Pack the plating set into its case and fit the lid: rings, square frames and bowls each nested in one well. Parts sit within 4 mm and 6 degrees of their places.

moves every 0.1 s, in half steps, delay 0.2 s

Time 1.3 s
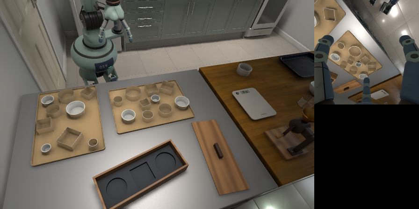C549 R460625465500600499579500561142t500418647i571541647m429541647e415553540

hold
R500492500
R500476498e500480500
R502460498e500460500
R504456496498500500500e500448500
R502470496500500500500e500452500
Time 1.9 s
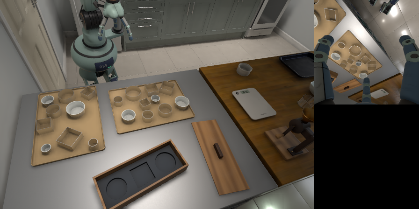C549 R460621465500600499579500561142t500418647i571541647m429541647e415551540

R498480502e500466498
R498498504
hold
R496498504500500500500
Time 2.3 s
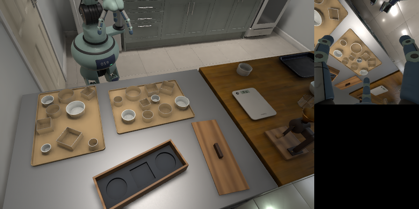C549 R461615464500600499579500561142t500418647i571541647m429541647e415541540

hold
hold
B501501500
B505505500
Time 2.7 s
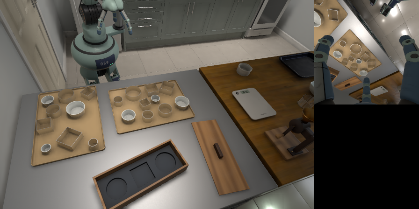C549 R460615465500600499579500561142t500418647i571541647m429541647e415542540

B511512500
B517518500
B523524500
B527529500
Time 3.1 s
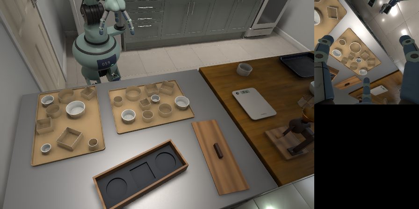C549 R464615464501600499579500561142t500418647i571541647m429541647e419542539

B530532499
B531533499
B531532500
B530531500
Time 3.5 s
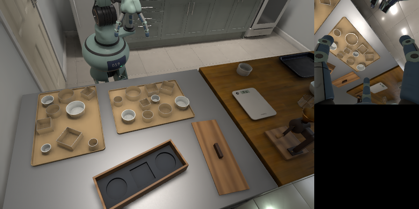C549 R482615463500600499579500561142t500418647i571541647m429541647e435541538

B527529500
B523525500
B519520500
B513514500
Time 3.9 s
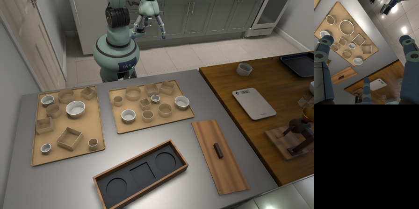C549 R501616460500600499579500561142t500418647i571541647m429541647e454541536

B506506500
hold
hold
hold
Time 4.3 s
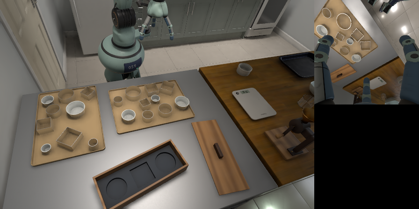C549 R508616460500600499579500561142t500418647i571541647m429541647e463541535

hold
hold
hold
hold
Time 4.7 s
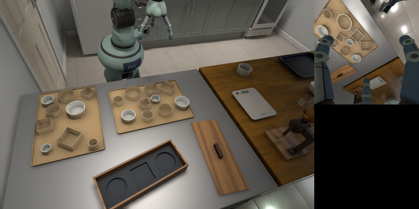C549 R508615460500600499579500561142t500418647i571541647m429541647e463541535

hold
hold
R500500500500546500500t500505500i496498500m504498500
R500500500500590500500
R500500500500606500500t500504500i496498500m504498500
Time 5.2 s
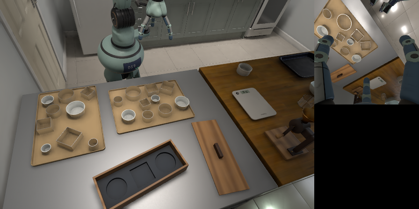C549 R507615460500600499579500561142t500418647i571541647m429541647e463541535

R500500496500600500500t500505501i493496502m507496502
R498506482502570498500t500501500i499499500m501499500
R499512464506534496500t500505501i492495502m508495502
R497518442508524494500t500498499i502501499m498501499
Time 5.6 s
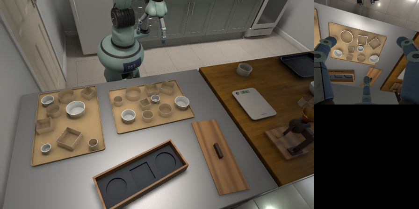C549 R507615460500600499600500493134t500424647i565538647m435538647e463541534

R497524424508526492500
R495526416506530490500t500497499i505503498m495503498
R493526414506532490500
R493526416506532490500
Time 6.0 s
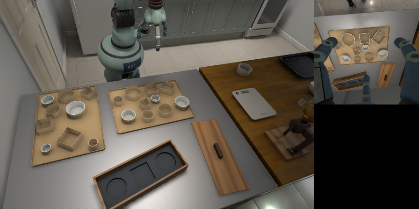C549 R507619448505600504595497469132t500425647i563537648m437537648e468543524

R495528414506532488500
R495528414504532488500
R493526414502532488500
R493526414502532488500
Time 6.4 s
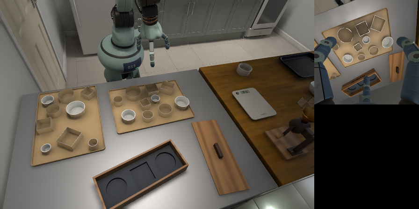C549 R506625429514599508584492446136t500424646i566538646m434538646e472547506

R495528414502532486500
R495528416500532486500
R495526416500532488500
R495526416500532486500
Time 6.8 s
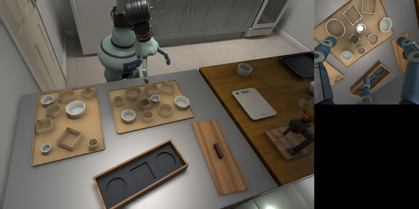C549 R505631410525597506567487427136t500424646i566538646m434538646e473555490

R493528414498532486500
R493528414498532486500
R495526416498534486500
R497526416496534488500
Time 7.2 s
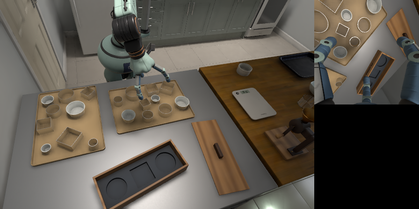C549 R503637391535594500546482413136t500424646i566538646m434538646e471564476

R495528416494532488500
R495528414494532488500
R497526414494534488500
R497526414494534488500
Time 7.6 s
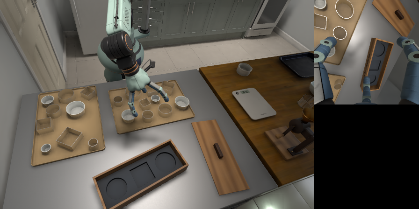C549 R502643372543590489521478405136t500424646i566538646m434538646e469575465

R497526416492532488500
R497528416490532488500
R497528416488534488500
R497530416488534490500
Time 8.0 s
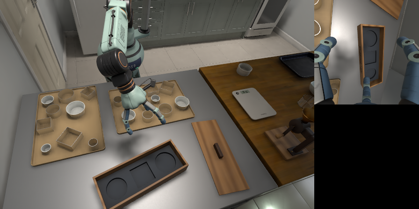C549 R501649352546585475495475403136t500424646i566538646m434538646e468589455

R499536418486534490500
R501546422486534488500
R501552432486532490500
R501560448488528492500
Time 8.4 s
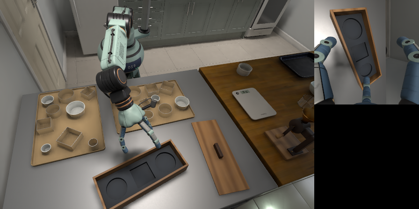C549 R500656334544579457468469410136t500424646i566538646m434538646e467606448

R503560464492524494500
R502550480494520496500
R502538492494514498500
R502520498496508500500
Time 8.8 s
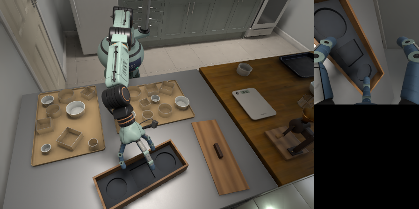C549 R499669322538573443448466422136t500424646i566538646m434538646e469618445

hold
hold
hold
R498514506
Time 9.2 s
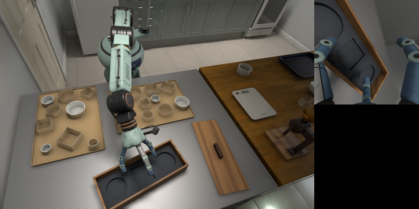C549 R499674321535571439442465426136t500424646i566538646m434538646e470616445

R494530510500500498500
R494536508
R498534504
R500522504
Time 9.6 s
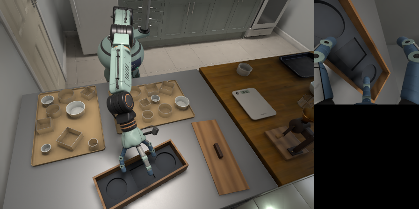C549 R499677322535571439442465426136t500424646i566538646m434538646e470614445

R498512506
R492506514502500502500
R486506522506500504500
R482510532510500506500
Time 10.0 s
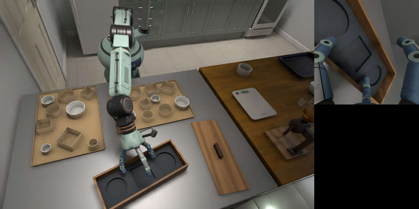C549 R498682323535571439442465426136t500424646i566538646m434538646e470615445

R475514540516500508500t500497499m495498499
R469518550520498512500t500496499m494498499
R465520557522498512500t500495498
R463520563524500512500t500494498m490498498
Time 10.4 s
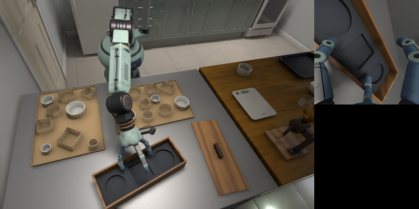C549 R496683328532576443443467425131t500428648i566538646m441541648e469609447

R461518565524500512500t500493498m489497498
R461516563520500510500t500493498m486496497
R463514563518500508500t500493498m485496497
R463510565512500506500m487495497
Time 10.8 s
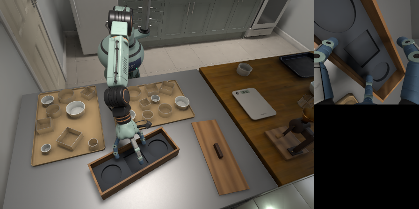C549 R489685340525586456446474420131t500427647i566538646m443542648e468600450

R461508565t500494498
R457508571m487494496
R457510573t500492497m487493496
R459510569
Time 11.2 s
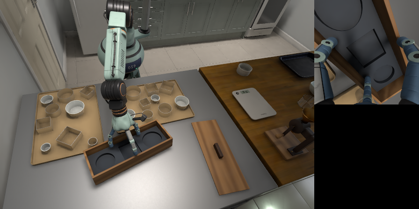C549 R482686352521590462447478418135t500426647i567539646m436541647e467590454

R465510561t500490497i499497501m489493497
R473510550
R479510538t500490496
R488508522t500490496i500496501
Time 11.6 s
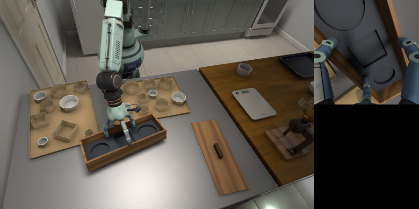C549 R476685363520590461445477420136t500427647i566540646m433538646e464581460

R494500512
R496474508t500489496i500496502m493496498
R496450508m494497498
R496456508i499500500m495498498
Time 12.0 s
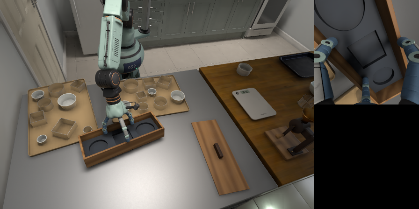C549 R474685365520590462445478419136t500426647i566538646m431536646e464579461

Ri499502499
Rt500502501i500502499m498501499
R500500498t500507503m506505502
Rt500507503m508505503
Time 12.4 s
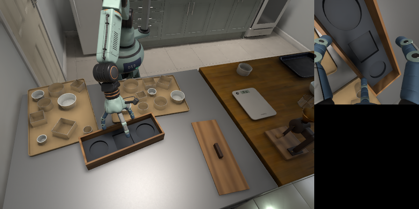C549 R474678366521590463447478418142t500416644i565537647m426533644e463576464

Rm506503502
R492496506500504500500
R476490514500512500500t500501500
R454488525502520500500t500510500i496498500m509495500
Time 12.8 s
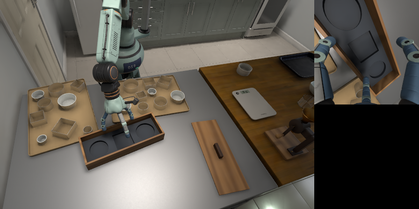C549 R474678366521591463447479418137t500423647i566538647m433538647e463576464

R429492539502528500500t500510500
R413496547502534500500t500503500i496498500m504498500
R411498549502536500500t500499500i496498500m502499500
R409500551502538502500t500499500i496498500
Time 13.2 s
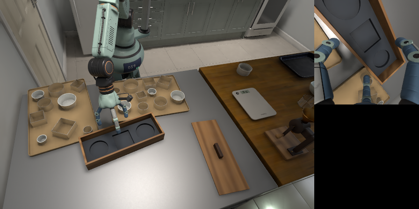C549 R464676371515591461436479426123t500432647i562536647m441534647e461571468

R407502551502538502500t500502500
R407502551504536502500t500501500i497498500m503498500
R405502551504538502500t500508501i489494501m511494501
R407502551502538500500t500502500i497498500m503498500
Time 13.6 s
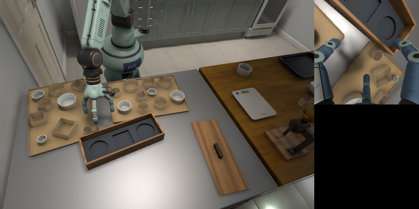C549 R444676382504591459418480446119t500432647i558534647m442533647e455565475

R407500551502538500500i503501499m497502499
R405500551504538502500i506503499m494504499
R407502549504536502500
R413504547502536502500m498501500
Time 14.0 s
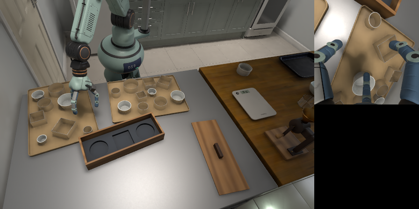C549 R423676393493592461406481472110t500435647i554531647m447531647e449561480

R421508543502532500500
R435512535502528500500
R456518523502520502500
R474516514502512502500
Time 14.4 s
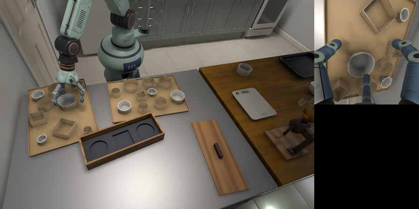C549 R404677404484592465402481497116t500434647i557533646m443533647e444560483

R488508506
R498502500500502500500
hold
hold
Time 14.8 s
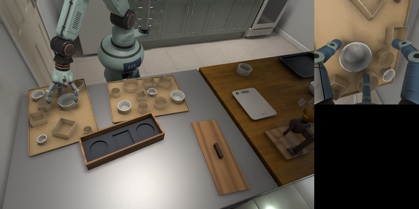C549 R397679407480593468402481507116t500434647i557533646m442533647e441561482

R494514498
R490526496
R492532496500502500500
R496530498t500506499i494497500m505497500
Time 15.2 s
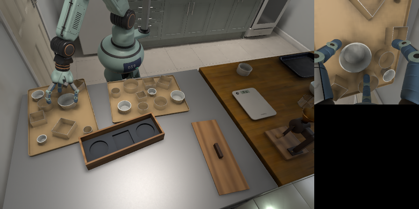C549 R396681407480592468402481507116t500434647i557533646m442533647e440562482

R500524500t500513499i489494500m511494500
R500512502t500511500i489494500m511494500
R500506500t500507500i489494500m511494500
R500502500t500496501i498499501m502497501
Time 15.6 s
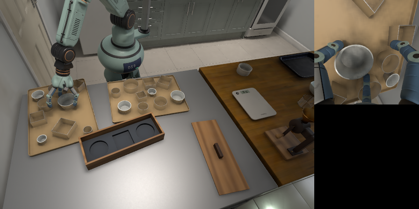C549 R395687407480593468402481508104t500441646i552530646m447530647e438565478

Rt500499501i497498501m505494501
Rt500501500i498499500
Rt500508499i493496499m508493499
Rt500509499i494496499m508493499
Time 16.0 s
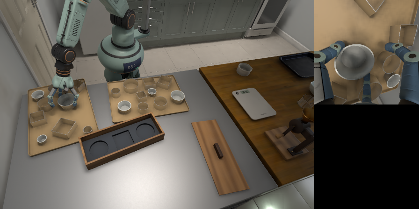C549 R395687407480593468402481508095t500440647i544526647m452529647e438565478

Rt500509500i495497499m508492499
Rt500507500m507491500
R500496500
R500480500
R500460500m506490499
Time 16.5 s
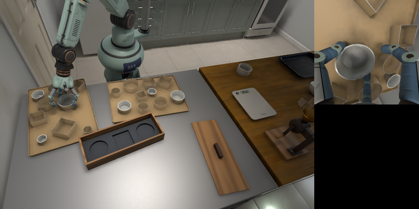C549 R395688407480592468402481508088t500442646i537522646m453529647e438565478

R502446498500498500500
R508440490500496500500
R528446466500494500500
R549460443502490500500
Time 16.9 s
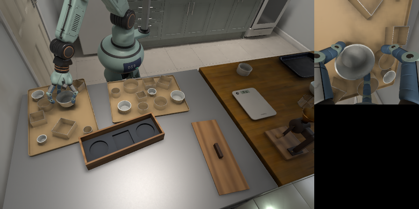C549 R396680406480592467402481507088t500442646i537521646m452529646e440562482

R559478429502488500500
R561492425500488500500
R563496423498488500500
R563498423498488500500
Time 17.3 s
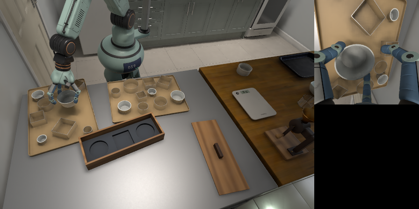C549 R405671396482593467402481501088t500442646i537521646m452529646e445562481

R563500425500488500500
R563500423500488498500
R565500423500488498500
R563500425498488500500
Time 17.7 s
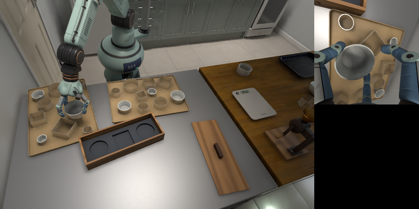C549 R419671379485593466402481492088t500442646i537521646m452529646e449568472

R563498423498488500500
R563498423498488500500
R563502423498488500500
R559506429500490500500
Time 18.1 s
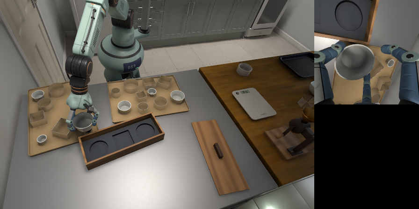C549 R433671361488593465403481483088t500442646i537521646m452529646e454578463

R553510437500490498500
R543516449498492498500
R524524470498494500500
R508528490
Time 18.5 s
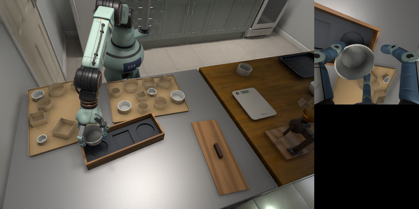C549 R446672346491593464405481475088t500442646i537521646m452529646e458593453

R500518498
hold
hold
hold
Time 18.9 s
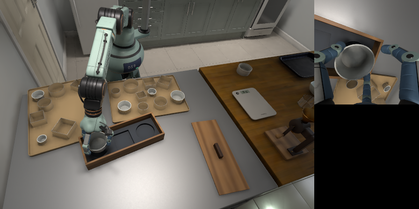C549 R449677342492593464406481473088t500442646i537521646m452529646e459600450

R500504500
R500508498
R500516498
R500524500
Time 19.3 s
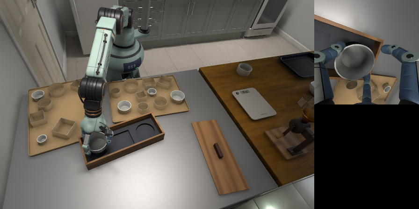C549 R449678342492593463406481473088t500442646i537521646m452529646e459600450

R500528500
R500526500
R500522500
R500518500
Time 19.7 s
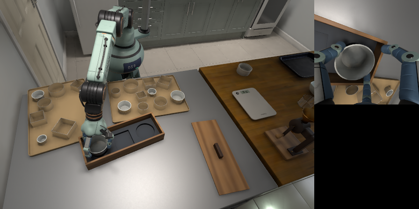C549 R449683341492593463406481473088t500442646i537521646m452529646e459602449

R502512500
R502508500
hold
hold
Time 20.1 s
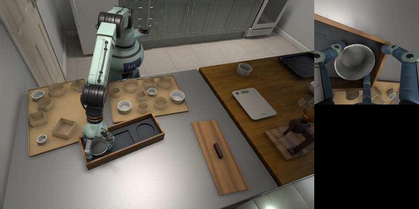C549 R450687341492593463406481473088t500442646i537521646m452529646e459604448

hold
Rt500505500m505493500
R500496502t500502500m502497500
Rt500499500i501501500m499501500
Rt500497500i503502500m497501500
Rt500495500i505503500m496502500
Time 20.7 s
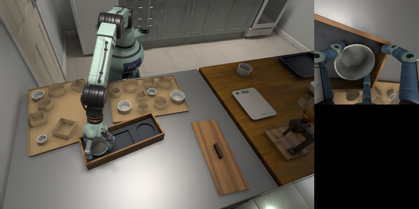C549 R450687341492593463406481473089t500442646i537521646m452529646e459604448

Rt500492500i516509501m492504500
Rt500496500m495502500
Rt500501500m499500500
hold
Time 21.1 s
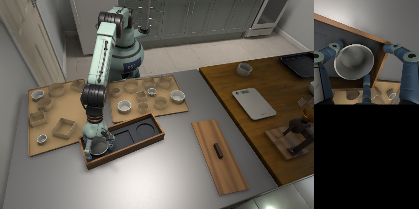C549 R450686342492593463406481473102t500436646i544525646m447532646e459604448

R500486500
R500466500t500501500
R504456508500494500500
R510458520500486500500t500505500i498499500m503498500
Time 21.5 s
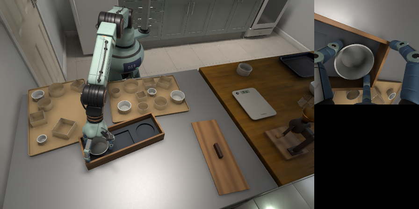C549 R450685342492593463406481473110t500437646i553531647m445532646e459603448

R519470536502478500500t500506500i496498500m505497500
R529482550502470500500t500504500m505497500
R535492559502466498500t500502500i496498500m505497500
R537496559502466498500i496498500
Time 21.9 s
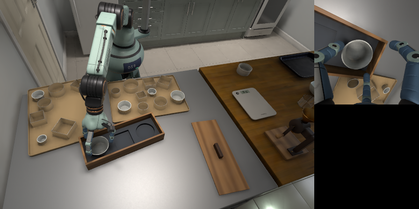C549 R452677346495593463409481464103t500441646i552530647m448530646e459593453

R535500559504466500500t500502500i497498500
R535500559504466500500t500503500
R535504559504466500500t500502500i496498500m504497500
R533508556502468500500t500499500i499500500m501499500
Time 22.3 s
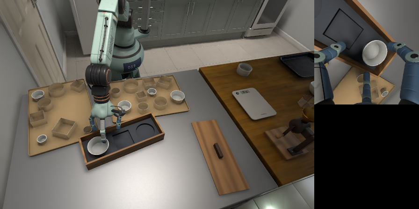C549 R460676359505593464421481441095t500443646i548528647m453528646e461580460

R527514546502470500500t500501500
R522520534504476500500i501500500
R514530520502484498500i501500500
R504540506
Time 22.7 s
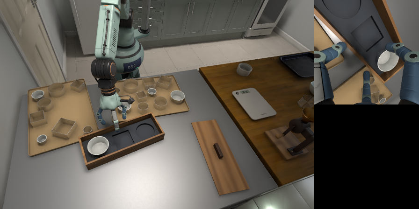C549 R467678371513594467438482424092t500445646i546527647m454526646e463573466

R500542500
R500536500
R500522500
hold
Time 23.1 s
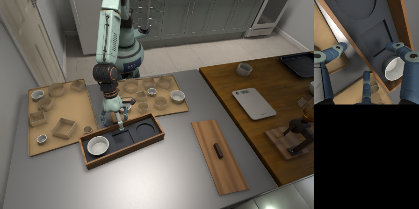C549 R469685374515594469443483419091t500446646i546527647m454526646e463576464

hold
R502500494
R506500486
R508500482
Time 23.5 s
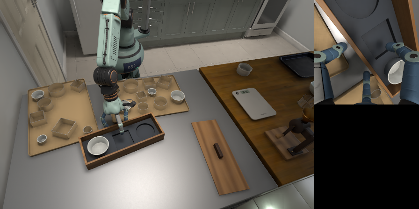C549 R469688374516594469443483419091t500446646i546527647m454526646e463577463

R510500482
R512500476500498500500
R516500466m501502501
R521500456498498500500t500503501
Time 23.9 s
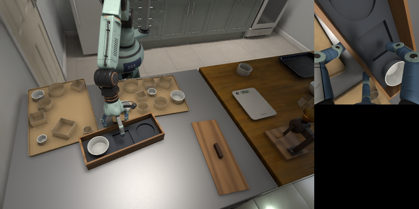C549 R470688371515594470443483419093t500445646i546527647m452525646e463579461

R523500448498498500500t500504501m503504501
R523502446498498500500t500504501i499499500m506506501
R521502450498496498500t500506500i494496500m511502500
R519500458498496498500t500506500i492495500m512500500
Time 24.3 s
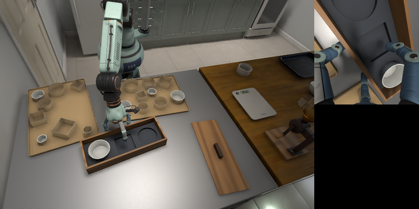C549 R474688364515594471445483418095t500443647i546527647m448522646e465585457

R517500464m512499500
R514500470498498500500t500505499
R510500480i499500500m509500500
R502496492
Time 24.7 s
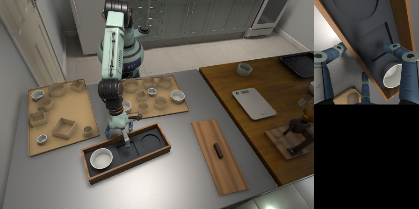C549 R477688355516594471447484417086t500447647i540523647m451524646e466593453

R498494502t500502500i501501500m507501500
R498494504t500501500i502501500m506501500
Rt500497500i506503500m502503500
Rt500495500i507504500m499504500
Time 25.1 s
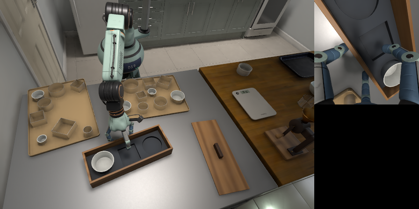C549 R478688354516594471447483417082t500450646i539523647m454523647e466594452

R500500500m499505500
Rm499505500
R498496500i502501500
R498478500
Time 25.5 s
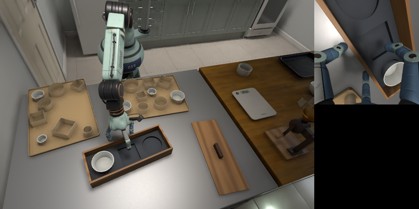C549 R478688354516594470447483417090t500446646i545526647m453525647e466594453

R496460502m501503500
R486452514498500498500
R468454530m502501500
R443468549496500498500m501498500
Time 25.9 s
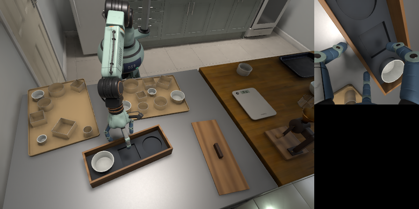C549 R478683354516594470447483417093t500446646i547527647m452529647e466591454

R427486565496502498500m500497500
R421496573496502498500
R419498573496502498500
R421500571496502496500
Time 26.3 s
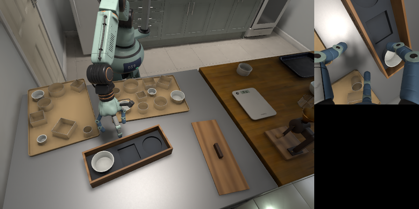C549 R466676364518593467446481418093t500446646i547527647m453528647e461578462

R421500571496502496500
R419500571496502498500
R419500571496502498500
R419502573496502498500
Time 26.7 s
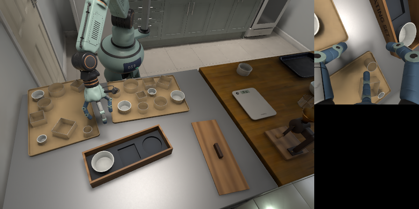C549 R448676380519591463444479420093t500446646i547527647m453527647e453567472

R421502571496502498500
R421500571496502498500
R419500571496502498500
R419500569496504498500
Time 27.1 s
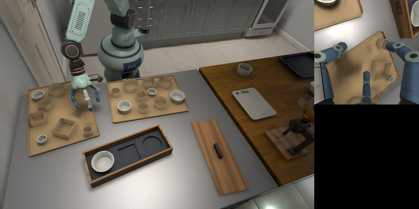C549 R431676396520589459443477421093t500446646i547527647m453527647e445562481

R419502571496504498500
R419502573496502498500
R421500571496502498500
R421500571496502498500
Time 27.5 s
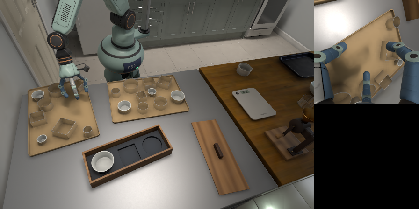C549 R412676412521587455440475424093t500446646i547527647m453527647e437559488

R419500571496502500500
R419502571496502500500
R419504571496502498500
R423510569496502498500
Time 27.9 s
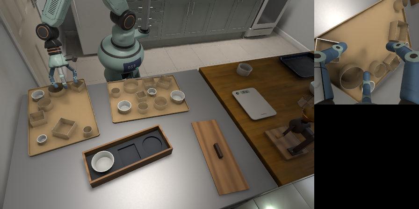C549 R395676428522585452439473426093t500446646i547527647m453527647e427558495

R429518561496504498500
R445532547
R468544528498502500500
R486550512
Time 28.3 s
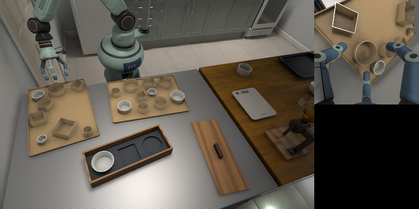C549 R378678443523582448437472428093t500446646i547527647m453527647e416561501

R496550504
R498542500
R500534498
R500520500
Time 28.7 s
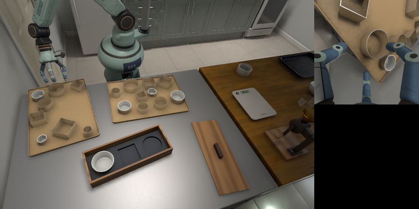C549 R374688447523582447436471428093t500446646i547527647m453527647e408567500

R500506500
hold
hold
R504500492
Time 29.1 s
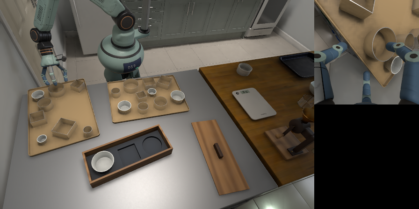C549 R373693447522582447436471428093t500446646i547527647m453527647e405569499

R506500486
R510500486
R516500488500502500500
R522500486500504498500t500501501m503501500
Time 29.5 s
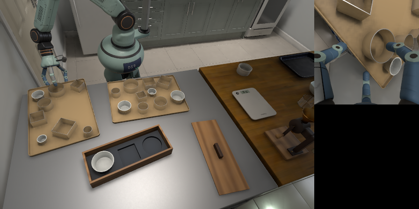C549 R374693445522582447436471429094t500445646i547527647m451526646e406569498

R528500484498504498500t500501501
R534500482498506500500t500502501
R538500481500508500500t500501500i499499500
R542500481500508500500t500504500i494497500m508497500
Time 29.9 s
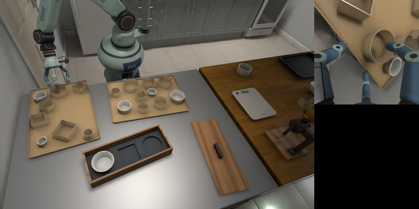C549 R379693443521582447434471430094t500446647i547527647m451527646e408568497

R542500481498506498500t500505500i492495500m509496500
R536500483498506498500i494497500
R530500484t500502500i499499500m505499500
R524500486500504500500i502501500m502501500
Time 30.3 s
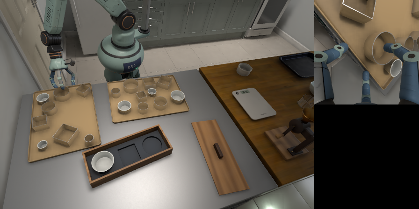C549 R387693439518582446431471434084t500449647i541524647m455524646e414566494

R516500492t500499500i503502500
R508496500t500498500i503502500m501502500
R504494506i503502500m500502500
R502496506t500498500
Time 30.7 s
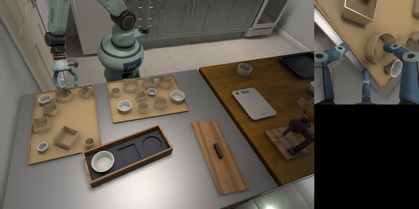C549 R391693438516582446430471435084t500450647i542524647m455524646e417565493

Rt500497500i503502500m498502500
hold
R498500500i502501500m498501500
R498498500
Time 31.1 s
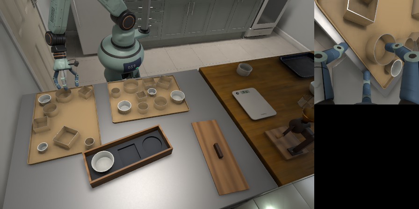C549 R391692439517582445429471435089t500447647i545526647m455527646e417564494

R500480500
R502460500
R506446500
R514440496
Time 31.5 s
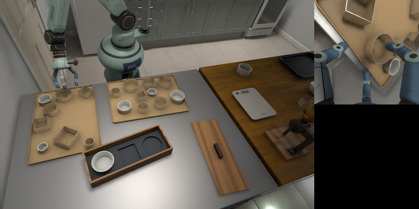C549 R391689439517582445429471435092t500446647i546527647m453527646e418563495

R542452483504500500500
R572466469508500500500
R589480463510500500500
R593490461510500500500
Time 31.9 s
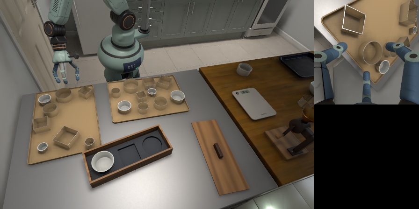C549 R397678436516583447429472435092t500446647i546527647m453527646e428556499

R593498461510502500500
R595500461510502500500
R595500461510500502500
R595500461508500502500
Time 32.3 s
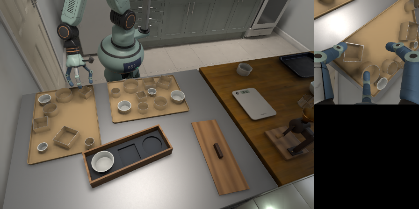C549 R418676428515587453429477434092t500446647i546527647m453527646e441552498

R595500461506502502500
R593498463506502502500
R593498463504502502500
R595500461504502502500
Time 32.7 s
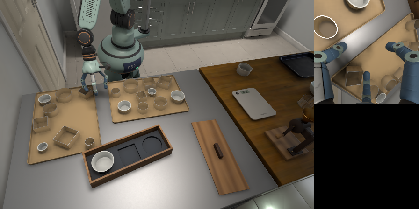C549 R438676419512590458428479434092t500446647i546527647m453527646e452551496

R595500461
R593498461502500500500
R593498463502500498500
R595500463
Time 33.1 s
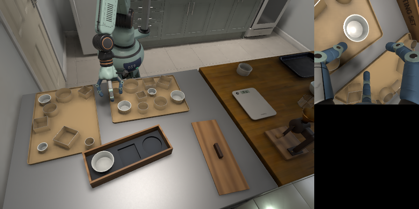C549 R459676410510591460428479434092t500446647i546527647m453527646e461552492

R595500461504500498500
R595500461504500498500
R593500461504502498500
R593504461504502498500
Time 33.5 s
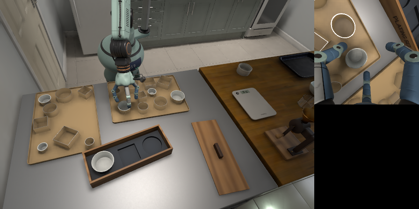C549 R480676402511592463428481433092t500446647i546527647m453527646e469556488

R581510465504500500500
R566516471504502502500
R548522481502502502500
R528526488502502502500
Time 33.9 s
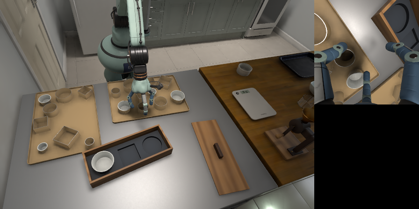C549 R499678394510593466428483433092t500446647i546527647m453527646e477561481

R512516494
hold
R500500502
hold
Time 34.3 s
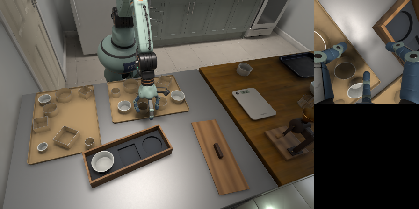C549 R505682392508594467427483434092t500446647i546527647m453527646e481566477

R500504500
R498520502
R498538506500498502500
R500546504
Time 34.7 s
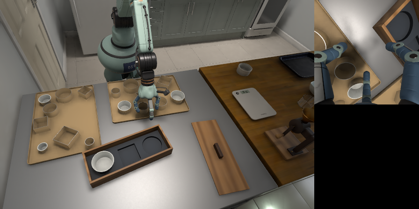C549 R505682392509594467427483434092t500446647i546527647m453527646e481566477

R500546502
R500534502
R500522500
R500508496
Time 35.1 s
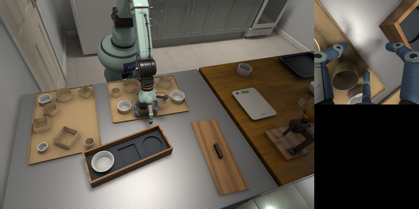C549 R504692393508594467428483433092t500446647i546527647m453527646e483570473

R502502492
R504500488
R506500484
R508500480
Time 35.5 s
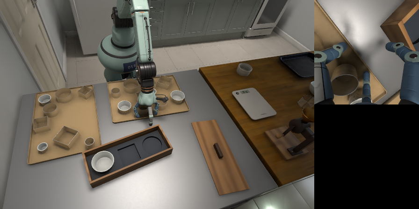C549 R505694392508594467428483433092t500446647i546527647m453527646e483572471

R512500472498498498500t500501500
R517500462
R517500460m502501501
R519504458500500500500t500503500i506503500
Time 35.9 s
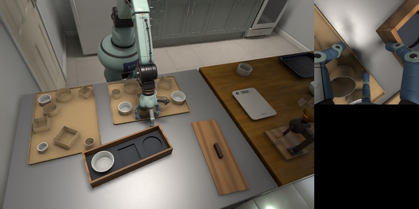C549 R506694388509594467429483432091t500444647i543525647m452526646e484574469

R517504460i511505500m503502500
R514506466t500504500i514506500
R510506474t500505500i516508500
R506502486i516508500
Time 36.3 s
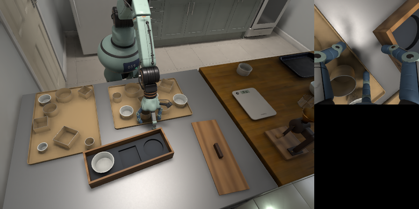C549 R509693382509593466429482432087t500444647i538522646m452527647e485577467

R502498496i516508499
R500496496t500505500i513507499
Ri511507498m502500500
R500498496500500500500i509506499
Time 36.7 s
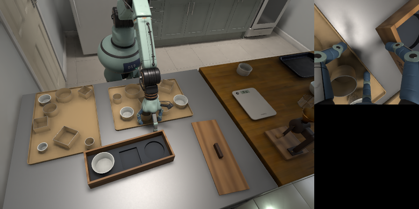C549 R510693382509594467429483432093t500446647i547526647m453528647e485578466

Ri507505499m502499500
hold
Ri505504499
R498496502t500502499i504504499
R498490508m501499500
R498476508i502502500m500499500
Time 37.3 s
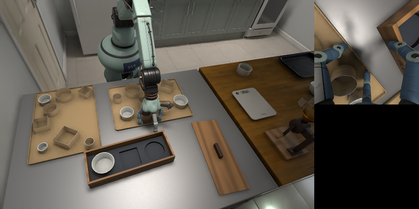C549 R509693382509594467429483432094t500447647i551529647m454528647e485578466

R498466508t500498500i496498500m499500500
R498476504t500497501i494496501
R500490500i494496501m499500500
hold
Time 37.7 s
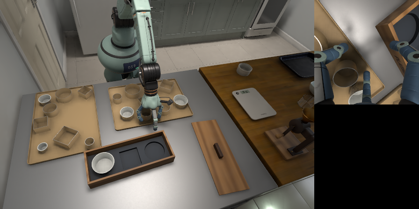C549 R509688383509594467429483432094t500448646i551530646m454527647e484575469

R500500500i498499500
R500496502t500493500i505503500m494504500
R500478502498498500500
R506460504496496498500m495503500
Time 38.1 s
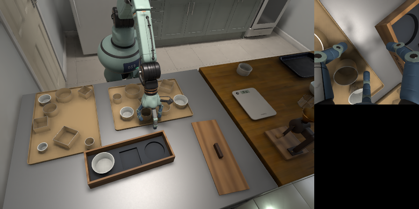C549 R509687383509594467429483432092t500446647i547527647m454527647e484574470

R526454522490492498500
R547456543486486496500
R565470557484482496500
R575486565484480494500
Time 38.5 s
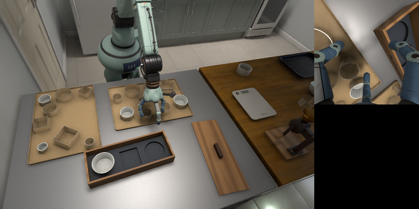C549 R513679387512592462432480430105t500439647i552530647m448530647e484569474

R577498567484480492500
R577500567482480492500
R577502567482480490500
R577504567484480490500
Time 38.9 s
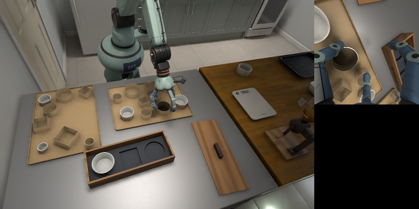C549 R529676400523585453442473423105t500439647i552530647m448530647e487562485

R571506561486482490500
R565508555488484490500
R549514541492488492500
R532520526494490494500
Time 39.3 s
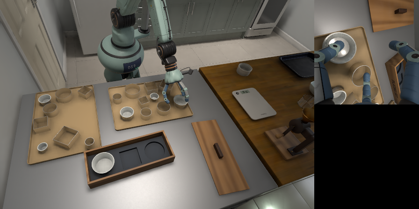C549 R545677414535577447451468419105t500439647i552530647m448530647e492559491

R516514512
hold
hold
hold
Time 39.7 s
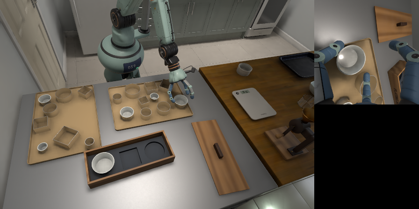C549 R551679419541574447454466418105t500439647i552530647m448530647e495561491

R500510500
R500520500
R500526500
R500526500t500508500i496497500m505497500
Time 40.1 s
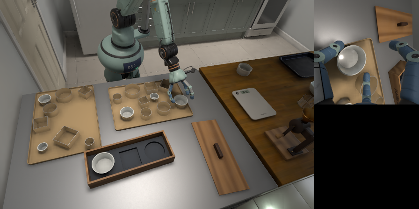C549 R551681419541574447454466418105t500439647i552530647m448530647e496561491

R500518500t500514500i490494500m510494500
R500510500m510494500
Rt500494500i490494500m505497500
Rt500494500i499500500m501498500
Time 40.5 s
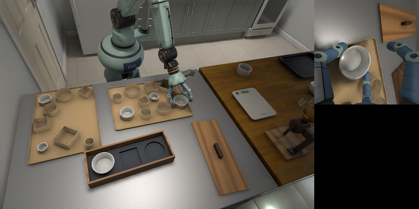C549 R551685419541574447454466418090t500448647i546527647m453528647e498564488

Rt500499500i497498500m504495500
Rt500504500i497498500m506496500
Rt500507499i494496499m508495499
Rt500507499i494497499m508495499
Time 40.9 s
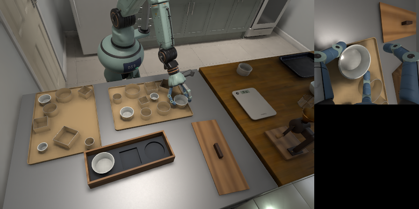C549 R551686419541574447454466418087t500444647i541524647m456526647e498564488

Rt500508500i495497499m507494499
Rm506492499
R500496500t500507500
R500478500
R498456498
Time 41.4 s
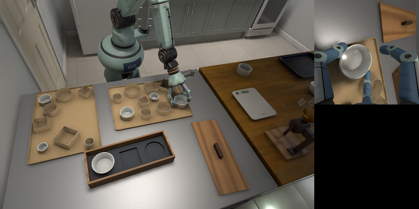C549 R551686419541574447454466418078t500447647i534520646m459527646e498564488

R492442494500504500500
R482440484500506500500
R461452459500510500500
R439468435498516502500
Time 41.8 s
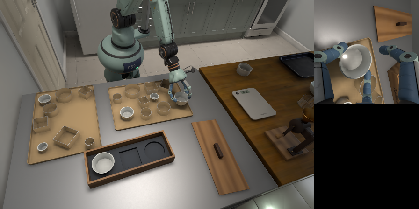C549 R551677418541574446453466418078t500447647i534519646m459526646e494560492

R429484425498518502500
R425494423500520502500
R423498423500520504500m505491499
R425500423500518504500
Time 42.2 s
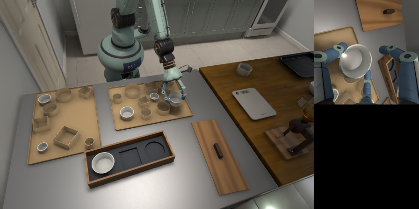C549 R539670406535574442445465424078t500447647i534519646m459526646e488558492

R423500421500518502500
R421500421500518500500
R419500421498518500500
R419500423498516502500
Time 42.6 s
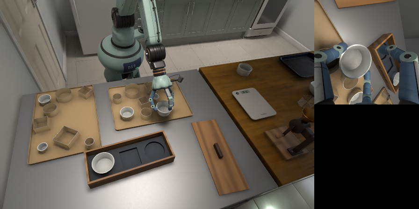C549 R523670389524575438436465432078t500447647i534519646m458526646e484561485

R419500421500516502500
R419500421500516500500
R421500423500516500500
R421498423500516498500
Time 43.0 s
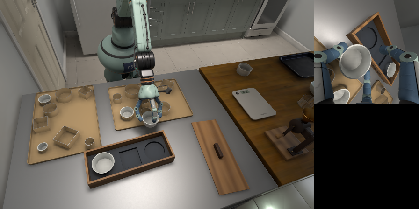C549 R506670371516575436428464441078t500447647i534519646m458526646e480566476

R423498423500516498500
R425498423500516498500
R425500425498514498500
R423500423498514498500
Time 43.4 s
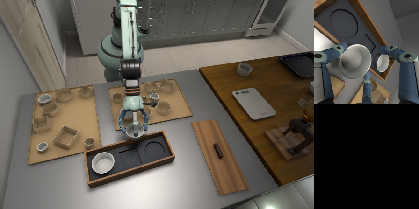C549 R488670354509575435421465450078t500447647i534519646m458526646e474574467

R425500425498514498500
R429500427498514498500
R435504433498512498500
R447510445496510498500
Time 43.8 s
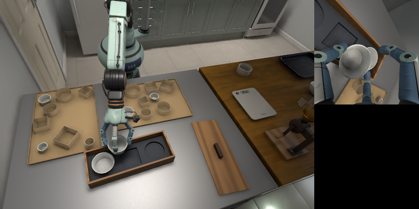C549 R471670337503575434415467458078t500447647i534519646m458526646e467585457

R466518466498508500500
R484524484
R496516494
hold
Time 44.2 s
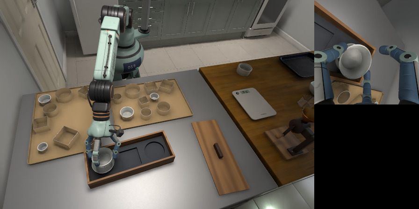C549 R459672325499575434412468465078t500447647i534519646m458526646e462599450

hold
R502506502
R502512502498500502500
R502518502
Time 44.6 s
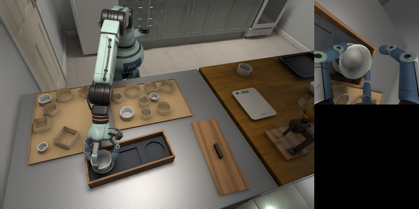C549 R459674324498575433412467466078t500447647i534519646m458526646e462601449

R500520500
R500522500
R500518498
R500514500
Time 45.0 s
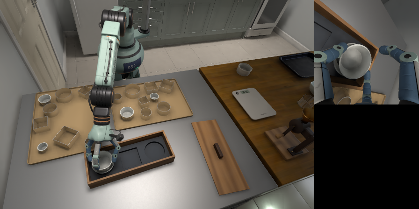C549 R459678325498574433412466466078t500447647i534519646m458526646e462602449

R500510500
hold
hold
hold
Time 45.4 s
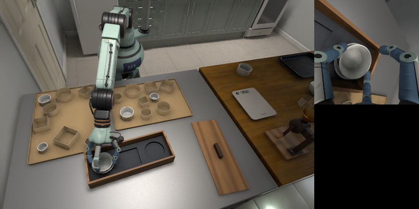C549 R459681324498574433412466466078t500447647i534519646m458526646e462604448

R500498500t500503500m503495500
R498496500t500501500m501500500
R498496498t500498500i502501500m498501500
R500496498t500496500i504502500m496502500
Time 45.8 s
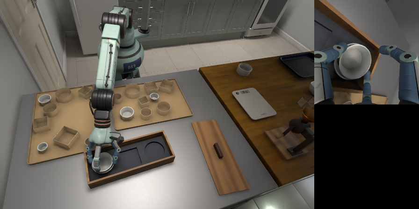C549 R459681324498574433412466466079t500446647i534519646m458526647e462604448

Rt500494500i511506500m495502500
Rt500495500i513508501m496501500
Rt500501500
Rt500504500
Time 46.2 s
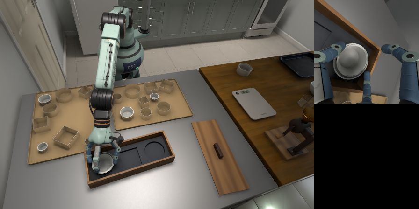C549 R459681324498574433412466466091t500441647i540523646m453528647e462604448

R500496502
R502484508
R506472520t500502500i499499500m501499500
R513476552502498500500t500501500i499500500
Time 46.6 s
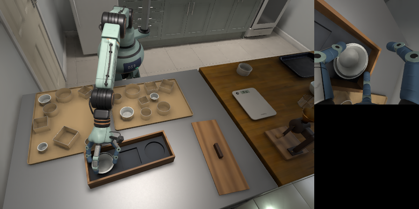C549 R459680324498574433412466466096t500444647i548528647m452528647e462604448

R521488582i499500500
R525494598502498500500i501500500
R527498600502498500500i501500500
R527500600502496500500
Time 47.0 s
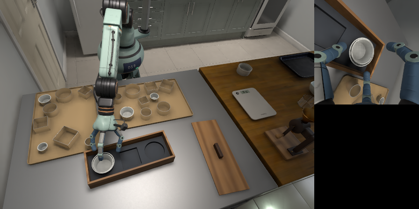C549 R463676338498574433413466465094t500445647i547528647m453528647e464589455

R527502602502496500500
R527502604500496500500
R527502604500496500500
R527502600502496500500
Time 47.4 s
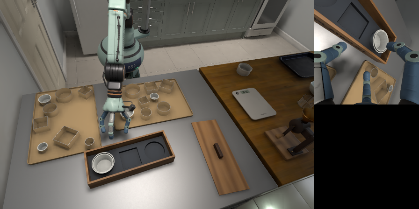C549 R468675360500574433414466463094t500445647i548527647m453528647e467573467

R527504600502496500500
R525508592
R521512578500498498500
R515518556
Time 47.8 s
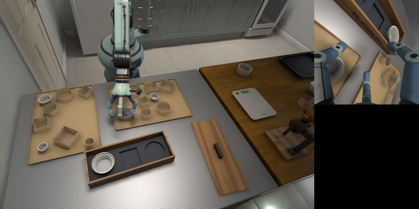C549 R474676382502574432415466460094t500445647i548527647m453528647e470562478

R509522536502498500500
R504516516
hold
hold
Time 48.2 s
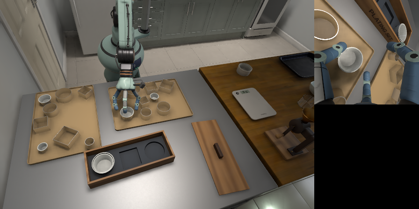C549 R477679394503574432415466459094t500445647i548527647m453528647e471559483

R500500500
R500502500
R502512500
R502522500
R502528500
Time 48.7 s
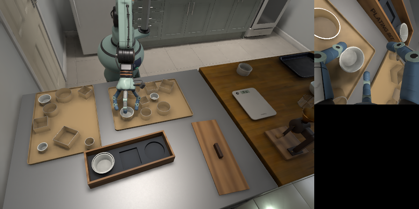C549 R477680394503574433415466459094t500445647i548527647m453528647e472560482

R500528500t500505500i495497500m505497500
R500520500t500511500i490494500m510494500
R500510500t500511500i490494500m510494500
R500506500t500511500i490494500m510494500
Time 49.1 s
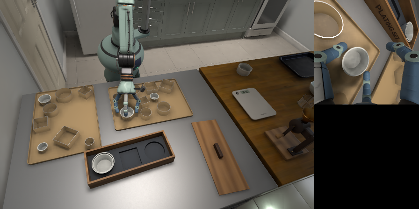C549 R477686394503574433415466459088t500448647i545526647m455526647e472563478

Rt500501500i499499500m502498500
Rt500503499i497498499m505495499
Rm505494499
R500500500t500507499i495497499m507493499
hold
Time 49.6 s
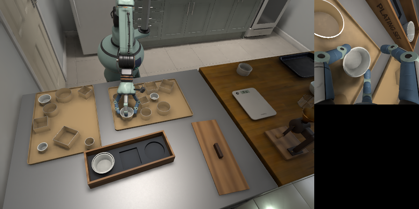C549 R477687394503574433415467459073t500454647i536520646m462524647e472564477

Rm506493499
Ri499500500
R500496500
R500478500
R500458500
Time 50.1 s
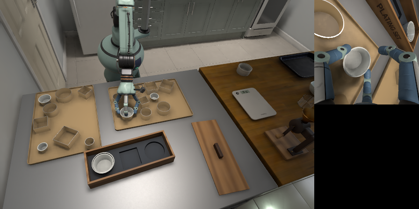C549 R477687394503574433415466459069t500455647i532518646m462524647e472564477

R498442492m505492499
R494436478
R485450446500502500500
R477468416500504500500
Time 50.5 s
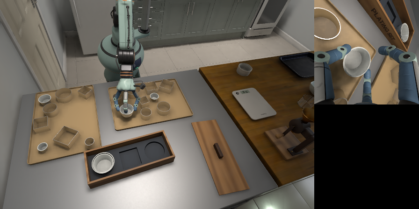C549 R477679393503574433415466459069t500455647i532518646m462524647e472559483

R473484398500504500500
R473492396500504500500
R474496394500504500500
R473498396500504500500
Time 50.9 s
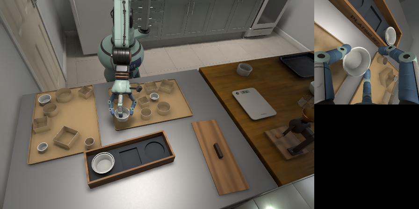C549 R473671377502574433414467461069t500455647i532518646m462524647e469561479

R471500396500504500500
R474500394500504500500
R473500398
R473502400496504500500
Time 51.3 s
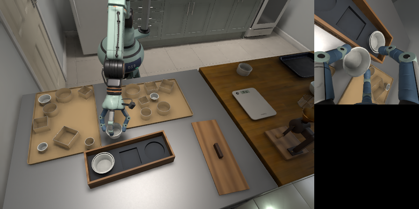C549 R467671353500575434413467463069t500455647i532518646m462524647e467573466

R477506412
R481510426496502500500
R489518452498502500500m505491499
R494524476
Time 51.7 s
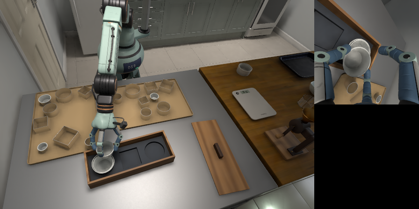C549 R461671332498575434412467465069t500455647i532518646m462524647e464591454

R498516490
R500506498
hold
hold
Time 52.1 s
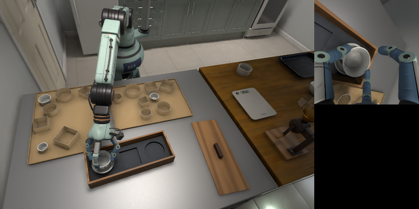C549 R459675325498574433412467466069t500454647i532518646m461523647e462601449

R500504500
R500510500498500500500
R500516500
R500518500
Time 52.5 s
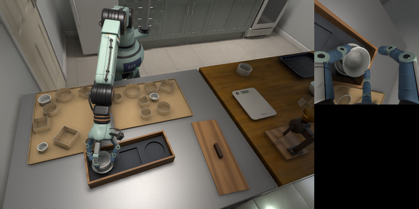C549 R460676325498574433412467466069t500454647i532518646m461523647e462601449

R500518498
R500516500
R500512500
R500508500
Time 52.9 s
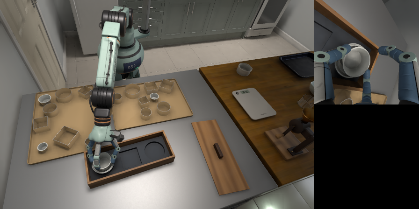C549 R459680325498574432412466467069t500454647i532518646m461523647e462602449

hold
hold
hold
Rt500503500m503496500
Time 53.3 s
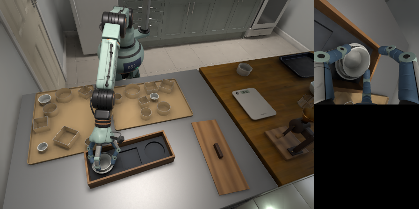C549 R459681325498573432412466467069t500454647i532518646m461523647e462603448

R500498498t500499500m500500501
R500496498t500498500i502501500m498501500
R500496498t500496500i504502500m497502500
Rt500495500i510506500m496502499
Ri509505501
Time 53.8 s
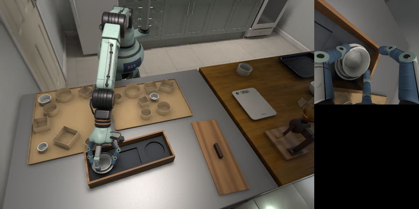C549 R460681324498573432412466467073t500452647i533519646m459524647e462603448

Rt500500499i507504501m499500500
Rt500501500
R498498502m501499500
R492484508500496500500t500501500
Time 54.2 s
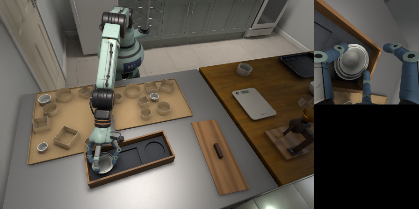C549 R459681324498573432412466467084t500449646i542524647m456526647e462604448

R482470518500492498500i499499500
R459472539502490500500t500505499i494497499m505497499
R437486561506488502500t500501500i500500499m501499500
R427494571510488502500i502501500
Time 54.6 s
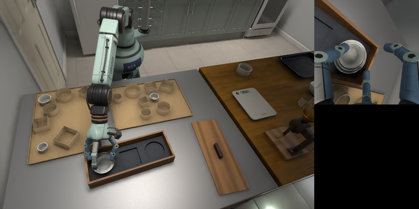C549 R456677327500574432413467463083t500450646i542524647m457525647e461599450

R423498573510488502500
R423500575510486502500
R423500577510484500500
R421500577508482498500
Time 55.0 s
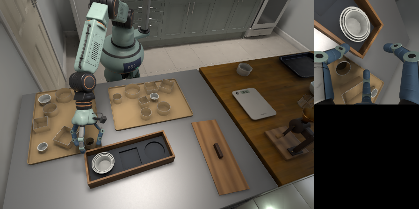C549 R440676343504577437418467454081t500451646i542524646m458524647e453586457

R421500575506482498500
R419500575504480498500
R419500577502478498500
R419500577500478498500
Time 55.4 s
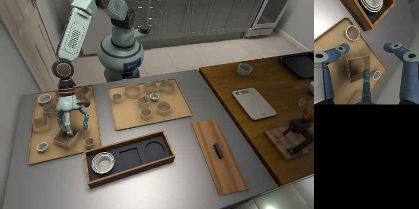C549 R423676360513580442424470442082t500451646i543524647m458524647e443578464

R421500577498480498500
R419500579498480498500
R421500575498480498500
R421502577498482500500
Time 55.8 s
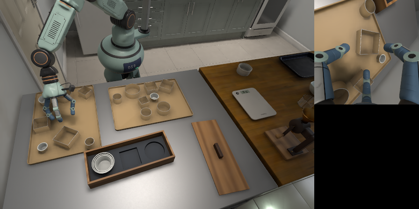C549 R406676377523580444434470431082t500451646i543524647m458524647e431575471

R421502577498482500500
R421502577500482500500
R423504573500484502500
R429508569502486502500
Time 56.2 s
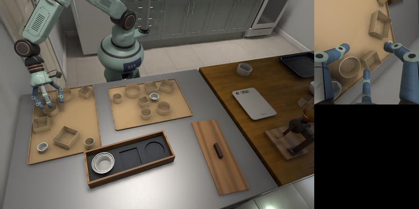C549 R388676395531578446444469423082t500451646i543524647m458524647e419574478

R439512559502486502500
R455520543502488500500
R472522526502492500500
R486516512
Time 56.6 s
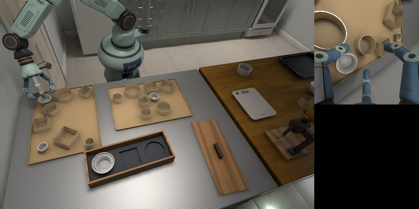C549 R374678409536579450453469417082t500451646i543524647m458524647e409577483

hold
hold
hold
R500516502
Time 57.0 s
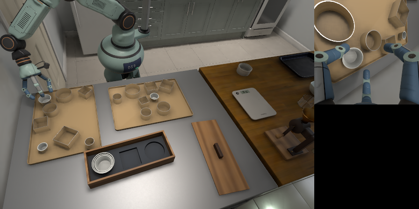C549 R371680411537579452455470416082t500451646i543524647m458524647e405580484

R500530502
R500534500
R500534500t500506500i495497500m505497500
R500526500t500512500i490494500m510494500
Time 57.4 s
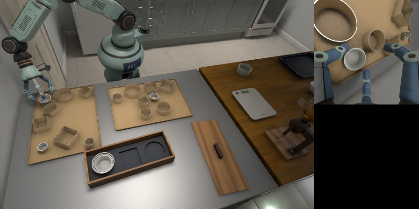C549 R371685412537579452455470416082t500451646i543524647m458524647e405582483

R500514500t500512500i490494500m511494500
Rt500512500i489494500m511494500
R500502500t500501500i499500500m502497499
Rt500503499i497499499m505493498
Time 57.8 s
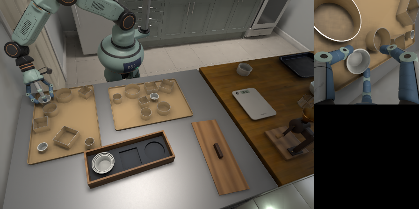C549 R371689412537579452455470416063t500461647i534519647m465522647e403585482

hold
hold
R502480502t500504499
R502458500
R504442498500502500500
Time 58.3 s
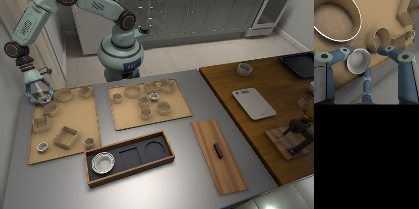C549 R371689411537579452455470416060t500460647i530518646m466522647e403585482

R510438490500504500500
R532446468500508500500
R557460445500512500500
R571478433500516498500
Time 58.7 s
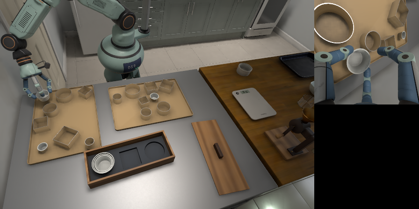C549 R372678411536579451454470417060t500460647i529517646m466521647e407578484

R575490429502516498500t500505499m504493499
R575496427502516500500
R573498429502516500500
R575500429502516500500
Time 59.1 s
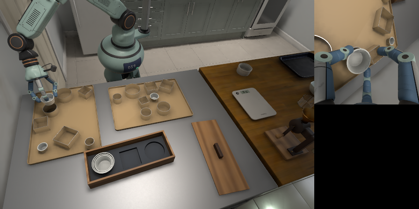C549 R387672397531580448445471422060t500460647i529517646m466521647e418573480

R577500427502518502500
R577500429502518502500
R573500431502516502500
R575500429502518502500
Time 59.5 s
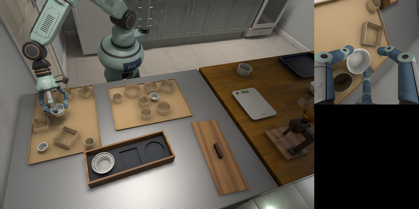C549 R403672381524581446436472429060t500460647i529517646m465521647e429573474

R575500427502518500500
R575498427500518500500
R575498429498518502500
R577500429498518502500
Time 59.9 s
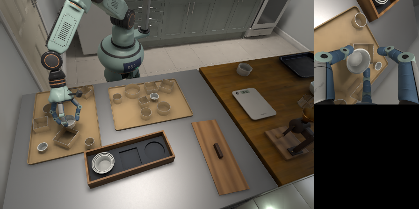C549 R419672365516582445427472438060t500460647i529517646m465521647e439575468

R575500427498516500500
R573500429496516500500
R573500431496516500500
R575500431494514498500
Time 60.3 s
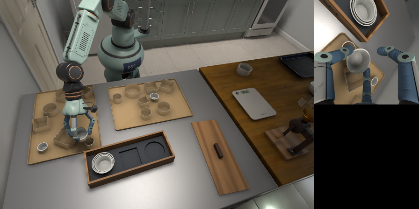C549 R436672349508582443420471448060t500460647i529517646m465521647e449582460

R569502433494514498500
R561506439496512498500
R551512451496510498500
R532520470498508500500
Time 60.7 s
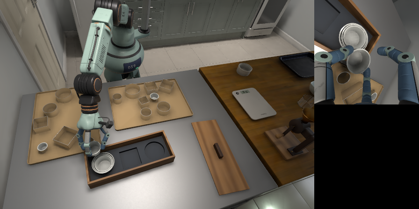C549 R452672333502580440414470458060t500460647i529517646m465521647e457593453

R514524486500506502500
R504516494
R502506498498502500500
hold
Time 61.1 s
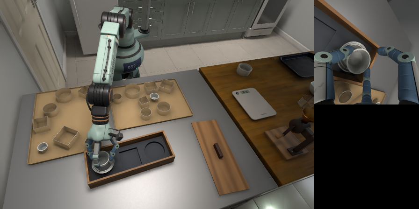C549 R459676326499579439412470463060t500460647i529517646m465521647e462604448

hold
R498502500
R498508498498500502500
R498514500m503493499
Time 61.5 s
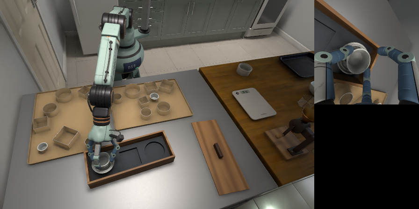C549 R460677325498579439412470464060t500460647i529517646m465521647e462604448

R500516500
R498516500
R500516500
R500512500
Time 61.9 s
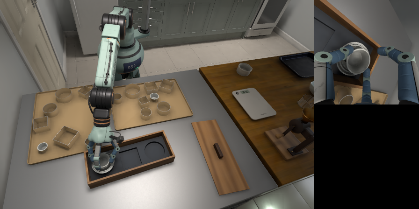C549 R459680325497578438412469464061t500460647i529517646m464520647e462605448

R500508500m505494498
hold
hold
R500498500t500503499m504496499
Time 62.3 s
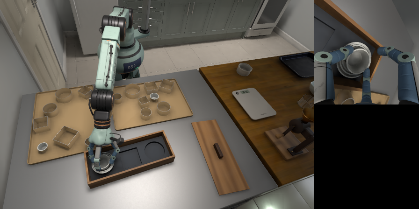C549 R459682325497578438412469464061t500460647i529517646m464520647e462607447

Rt500501500m501499500
R500496498t500499500i501501500m499500500
R500496498t500497500i503502500m497501500
Rt500496500i504503500m496502500
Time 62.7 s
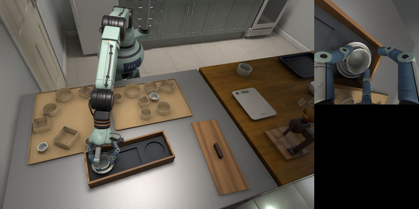C549 R459682325497578438412469464062t500459647i529517646m464521647e462607447

hold
Rt500499500i505503500m499500500
Ri505502501m501500500
R500496500
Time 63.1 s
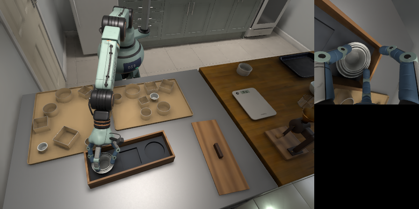C549 R459682325497578438412469464070t500456647i533520646m460522647e462607447

R504482506
R510470518498498500500t500501500i500499500m501500500
R523474546500496498500i501500500m502499500
R535484571502494498500i500500499
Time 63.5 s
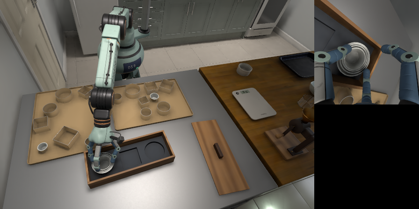C549 R460679326498578438412469464072t500456647i537522647m461522647e462605448

R543492585500494498500i500501500
R547498591500494496500i500501500
R549500593500496496500i500500501
R549500591498496496500i500499500
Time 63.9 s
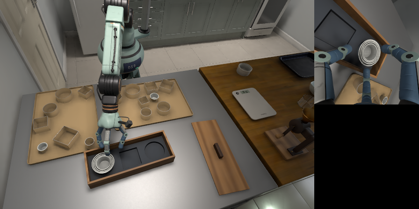C549 R468676341501578437413470461071t500456647i538522646m463522647e466587456

R549502591498494498500
R547502593500494502500
R547502591500492504500
R549502591498492502500
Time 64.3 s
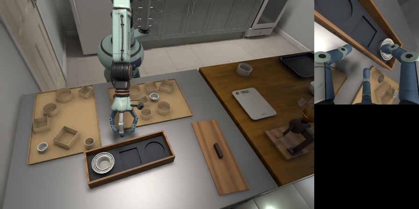C549 R479676362505576435414470458071t500456647i537521647m463521647e470573467

R547502589498494500500
R549500589500496498500
R549500589500498498500
R549502591
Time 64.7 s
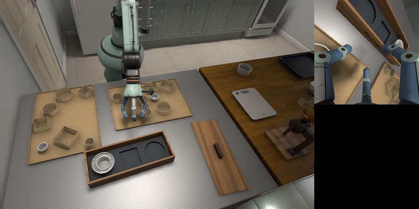C549 R489676382507575434416469455071t500456647i537521647m463521647e475563478

R549502591498498500500
R549502589498496500500
R549502591
R547504587500496502500
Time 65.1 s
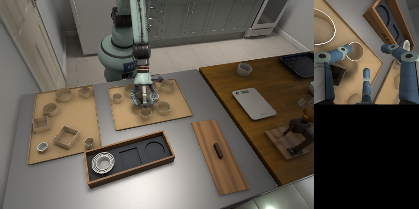C549 R500676402509574433417468454071t500456647i537521647m463521647e479557488

R543508579
R535514567
R525522548500498502500
R518524530
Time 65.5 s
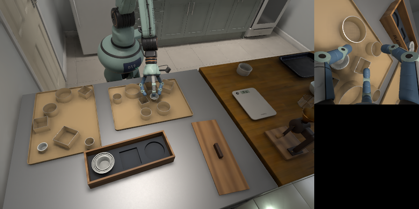C549 R510677420509573433418467453071t500456647i537521647m463521647e484553497

R508516514
hold
hold
hold
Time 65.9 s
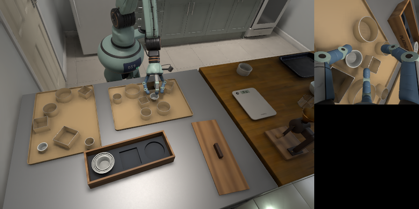C549 R513681426509573433419466452071t500456647i537521647m463521647e488555497

R500514498
R498528498
R498534498
R500534500t500506500i495497500m506497500
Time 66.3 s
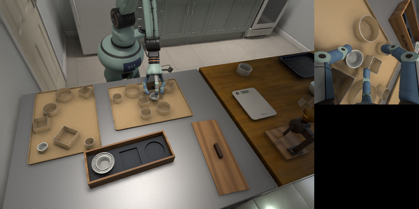C549 R512683426509573433419466452071t500456647i537521647m463521647e488555496

R500526500t500512500i489494500m511494500
R500514500t500513500m511494500
Rt500513500i489494500m511493500
R500502500t500502499i499500500m503497499
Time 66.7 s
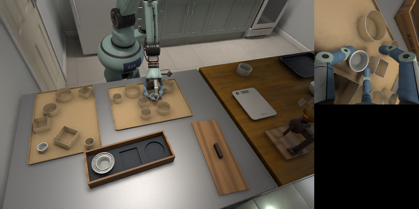C549 R512689426509573433419466452055t500464647i531517647m469518647e492560491

Rt500503498i498499499m505493497
hold
hold
hold
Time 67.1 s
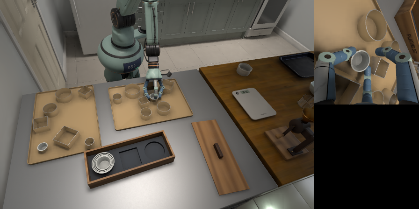C549 R512689426509573433419466452049t500466647i526515646m472519647e492560490

R500480500
R500456500
R496440494
R490440482500500498500
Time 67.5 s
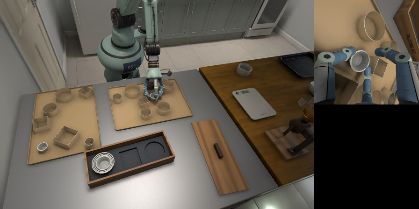C549 R512686426509573433419466452049t500465647i525514646m472519647e491559492

R477452454500502498500
R461466425500504498500m503493498
R453482411500504498500
R451492409500504500500
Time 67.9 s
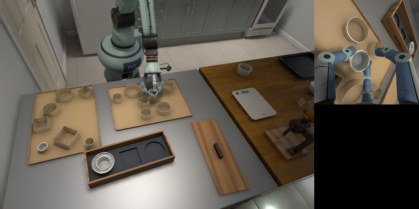C549 R509675419509573433418467453049t500465647i525514646m471518647e484553499

R451498409500504500500
R453498409500504500500
R451500409
R449500409498502500500
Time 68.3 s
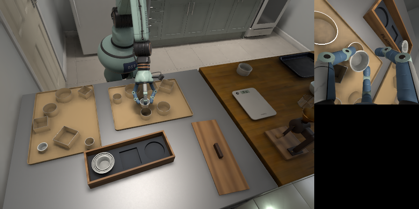C549 R498673399508574433417468455049t500465647i525514646m470518647e479556491

R451498409498502500500
R451498407500504502500
R451500409500506500500
R453500409500508498500
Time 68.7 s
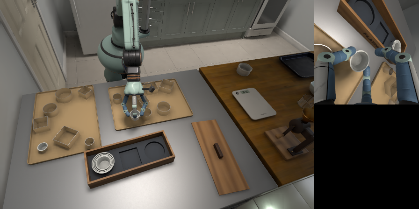C549 R487673378507574433416468456049t500465647i525514646m470517647e475562480

R453498409500508496500
R453498409500508496500
R453498407498506500500
R453500409498504502500
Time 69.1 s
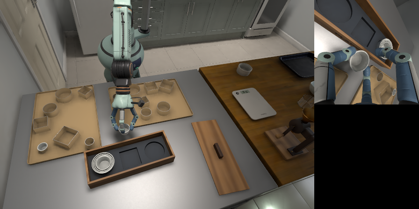C549 R476673358504574433413470461049t500465647i525514646m470517647e471571469

R453500409498504502500
R455502413498504504500
R459506423498504504500
R469510438498504502500
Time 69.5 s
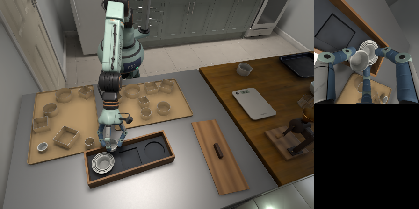C549 R466673338501574433412469464049t500465647i525514646m470517647e466584458

R481518460
R492524480498502500500
R498516494
hold
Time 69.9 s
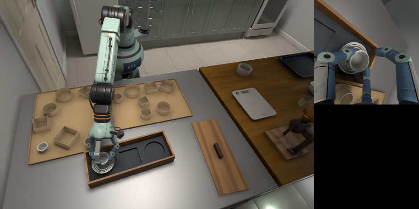C549 R460677326499574433412468466049t500465647i525514646m470517647e462598450

hold
R500504498
R500508496
R500512498
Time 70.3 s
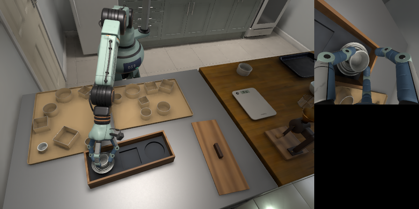C549 R459678326498574433412467466049t500465647i525514646m470517647e462600450

R498514500
R498512500
R500512500
R500508500
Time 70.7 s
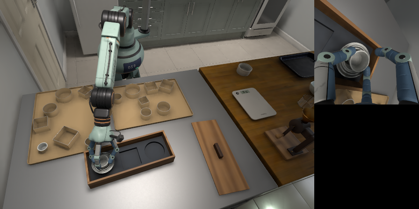C549 R459681326498574433412468466049t500465647i525514646m470517647e462602449

R500506500
hold
hold
R500500500502500500500
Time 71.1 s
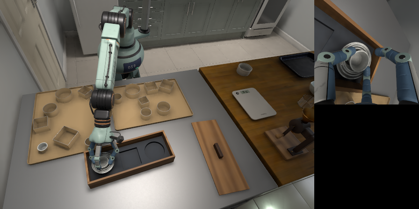C549 R459683325498574433412467466049t500465647i525514646m470517647e462603448

hold
hold
R500498500t500504499m503496499
R500496500t500501500m501499500
R500496498t500499500i501501500m499500500
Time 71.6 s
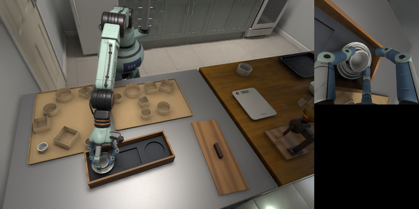C549 R459683325498574433412468466049t500465647i525514646m470517647e462603448

R500496498t500497500i503502500m497501500
Rt500496500i504502500m497502500
hold
Rt500499500i505503501m499500500
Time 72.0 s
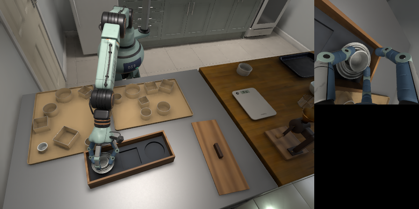C549 R459682325498574433412468466053t500463647i526515646m468519647e462603448

hold
R498498500
R492482502500502500500i502501500
R480468506500506500500t500502500i501500500m501500500
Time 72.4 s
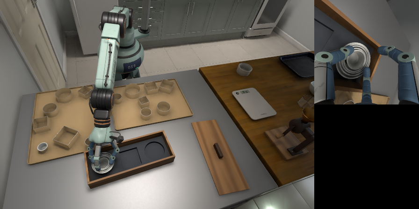C549 R459682325498574433412468466060t500461647i531518647m466519647e462603448

R450470515502510500500
R420482523504514500500
R402492527506516500500
R400498529506518500500
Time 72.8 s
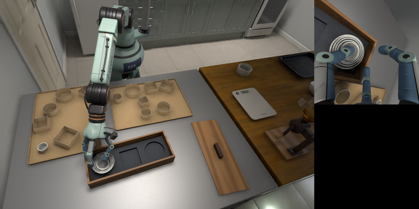C549 R451676328495575434410468471060t500463647i533518647m467519647e460599450

R400498527506518500500
R400498527506518500500
R398500529506518500500
R398502529506518500500
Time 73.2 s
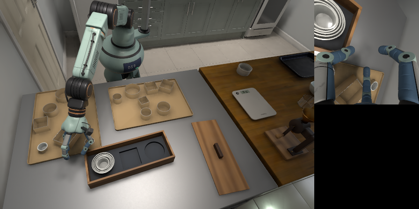C549 R429676334487578439407469482059t500463647i533518647m467519647e452595452

R400502529504518500500
R402502527504518500500
R410508525506518498500
R424516521504514498500
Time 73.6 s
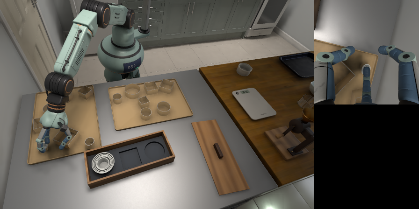C549 R406676340479580444405470493059t500463647i533518647m467519647e443595454

R446524515502510500500
R468526508502508500500
R486516504502506500500
R496506502
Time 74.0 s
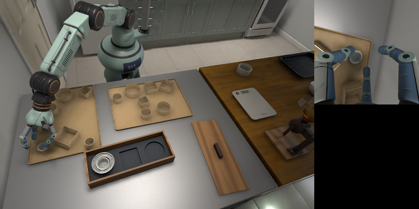C549 R391680344475582448404472502059t500463647i533518647m467519647e436598454

hold
hold
R502516498
R502534498
R502540498
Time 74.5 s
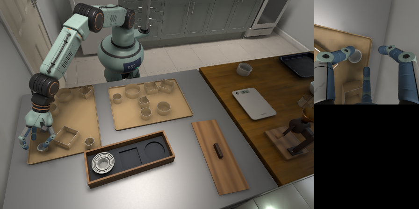C549 R390681345474582449404472503059t500463647i533518647m467519647e435600453

R502538500t500507500i495497500m505497500
R502528500t500513500i489494500m511494500
R500516500t500513500i489494500m511494500
R500508500t500512500i489494500m511493500
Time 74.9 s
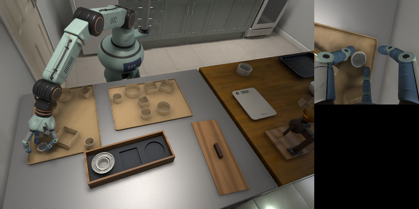C549 R390689344474582449404472503057t500465647i532518647m468519647e435604452

Rt500503498i499499499m503496498
Rt500503497i499500498m503494497
Rm503493497
hold
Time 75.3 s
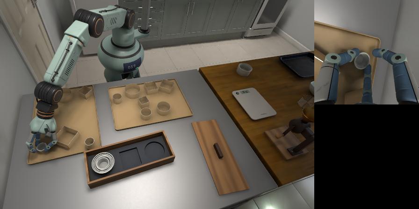C549 R390691345474582449404472503037t500474648i520511647m476518648e434605451

hold
R500478500
R502454500
R508438498500496500500
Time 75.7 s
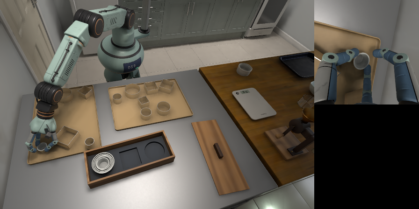C549 R390691344474582449404472503038t500473647i520512645m475516647e434605451

R522436496500492500500
R552448487500488500500
R584468477500484500500
R600484471500482500500
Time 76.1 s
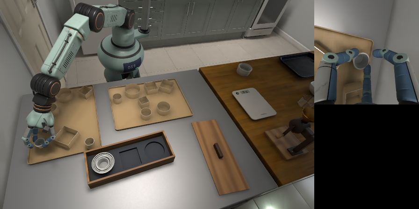C549 R393679344475582448404472501038t500473647i520512645m475516647e436599454

R602494471500482500500
R604498471500482500500
R604498473500482500500
R604500473500482500500m502494498
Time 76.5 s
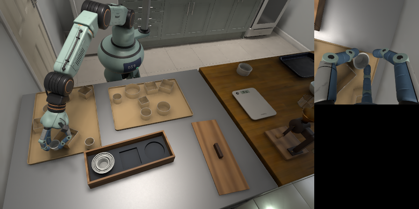C549 R413675338482582446405471488038t500473647i520512645m475516647e444596453

R606500472500482498500
R602502471500482498500
R598502473500482500500
R590506475500484500500
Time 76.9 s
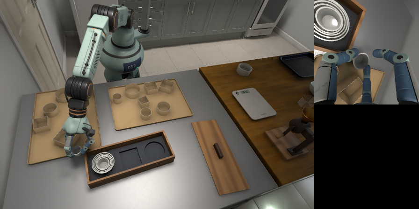C549 R437675332489582444407471476038t500473647i520512645m474516647e454599450

R574512479500486500500
R548520487500490500500
R522524494
R508518498500498498500
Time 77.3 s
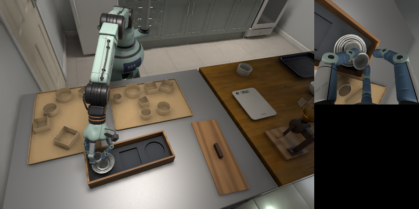C549 R457676327496582443411471464038t500473647i520512645m473515646e461606447

hold
hold
R498502498500500504500
R498506494500500506500
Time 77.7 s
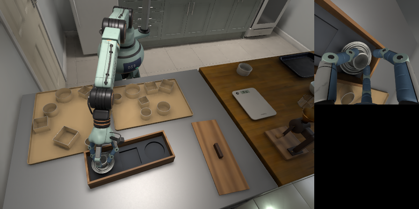C549 R460680326498582443412472462038t500473647i520512645m473515647e462609446

R500510496
R500512498500500502500
R500510500
R500510500m505495498
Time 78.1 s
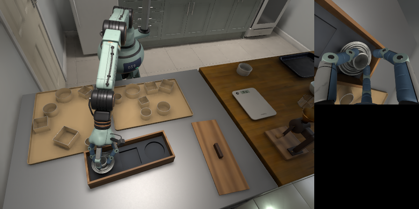C549 R460681325496582443413470462038t500473647i520512645m473515647e463611446

R500508500
hold
R498502500
hold
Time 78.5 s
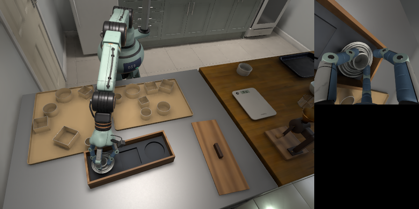C549 R460683325495582443413469462038t500473647i520512645m474516646e463612446

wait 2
R500498500t500502499m502497499
R500496498t500499500m501500500
R500496498t500498500i502501500m498501500
R500498498t500497500i504502500m496502500
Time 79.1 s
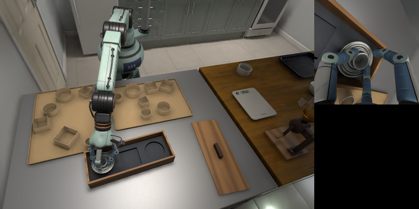C549 R460683325495582443413469462039t500472647i520512645m474516646e463612446

hold
Rt500498500m498501500
Rt500498500i503502501m501499500
Ri503502501
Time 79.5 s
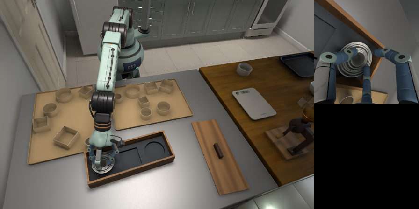C549 R460683325495582443413469462046t500469647i524514645m470518646e463613445

R500496500t500494500i508505501m497501500
R500486500500496504500t500482500i517510501m486508500
R500474500498492506500t500472500i526515501m476514500
R494464498494486512500t500466500i531518500m469518500
R486458494490480516500t500475500i526514500m475514500
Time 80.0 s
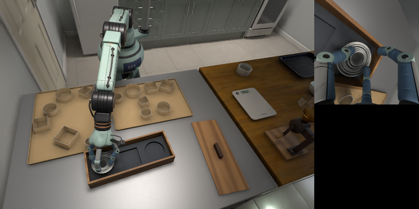C549 R459681325495582443414468461061t500460647i532519646m467519647e463612446

R474466486488476518500
R462478479488476518500t500492499i506503499m494503499
R462494477490478516500
R466502480490480514500
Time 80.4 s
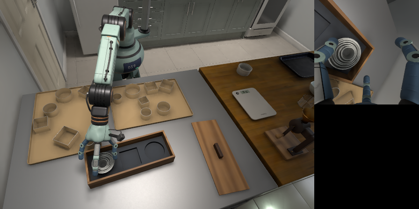C549 R456673323495577437424456452134t500426647i565537647m435537647e461606447

R474506484490484510500t500501500
R482508490492490506500
R490506496496494504500
hold
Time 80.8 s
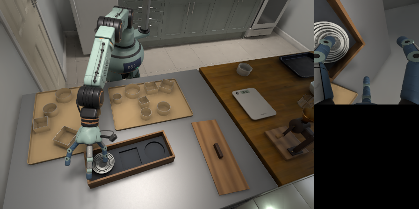C549 R449672318497572431437445446138t500422646i566538647m433538647e457608447

hold
hold
hold
hold
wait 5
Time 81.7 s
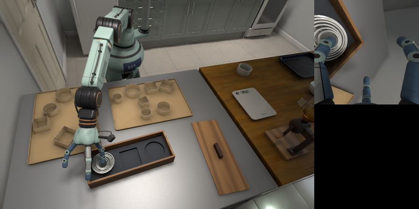C549 R448673318497571429439443445138t500423647i566538647m433538647e456609447

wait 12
R502506502
R502512504
R502518504
R502518502
R502514504
R502504508
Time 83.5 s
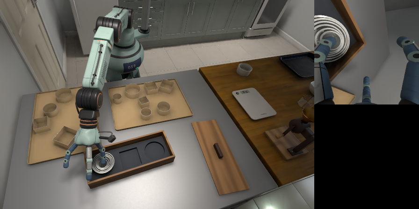C549 R448675318497571429439443445138t500423647i566538647m433538647e456608447

R502500508
R502500506
hold
hold
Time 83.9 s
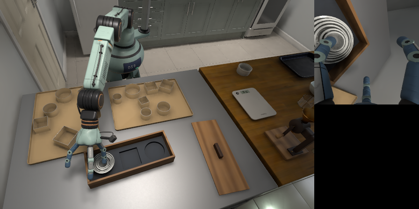C549 R449677320497571429439443445138t500423647i566538647m433538647e457607447

hold
R498496500
R498492498
R498486498
R500482498
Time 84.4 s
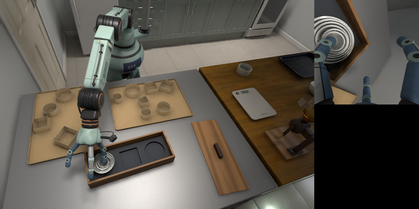C549 R449677320497571429439443445138t500423647i566538647m433538647e457606447

R500484500
hold
hold
hold
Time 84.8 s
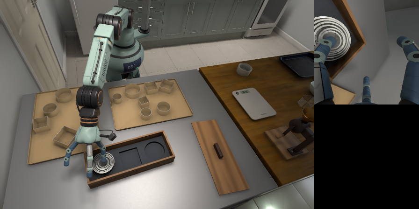C549 R448674320497571429439443445138t500423647i566538647m433538647e457605448

R496494512502506496500t500512500i490494500m510494500
R492490528506510494500
R487488546510516490500t500510500i490495500m510495500
R485494560512520488500t500505500i490495500m510495500
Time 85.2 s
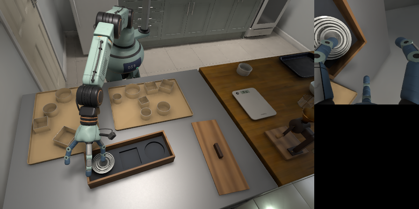C549 R448673321496572430437444446124t500430647i561535647m439535647e457604448

R483496570512522486500t500504500i490494500m510494500
R481500572512524484500t500505500i490494500m510494500
R479508572512526484500t500506500i490494500m510494500
R481516568512524484500t500508500i490494500m510494500
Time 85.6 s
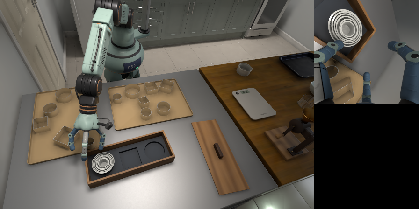C549 R444672335494577437424455453100t500439647i549528647m451528647e457591454

R485528554510522484500t500509500i490494500m510494500
R489536538508518486500t500509500i495497500m509495500
R494536522508514490500t500508500i495498500m505497500
R498530510506510492500t500511500i496498500m503498500
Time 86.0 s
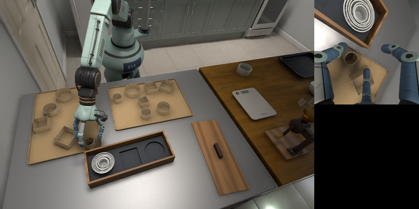C549 R441676349493582444412468464075t500449647i537521647m463521647e456582459

R500518502502506496500t500502499i496498499m504498499
Rt500503499i493496498m506496498
Rt500502500i499499500m501499500
Rt500506500i496498500m503498500
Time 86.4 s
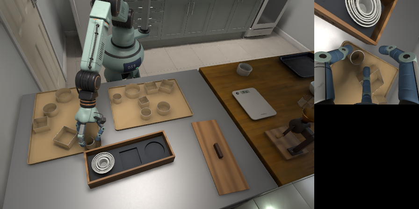C549 R440682351493584446409473469062t500457646i532519646m468518646e455584458

R500502500i503501501m497502501
R498512500
R498522500
R498528500i501501500
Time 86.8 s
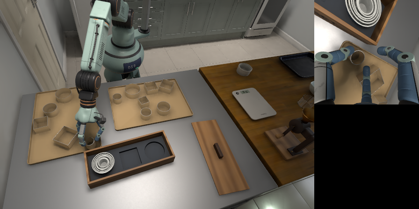C549 R440682351493584446409473469056t500462646i531518646m470517646e455584458

R500530500t500505500i494497500m505497500
R500520500t500511500i489494500m511494500
R500512500t500511500i490494500m511494500
R500506500t500512500i489494500m511494500
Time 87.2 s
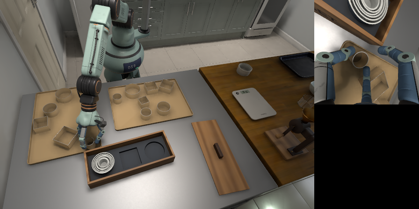C549 R440688351493584447409473469052t500466646i530517647m470517647e455587457

Rt500501499i498499499m503496498
Rt500502498i498499498m504493497
Ri500500498m504492496
Rm503493497
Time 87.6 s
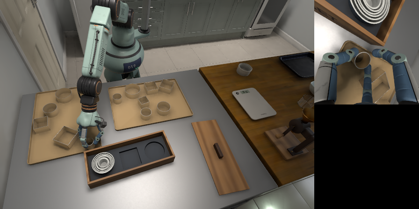C549 R440689351493584446409473469038t500471647i520511646m476517648e455587456

hold
hold
R500482500
R502460500
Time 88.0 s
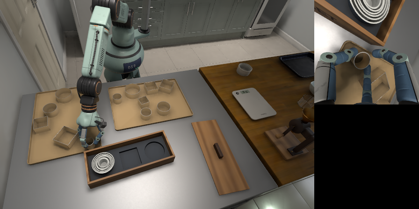C549 R440689351493584446409473469038t500470646i519511645m476516646e455587456

R504442500500498500500
R514438498500494500500
R542446497500488500500
R572462495500484500500
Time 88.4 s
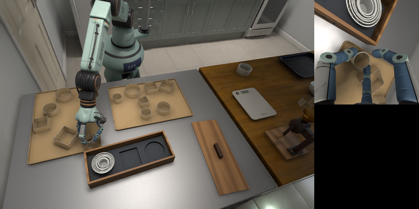C549 R441680351494584446409473468039t500469646i520511645m475515646e455584458

R592478493500482500500
R598490491502480500500
R600496491502480498500m503494499
R600498491500480498500
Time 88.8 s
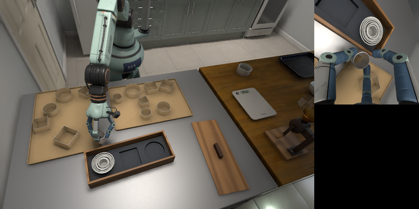C549 R457672349500584446414473457039t500469646i520511645m475515646e460580461

R598500493500480500500
R598500493500480500500
R598500493500480498500
R598500491500480498500
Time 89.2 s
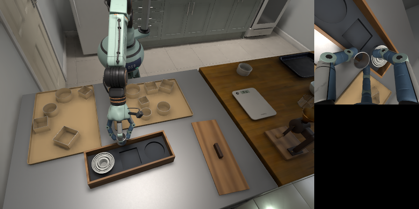C549 R479672348508585447421473445039t500469646i520511645m474515647e468582460

R596502491500482498500
R596504493500482498500
R582512495500484498500
R564518495498486500500
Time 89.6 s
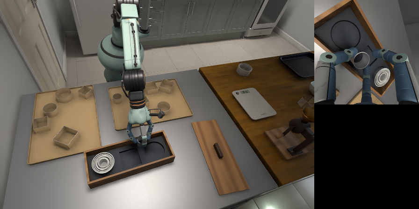C549 R501673346516585449430474434039t500469646i520511645m474515647e476586458

R538526497498490500500
R514528498500494498500
R504518500
hold
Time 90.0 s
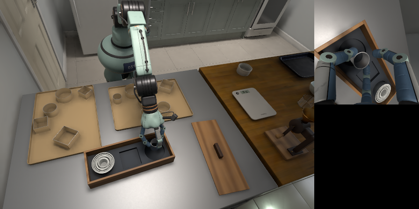C549 R513677345521585451436474428039t500469646i520511645m474515647e482592456

hold
R500500500
hold
R500504498498500502500
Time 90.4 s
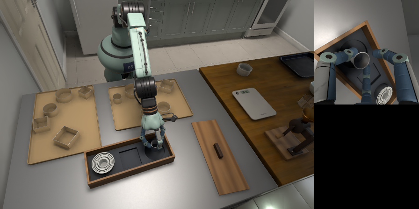C549 R513679345522584451436474427039t500469646i520511645m474515647e482594455

R500508498496500502500
R500514500
R500518500
R500524500500500502500
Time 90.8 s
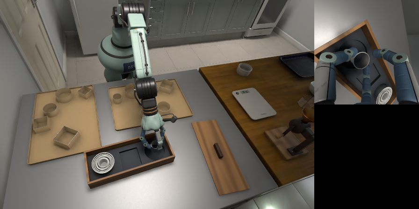C549 R513680345521584450436473428039t500469646i520511645m474515647e482594455

R500526500
R500522500
R500518500
R500512500
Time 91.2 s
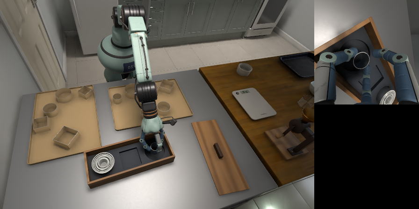C549 R513685345520584450437472428039t500469646i520511645m474515647e483596454

R500506500
hold
hold
Rm503496499
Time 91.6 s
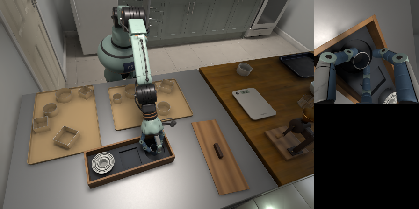C549 R513688345520584450437472428039t500470646i520511645m474515647e483598453

R500498500t500501500m501499500
Rt500499500i501501500m499500500
Rt500497500i503502500m497501500
Rt500497500i503502500m497501500
hold
R500496500t500496500i508505501m496503500
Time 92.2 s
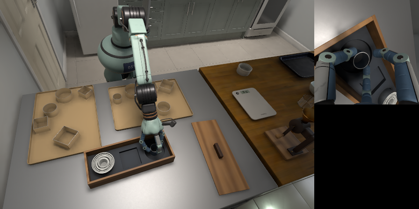C549 R513687345520584450437472428044t500467647i521512645m472516647e483598453

R500476500t500492500i513507502m492505500
R498458504500498498500
R488452520500490500500i508504501m496503499
R473456542502482502500
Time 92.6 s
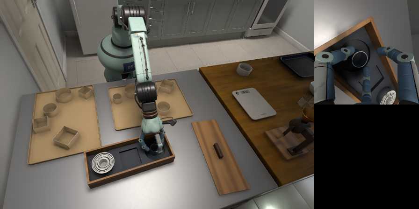C549 R513684345521584449437472428060t500461647i531518646m466519647e483596454

R457470565506476504500
R447486581508470504500i501501500
R443496587510468504500
R441498591510466504500
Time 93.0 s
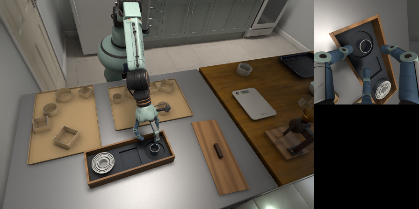C549 R507676356526585455449472419067t500458647i536520647m464521646e478584460

R441500591508466504500
R439502591508464502500
R439502591506462500500
R441500589504462498500
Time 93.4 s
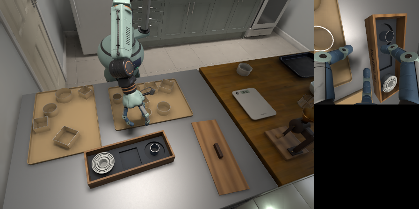C549 R494675376533588467472475407068t500458647i536521647m464521646e470572468

R441500589502462498500
R441502591500462500500
R439504593500464500500
R441506591502464500500
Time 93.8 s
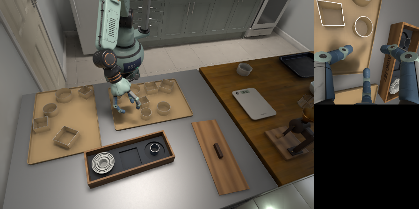C549 R481675396541588478499477403068t500458647i536521647m464521646e462564475

R445510583502466500500
R455516569502472502500
R467524550502478502500
R480530530502484502500
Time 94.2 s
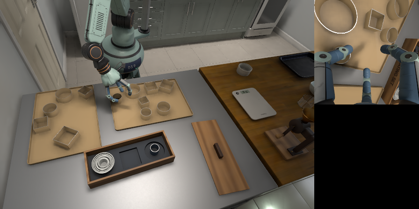C549 R469677416546588489523476406068t500458647i536521647m464521646e456559481

R490522514502490500500
hold
hold
hold
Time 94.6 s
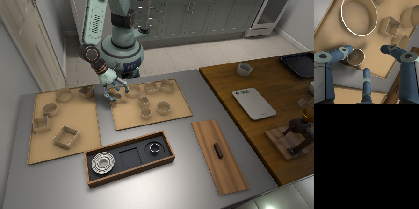C549 R465681421546588494533477408068t500458647i536521647m464521646e453560481

R498512502
R498524502
R498530502
R498530502t500506500i495497500m505497500
R500522500t500512500i490494500m510494500
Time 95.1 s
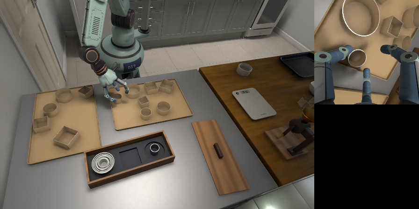C549 R465684422546589494533477408068t500458647i536521647m464521646e453562479

R500512500t500512500i490494500m510494500
Rt500512500i489494500m510494500
R500502500t500502499i499499499m502497499
Rt500503498i498499498m504494498
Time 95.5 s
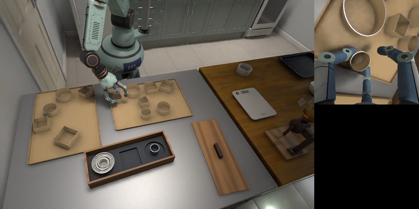C549 R464689422546589494533477408052t500467647i528516647m470518647e452564476

hold
hold
hold
R500480500
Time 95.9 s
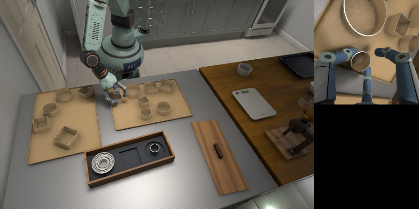C549 R464689422546589494533477408048t500467647i524514645m471519647e452564476

R500456500
R504440496500506500500
R510438486500510500500
R527446460500518500500
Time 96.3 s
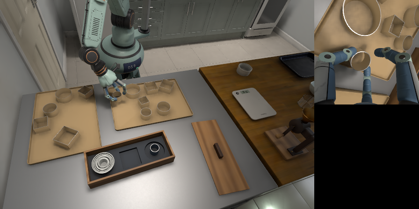C549 R465683422546589494532477408048t500467647i524514645m471519647e452562479

R545464433500526500500
R555480417500530500500
R557490413500530500500
R557498413500530500500
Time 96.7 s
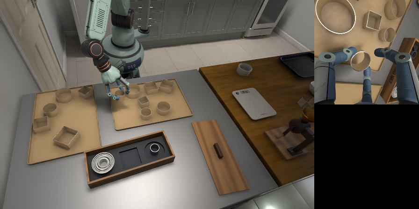C549 R472673411544589487517477404048t500467647i524514645m471519647e457558483

R559500411498532498500
R559500411498532498500
R557500413500530500500
R557500413498530500500
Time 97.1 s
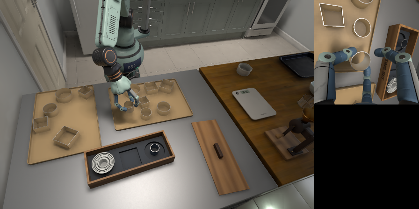C549 R484672391540589477495477403048t500467647i524514645m471519647e463563476

R557502413498532500500
R557502413498532500500
R557500411498530500500
R557500411498530500500t500505499m503493498
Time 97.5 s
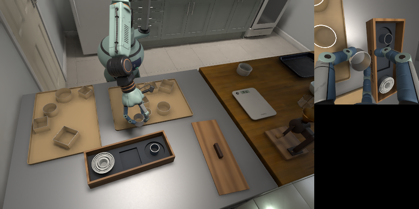C549 R497672372534589469472478407048t500467647i524514645m471519647e469572468

R555504413498530500500
R549508423498528500500
R541510437498524500500
R527518458498516500500
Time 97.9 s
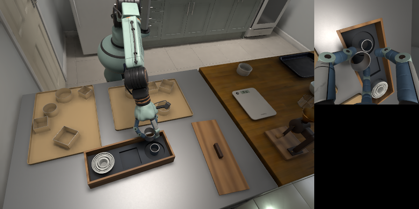C549 R509672352526589462453478415048t500467647i524514645m469518646e477586459

R512524478498508500500
R504516492
Rm505495498
R500500500498500500500
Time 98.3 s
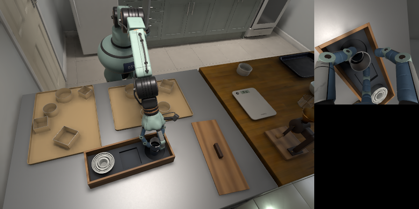C549 R514676345522589460444478420048t500467647i524514645m469517646e482599453

hold
hold
R498504498
R498506498498500500500
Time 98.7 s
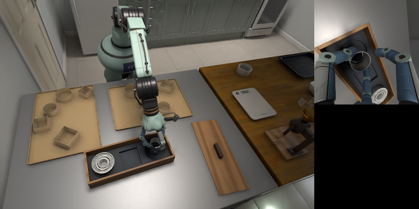C549 R514676344522588459444477420048t500467647i524514645m470518646e482599453

R500508500
R500508500
R500512500
R500514500
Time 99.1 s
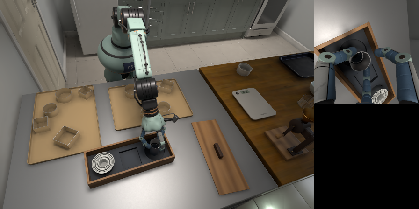C549 R514678344522588458444476421048t500467647i524514645m470518646e482599453

R500520500
R502524500
R502526500
R500524500
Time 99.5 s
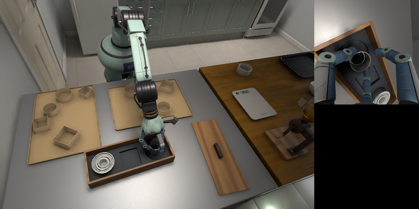C549 R514682344522588458444476421048t500467647i524514645m470518646e482601452

R500520500
R500516500
R500510500
R500506500
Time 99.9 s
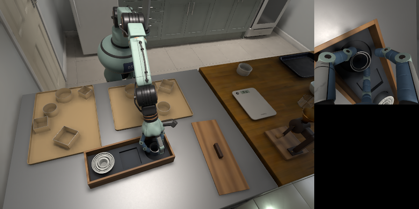C549 R514687344522588458444476421048t500467647i524514645m470518646e482603451

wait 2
Rt500503499m504496499
R500498500t500501500m501499500
Rt500499500i501501500m499500500
Rt500497500i503502500m497501500
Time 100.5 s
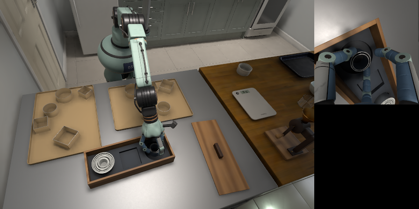C549 R514688344522588458444476421048t500467647i524514645m470518646e482604451

Rt500496500i504502500m496502500
hold
R500496502t500495500i507504501m496502500
R500478502t500490499i512507501m493503500
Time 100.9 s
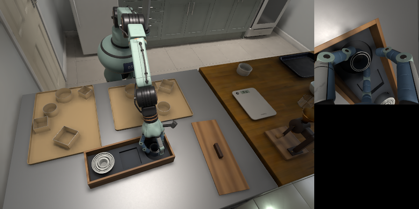C549 R514687344522588458444476421054t500464647i526515645m467520646e482604451

R500458504i511507501m495503500
R496452520500494500500t500495500i508504501m496502500
R491456542500488500500
R485468570502482500500i502501500
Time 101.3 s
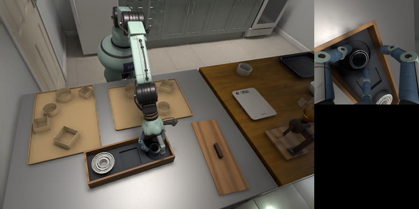C549 R514683345522588458444476421073t500455646i537521646m461523646e482601452

R481484592502478500500
R479494602502476500500
R479500604502476500500
R481502604502476500500
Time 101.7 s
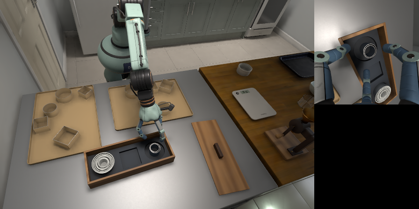C549 R512676359527588461454476414077t500453647i540523646m460523646e479583461

R481504602502476500500
R481508592502476500500
R485516578504480500500
R489524556504484500500
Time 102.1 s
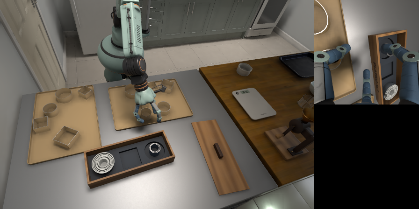C549 R507676382533588466470476408078t500453647i541523646m460523646e475569472

R494526532502488500500
R498518514
hold
hold
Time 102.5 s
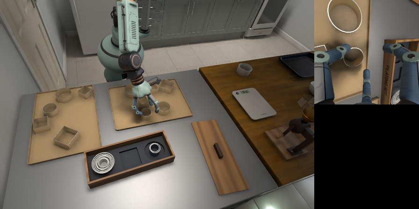C549 R504680395537588471482477404078t500453647i541523646m460523646e473565476

hold
R498514500
R496526500
R496530500
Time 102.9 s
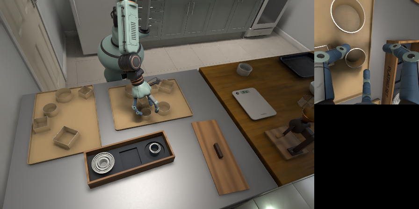C549 R504681395537589472483477404078t500453647i541523646m460523646e473565476

R498528500t500506500i495497500m505497500
R500522500t500512500i490494500m510494500
R502512500t500512500i490494500m510494500
R500504500t500509500i490494500m510494500
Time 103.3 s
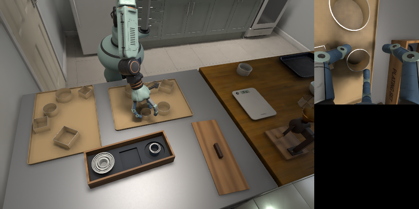C549 R504688395537589472482477404072t500457647i538522646m462522647e474568473

R500502500t500502499i499500500m502498499
Rt500505498i498499499m505495498
Rm505494498
hold
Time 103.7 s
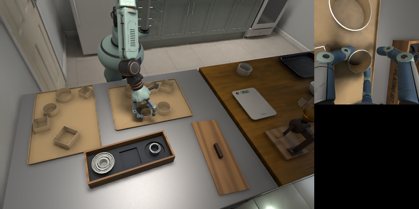C549 R504689396537589472482477404058t500462647i530517646m467521647e474569472

hold
R500480500
R500460500
R500444496500502500500
R502440488500506502500
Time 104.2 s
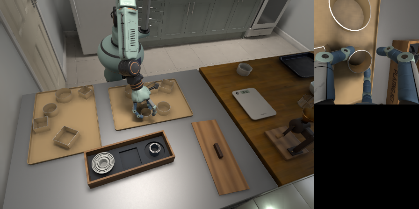C549 R504687395537589472482477404057t500463647i528516646m467521647e474568473

R509448460500510502500
R515460430500514500500
R519478410502516500500
R521490404500518500500
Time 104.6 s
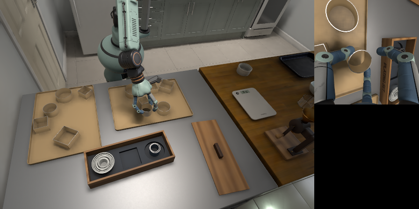C549 R505675391535589470478477405057t500463647i528516646m467521647e474564477

R521496404498518500500
R523498402498518500500
R521502404500518500500
R519504408498518498500
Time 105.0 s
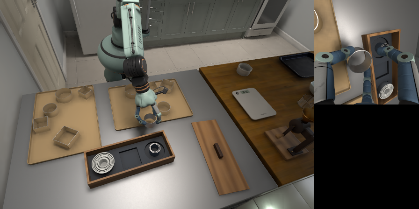C549 R509672371531589467466477409057t500463647i528516646m467521647e476574467

R519506418498516498500m504493499
R517508432498512500500
R511516456498508500500
R504522478498506500500
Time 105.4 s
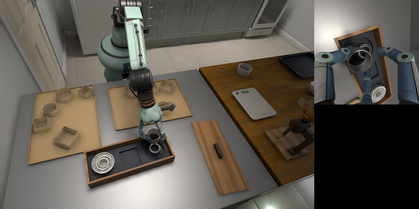C549 R513672351527589463455478414057t500463647i528516646m467521647e480592456

R502516492
hold
hold
hold
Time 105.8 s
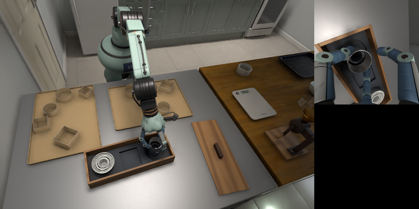C549 R515676344525589462451478416057t500463647i528516646m466520647e481601451

R498502500498500500500
R498504500
R500506500498500500500
R500508500
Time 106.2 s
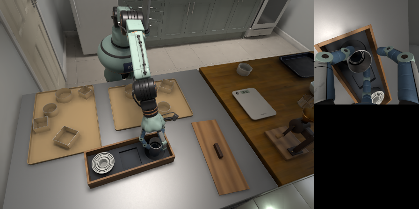C549 R515677344525589461451477416057t500463647i528516646m466520647e481601452

R500510500
R500516500
R502522502
R502524502
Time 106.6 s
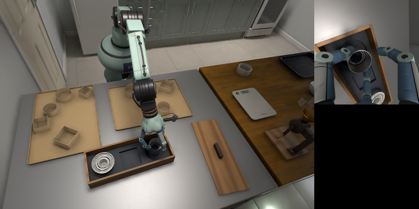C549 R515678344525588460451476416057t500463647i528516646m466520647e481601452

R500524502
R500524500
R500520500
R500516500
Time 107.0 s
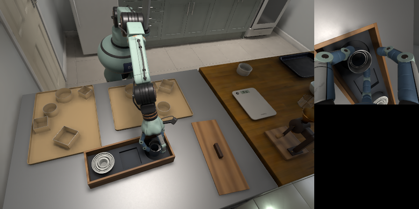C549 R515683345525588460451476416057t500463647i528516646m466520647e481603451

R500512500
hold
R500502500
hold
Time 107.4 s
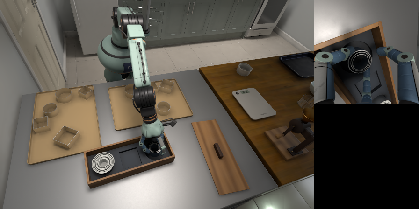C549 R515687344525588460451476416057t500463647i528516646m466520647e482605450

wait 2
Rt500502500m503497499
R500498500t500501500m500500501
Rt500498500i502501500m498501500
R500498500t500496500i504502500m496502500
hold
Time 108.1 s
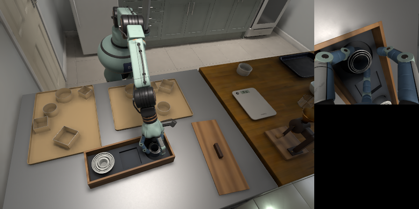C549 R515687344525588460451476416058t500462647i528516646m466521647e482605450

Rt500497500i505503501m498501500
R500496500t500495500i508505501m497501500
R500478500t500491500i511507501m493503500
R496458502t500492500i509505500
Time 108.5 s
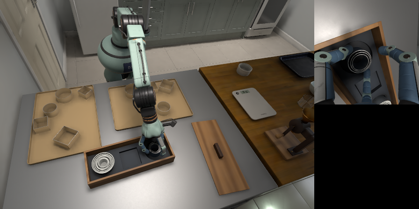C549 R515687344525588460451476416066t500458647i532519646m462523647e482605450

R476450510i506503500
R454456517500498500500
R428472527
R409488535502498500500
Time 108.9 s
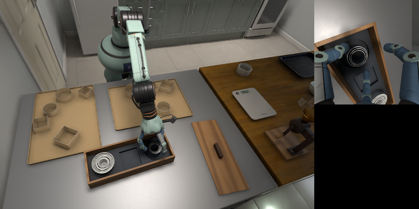C549 R513680345525588460451476416085t500449647i543525647m456525647e480599452

R399494539
R397498541502498500500
R399500539
R399500539500498500500
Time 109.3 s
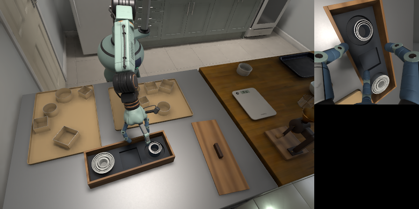C549 R494676352526588461452476416086t500449647i544525647m456526647e471586457

R397500539500496500500
R397500539
R397500539
R399502539502498500500
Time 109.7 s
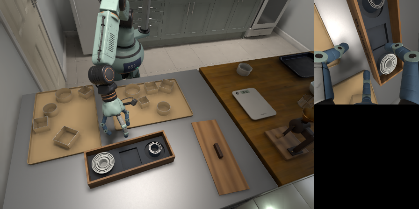C549 R472676361527588461454476415086t500449647i544525647m456526647e461578462

R397500539
R399500537
R399500539502498502500
R397500539
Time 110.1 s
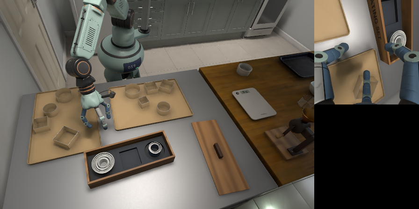C549 R449676370527588461455476414086t500449647i544525647m456526647e450574466

R399500539500498500500
R399500539500498500500
R397500539
R397500537502498500500
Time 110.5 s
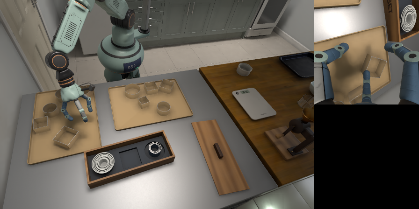C549 R426676378527588462456476413086t500449647i544525647m456526647e439573469

R399502537
R401504537500498502500
R409508535500498502500
R420512531
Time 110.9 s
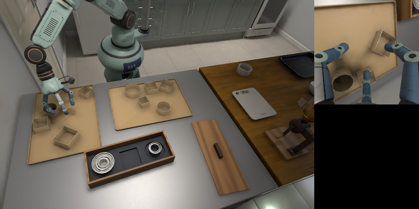C549 R404676387528589463457477413086t500449647i544525647m456526647e428575472

R444522521
R464526513500498500500
R484518506
hold
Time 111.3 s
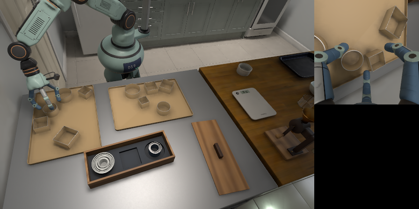C549 R387679393528589463458477412086t500449647i544525647m456526647e418579474

hold
hold
R500512500
R500524500
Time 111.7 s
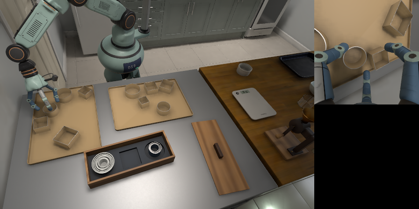C549 R385681394528589463459477412086t500449647i544525647m456526647e417581474

R500532500
R500530500t500506500i495497500m505497500
R500520500t500512500i490494500m510494500
R500512500t500512500i490494500m510494500
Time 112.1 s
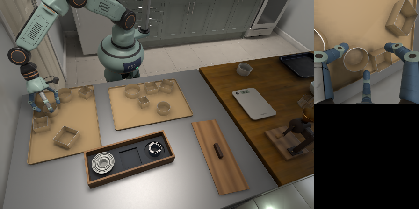C549 R385685394528589464459477412086t500449647i544525647m456526647e416583473

R500506500t500504500i489494500m510494500
Rt500502499i499499499m503497499
Rt500505499i498499499m505495499
Rm504495498
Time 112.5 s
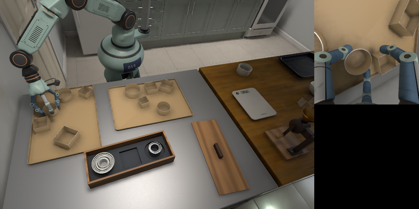C549 R385688394528589463459477412068t500457647i534519647m463523647e415585472

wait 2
R500480500
R500456500
R506440498
R516434494
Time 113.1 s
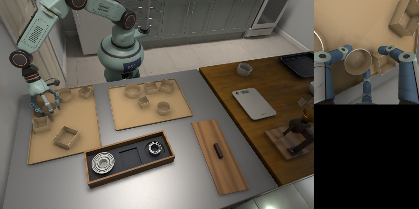C549 R385687394528589464459477412066t500457647i532518646m463523646e415584472

R546448483
R576462471m504494499
R595478463
R599490461
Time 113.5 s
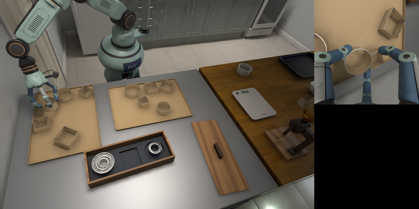C549 R390674393528589463459477412066t500457647i532518646m463523646e421577475

R601498461
R599500463
R601500463
R599498461
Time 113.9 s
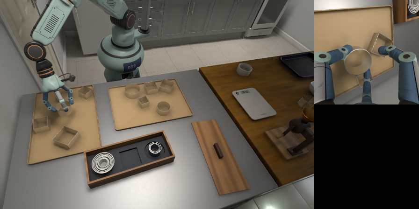C549 R411671384528589463459477412066t500457647i532518646m462523646e432573473

R599500461
R597500463
R597500463
R599500461
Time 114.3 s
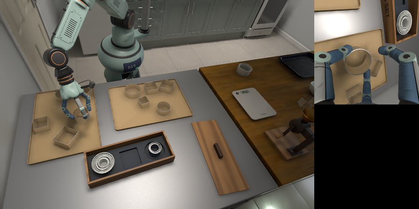C549 R433672376528589463459477412066t500457647i532518646m462523646e443572469

R601500461500500500500
R601498461
R601498463
R597500463
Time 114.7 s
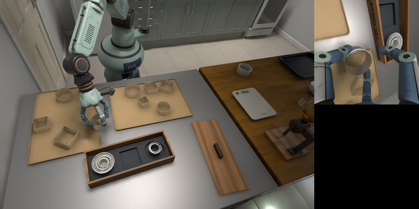C549 R455672367528589464459477412066t500457647i532518646m462523646e453575465

R597500461
R599500461
R601498461t500505499m504493499
R601500463
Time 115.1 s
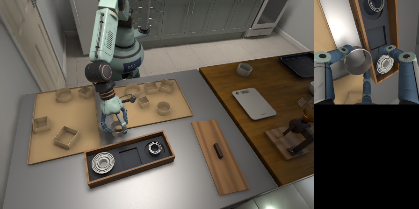C549 R477672359528589464459477412066t500457647i532518646m462523646e462580461

R597502463
R593502463
R584504467
R570508473
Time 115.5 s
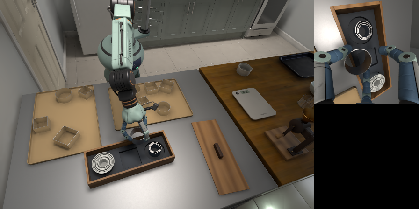C549 R499672350528589464459477412067t500457647i532518646m462522646e472589456

R546516483
R522522490
R506514496
R502506500
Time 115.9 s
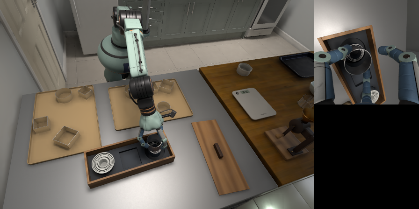C549 R514674344528589464459477412067t500457647i532518646m462522646e480601451

hold
hold
R500502500
R500504498500500502500
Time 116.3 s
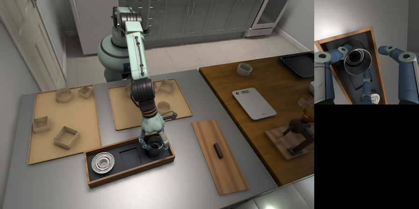C549 R515676344529588463459477412067t500457647i532518646m462522646e480603451

R500506498
R502508500
R500510500
R500514500
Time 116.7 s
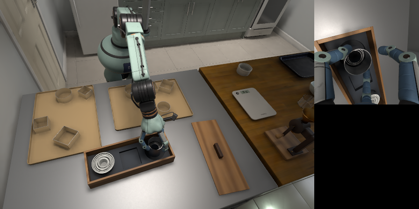C549 R515677344528589463459476412067t500457647i532518646m462522646e480604450

R500522502
R500526502
R500526500
R500524500
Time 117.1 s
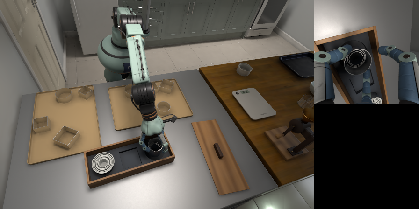C549 R515681344528589463459476412067t500457647i532518646m462522646e481605450

R500520500
R500516500
R500510500
R500506500
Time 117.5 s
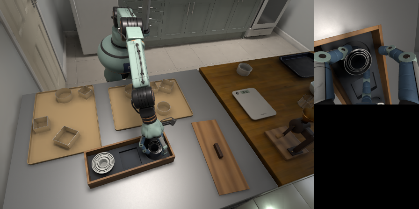C549 R515686344528589463459476412067t500457647i532518646m462522646e481607449

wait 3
Rt500503500m502497500
R500498500t500501500m501500500
Rt500498500i502501500m498501500
R500498500t500496500i504502500m497502500
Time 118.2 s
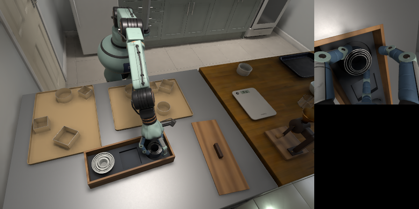C549 R515687344528589463459476412067t500457647i532518646m461523647e481608449

Rt500496500i504503500m496501500
Ri503502500
R500496500t500496500i509505501m497502500
R500478500t500491500i513507501m494504500
R500460504
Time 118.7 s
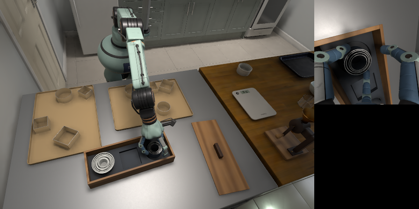C549 R515687344528589463459476412076t500452647i536521646m458524647e481608449

R504456524500494500500
R509458546500484498500
R515472572500476498500
R519488594500470498500
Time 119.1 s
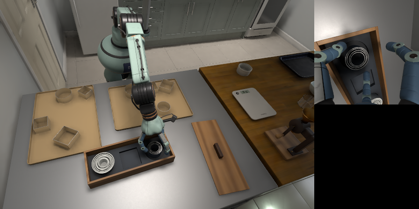C549 R516680346529589463461476411095t500444647i548527647m452528647e481602451

R523496602500468498500
R523498604500468498500
R521500602500468498500
R521500602502466498500
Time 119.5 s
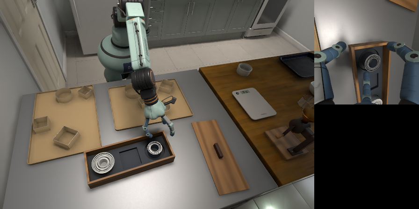C549 R520676365537588469479475405096t500444647i548527647m452528647e480583461

R523502602502466498500
R523504600502468498500
R519508590502472498500
R517512578502474498500
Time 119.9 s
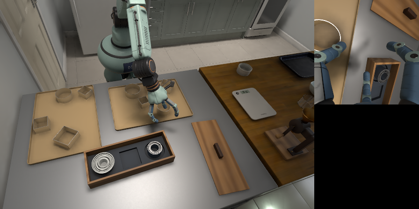C549 R525676388544587478503475403096t500444647i548527647m452528647e480571471

R513520556502478498500
R508524534500486498500
R504516516500492500500
hold
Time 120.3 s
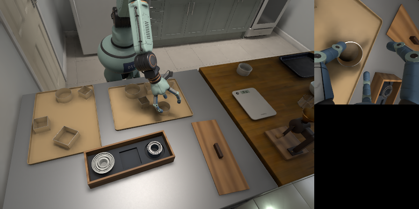C549 R528678405548587487521475405096t500444647i548527647m452528647e481566476

R500500500
hold
R500502500
R498512500
R498524500
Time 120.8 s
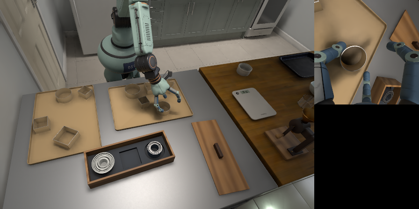C549 R529680407549587489524475406096t500444647i548527647m452528647e481567476

R498530500
R500530500t500506500i495498500m505497500
R500522500t500512500i490495500m510494500
R500514500t500511500i490494500m510494500
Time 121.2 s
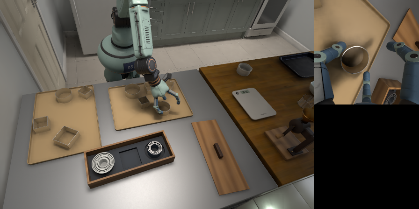C549 R529685407549587489524475406096t500444647i548527647m452528647e482569474

Rt500511500i490494500m510494500
Rt500501500i499499500m502498500
Rt500503499i498499499m505495499
hold
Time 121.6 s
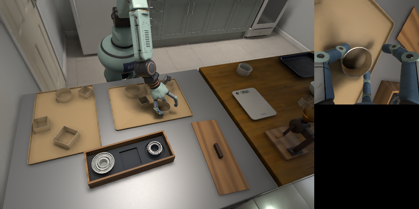C549 R528688408549587489524475406077t500453647i538522647m459525647e482570472

Rt500507499i496498499m507493499
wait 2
R500480500
R500458498
R498442496500504500500
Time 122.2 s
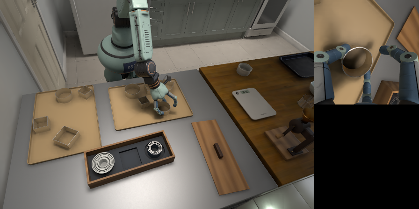C549 R528688407549587489524475406073t500453647i534520646m460525647e482570472

R496440488500508500500
R491448460500514500500
R485462428502522500500
R483478408502526500500m505492499
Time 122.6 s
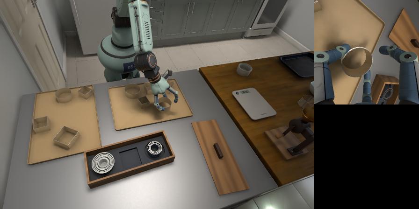C549 R528677406548587487521475406073t500453647i534519646m460525647e481565477

R481490402500526500500
R479496402498526500500
R479500404498526500500
R481500402500526500500
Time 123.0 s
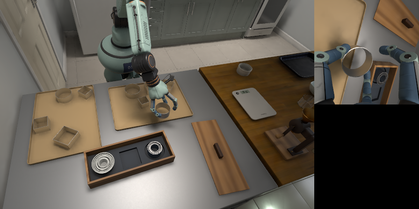C549 R525671387546587480504476403073t500453647i534520646m459525647e479570472

R481500402500526500500
R481502404498526500500
R481504406498526500500
R483506414498524500500
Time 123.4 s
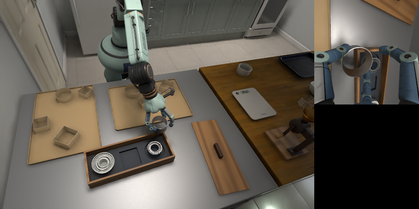C549 R520671365541587472485476404073t500453647i534520646m459525647e479582462

R487510430498520500500
R493518456498514500500
R496522478
R500514492498502500500
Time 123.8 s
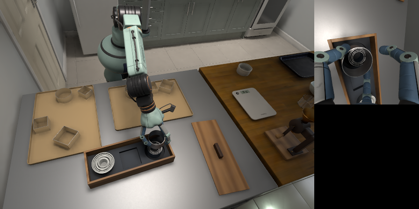C549 R516672347535587466469476408073t500453647i534520646m459525647e478598452

hold
R500500502498500500500
R500500502
hold
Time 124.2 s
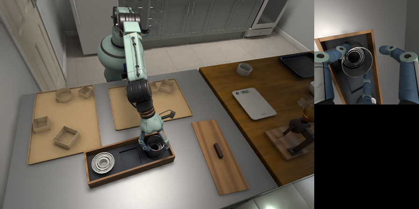C549 R516676344534587464466476409073t500453647i534520646m459525647e479603450

hold
R500502500
R500504498498500502500
R500506498
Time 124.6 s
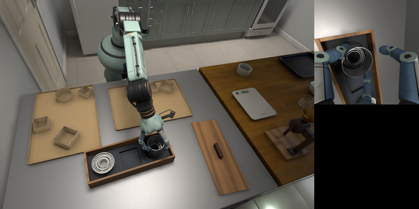C549 R516676344534586463466475409073t500453647i534520646m459525647e479602451

R500508500500500500500
R500512502
R500514500
R500520500
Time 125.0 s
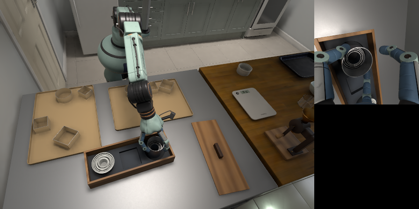C549 R516678344534586463466474409073t500453647i534520646m459525647e479603450

R500524500
R500526502
R500524500
R500520500
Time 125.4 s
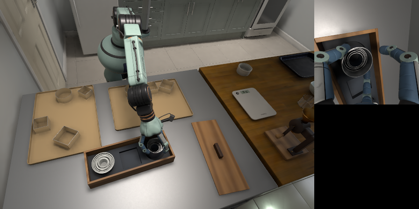C549 R516682344534586463466474409073t500453647i534520646m459525647e479605450

R500516500
R500510500
R500506500
hold
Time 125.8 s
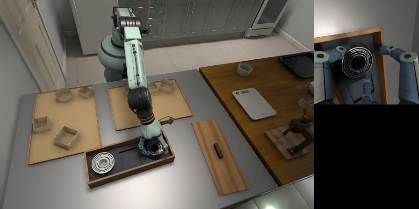C549 R516687344534586463466474409073t500453647i534520646m459525647e479607449

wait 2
R500498500t500503500m503496500
Rt500500499m500500501
R500498500t500498500i502501500m498501500
R500498500t500496500i504502500m497502500
Rt500494500i510506500m495502499
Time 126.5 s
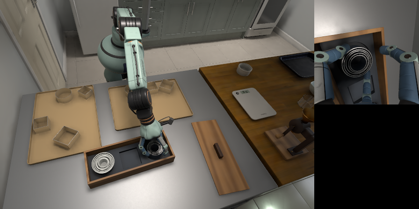C549 R516687344534586463466474409075t500452646i534520646m458526647e479607449

Rt500497500i510505501
Ri507504501m499499500
R500496500t500501500m501499500
R500478500
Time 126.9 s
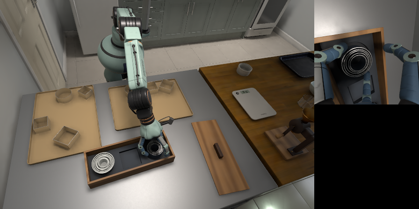C549 R516687344534586463466474409088t500447647i543525646m454527647e479607449

R496460502t500494500i506504500m495503500
R482454512t500492500i508505500m493504500
R464460523
R439472539
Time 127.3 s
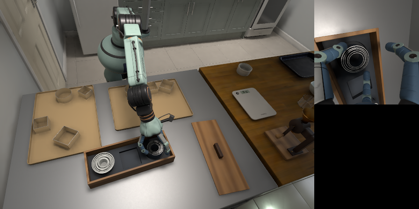C549 R515681344534586463466474410095t500444647i547527647m452528647e479604450

R421488551500498500500
R413496555500496498500
R411498555
R413500555
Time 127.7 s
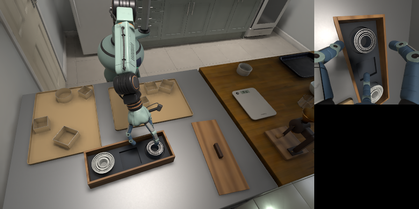C549 R501676353534586462467474409105t500440647i552530647m448530647e473589456

R413500555500498500500
R413500555
R413500553502498500500
R413502553502498500500
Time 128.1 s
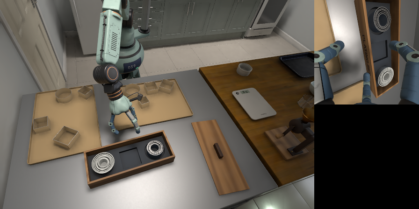C549 R481676366536585462468473409105t500440647i552530647m448530647e464577463

R411500555500498500500
R411500555500498500500
R413500553500498500500
R411500555
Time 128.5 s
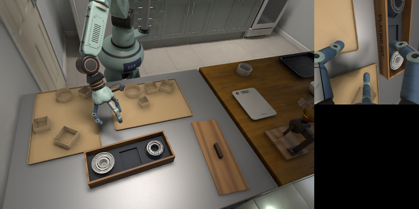C549 R461676378536585462469473409105t500440647i552530647m448530647e455570469

R413502555502498500500
R411502555
R411500555500498500500
R411500555500498500500
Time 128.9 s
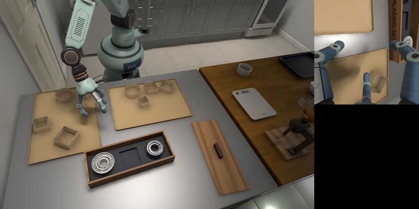C549 R442676390537585463470473408105t500440647i552530647m448530647e446566474

R413500555500498500500
R413500555500498500500
R413502553
R413502553502498500500
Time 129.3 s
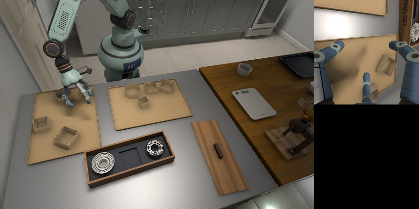C549 R422676403538585463471473408105t500440647i552530647m448530647e436565480

R415502553
R421506549500498500500
R431512541
R452518529
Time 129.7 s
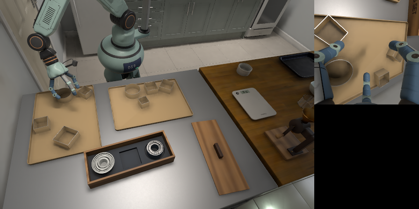C549 R403676414539585463472473408105t500440647i552530647m448530647e426565484

R470520518500498500500
R486514510
hold
R500500500
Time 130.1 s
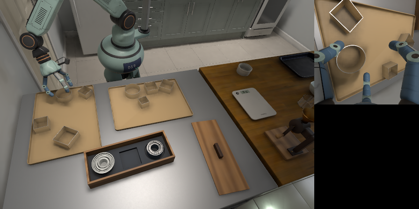C549 R394680420540584464473473407105t500440647i552530647m448530647e419568486

hold
R500502500
R500514500
R500524500
R500530500
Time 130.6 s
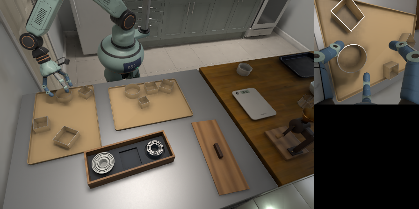C549 R394680420540584464473473407105t500440647i552530647m448530647e418569486

R500530500t500508500i496497500m505497500
R500522500t500515500i490494500m510494500
R500514502t500512500m510494500
Rt500495500i490494500m510494500
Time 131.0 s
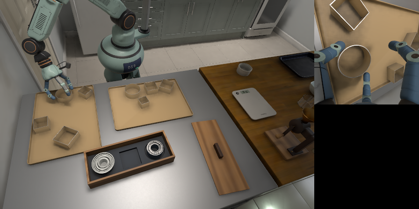C549 R394687421540584464473473407098t500444647i550529647m450529647e416572484

Rt500494500i499500500m502497500
Rt500499500i497499500m504495500
Rm503497500
R502500500t500507499i495497499m506495499
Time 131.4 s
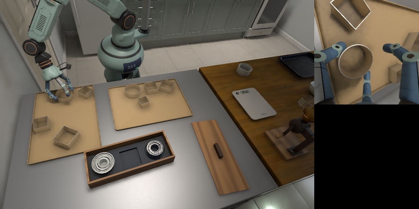C549 R394688421540584464473473407087t500443647i541524647m457526647e415573483

Rt500507500m507495499
Ri496497499
hold
R498496500i499499500m505493500
R500476500
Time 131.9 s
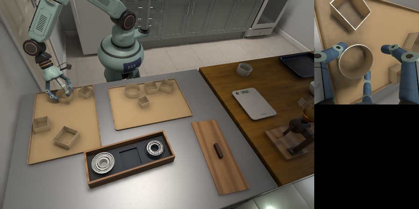C549 R394688421540584464473473407081t500446647i537521646m458527646e416573483

R502456500
R508440498
R516436490
R544448471
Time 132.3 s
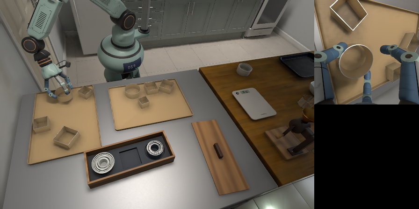C549 R394683421540584464473473408081t500446647i536520646m458527647e417570485

R575466453
R589482445
R593490441
R591498443
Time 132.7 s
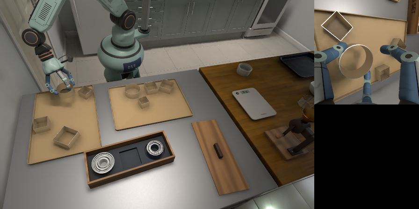C549 R403672415540584464473473408081t500446647i536520646m458527647e426564486

R593500443
R591500443
R591498443
R593498441
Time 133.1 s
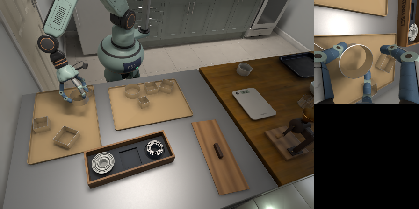C549 R424671402540585464473473407081t500446647i536520646m458527647e436563481

R591498441500500498500
R591500443
R591500443
R591500443
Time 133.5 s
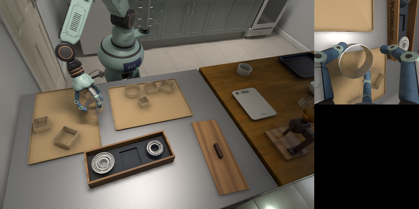C549 R444671389540584464473474407081t500446647i536520646m458527647e445565476

R591498443
R591500443
R591500443500500500500
R591500443
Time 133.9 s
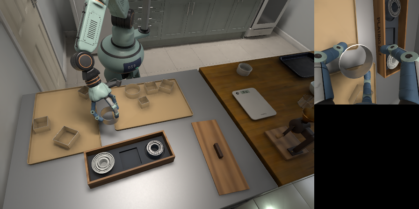C549 R465671376540584464473474407081t500446647i536520646m458527647e454570470

R591498443
R591498443
R589500443
R589500443
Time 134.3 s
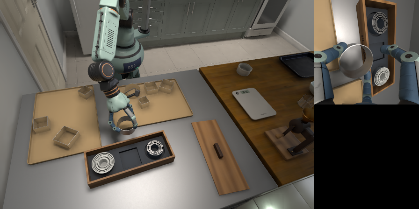C549 R485671363540585465473474407081t500446647i536520646m458526647e463578463

R587502445
R581506449
R565510457
R542516473
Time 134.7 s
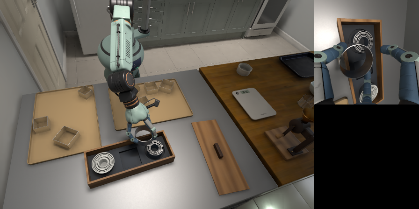C549 R505671351540585465473474407081t500446647i536520646m458527647e472590455

R520522486
R506514494
hold
R500500500
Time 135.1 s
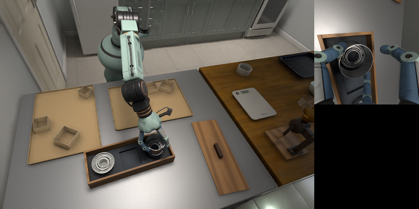C549 R515675344540584464473474407081t500446647i536520646m458527647e477602450

hold
hold
hold
R498500502
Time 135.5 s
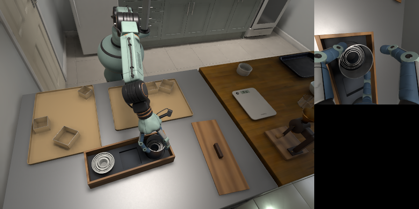C549 R516675344541584464473473407081t500446647i536520646m458527647e477603450

R498504502498500502500
R498506502
R500506500
R500512500
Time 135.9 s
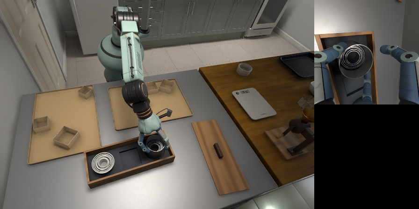C549 R515676344540584463473472408081t500446647i536520646m458527647e477602450

R500516500
R500520500
R500524502
R500526502
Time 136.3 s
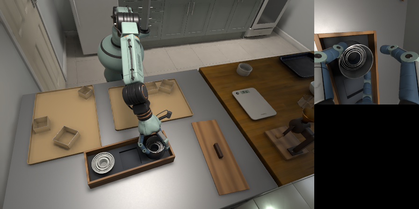C549 R515679344540584463473472408081t500446647i536520646m458527647e477603450

R500524500
R500520500
R500516500
R500510500
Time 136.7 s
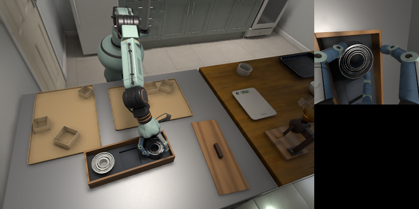C549 R515685344540584463473472408081t500446647i536520646m458527647e477605449

R500506500
hold
hold
hold
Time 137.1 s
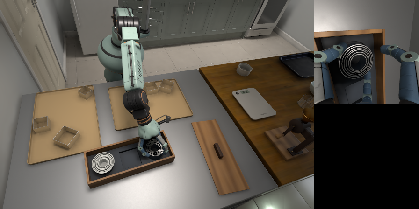C549 R515687344540584463473472408081t500446647i536520646m458527647e477606449

R500498500t500503500m503496500
R500496500t500501500m500500501
Rt500498500i502501500m498501500
Rt500495500i504502500m497502500
Rt500494500i511506500m495502499
Rt500497500i512507501
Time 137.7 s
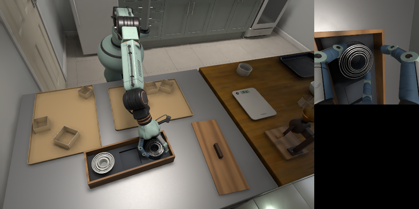C549 R515686344540584463473472408083t500445647i536521646m456528647e477606449

Rt500502500m497500500
R500496500
R500478500m499499500
R500458502t500495500i506503500m495502500
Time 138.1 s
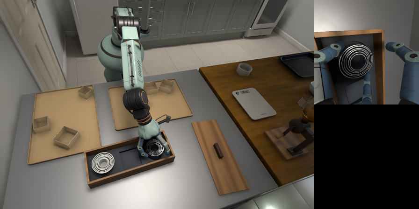C549 R515686344540584463473472408098t500441647i547527647m452529647e477606449

R496450512500496500500t500492500i508505500m492504500
R490456530500492500500
R479470560500484500500
R473486588500474500500
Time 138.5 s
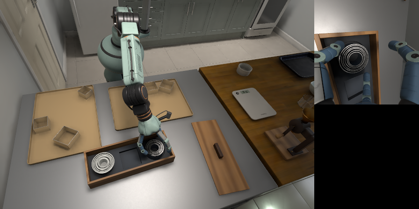C549 R515679345540584464474472407107t500438647i553530647m447531647e477601451

R469496602502470500500
R467500604502470500500
R467500602502470500500
R469500602502468500500
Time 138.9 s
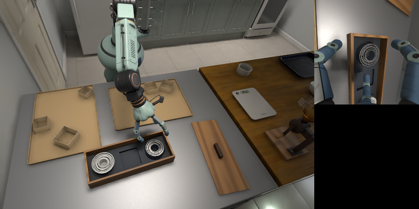C549 R510675362545584470490472405114t500435647i556533647m444533647e473584459

R469502602502468500500
R469502602502470500500
R467500602504470500500
R469500604504468500500
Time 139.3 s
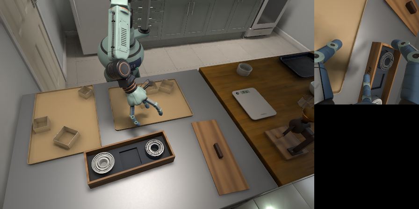C549 R503675385551584481512471405114t500435647i556533647m443533647e468571468

R469502602502468500500
R469500602502470500500
R467500604502470502500
R469504600502470502500
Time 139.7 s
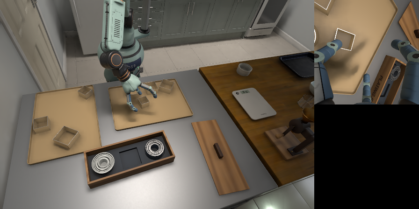C549 R496675408554584493533472410114t500435647i556533647m443533647e465563477

R471510592502472500500
R475514580502474500500
R481520556502480502500
R490524534502486502500
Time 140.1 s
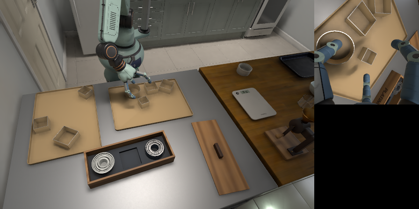C549 R489675430554584505551472419114t500435647i556533647m443533647e462557485

R496516516502492500500
hold
hold
R500502500
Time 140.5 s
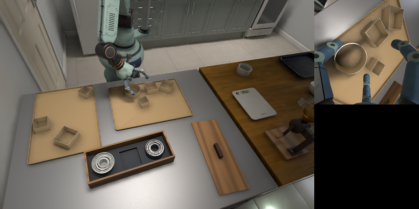C549 R486679439553584511560473425114t500435647i556533647m443533647e461557485

R500504500
R500514500
R498524500
R498530500
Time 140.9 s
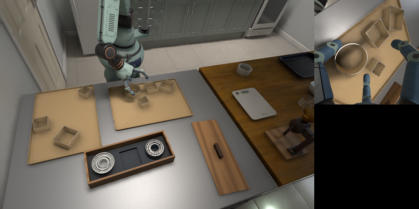C549 R486680439553584512560473425114t500435647i556533647m443533647e461557484

R500530500t500507500i496497500m504498500
R500522500t500513500i491494500m509495500
R500512500i490494500m509494500
Rt500501500i490495500m510494500
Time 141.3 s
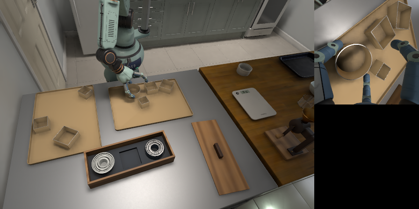C549 R486686439553584512560473425108t500439647i554531647m446532647e461561480

Rt500494500i500501500m501499500
Rt500498500i498499500m504496500
Rt500502500i498499500
Rt500506500i494496500m508495500
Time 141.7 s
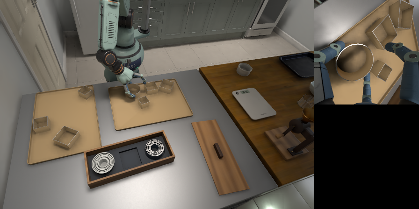C549 R486687439553584512560473425098t500440647i546527647m451529647e461561479

R500500500t500507500i494496500m508495500
Rm508494500
hold
R500496500t500506500
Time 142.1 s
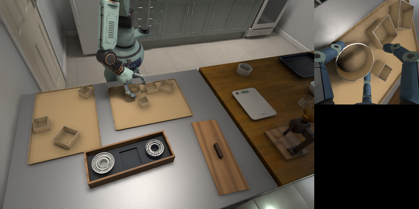C549 R486687439553584512560473425091t500442647i541523647m454529647e461561479

R500480500i499500499
R500460500
R502442496500504500500
R504438486500508500500m505492499
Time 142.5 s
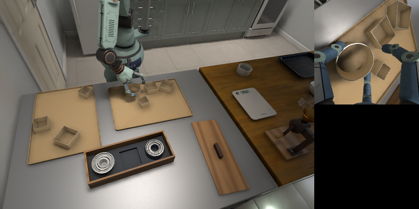C549 R486684439553584512560473425089t500442647i539522646m454529647e461560480

R513446458500516500500
R523462426500522500500
R529478408502526500500
R529492404500528500500
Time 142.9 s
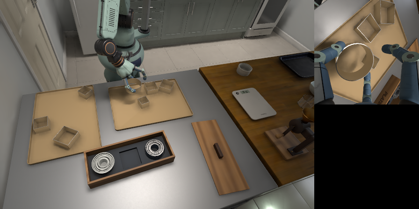C549 R488672432553584506552473419089t500442647i538523646m454529647e462555487

R531498404498528500500
R531500404500528498500
R531500402500528498500
R531500400498528500500
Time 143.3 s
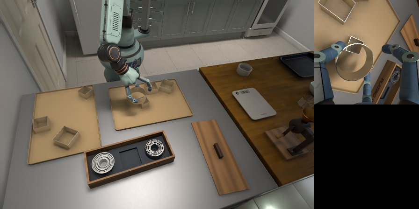C549 R495671411553584496535474410089t500442647i538523646m453529646e464560481

R531500400498528500500
R531500402498530500500
R529500402498530500500
R529500402498528500500
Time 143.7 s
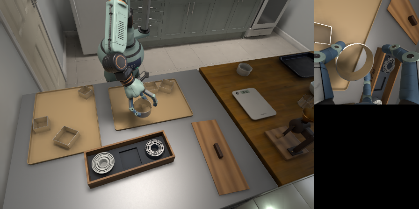C549 R502671389552584486516474405089t500442647i538523646m453529646e467568472

R531502402498528500500
R533502400498528498500
R529502402498528498500
R529502406498528500500
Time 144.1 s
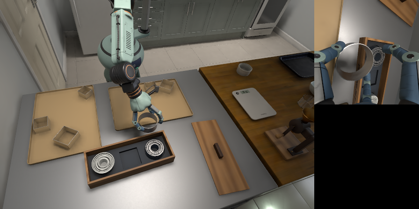C549 R509671367548584475495474403089t500442647i538523646m453529646e471578463

R527504414498526500500
R521510430498520500500
R513520456498514500500
R506526480
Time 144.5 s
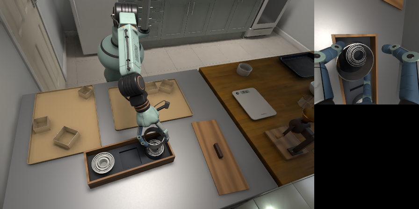C549 R515671348542584467477475406089t500442647i538523646m453529646e475595453

R502516494
hold
R498500500
hold
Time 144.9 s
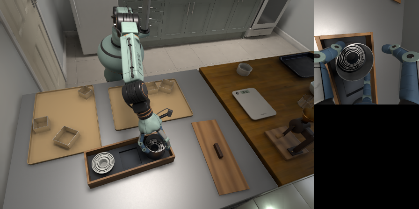C549 R516675344541584464473474407089t500442647i538523646m453529646e477603450

Rm505492500
hold
R500500500498500500500
R500502502
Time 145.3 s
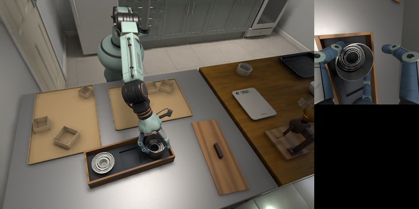C549 R516675344541584464473474407089t500442647i538523646m453528646e477603450

R500504502498500500500
R500506500
R500510500
R500516500
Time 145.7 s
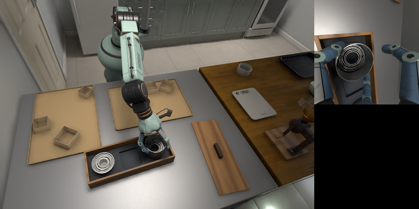C549 R516676344541583463473472408089t500442647i538523646m453528647e477602450

R500518500
R502522500
R502526502
R500526502
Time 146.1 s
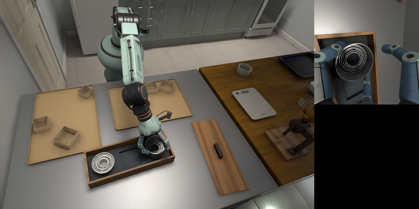C549 R516679344541583463473472408089t500442647i538523646m453528647e477603450

R500522500
R500518498
R500512500
R500508500
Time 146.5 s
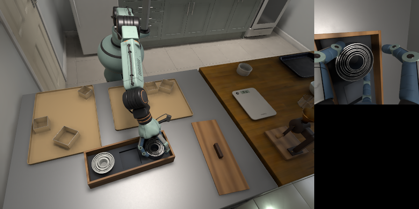C549 R516685344541583463473472408089t500442647i538523646m453528647e477606449

hold
hold
hold
Rt500503500m503496500
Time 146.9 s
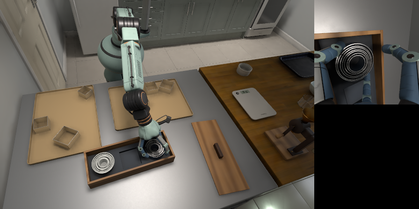C549 R516686344541583463473472408089t500442647i538523646m453528647e477607449

R500498500t500499500m500500501
Rt500498500i502501500m498501500
Rt500496500i504502500m497502500
Rt500494500i512507501m494503500
Rt500496500i513507501m495502500
Rt500501500m498500500
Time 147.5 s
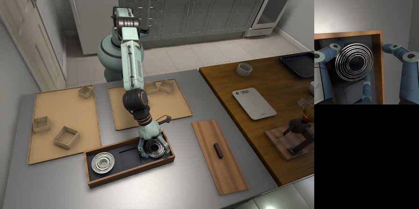C549 R516686343541583463473472408096t500438647i541524646m450530647e477607449

R500496502t500503500
R500478502t500503500
R498460502t500510500i496498500m504498500
R496456514498502500500t500513500i491495500m510495500
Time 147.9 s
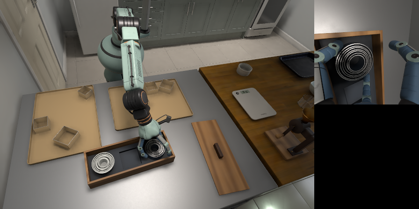C549 R516685344541583463473472408107t500438647i552530647m446531647e477606449

R494462532500506500500t500510500i491495500m510495500
R489474552502510504500t500505500i491495500m510494500
R485488570504514510500t500503500i491495500m509494500
R485496578504518514500t500504500i496498500m504497500
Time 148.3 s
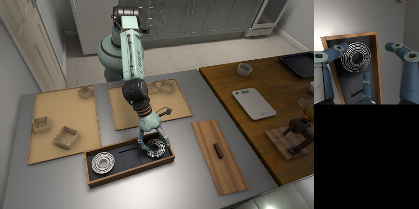C549 R515677348540583461470472409086t500450647i544526647m456526647e477597453

R485500578500520520500t500504500i496498500m504498500
R483502578494518522500t500505500
R483502580490516522500t500502499i497498499m503498499
R483500582486510516500t500505499i493496498m507496498
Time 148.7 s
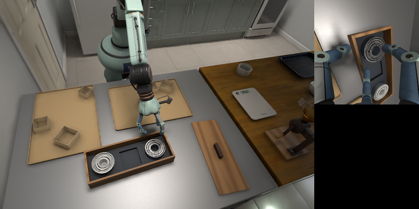C549 R511676365524587456462467414073t500455647i538522647m462522647e479579464

R481500580484506510500t500501500i500499500m501500500
R481502580488510498500m498501501
R483502578494518484500
R481502578496522480500i501501500
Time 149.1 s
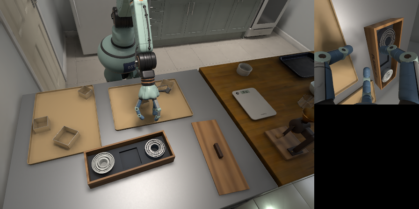C549 R507676383514583445459455421065t500458646i535520646m466520646e481566477

R479502578496518480500
R479504576498504486500
R479506574500492492500
R481512564502490492500
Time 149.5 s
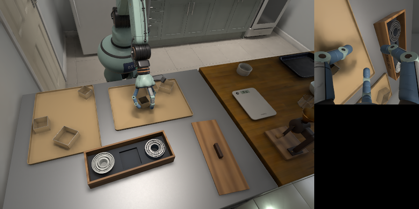C549 R503676400518578440443459429068t500458646i536521647m464521647e478558487

R483518556506492490500
R489522538508496490500
R494522522510496492500
R498514508
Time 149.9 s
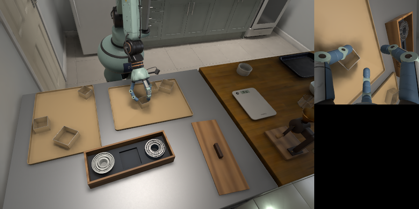C549 R499678414528578444445465424068t500458646i536521647m463521647e475554492

hold
R500502500
hold
R500502500
R502512502
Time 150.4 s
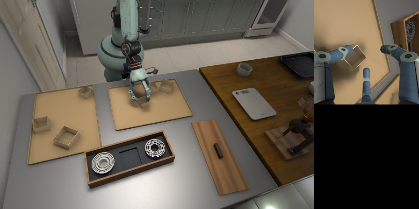C549 R499681416530579447445469422068t500458646i536521647m463521647e474555490

R506522504500502500500
R504528502
R502526500t500506500i495497500m506497500
R500520500t500512500i490494500m511494500
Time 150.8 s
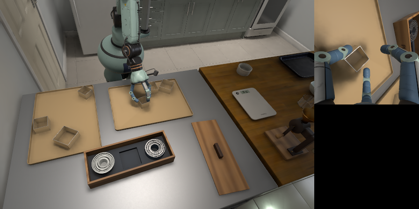C549 R499684416530579447444469423068t500458646i536521647m463521647e474556488

R500512500t500512500i490494500m511494500
Rt500512500i489494500m508495500
Rt500502499i499499499m503496498
Rt500503498i498499498m506493497
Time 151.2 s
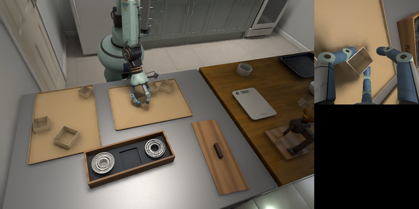C549 R499688416530579447444469423050t500466647i527516647m471519648e475559485

hold
hold
Rt500504499m505493498
hold
hold
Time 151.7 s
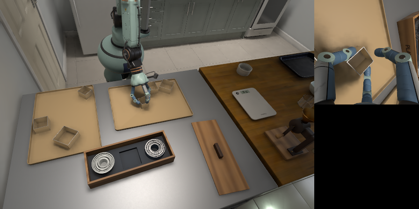C549 R499688416530579447444469423048t500466646i524514645m471519647e475559485

R500480500
R500456498
R498440492496504502500
R496438480492508504500
R495450448492512508500
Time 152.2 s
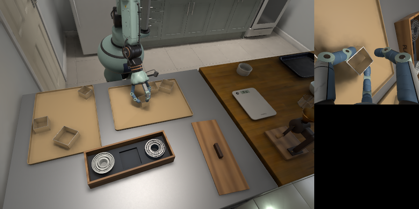C549 R499684416530579447444469423048t500466647i524514645m471518647e475556488

R491466416494518508500
R489482402498522504500
R487492396500522502500
R486496394500512506500
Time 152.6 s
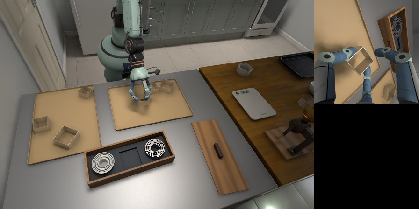C549 R498673405521577440439463430048t500466647i524514645m471518647e475554492

R484498392500502512500
R480498392502496514500
R478496392504496512500m504493498
R480498392504502502500
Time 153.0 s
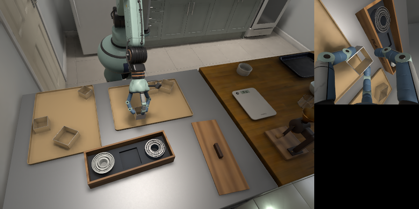C549 R495672382511579439435459436048t500466647i524514645m471518647e476561481

R482500392506508490500
R483502396504506484500
R483502398500500482500
R483510410498498484500
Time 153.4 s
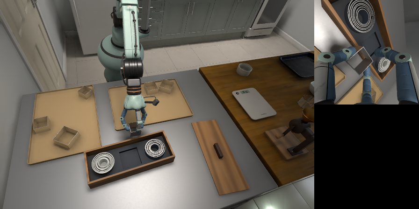C549 R490672358509582443434461435048t500466647i524514645m471518647e475574467

R485516428496496488500
R493524454494498492500
R496528478496500496500
R500520494
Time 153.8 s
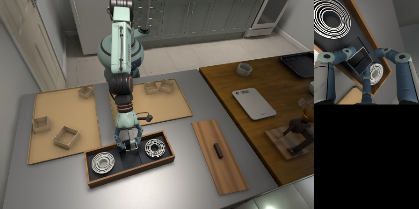C549 R487674338518581444431469434048t500466647i524514645m470518647e470591455

R500508500
hold
hold
R500504498498498500500
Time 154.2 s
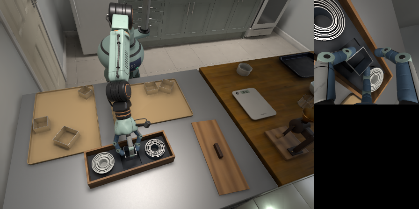C549 R487678336519579442430470435048t500466647i524514645m470518647e470595452

R498508498498498502500
R498516498
R500522500
R500526500
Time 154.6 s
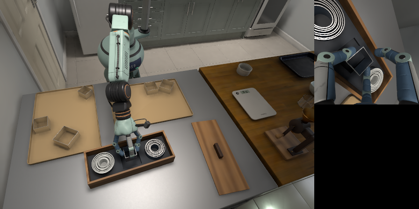C549 R487679335519579442431468435048t500466647i524514645m470518647e469595452

R500526500
R500522500
R500518500
R500512500
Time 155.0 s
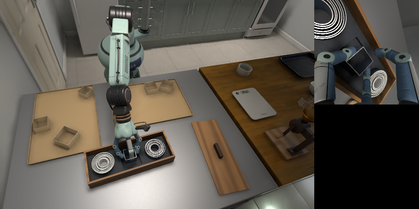C549 R487684335519579442431468435048t500466647i524514645m470518647e470598451

R500506500
R500502500
hold
hold
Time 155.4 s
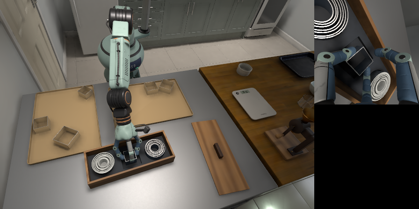C549 R487687335519579442431468435048t500466647i524514645m470518647e470600450

Rt500504499m503495499
R500498500t500501500m501498500
Rt500499500i501501500m499501500
Rt500497500i503502500m497501500
Rt500496500i504502500m497502500
hold
R500496500t500496500i508504501m496502500
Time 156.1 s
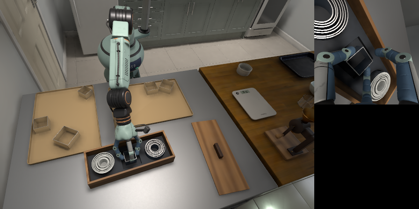C549 R487687335519579442431468435052t500464647i525515645m469519647e470600450

R500476502t500493500i511506502m493503500
R498458504500498498500
R486452520500494500500i506504501
R471458540502490502500i503502500
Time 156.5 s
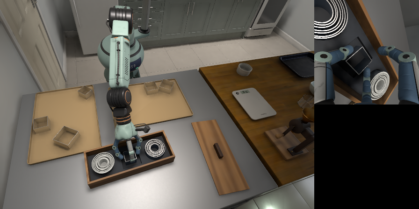C549 R487685335519579442431468435065t500458647i533519646m464521647e470598451

R453472563506486502500
R443488579510484502500
R437496585510482502500
R435500587508480502500
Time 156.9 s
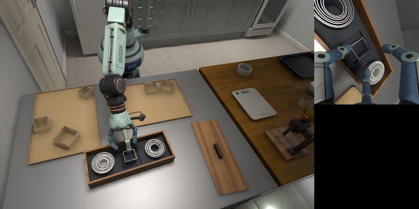C549 R481676344523580444436469429074t500455647i539522647m460522647e466586457

R435500589506478502500
R437500589506478502500
R437502587504480500500
R433502589504480500500
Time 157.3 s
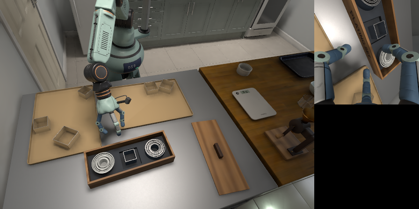C549 R467676363528583452448471420075t500455647i539523647m460522647e458575465

R433502589504478500500
R433500589502478500500
R435502589502480502500
R435502589502480502500
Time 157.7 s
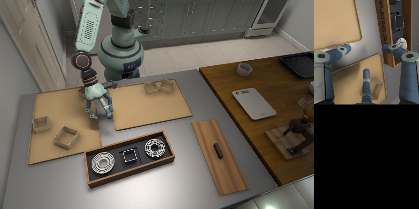C549 R453676383535584459461473412075t500455647i539523647m460522647e450567473

R435502591502478502500
R435502589504478502500
R435502587504480502500
R435506587504482504500
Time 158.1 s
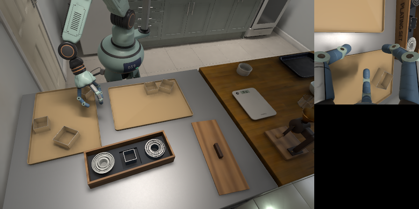C549 R439676403540584464475472407075t500455647i539523647m460522647e443562481

R441510581504484504500
R449514567504484502500
R463524549504486502500
R478528530502490502500
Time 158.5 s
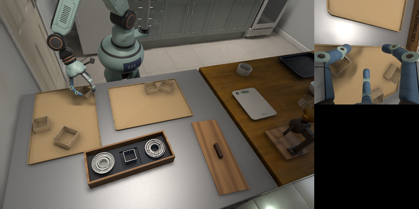C549 R425677422543586471489473404075t500455647i539523647m460522647e436560487

R490518514
hold
hold
hold
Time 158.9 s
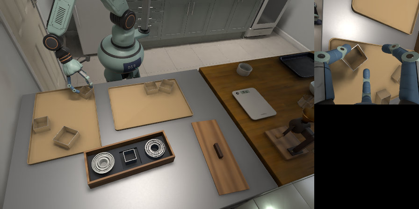C549 R420681429544586475496474403075t500455647i539523647m460522647e431561487

R498514500
R498526500500502500500
R498530500
R500528500500502500500t500506500i495497500m506497500
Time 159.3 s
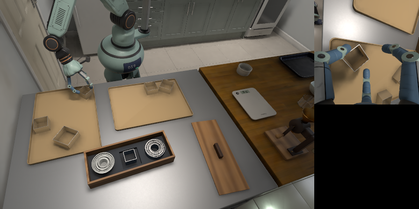C549 R419683430544586476496475403075t500455647i539523647m460522647e430562486

R500522500t500512500i490494500m511494500
R500514500t500512500i489494500m511494500
Rt500502500i489494500m512494500
Rt500503499i499499499m504497498
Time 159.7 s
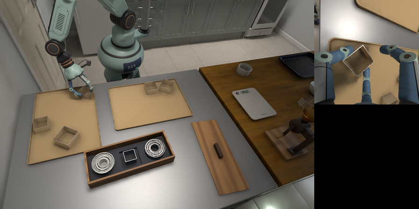C549 R419689430544586475495475403061t500462647i533519647m467519647e428565484

Rt500506498i499499498m505494497
hold
hold
Rt500505499m504493498
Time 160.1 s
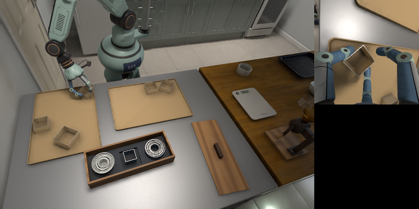C549 R419689430544586475495475403055t500462647i527516645m469520647e428565483

hold
hold
R500478502
R500456500
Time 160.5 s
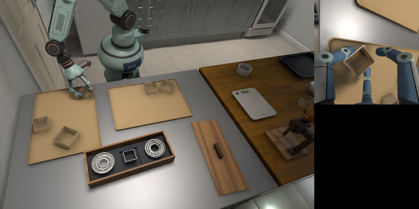C549 R419689429544586475495475403055t500462647i527515645m468520647e428565483

R504442496500502500500
R510436486500506500500
R531448460500512500500
R549466433502516500500
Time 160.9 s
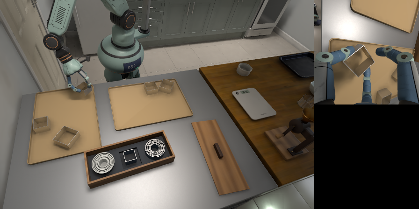C549 R420679429543586474493475404055t500462647i527515645m468520647e431561487

R559482419502518500500
R561492415500518500500
R561496413498518500500
R563498415498518498500
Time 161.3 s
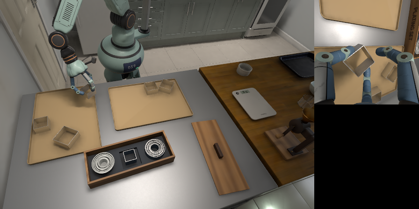C549 R431672414539587470482476405055t500462647i527515645m468520647e439558487

R563500415498520498500
R561500415498520500500
R563500413500518500500m504493499
R563500413500518500500
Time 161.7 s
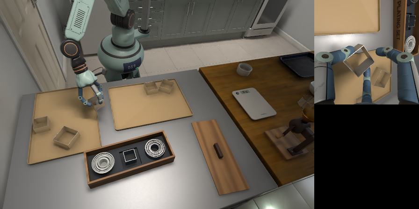C549 R444672395535587465468475408055t500462647i527515645m468520647e446561480

R561502415498520500500
R561500415498520500500
R563500413498518500500
R563500413498518500500
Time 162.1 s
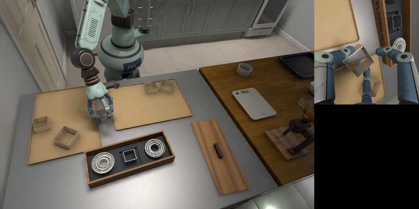C549 R458672376530587460456476414055t500462647i527515645m467519647e453567472

R561502415500520500500
R561502415500520500500
R561502413498520500500
R559502415498518500500
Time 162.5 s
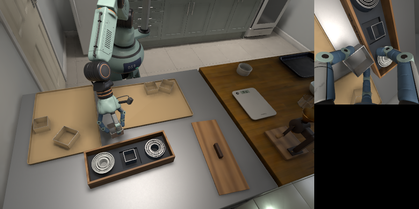C549 R472672357524587457444476421055t500462647i527515645m467519647e460577463

R551506425498516500500
R543510437498514500500
R529518458498510500500
R512524480498506500500
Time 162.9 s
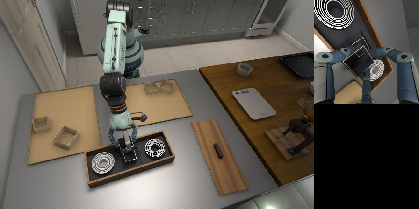C549 R484673339518587454434476429055t500462647i527515645m467519647e467593453

R504516492
hold
R500500500
hold
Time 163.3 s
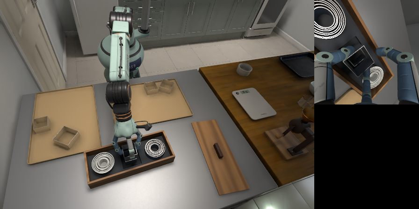C549 R487676335517587453431476431055t500462647i527515645m467519647e470602449

hold
R500502500498496502500
R502504498496494504500
R502506498496496504500
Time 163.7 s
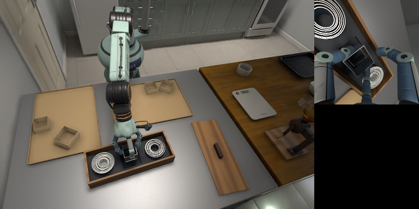C549 R487676335517586452432475431055t500462647i527515645m467519647e470602449

R500506500
R500510500
R500516500
R500522500
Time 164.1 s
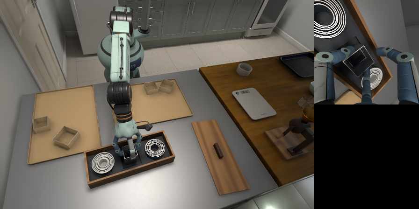C549 R487678334516586451434472430055t500462647i527515645m467519647e470602449

R500524500
R500526502
R500526500
R500520500
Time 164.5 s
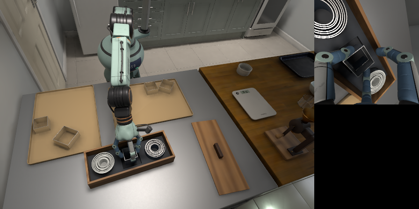C549 R487683334516586451434472430055t500462647i527515645m467519647e470604449

R500516500
R500510500
R500506500
hold
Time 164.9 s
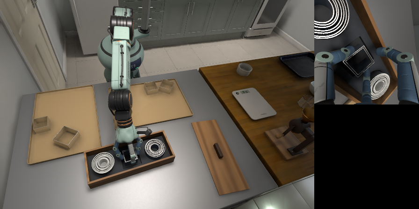C549 R487687335516586451434472430055t500462647i527515645m467519647e470606448

hold
Rt500504499m504495499
R500498500t500501500m501498500
Rt500499500i501501500m499501500
R500498500t500497500i503502500m497502500
Rt500496500i504502500m497502500
hold
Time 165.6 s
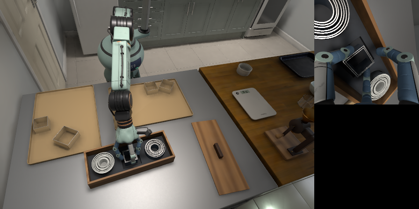C549 R487687334516586451434472430058t500461647i527516645m465520647e470606448

R500496500t500499500i505503501m499500500
R500478500i505503501
R496458502t500495499i509505501m496502499
R480452508t500493500i509505501m494503500
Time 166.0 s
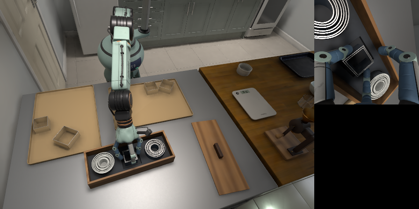C549 R487686334516586451434472430065t500458647i532518645m463521647e470606448

R458456515m495503500
R430470525502498500500m497502500
R408486533i502501500
R401496535i501501500
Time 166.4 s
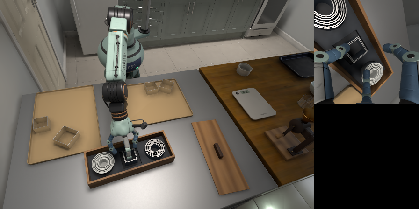C549 R481677337516586451434472430080t500452647i541524647m458524647e468599450

R399498537500500498500
R397500537
R399500535502500500500
R399500535
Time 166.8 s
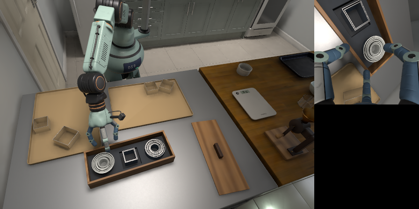C549 R459676345517586451435473430082t500451647i542524647m457525647e458589455

R397502537502500500500
R397500537
R397500535
R399500535502500500500
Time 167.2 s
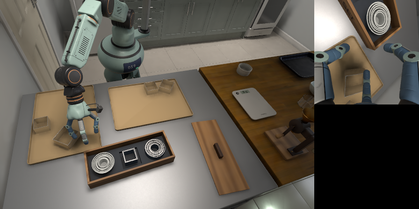C549 R436676353517586452435473429082t500451647i542524647m457525647e447585459

R401502535
R399500537
R397500537
R397500535
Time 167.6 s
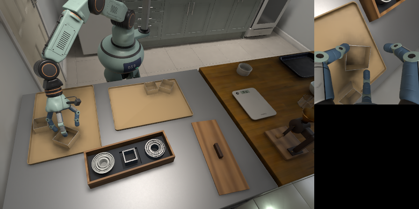C549 R414676360517586452435474429082t500451647i542524647m457525647e436584462

R399502535
R410508531502500498500
R424514527
R444522519500500500500
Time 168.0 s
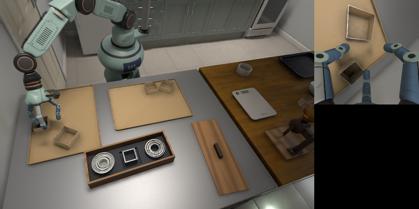C549 R392676368517586453434474429082t500451647i542524647m457525647e425586465

R466524512
R484518506
hold
hold
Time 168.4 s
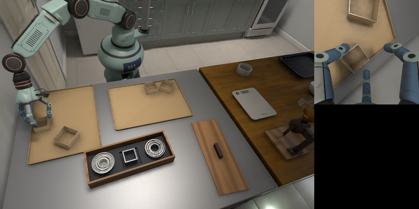C549 R381681372518586453435475429082t500451647i542524647m457525647e417591466

hold
R500512500
R500524500
R500532500
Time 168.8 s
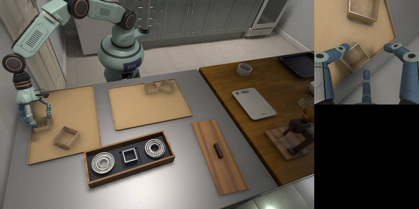C549 R381681372518586453434475429082t500451647i542524647m457525647e417591466

R500530500t500506500i495497500m505497500
R500520498t500512500i490494500m510494500
R500512498t500512500i490494500m510494500
Rt500512500i489494500m511494500
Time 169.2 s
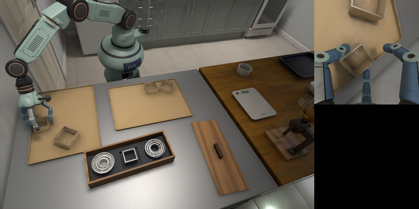C549 R381688372518587453435475429076t500455647i540523647m460523647e416594465

Rt500503499i499499499m502498499
Rt500504498i498499499m505494498
hold
hold
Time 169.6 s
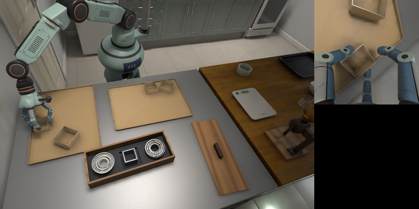C549 R381688372518587453434475429063t500460647i531518646m464523647e416595464

hold
R500480502
R500456500
R504440498
R516438496
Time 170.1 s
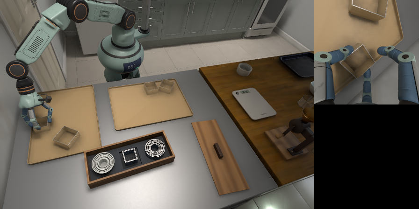C549 R381687372518587453434475429062t500460646i530517646m465522647e416594465

R544448485
R574460473
R592478467
R599490465502502500500m504493499
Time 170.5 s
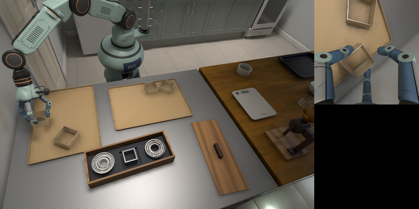C549 R385675371518586453434475429062t500460646i530517646m465522647e420587466

R599498465
R599498465
R601500465
R599500465
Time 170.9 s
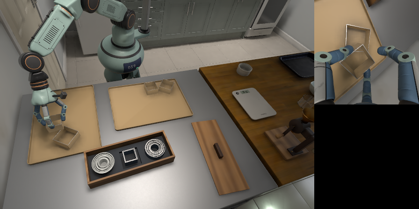C549 R406672363517587453434475429062t500460646i530517646m464522647e431583464

R599500465
R597498465
R596500467500502500500
R599500465
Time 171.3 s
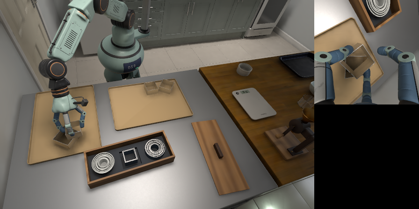C549 R428672355517587453434475429062t500460646i530517646m464522647e442583461

R599500465
R599500465
R597498465
R599500465
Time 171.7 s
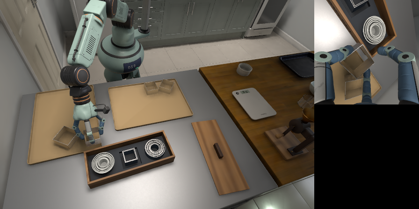C549 R450672347517587453433475430062t500460646i530517646m464522647e452586457

R597500465498502500500
R592502467
R584504471
R568508475
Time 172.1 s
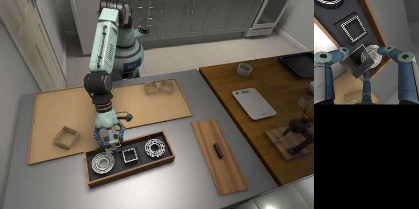C549 R471672340517587453433475430062t500460646i530517646m464522647e463593453

R542516485
R520522492
R508514498
hold
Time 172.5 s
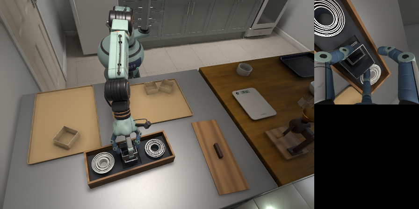C549 R486674334516587453433475431062t500460646i530517646m464522647e470602449

R500500500
hold
hold
R498502498
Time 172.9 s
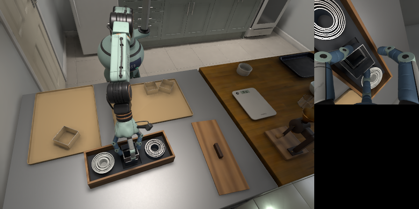C549 R487676334517586452433475431062t500460646i530517646m464522647e470603449

R498504498
R500506498
R500508500
R500512500
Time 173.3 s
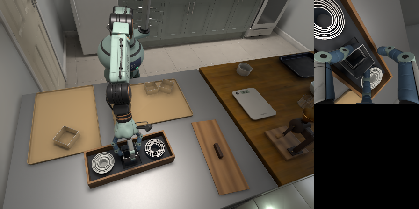C549 R487677334517586452433475431062t500460646i530517646m464522647e470604449

R500514500
R502520502
R502524502
R500526500
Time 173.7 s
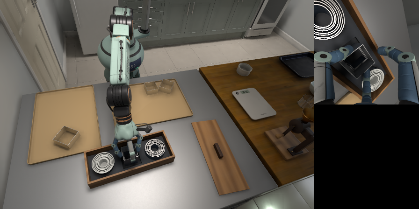C549 R487680334517586452433475431062t500460646i530517646m464522647e470605448

R500524500
R500520500
R500516500
R500510500
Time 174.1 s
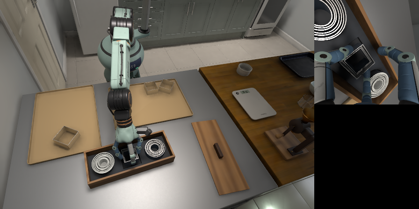C549 R487685334517586453433475431062t500460646i530517646m464522647e470607447

R500504500
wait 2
Rt500502500m502497500
R500498500t500499500m500500501
Rt500498500i502501500m498501500
Rt500496500i504502500m497502500
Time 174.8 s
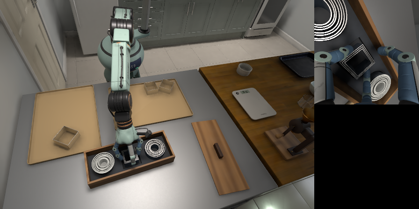C549 R487687334517586452433475431063t500459647i530517646m464522647e470609447

Rm497502499
Rt500498500i506504500m498501499
R500496500m500499500
R500478500i504503501m501499500
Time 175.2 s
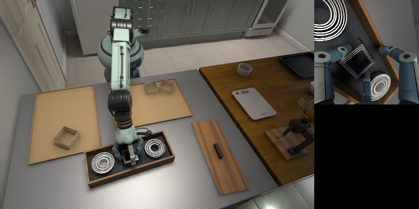C549 R487687334517586452433475431070t500455647i533519646m461523647e470609447

R500460504t500495500i507504501m496502500
R502454518500492500500t500493500i508504500m494503500
R505460536502484500500t500494500
R511472560500474500500
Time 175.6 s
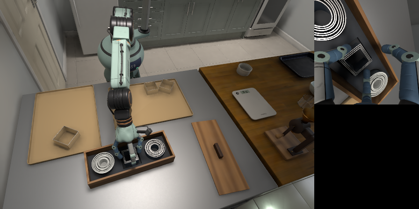C549 R487682334517586452433475431076t500454647i539523647m460523647e470606448

R517486580500466500500
R519494588502464500500
R519498588502464500500
R517500588502464500500
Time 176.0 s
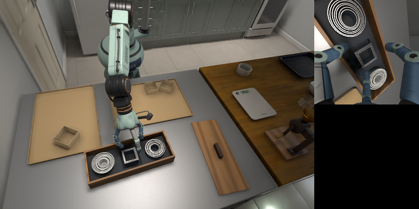C549 R490676347525586456447474420088t500448647i545526646m455526647e469590455

R517500590502464500500
R519500588502464498500
R519500590502464498500
R517500588502464500500
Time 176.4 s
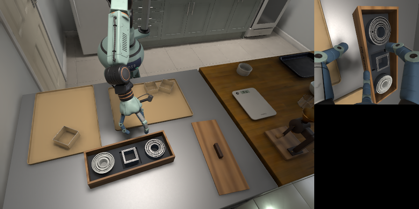C549 R494676366535586464470474408088t500448647i545526646m455526647e469577464

R517500588502464500500
R519502588502464500500
R519502588502462500500
R519500588502462500500
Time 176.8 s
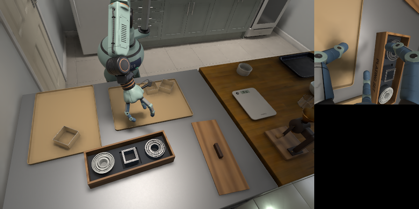C549 R498676386543586475495474404088t500448647i545526646m455526647e469568472

R519500588502464500500
R519500590502464498500
R519502588502464500500
R519502588502464500500
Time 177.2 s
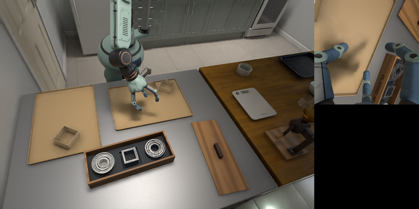C549 R502676406548587487522474406088t500448647i545526646m455526647e469562479

R519500586502464500500
R521502588502462500500
R519504586502464500500
R517508578502468500500
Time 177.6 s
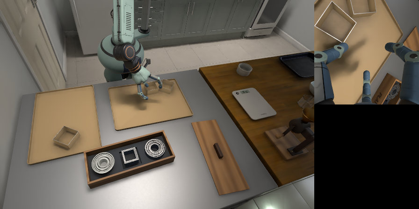C549 R506676426550587501546474415088t500448647i545526646m455526647e470557485

R515514568502472500500
R509520546502478500500
R506522526500484500500
R504516512
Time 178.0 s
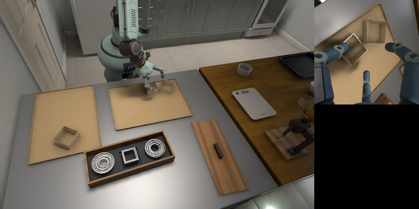C549 R510678444548587513565475428088t500448647i545526646m455526647e473555490

R502504504502498500500
R500500500
hold
hold
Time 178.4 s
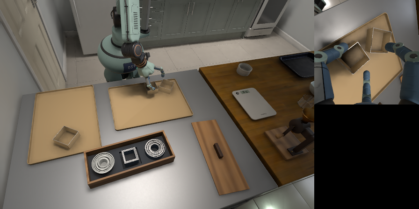C549 R511681448547587517570475433088t500448647i545526646m455526647e474556488

hold
R498512500500498500500
R498524498
R498530498
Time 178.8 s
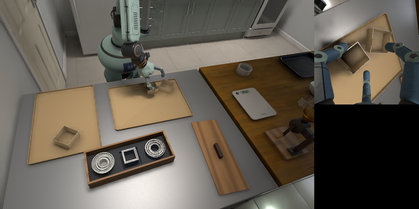C549 R511681448547587517570475433088t500448647i545526646m455526647e474556488

R500530498t500506500i494497500m505497500
R500522500t500512500i489494500m510494500
R500512500t500512500i489494500m510494500
Rt500500499i490494500m510494500
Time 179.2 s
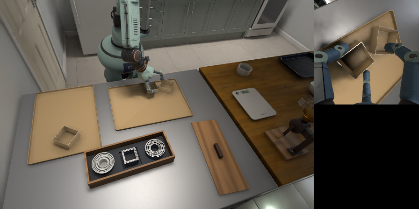C549 R511687447547587518571476434082t500451647i542524646m457525647e475559483

Rt500502499i499499500m503497499
Rt500505499i499499499m505495498
Rm503496499
hold
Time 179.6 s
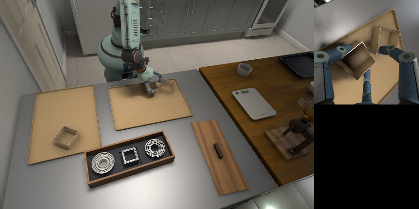C549 R511688447547587518571476434070t500454646i533519646m463523647e475560483

Rm503495499
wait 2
R500478500
R500456500
R498440496498506500500
R496438484500514500500
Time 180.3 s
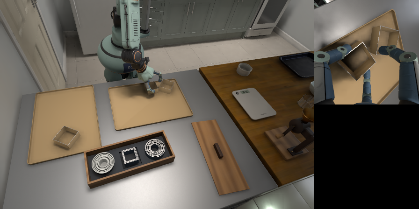C549 R511686447547587518571476434069t500455646i533519645m462523646e474559484

R489448456500524500500
R483466428500532500500
R483482414500536500500
R481492408500538500500
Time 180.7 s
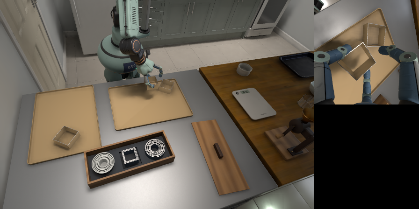C549 R510674442548587512563475427069t500455646i533519645m461523646e472554492

R481496408500536500500
R479498408500536500500m504494499
R481500410498538500500
R481500408498538500500
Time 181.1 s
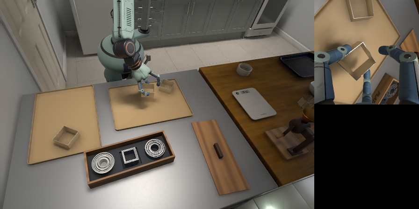C549 R506671422550587499541476412069t500455646i533519645m461523646e470557486

R481500408498538500500
R481500406500538500500
R481500408500538500500
R481500410498538500500
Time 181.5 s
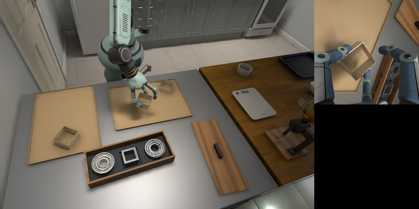C549 R501671402548587485515476404069t500455646i533519645m461523646e469562479

R479500408498538502500
R481500406498538502500
R481500406498538500500
R481500408498538500500
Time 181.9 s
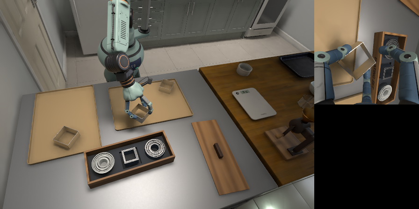C549 R497671381542587473487476404069t500455646i533519645m461523646e468569471

R481498406498538502500
R483498406498538502500
R483502408498538500500
R483504412498536500500
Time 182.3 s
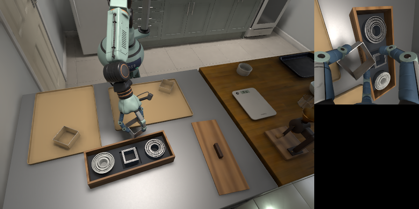C549 R492671360532587462461476411069t500455646i533519645m461523646e469579462

R485506420498532502500
R487508432498528502500
R493516456498520500500
R498522478498510500500
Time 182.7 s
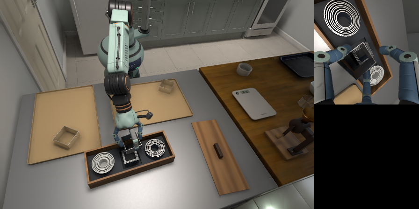C549 R488672340521587455439476425069t500455646i533519645m461523646e469594453

R500516492
hold
hold
hold
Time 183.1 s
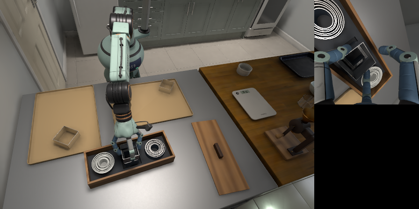C549 R487676334516587453432475431069t500455646i533519645m461523646e470604449

R502502500498498500500
R502502500496494500500
R502504500
R500506500
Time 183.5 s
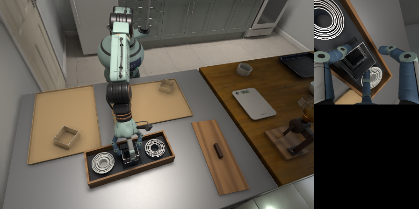C549 R487676334517586452432475431069t500455646i533519645m461523646e470603449

R500512500
R500516500
R500522502
R500524502
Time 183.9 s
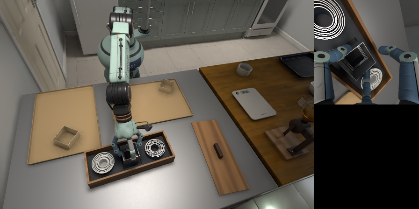C549 R487678334518586452434474430069t500455646i533519645m461523646e470604449

R500524500
R500524500
R500520500
R500516500
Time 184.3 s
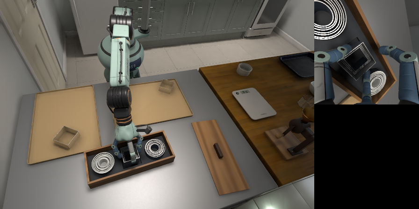C549 R487683334517586452433474430069t500455646i533519645m461523646e470606448

R500510500
R500506500
R500502500
hold
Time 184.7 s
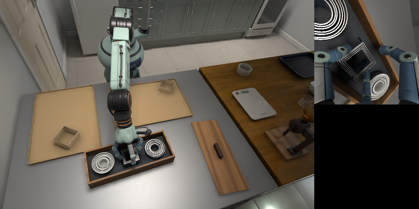C549 R487687334517586452434474430069t500455646i533519645m461523646e470607447

hold
Rt500502500m502497500
R500496500t500500499m500500501
Rt500498500i502501500m498501500
Rt500496500i504502500m497502500
Ri504502500
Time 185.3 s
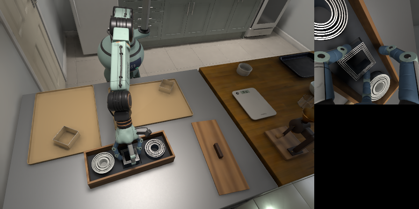C549 R487687334518586452434474430070t500455646i533519645m460523647e470607447

Rt500498500i505503500
R500498500i506504501m500499500
R500480500
R502460504t500495500i507505501m496502500
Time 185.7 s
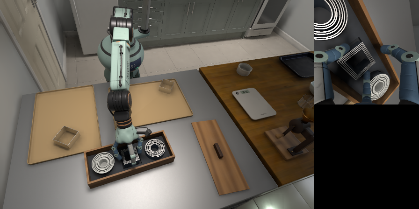C549 R487686334517586452434474430078t500451646i537521645m458525647e470607447

R508456522498502500500t500493500i508505500m494504500
R515460544498506496500
R525472568496508490500
R533488590496508486500
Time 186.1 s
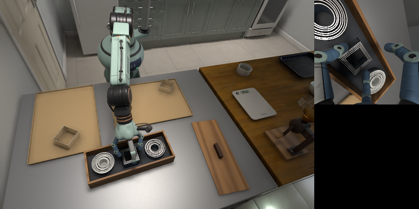C549 R488680336517585451433474431089t500447646i545526647m455526647e470601450

R537496599494512486500
R539500603494516486500
R537504601496522488500
R537504599496524490500
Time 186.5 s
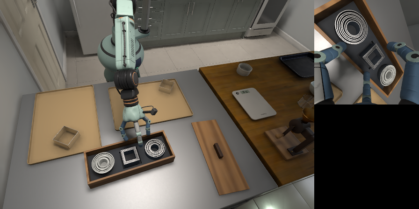C549 R495676354521581445426477437095t500444646i548528646m452528647e473580462

R535502599498518500500
R533504600498510508500
R535506599500504508500
R535506599500504506500
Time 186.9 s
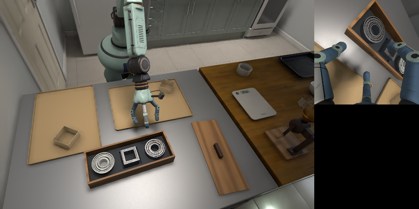C549 R503675375516578439416479450096t500444646i548528646m452528647e479567475

R535504601502514500500
R537504599502524496500
R539504597504526498500
R539504595504524502500
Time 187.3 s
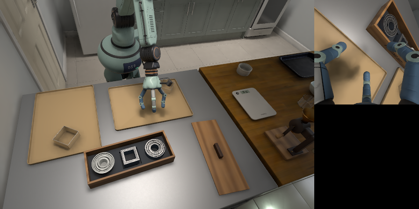C549 R510675397510578438414475456096t500444646i548528646m452528647e484559487

R539502597506522504500
R539502597508522504500
R541504597510522504500
R541504593510522504500
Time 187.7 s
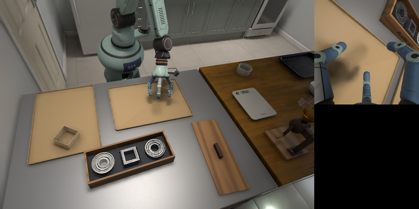C549 R518676418498579439407476472096t500444646i548528646m452528647e490555498

R537508585512520504500
R531512570510516502500
R523520550508512502500
R516524530506510502500
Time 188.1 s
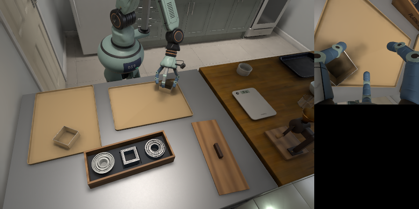C549 R526676439485582445405474486096t500444646i548528646m452528647e495554505

R510516514
hold
hold
hold
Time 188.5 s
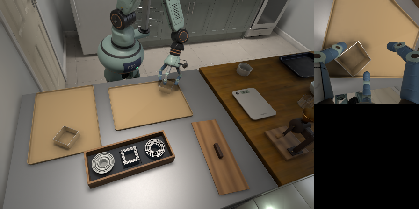C549 R529680448480584450404473492096t500444646i548528646m452528647e500556506

R496510498
R494522498
R496528498
R498526500t500507500i494497500m505497500
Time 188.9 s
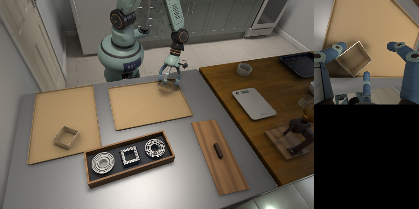C549 R529681448480584450404473492096t500444646i548528646m452528647e500556506

R498518500t500513500i489493500m510494500
R500512500t500512500i489494500m510494500
Rt500499500i490494500m510494500
Rt500501500i499499500m503497500
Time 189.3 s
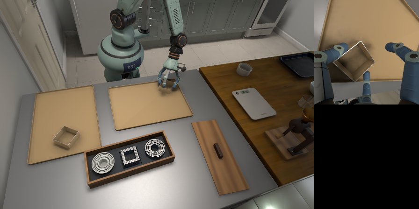C549 R528687447480584450404473492084t500451647i543525646m456526647e503559503

Rt500504499i499499499m504495499
Rt500507499m502496499
Rt500508499i497499500m504494499
hold
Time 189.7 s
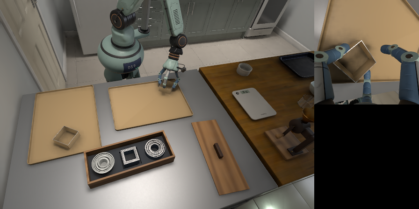C549 R528687447480584450404473492076t500452646i536521646m459525647e504559503

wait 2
R498478500
R498454498
R496440492498496498500
R490436478494490498500
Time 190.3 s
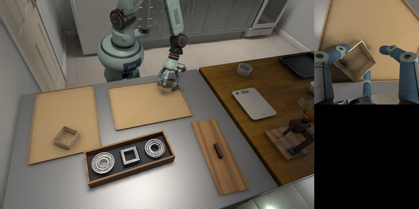C549 R528685447480584450404473492074t500453646i534520646m459526646e502558504

R479450448492486498500
R469468418488482498500t500506500m505492500
R463484401488478498500
R459492397488476496500
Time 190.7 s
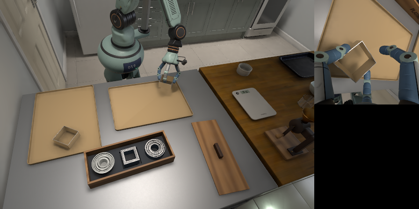C549 R526673441485583446404474487074t500453646i534520646m459526646e493552508

R459496397490478494500
R461500401492480494500
R461500397494478496500
R461498397496478498500
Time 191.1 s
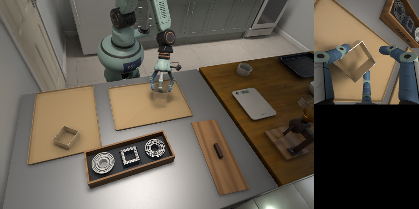C549 R518671419497579438407476473074t500453647i534520646m458525647e487553501

R459498397498474502500
R459498397498472504500
R461498397500482500500
R463498395500490496500
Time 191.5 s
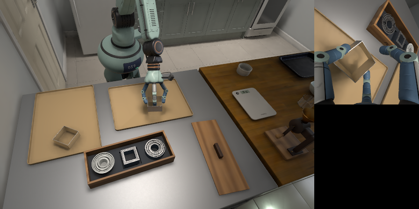C549 R510671396510577437413476457074t500453647i534520646m457525647e482557490

R464496393502494492500
R465496395504494490500
R466496393504486496500
R466496393504478506500
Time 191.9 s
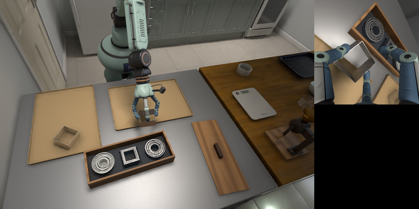C549 R501671374518577439417478448074t500453647i534520646m457525647e477565477

R465498395504480514500
R465502397506484518500
R469504410506488516500
R473508424504494512500
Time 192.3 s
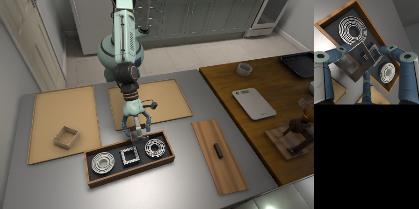C549 R493671351523580445425478437074t500453647i534520646m457525647e472580462

R483516452500498506500
R492522476500498502500
R498514490
hold
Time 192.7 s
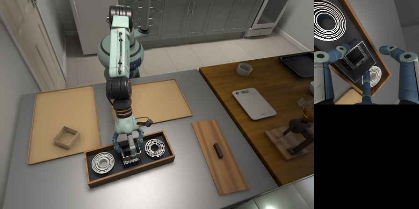C549 R488674335518585450432475432074t500453647i534520646m457525647e470599451

R502498500498500500500
hold
hold
R502500500498498504500
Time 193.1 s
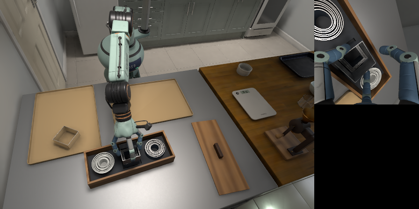C549 R487676334518585450432474431074t500453647i534520646m457525647e470602449

R502502500498496506500
R502504500498496504500
R500508500
R500512500
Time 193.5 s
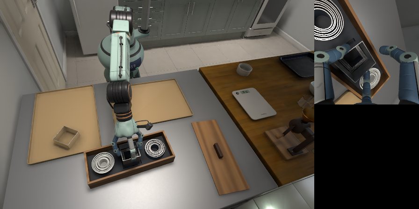C549 R488676333517584449434472431074t500453647i534520646m457525647e470601450

R500516500
R500520502
R500522502
R500524500
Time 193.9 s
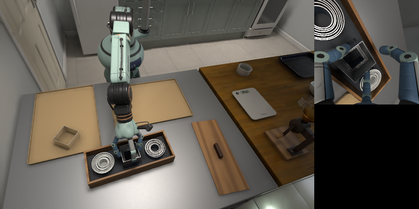C549 R488678333517584449435471430074t500453647i534520646m457525647e470602449

R500524500
R500520500
R500516500m507494499
R500510500
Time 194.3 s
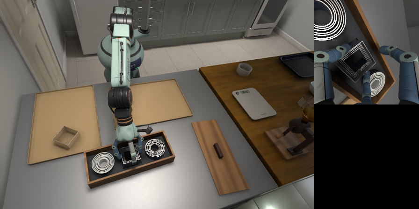C549 R488684334517584449434471430074t500453647i534520646m457525647e470604448

R500504500
hold
hold
Rt500504499m504495499
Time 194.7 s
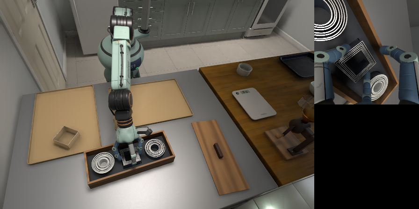C549 R488686333517584449434471430074t500453647i534520646m458525647e470606448

Rt500501500m502498500
R500498500t500499500i501501500m499501500
Rt500497500i503502500m497502500
Rt500495500i505503500m496502500
Rt500495500i510505500m495502500
Rt500498500m499500500
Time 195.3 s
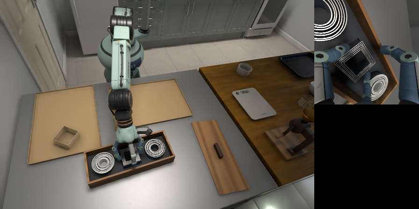C549 R488686333517584449434471430079t500450647i535521646m456527647e470606448

R500496500t500496500i510505501m497501500
R500478500t500494500i509505501m495502500
R496458502t500494500i507504500
R474454510500508500500
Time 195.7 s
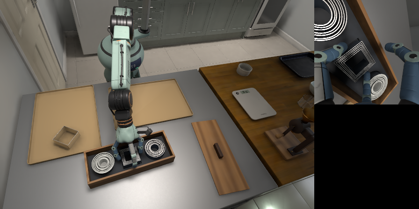C549 R488685333517584449434471430093t500445647i546527647m452528647e470606448

R448464517500516500500
R422478523500522498500
R406492527502526498500
R400498529502526500500
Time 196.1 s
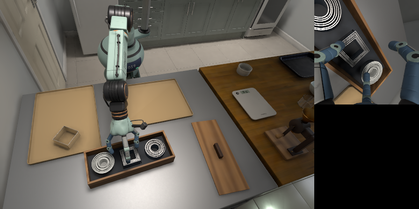C549 R480676336513584447429471436103t500441647i551530647m449530647e468597451

R396500529502528500500
R396500531500528500500
R398500531500528500500
R398500529502528500500
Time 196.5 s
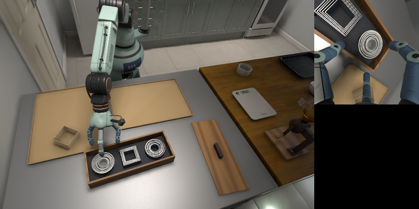C549 R457676342503584446417472452103t500440647i551530646m448530647e461589455

R398500529502528500500
R396502531500528500500
R400502529500526502500
R406504527500524502500
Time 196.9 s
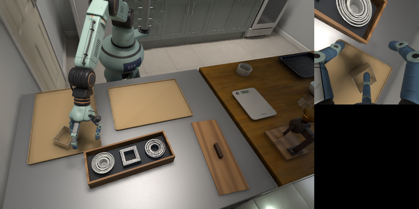C549 R434676349493584447408473470103t500440647i551530646m448530647e453584459

R420510523500522500500
R442518515502518500500
R464522509502514500500
R482514504
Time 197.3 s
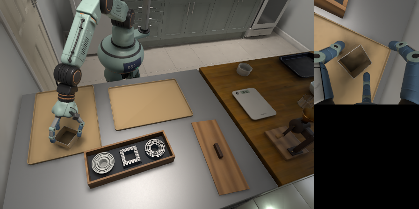C549 R414678354484584449405473486103t500440647i551530646m448530647e446582460

hold
hold
hold
R502514500
R502526500
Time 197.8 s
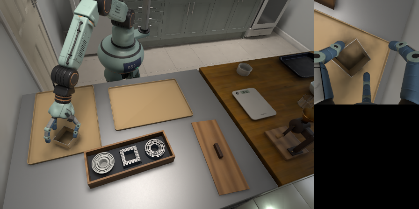C549 R411680355482585450404474491103t500440647i551530646m448530647e444584460

R502530500
R502528500t500508500i495497500m504498500
R500522500t500514500i489494500m509495500
R500512500i489494500m509495500
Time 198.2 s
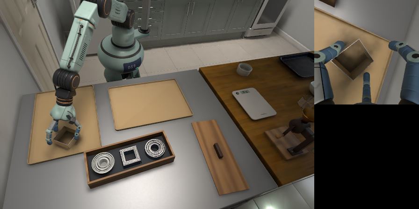C549 R411684355482585450404473490103t500440647i551530646m448530647e444586458

Rt500495500i490494500m509494500
Rt500495500i499499500m502497500
Rt500499500i498499500m504496500
Rt500504500m501498500
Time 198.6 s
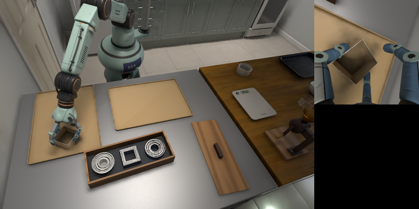C549 R411687355482585450404473490085t500449647i540523646m455528647e444588457

Rt500506499i496497499m506496499
Ri496497499m507496499
Rt500506500i496498500m508495499
Rm506494499
R500496500
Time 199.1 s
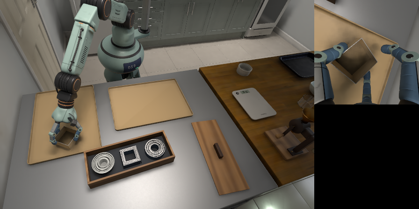C549 R411688355482585450404473490081t500447646i537521646m457526647e444588457

R500478500
R500458500
R506444500500496500500
R516438496500490500500
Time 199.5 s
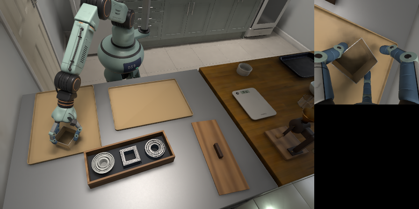C549 R411686355482585450404473490079t500447647i534520646m458527647e444587458

R546446487500484500500
R576464479500480500500
R594480473500476500500m504493500
R598490471500476500500
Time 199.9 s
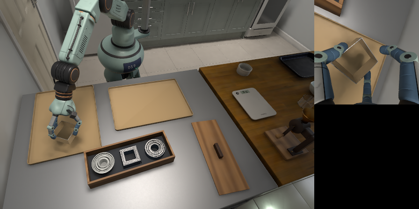C549 R416674354485584448405473484079t500447647i534520646m458527647e446581461

R598496471500476498500
R598500471500474498500
R598500471500474500500
R598500473500476500500
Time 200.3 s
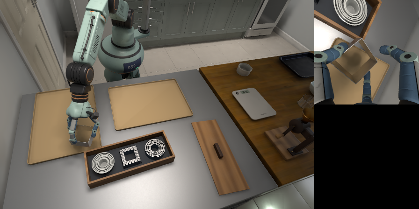C549 R438671348494584447409473467079t500447647i534520646m457526647e454582460

R596498471500476498500
R598500471500474498500
R596500471500476498500
R596502473500476498500
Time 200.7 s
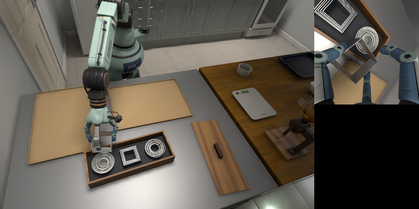C549 R460671341504585447417473451079t500447647i534520646m457526647e461587456

R582506477498478500500
R566508481498482500500
R544516487500488498500
R522522492500494498500
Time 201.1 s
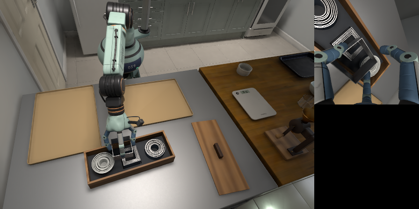C549 R481672336514585449427473437079t500447647i534520646m457526647e468595452

R506516496
hold
hold
hold
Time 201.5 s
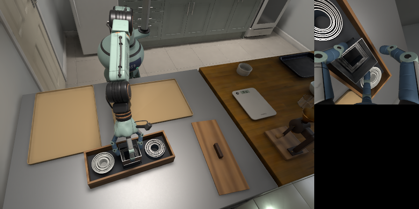C549 R487675333517585449431474433079t500447647i534520646m457526647e470601450

R500500502498498502500
R502502502496496502500
R502504500
R500506500
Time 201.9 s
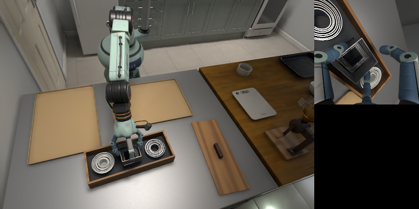C549 R487676334517584449431473433079t500447647i534520646m457526647e470601450

R500512500
R500516500
R500520502
R500524502
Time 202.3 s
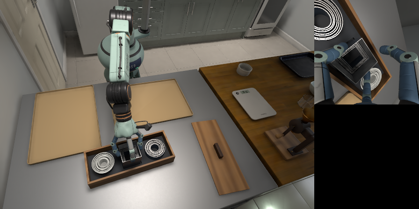C549 R487677334518584448432472432079t500447647i534520646m457526647e470601450

R500526502
R500524500
R500518500500502500500
R500516500
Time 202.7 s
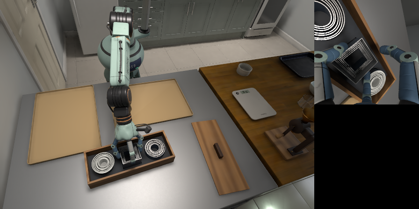C549 R487683334518584448432472432079t500447647i534520646m457526647e470603449

R500512500
R500506500
hold
hold
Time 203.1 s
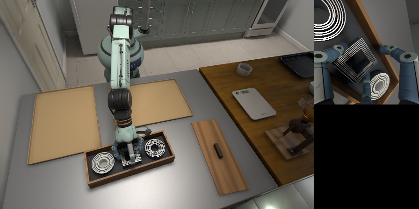C549 R487686334517584448432472433079t500447647i534520646m457526647e470605448

Rt500502500m503497500
R500498500t500501500m500500501
Rt500498500i502501500m498501500
Rt500496500i504502500m497502500
R500498500t500494500i510506500m496502499
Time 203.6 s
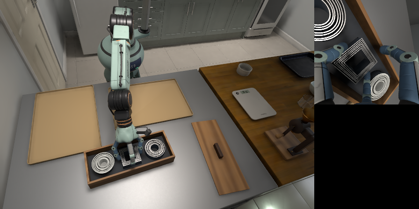C549 R487686334517584448432472433081t500447647i534520646m456527648e470605448

Rt500497499i512507500
R500496500t500502499m499500499
R500478500t500503500m500499500
R502460502t500507500i494496500m504496500
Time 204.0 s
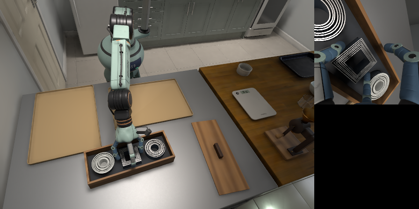C549 R487686334517584448432472433094t500442646i545526646m452529647e470605448

R522456504496500498500t500513500i489494500m510493500
R548462509490500496500i489494500m510494500
R576478513486498492500t500512500i490494500m510494500
R596492515484498488500t500511500i490494500m510494500
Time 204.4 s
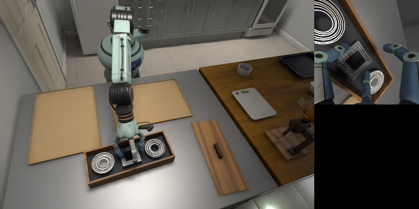C549 R491678334518582446431471433078t500453646i539523646m458524647e471600450

R606498518482500484500t500511500i490494500m511494500
R606500518480502484500t500512500i490494500m511494500
R604502517480504486500t500510500i495497500m510494500
R606502518480506488500t500503499i496497499m505497499
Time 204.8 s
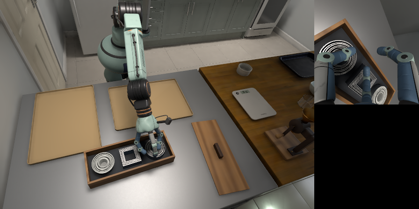C549 R512676337526572436429470437050t500467646i528516646m470517647e479594454

R608500516478500498500t500503500i497498500m504498500
R608500516478494506500t500502500i497498499m503498499
R610502516480498502500t500505499i495497498m505497498
R610500516482506496500t500501500i499499500m502499500
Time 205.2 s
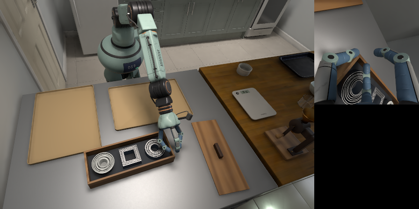C549 R535676341528560425426464443035t500474646i522513646m478513646e490593458

R612498516484510494500t500503499i496498499m504498499
R610500514486512494500t500500501i500500501m500500501
R612502514488510496500t500499501i501501501m498501501
R608506514488508498500t500498501
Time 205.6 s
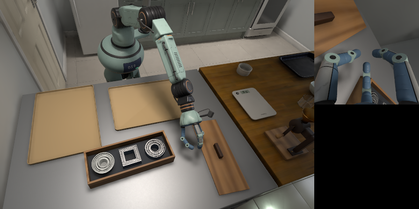C549 R559676345525550417423458451027t500478646i519511645m482510645e503599461

R598512511490508500500i502501501
R582520511492506500500
R554528509494504500500
R532532502496504500500
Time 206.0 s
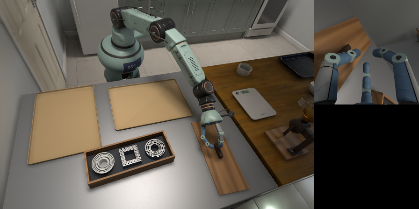C549 R581678347520544412420456460032t500476647i521512646m480512646e517614465

R514520498
hold
R500498500
hold
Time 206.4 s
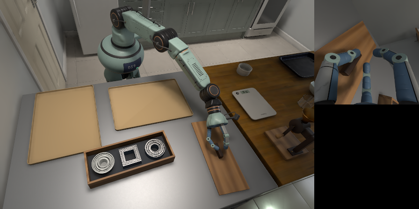C549 R587683348518542411419455462032t500476647i521512647m480512646e522627466

hold
R498512504
R498526508500502500500
R500532508
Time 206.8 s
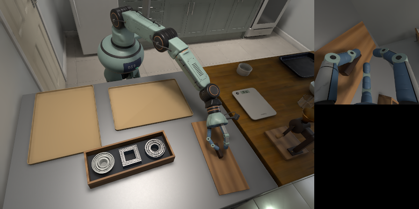C549 R587683348518542411419455462032t500476647i521512647m480512646e522627466

R500532504t500505500i496498500m504498500
R500526500
R500514500t500505500i495497500m504498500
Rt500505500i495497500m504498500
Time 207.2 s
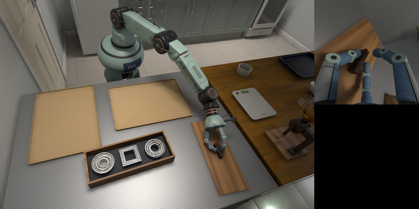C549 R586690350517542411419455463028t500479647i519511647m481511647e522630466

R500502500t500505500i495497500m504497500
Rt500502499i497498498m503498498
Rt500505497i493496496m508495496
Rt500506496i493496495m509494494
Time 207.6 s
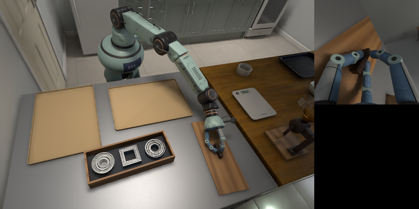C549 R586691350517542411419455463017t500484647i514508647m484509647e522632466

Rt500507496i493496495m510493494
Rt500507497i494497497m511492494
Rt500503498i501501501m505495497
hold
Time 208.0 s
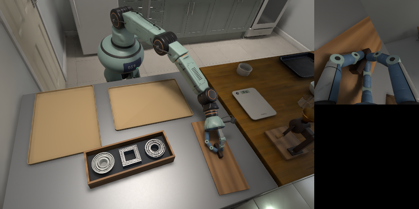C549 R586691350517542411419455463009t500485645i506503641m486509646e522632466

Rt500504498
Rt500505498i501500500m506495497
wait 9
R500478500
R500456504
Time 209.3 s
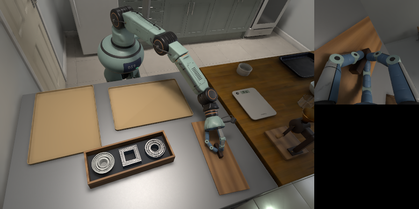C549 R586691350517542411419455463011t500485645i507504642m486509646e522632466

R500444522t500506498i499500500m507494496
R501450546502500500500m504498498
R505464574t500503499i496498499m505498498
R505484576t500496502i505503503m496503503
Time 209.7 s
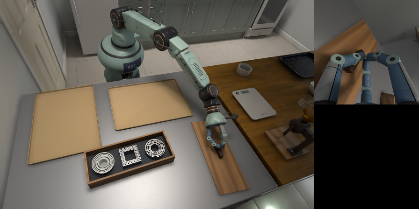C549 R586684351517542411419455463003t500489643i507504642m491504643e522623467

R503496542t500501500i499499500m502500500
Rt500496502i505503503m496503503
Rt500501500i498499500m502499500
Rt500496502i504503503m496502503
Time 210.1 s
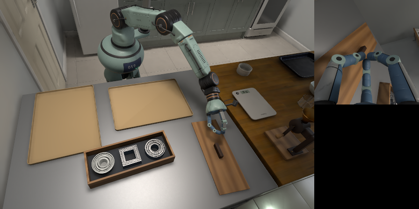C549 R587678364518542411419455463005t500489644i508505644m491505644e523607473

Ri503502502
R500500496t500489502i511506502m489506502
R498500482t500490501i510506501m490506501
R496504466m492505500
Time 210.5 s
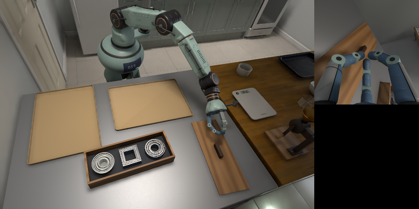C549 R587678364517542411419455463010t500486646i511506646m489506646e523607473

R497508452t500497500
R497512446
R497518452
R498524466498500500500
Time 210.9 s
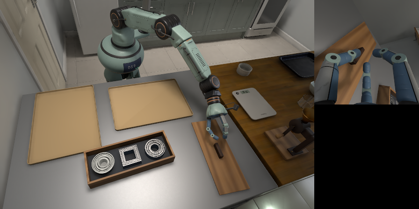C549 R587679357517543411419455463031t500476647i520512647m480512647e523614470

R498528482
R500528492
R502528496
R502526500
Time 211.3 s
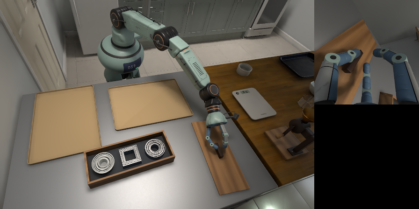C549 R586685350517542411419455463032t500476647i521512647m479512647e522626466

R500522500
R500516500
R500510500
hold
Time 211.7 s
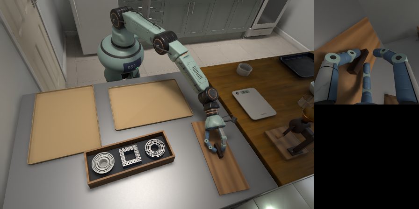C549 R586690349517542411419455463032t500476647i521512647m479512647e522631466

hold
Rt500506500i495497500m504497500
hold
Rt500506500i495497500m505497500
Rt500506500i495497500m505498500
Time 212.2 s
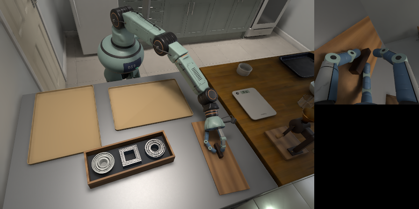C549 R586691349517542411419455463030t500477647i520512647m480512647e522632466

Rt500506500i495497500m505498500
Rt500501500i495497500m505497500
Ri495497499m500499499
Ri495497499
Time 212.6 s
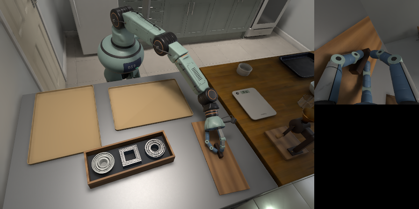C549 R586691349517542411419455463017t500484648i514508647m485509647e522632466

Rt500500499i495497500
Ri496497500
Ri496497500
Rt500507497i495497496m507496497
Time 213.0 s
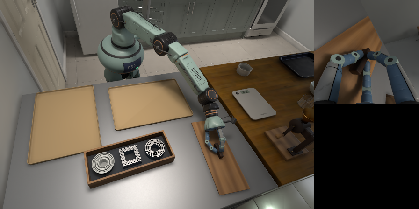C549 R586691349517542411419455463014t500483647i508505647m484509647e522632466

Rt500513494i488493490m514491492
Rt500516492i484491487m518489489
Ri487492490m518489489
Rm517488489
Rt500515492
Ri487493491m517487489
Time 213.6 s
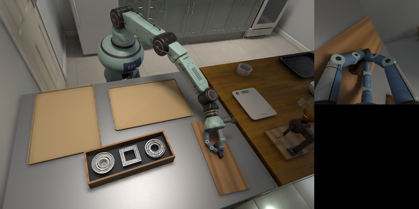C549 R586691349517542411419455463006t500486646i503502644m487509646e522633466

Rt500516492m517487488
Ri486492490m518486488
hold
Rt500516491m518485487
hold
R502500500
R510500502
R522498506
R532498514
R538498523i487493491m518485487
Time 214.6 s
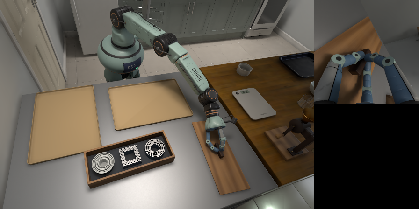C549 R588691350517542411419455463005t500486646i502501644m487509646e523634466

R540500533
R539500545
R529500554
R519500560
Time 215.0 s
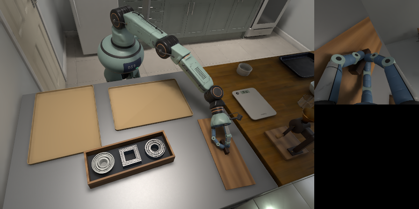C549 R596691355517542411419455463005t500486646i502501644m487509646e526639469

R511500564t500517491i488493492m518484486
R503502564
R497502566
R493502564
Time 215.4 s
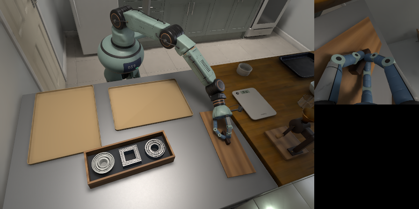C549 R600691369517541411419455463005t500486646i502501644m487509646e530626474

R489502564
R487502562504502502500
R485502562
R483504562
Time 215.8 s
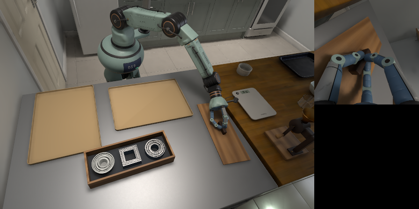C549 R598691383518541411419455463005t500486646i502501644m487509646e532613480

R483504560i489494492m518483486
R481504558
R483504552
R485504540
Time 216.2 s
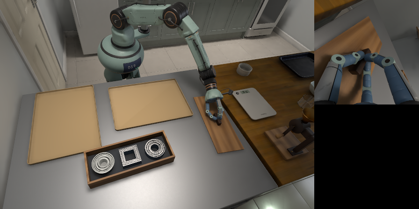C549 R595691396517542411419455463005t500486646i502501644m487509646e532604485

R490504528
R492504520t500511494i493496495m513489491
Rt500503499i498499499m503497498
Rt500498500i501501500m499501500
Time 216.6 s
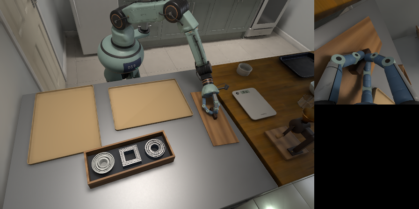C549 R592691405517542411419455463006t500486646i502501644m487509646e532598489

Rt500496500i503502500m497501500
Rt500494500i507504500m495502500
Rt500494500i513507501m493502500
Rt500498500i514508502m496501501
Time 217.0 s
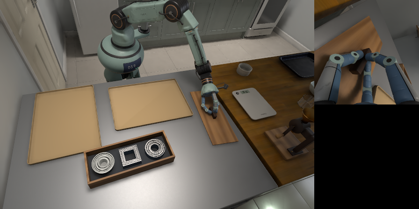C549 R592691406517542411419455463012t500483646i505503644m485511646e532598490

Ri508505502m500499501
R500500500i503502501
Ri500500501
Rm501499500
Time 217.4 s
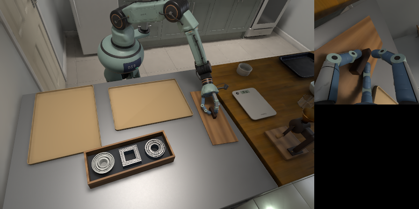C549 R592691405517542411419455463026t500479646i518511646m481512647e532598490

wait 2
R500486500500496500500t500491500i508504500m492504500
R500474500502492500500t500480500i518510500m482510500
R498476500506486500500t500470500i526515500m474515500
R498488500508478502500
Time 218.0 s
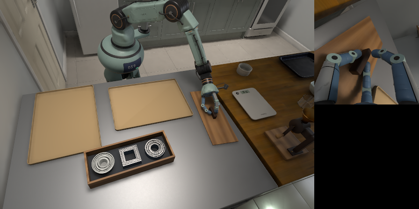C549 R592690405518542411419455462029t500477646i519511647m481511647e532597490

R498492498510474504500
R498492498510472504500
R498492498512472506500
R496492498512472508500
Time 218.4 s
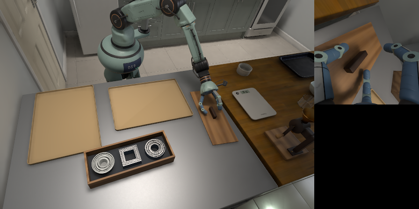C549 R592686405530547417427456448085t500448646i543525647m457525647e527590488

R496490498512474510500
R498492500514478512500
R500490498514478514500
R502490498514478516500
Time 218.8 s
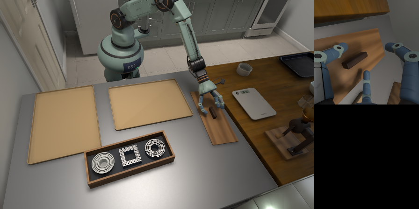C549 R592685405542556429441457431088t500447646i545526647m455526647e520584486

R502490496514474514500
R502490498514470512500
R498490498514468512500
R500490498512468510500
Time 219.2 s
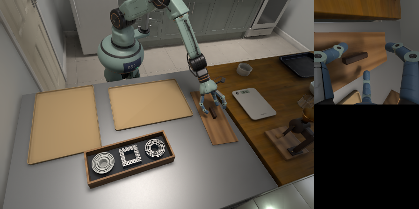C549 R592683405547568443459459418088t500447646i545526647m455526647e516581484

R502490496510466504500
R502492498508466498500
R502492498506468496500
R502490496502468496500
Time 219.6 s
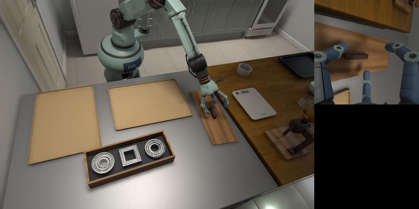C549 R592682405553576462484465408088t500447646i545526647m455526647e512581480

R504494498502468500500
R504496498502470502500
R506498500502470506500
R506500500502470508500
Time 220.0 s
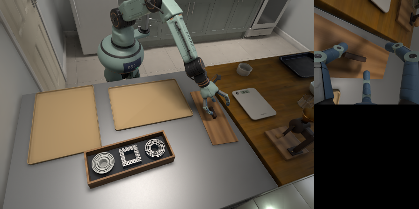C549 R593680405561576478506467406088t500447646i545526647m455526647e509583476

R506500498502472510500
R506502498502472512500
R506504500500472512500
R506506500500472510500
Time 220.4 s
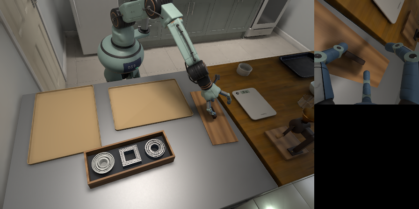C549 R594680406560580493529470409088t500447646i545526647m455526647e510589472

R504506498500474510500
R500506498500478510500
R500504500500484506500
R502502500500488504500
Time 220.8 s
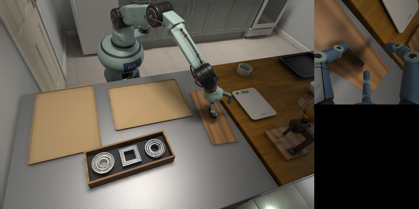C549 R595681406553585505550473418088t500447646i545526647m455526647e513598468

R502502500500492502500
hold
R500500500500500500500
hold
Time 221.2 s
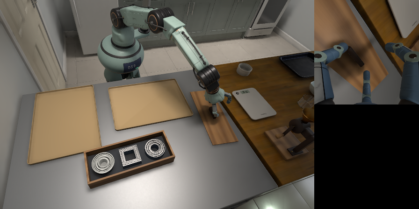C549 R595682406549586510559475423088t500447646i545526647m455526647e514603467

R500502500
R502514496
R504528494
R504534496500502500500
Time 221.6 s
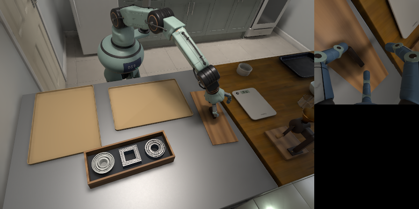C549 R595682406549587510559475423088t500447646i545526647m455526647e514603466

R502534498t500506500i495497500m505497500
R502524500t500512500i490494500m510494500
R500514500t500512500i490494500m510494500
R500506500t500498500i490494500m500499500
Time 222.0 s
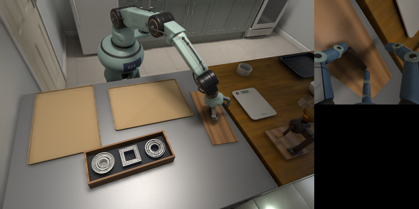C549 R596689405549587509558475423086t500449646i544525647m456526647e515608465

Rt500502499i498499499m502497499
Rt500508499i493496498m509492498
R500502500t500515498i488493496m516488496
Rt500517498i486492496m518487496
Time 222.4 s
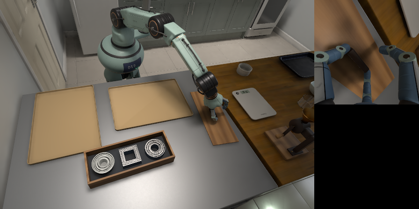C549 R596690405549587509558475423073t500452646i533519647m460525647e515608465

Rt500518497i489494497m519485496
Rt500516497m518483495
Ri498499499
R500496500m517481495
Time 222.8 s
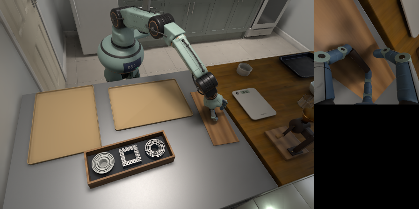C549 R596691405549587509558475422060t500456647i520512643m463527646e515609465

R500478500
R498454498
R492432496498510500500
R480418490500520500500
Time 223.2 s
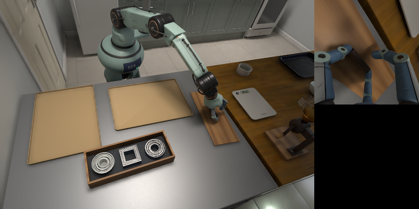C549 R596689405549587509558475423058t500456647i518510642m463527646e515608465

R456424475500526498500m516480495
R433442459500530498500
R415464447500532498500
R411484445500532498500
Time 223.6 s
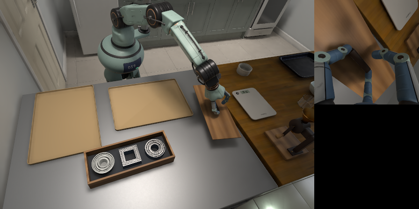C549 R592674402551586503548474416058t500456647i518511642m463527646e510595468

R411494443500532500500m515479495
R411496445498532500500
R411498445498532500500
R409498443498532498500
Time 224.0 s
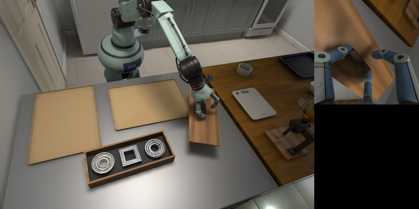C549 R572669389551585490525474407058t500456647i518511642m463527646e500586467

R411498445498532498500
R409496443498532500500
R409498443500532500500
R411500443498532500500m515478495
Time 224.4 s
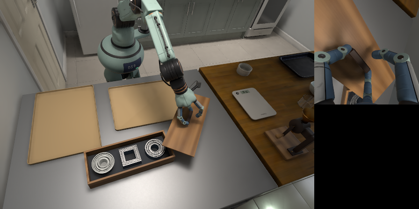C549 R552669376549584476501472404058t500456647i518511642m463526647e491582466

R411498443498532500500
R411496443498534500500
R411498443498532500500
R411498443498532500500
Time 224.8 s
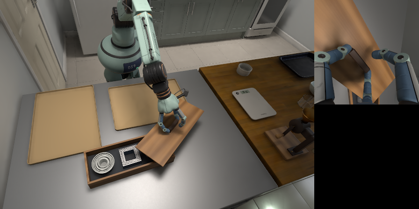C549 R532669363542583465478472407058t500455647i518511642m462525647e484582463

R409498443498534500500
R411498443496532500500
R413496445496532500500
R415498447498532500500
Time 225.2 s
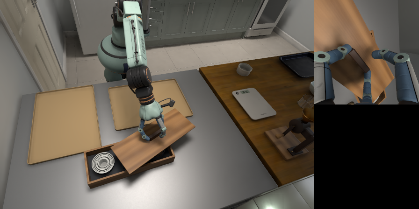C549 R512668350533583454455471415059t500455647i518511642m461525647e477585459

R425498451498528500500
R437500459498524502500
R460506473498514502500
R480510486498508500500
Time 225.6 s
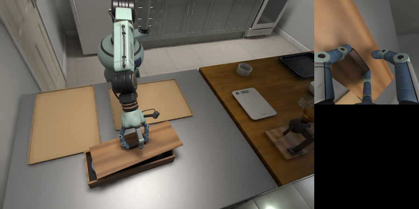C549 R493668338522582447437470428059t500455647i518511642m461525647e471591454

R492508496
hold
hold
hold
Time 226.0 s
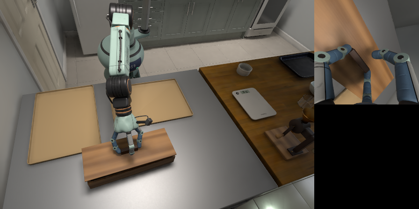C549 R487670334518581445432470434059t500455647i518511642m461525647e470595452

R500508500498498502500
R500518500494496502500
R500516500
R502508502
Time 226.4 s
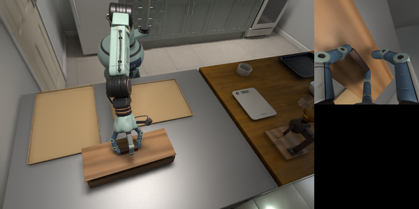C549 R487671334517581444432468434059t500455647i518511642m461525647e470595452

R506502504
R510502508
R506502506502500498500
R500504502502500496500
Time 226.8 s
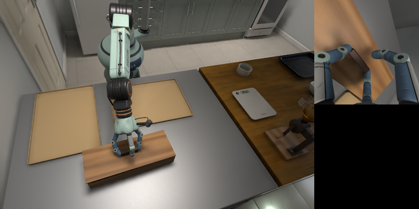C549 R488674334518580442433467433059t500455647i518511642m461525647e470595452

R500506502502500494500
R498504504
R496502510502500498500
R494500512504500500500
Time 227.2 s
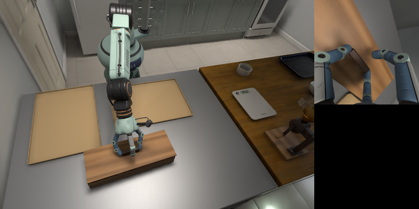C549 R488675334520580443432469433059t500456647i518511642m461525647e470595452

R496502508506500502500
R498504500510500502500
R500510498512500502500
R500510496510500504500
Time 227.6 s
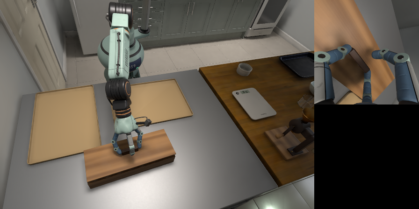C549 R487675336519581445432471433059t500456647i518511642m461525647e470595452

R500508498
R498506500
R498506500
hold
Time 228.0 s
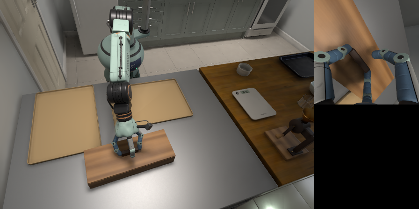C549 R488677335518585450433473431059t500455647i518511642m461525647e470600450

hold
R500504500t500508498m509491498
R500502500t500501500m500500501
R500500500t500498500i502501500m498501500
R500494500t500496500i504502500m496501500
R498480500t500493500i514508503m493502500
R498462500t500498500i515509504m497499500
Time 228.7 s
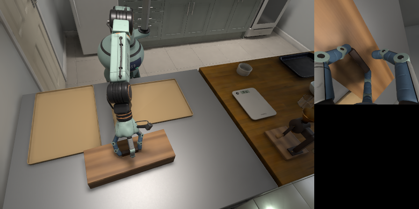C549 R488677335518585450433474431061t500454647i518511642m460527647e470601450

R498440502t500489500i524514504m489504500
R500422504t500491500i521512502m492503499
R498410516m495502499
R496410530t500499500i508504500
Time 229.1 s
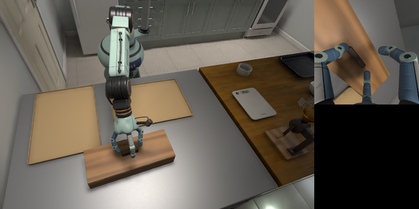C549 R487669335518585450433474431083t500447647i535521646m454528647e470597451

R495432552
R493460566i502501500
R493480564
R493492550
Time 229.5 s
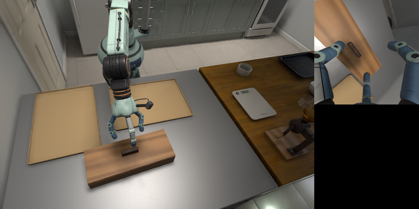C549 R487652342518585450433473431102t500441647i550529647m449530646e469584459

R498498526
hold
hold
hold
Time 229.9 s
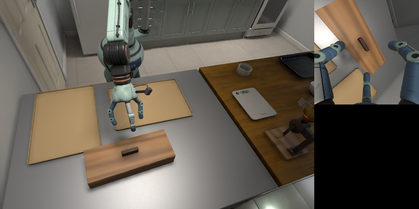C549 R485648352518585450433473431102t500441647i551529647m449530646e469572468

hold
hold
hold
hold
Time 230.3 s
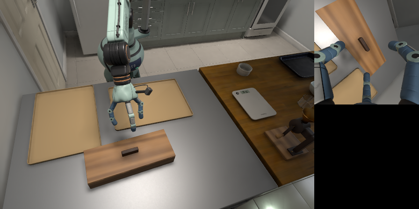C549 R486649352518585450433473431102t500441647i551529647m449530646e469572468

hold
hold
hold
hold
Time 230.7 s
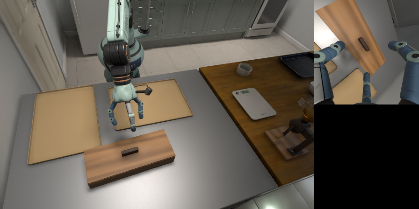C549 R486649352518585450433474431102t500441647i551529647m449530646e469572467

hold
hold
hold
hold
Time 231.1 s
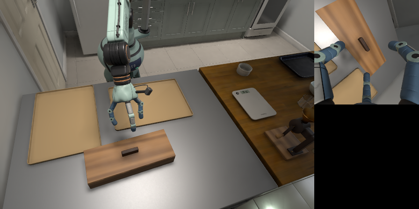C549 R486649352518585450433474431102t500441647i551529647m449530646e469572467

done
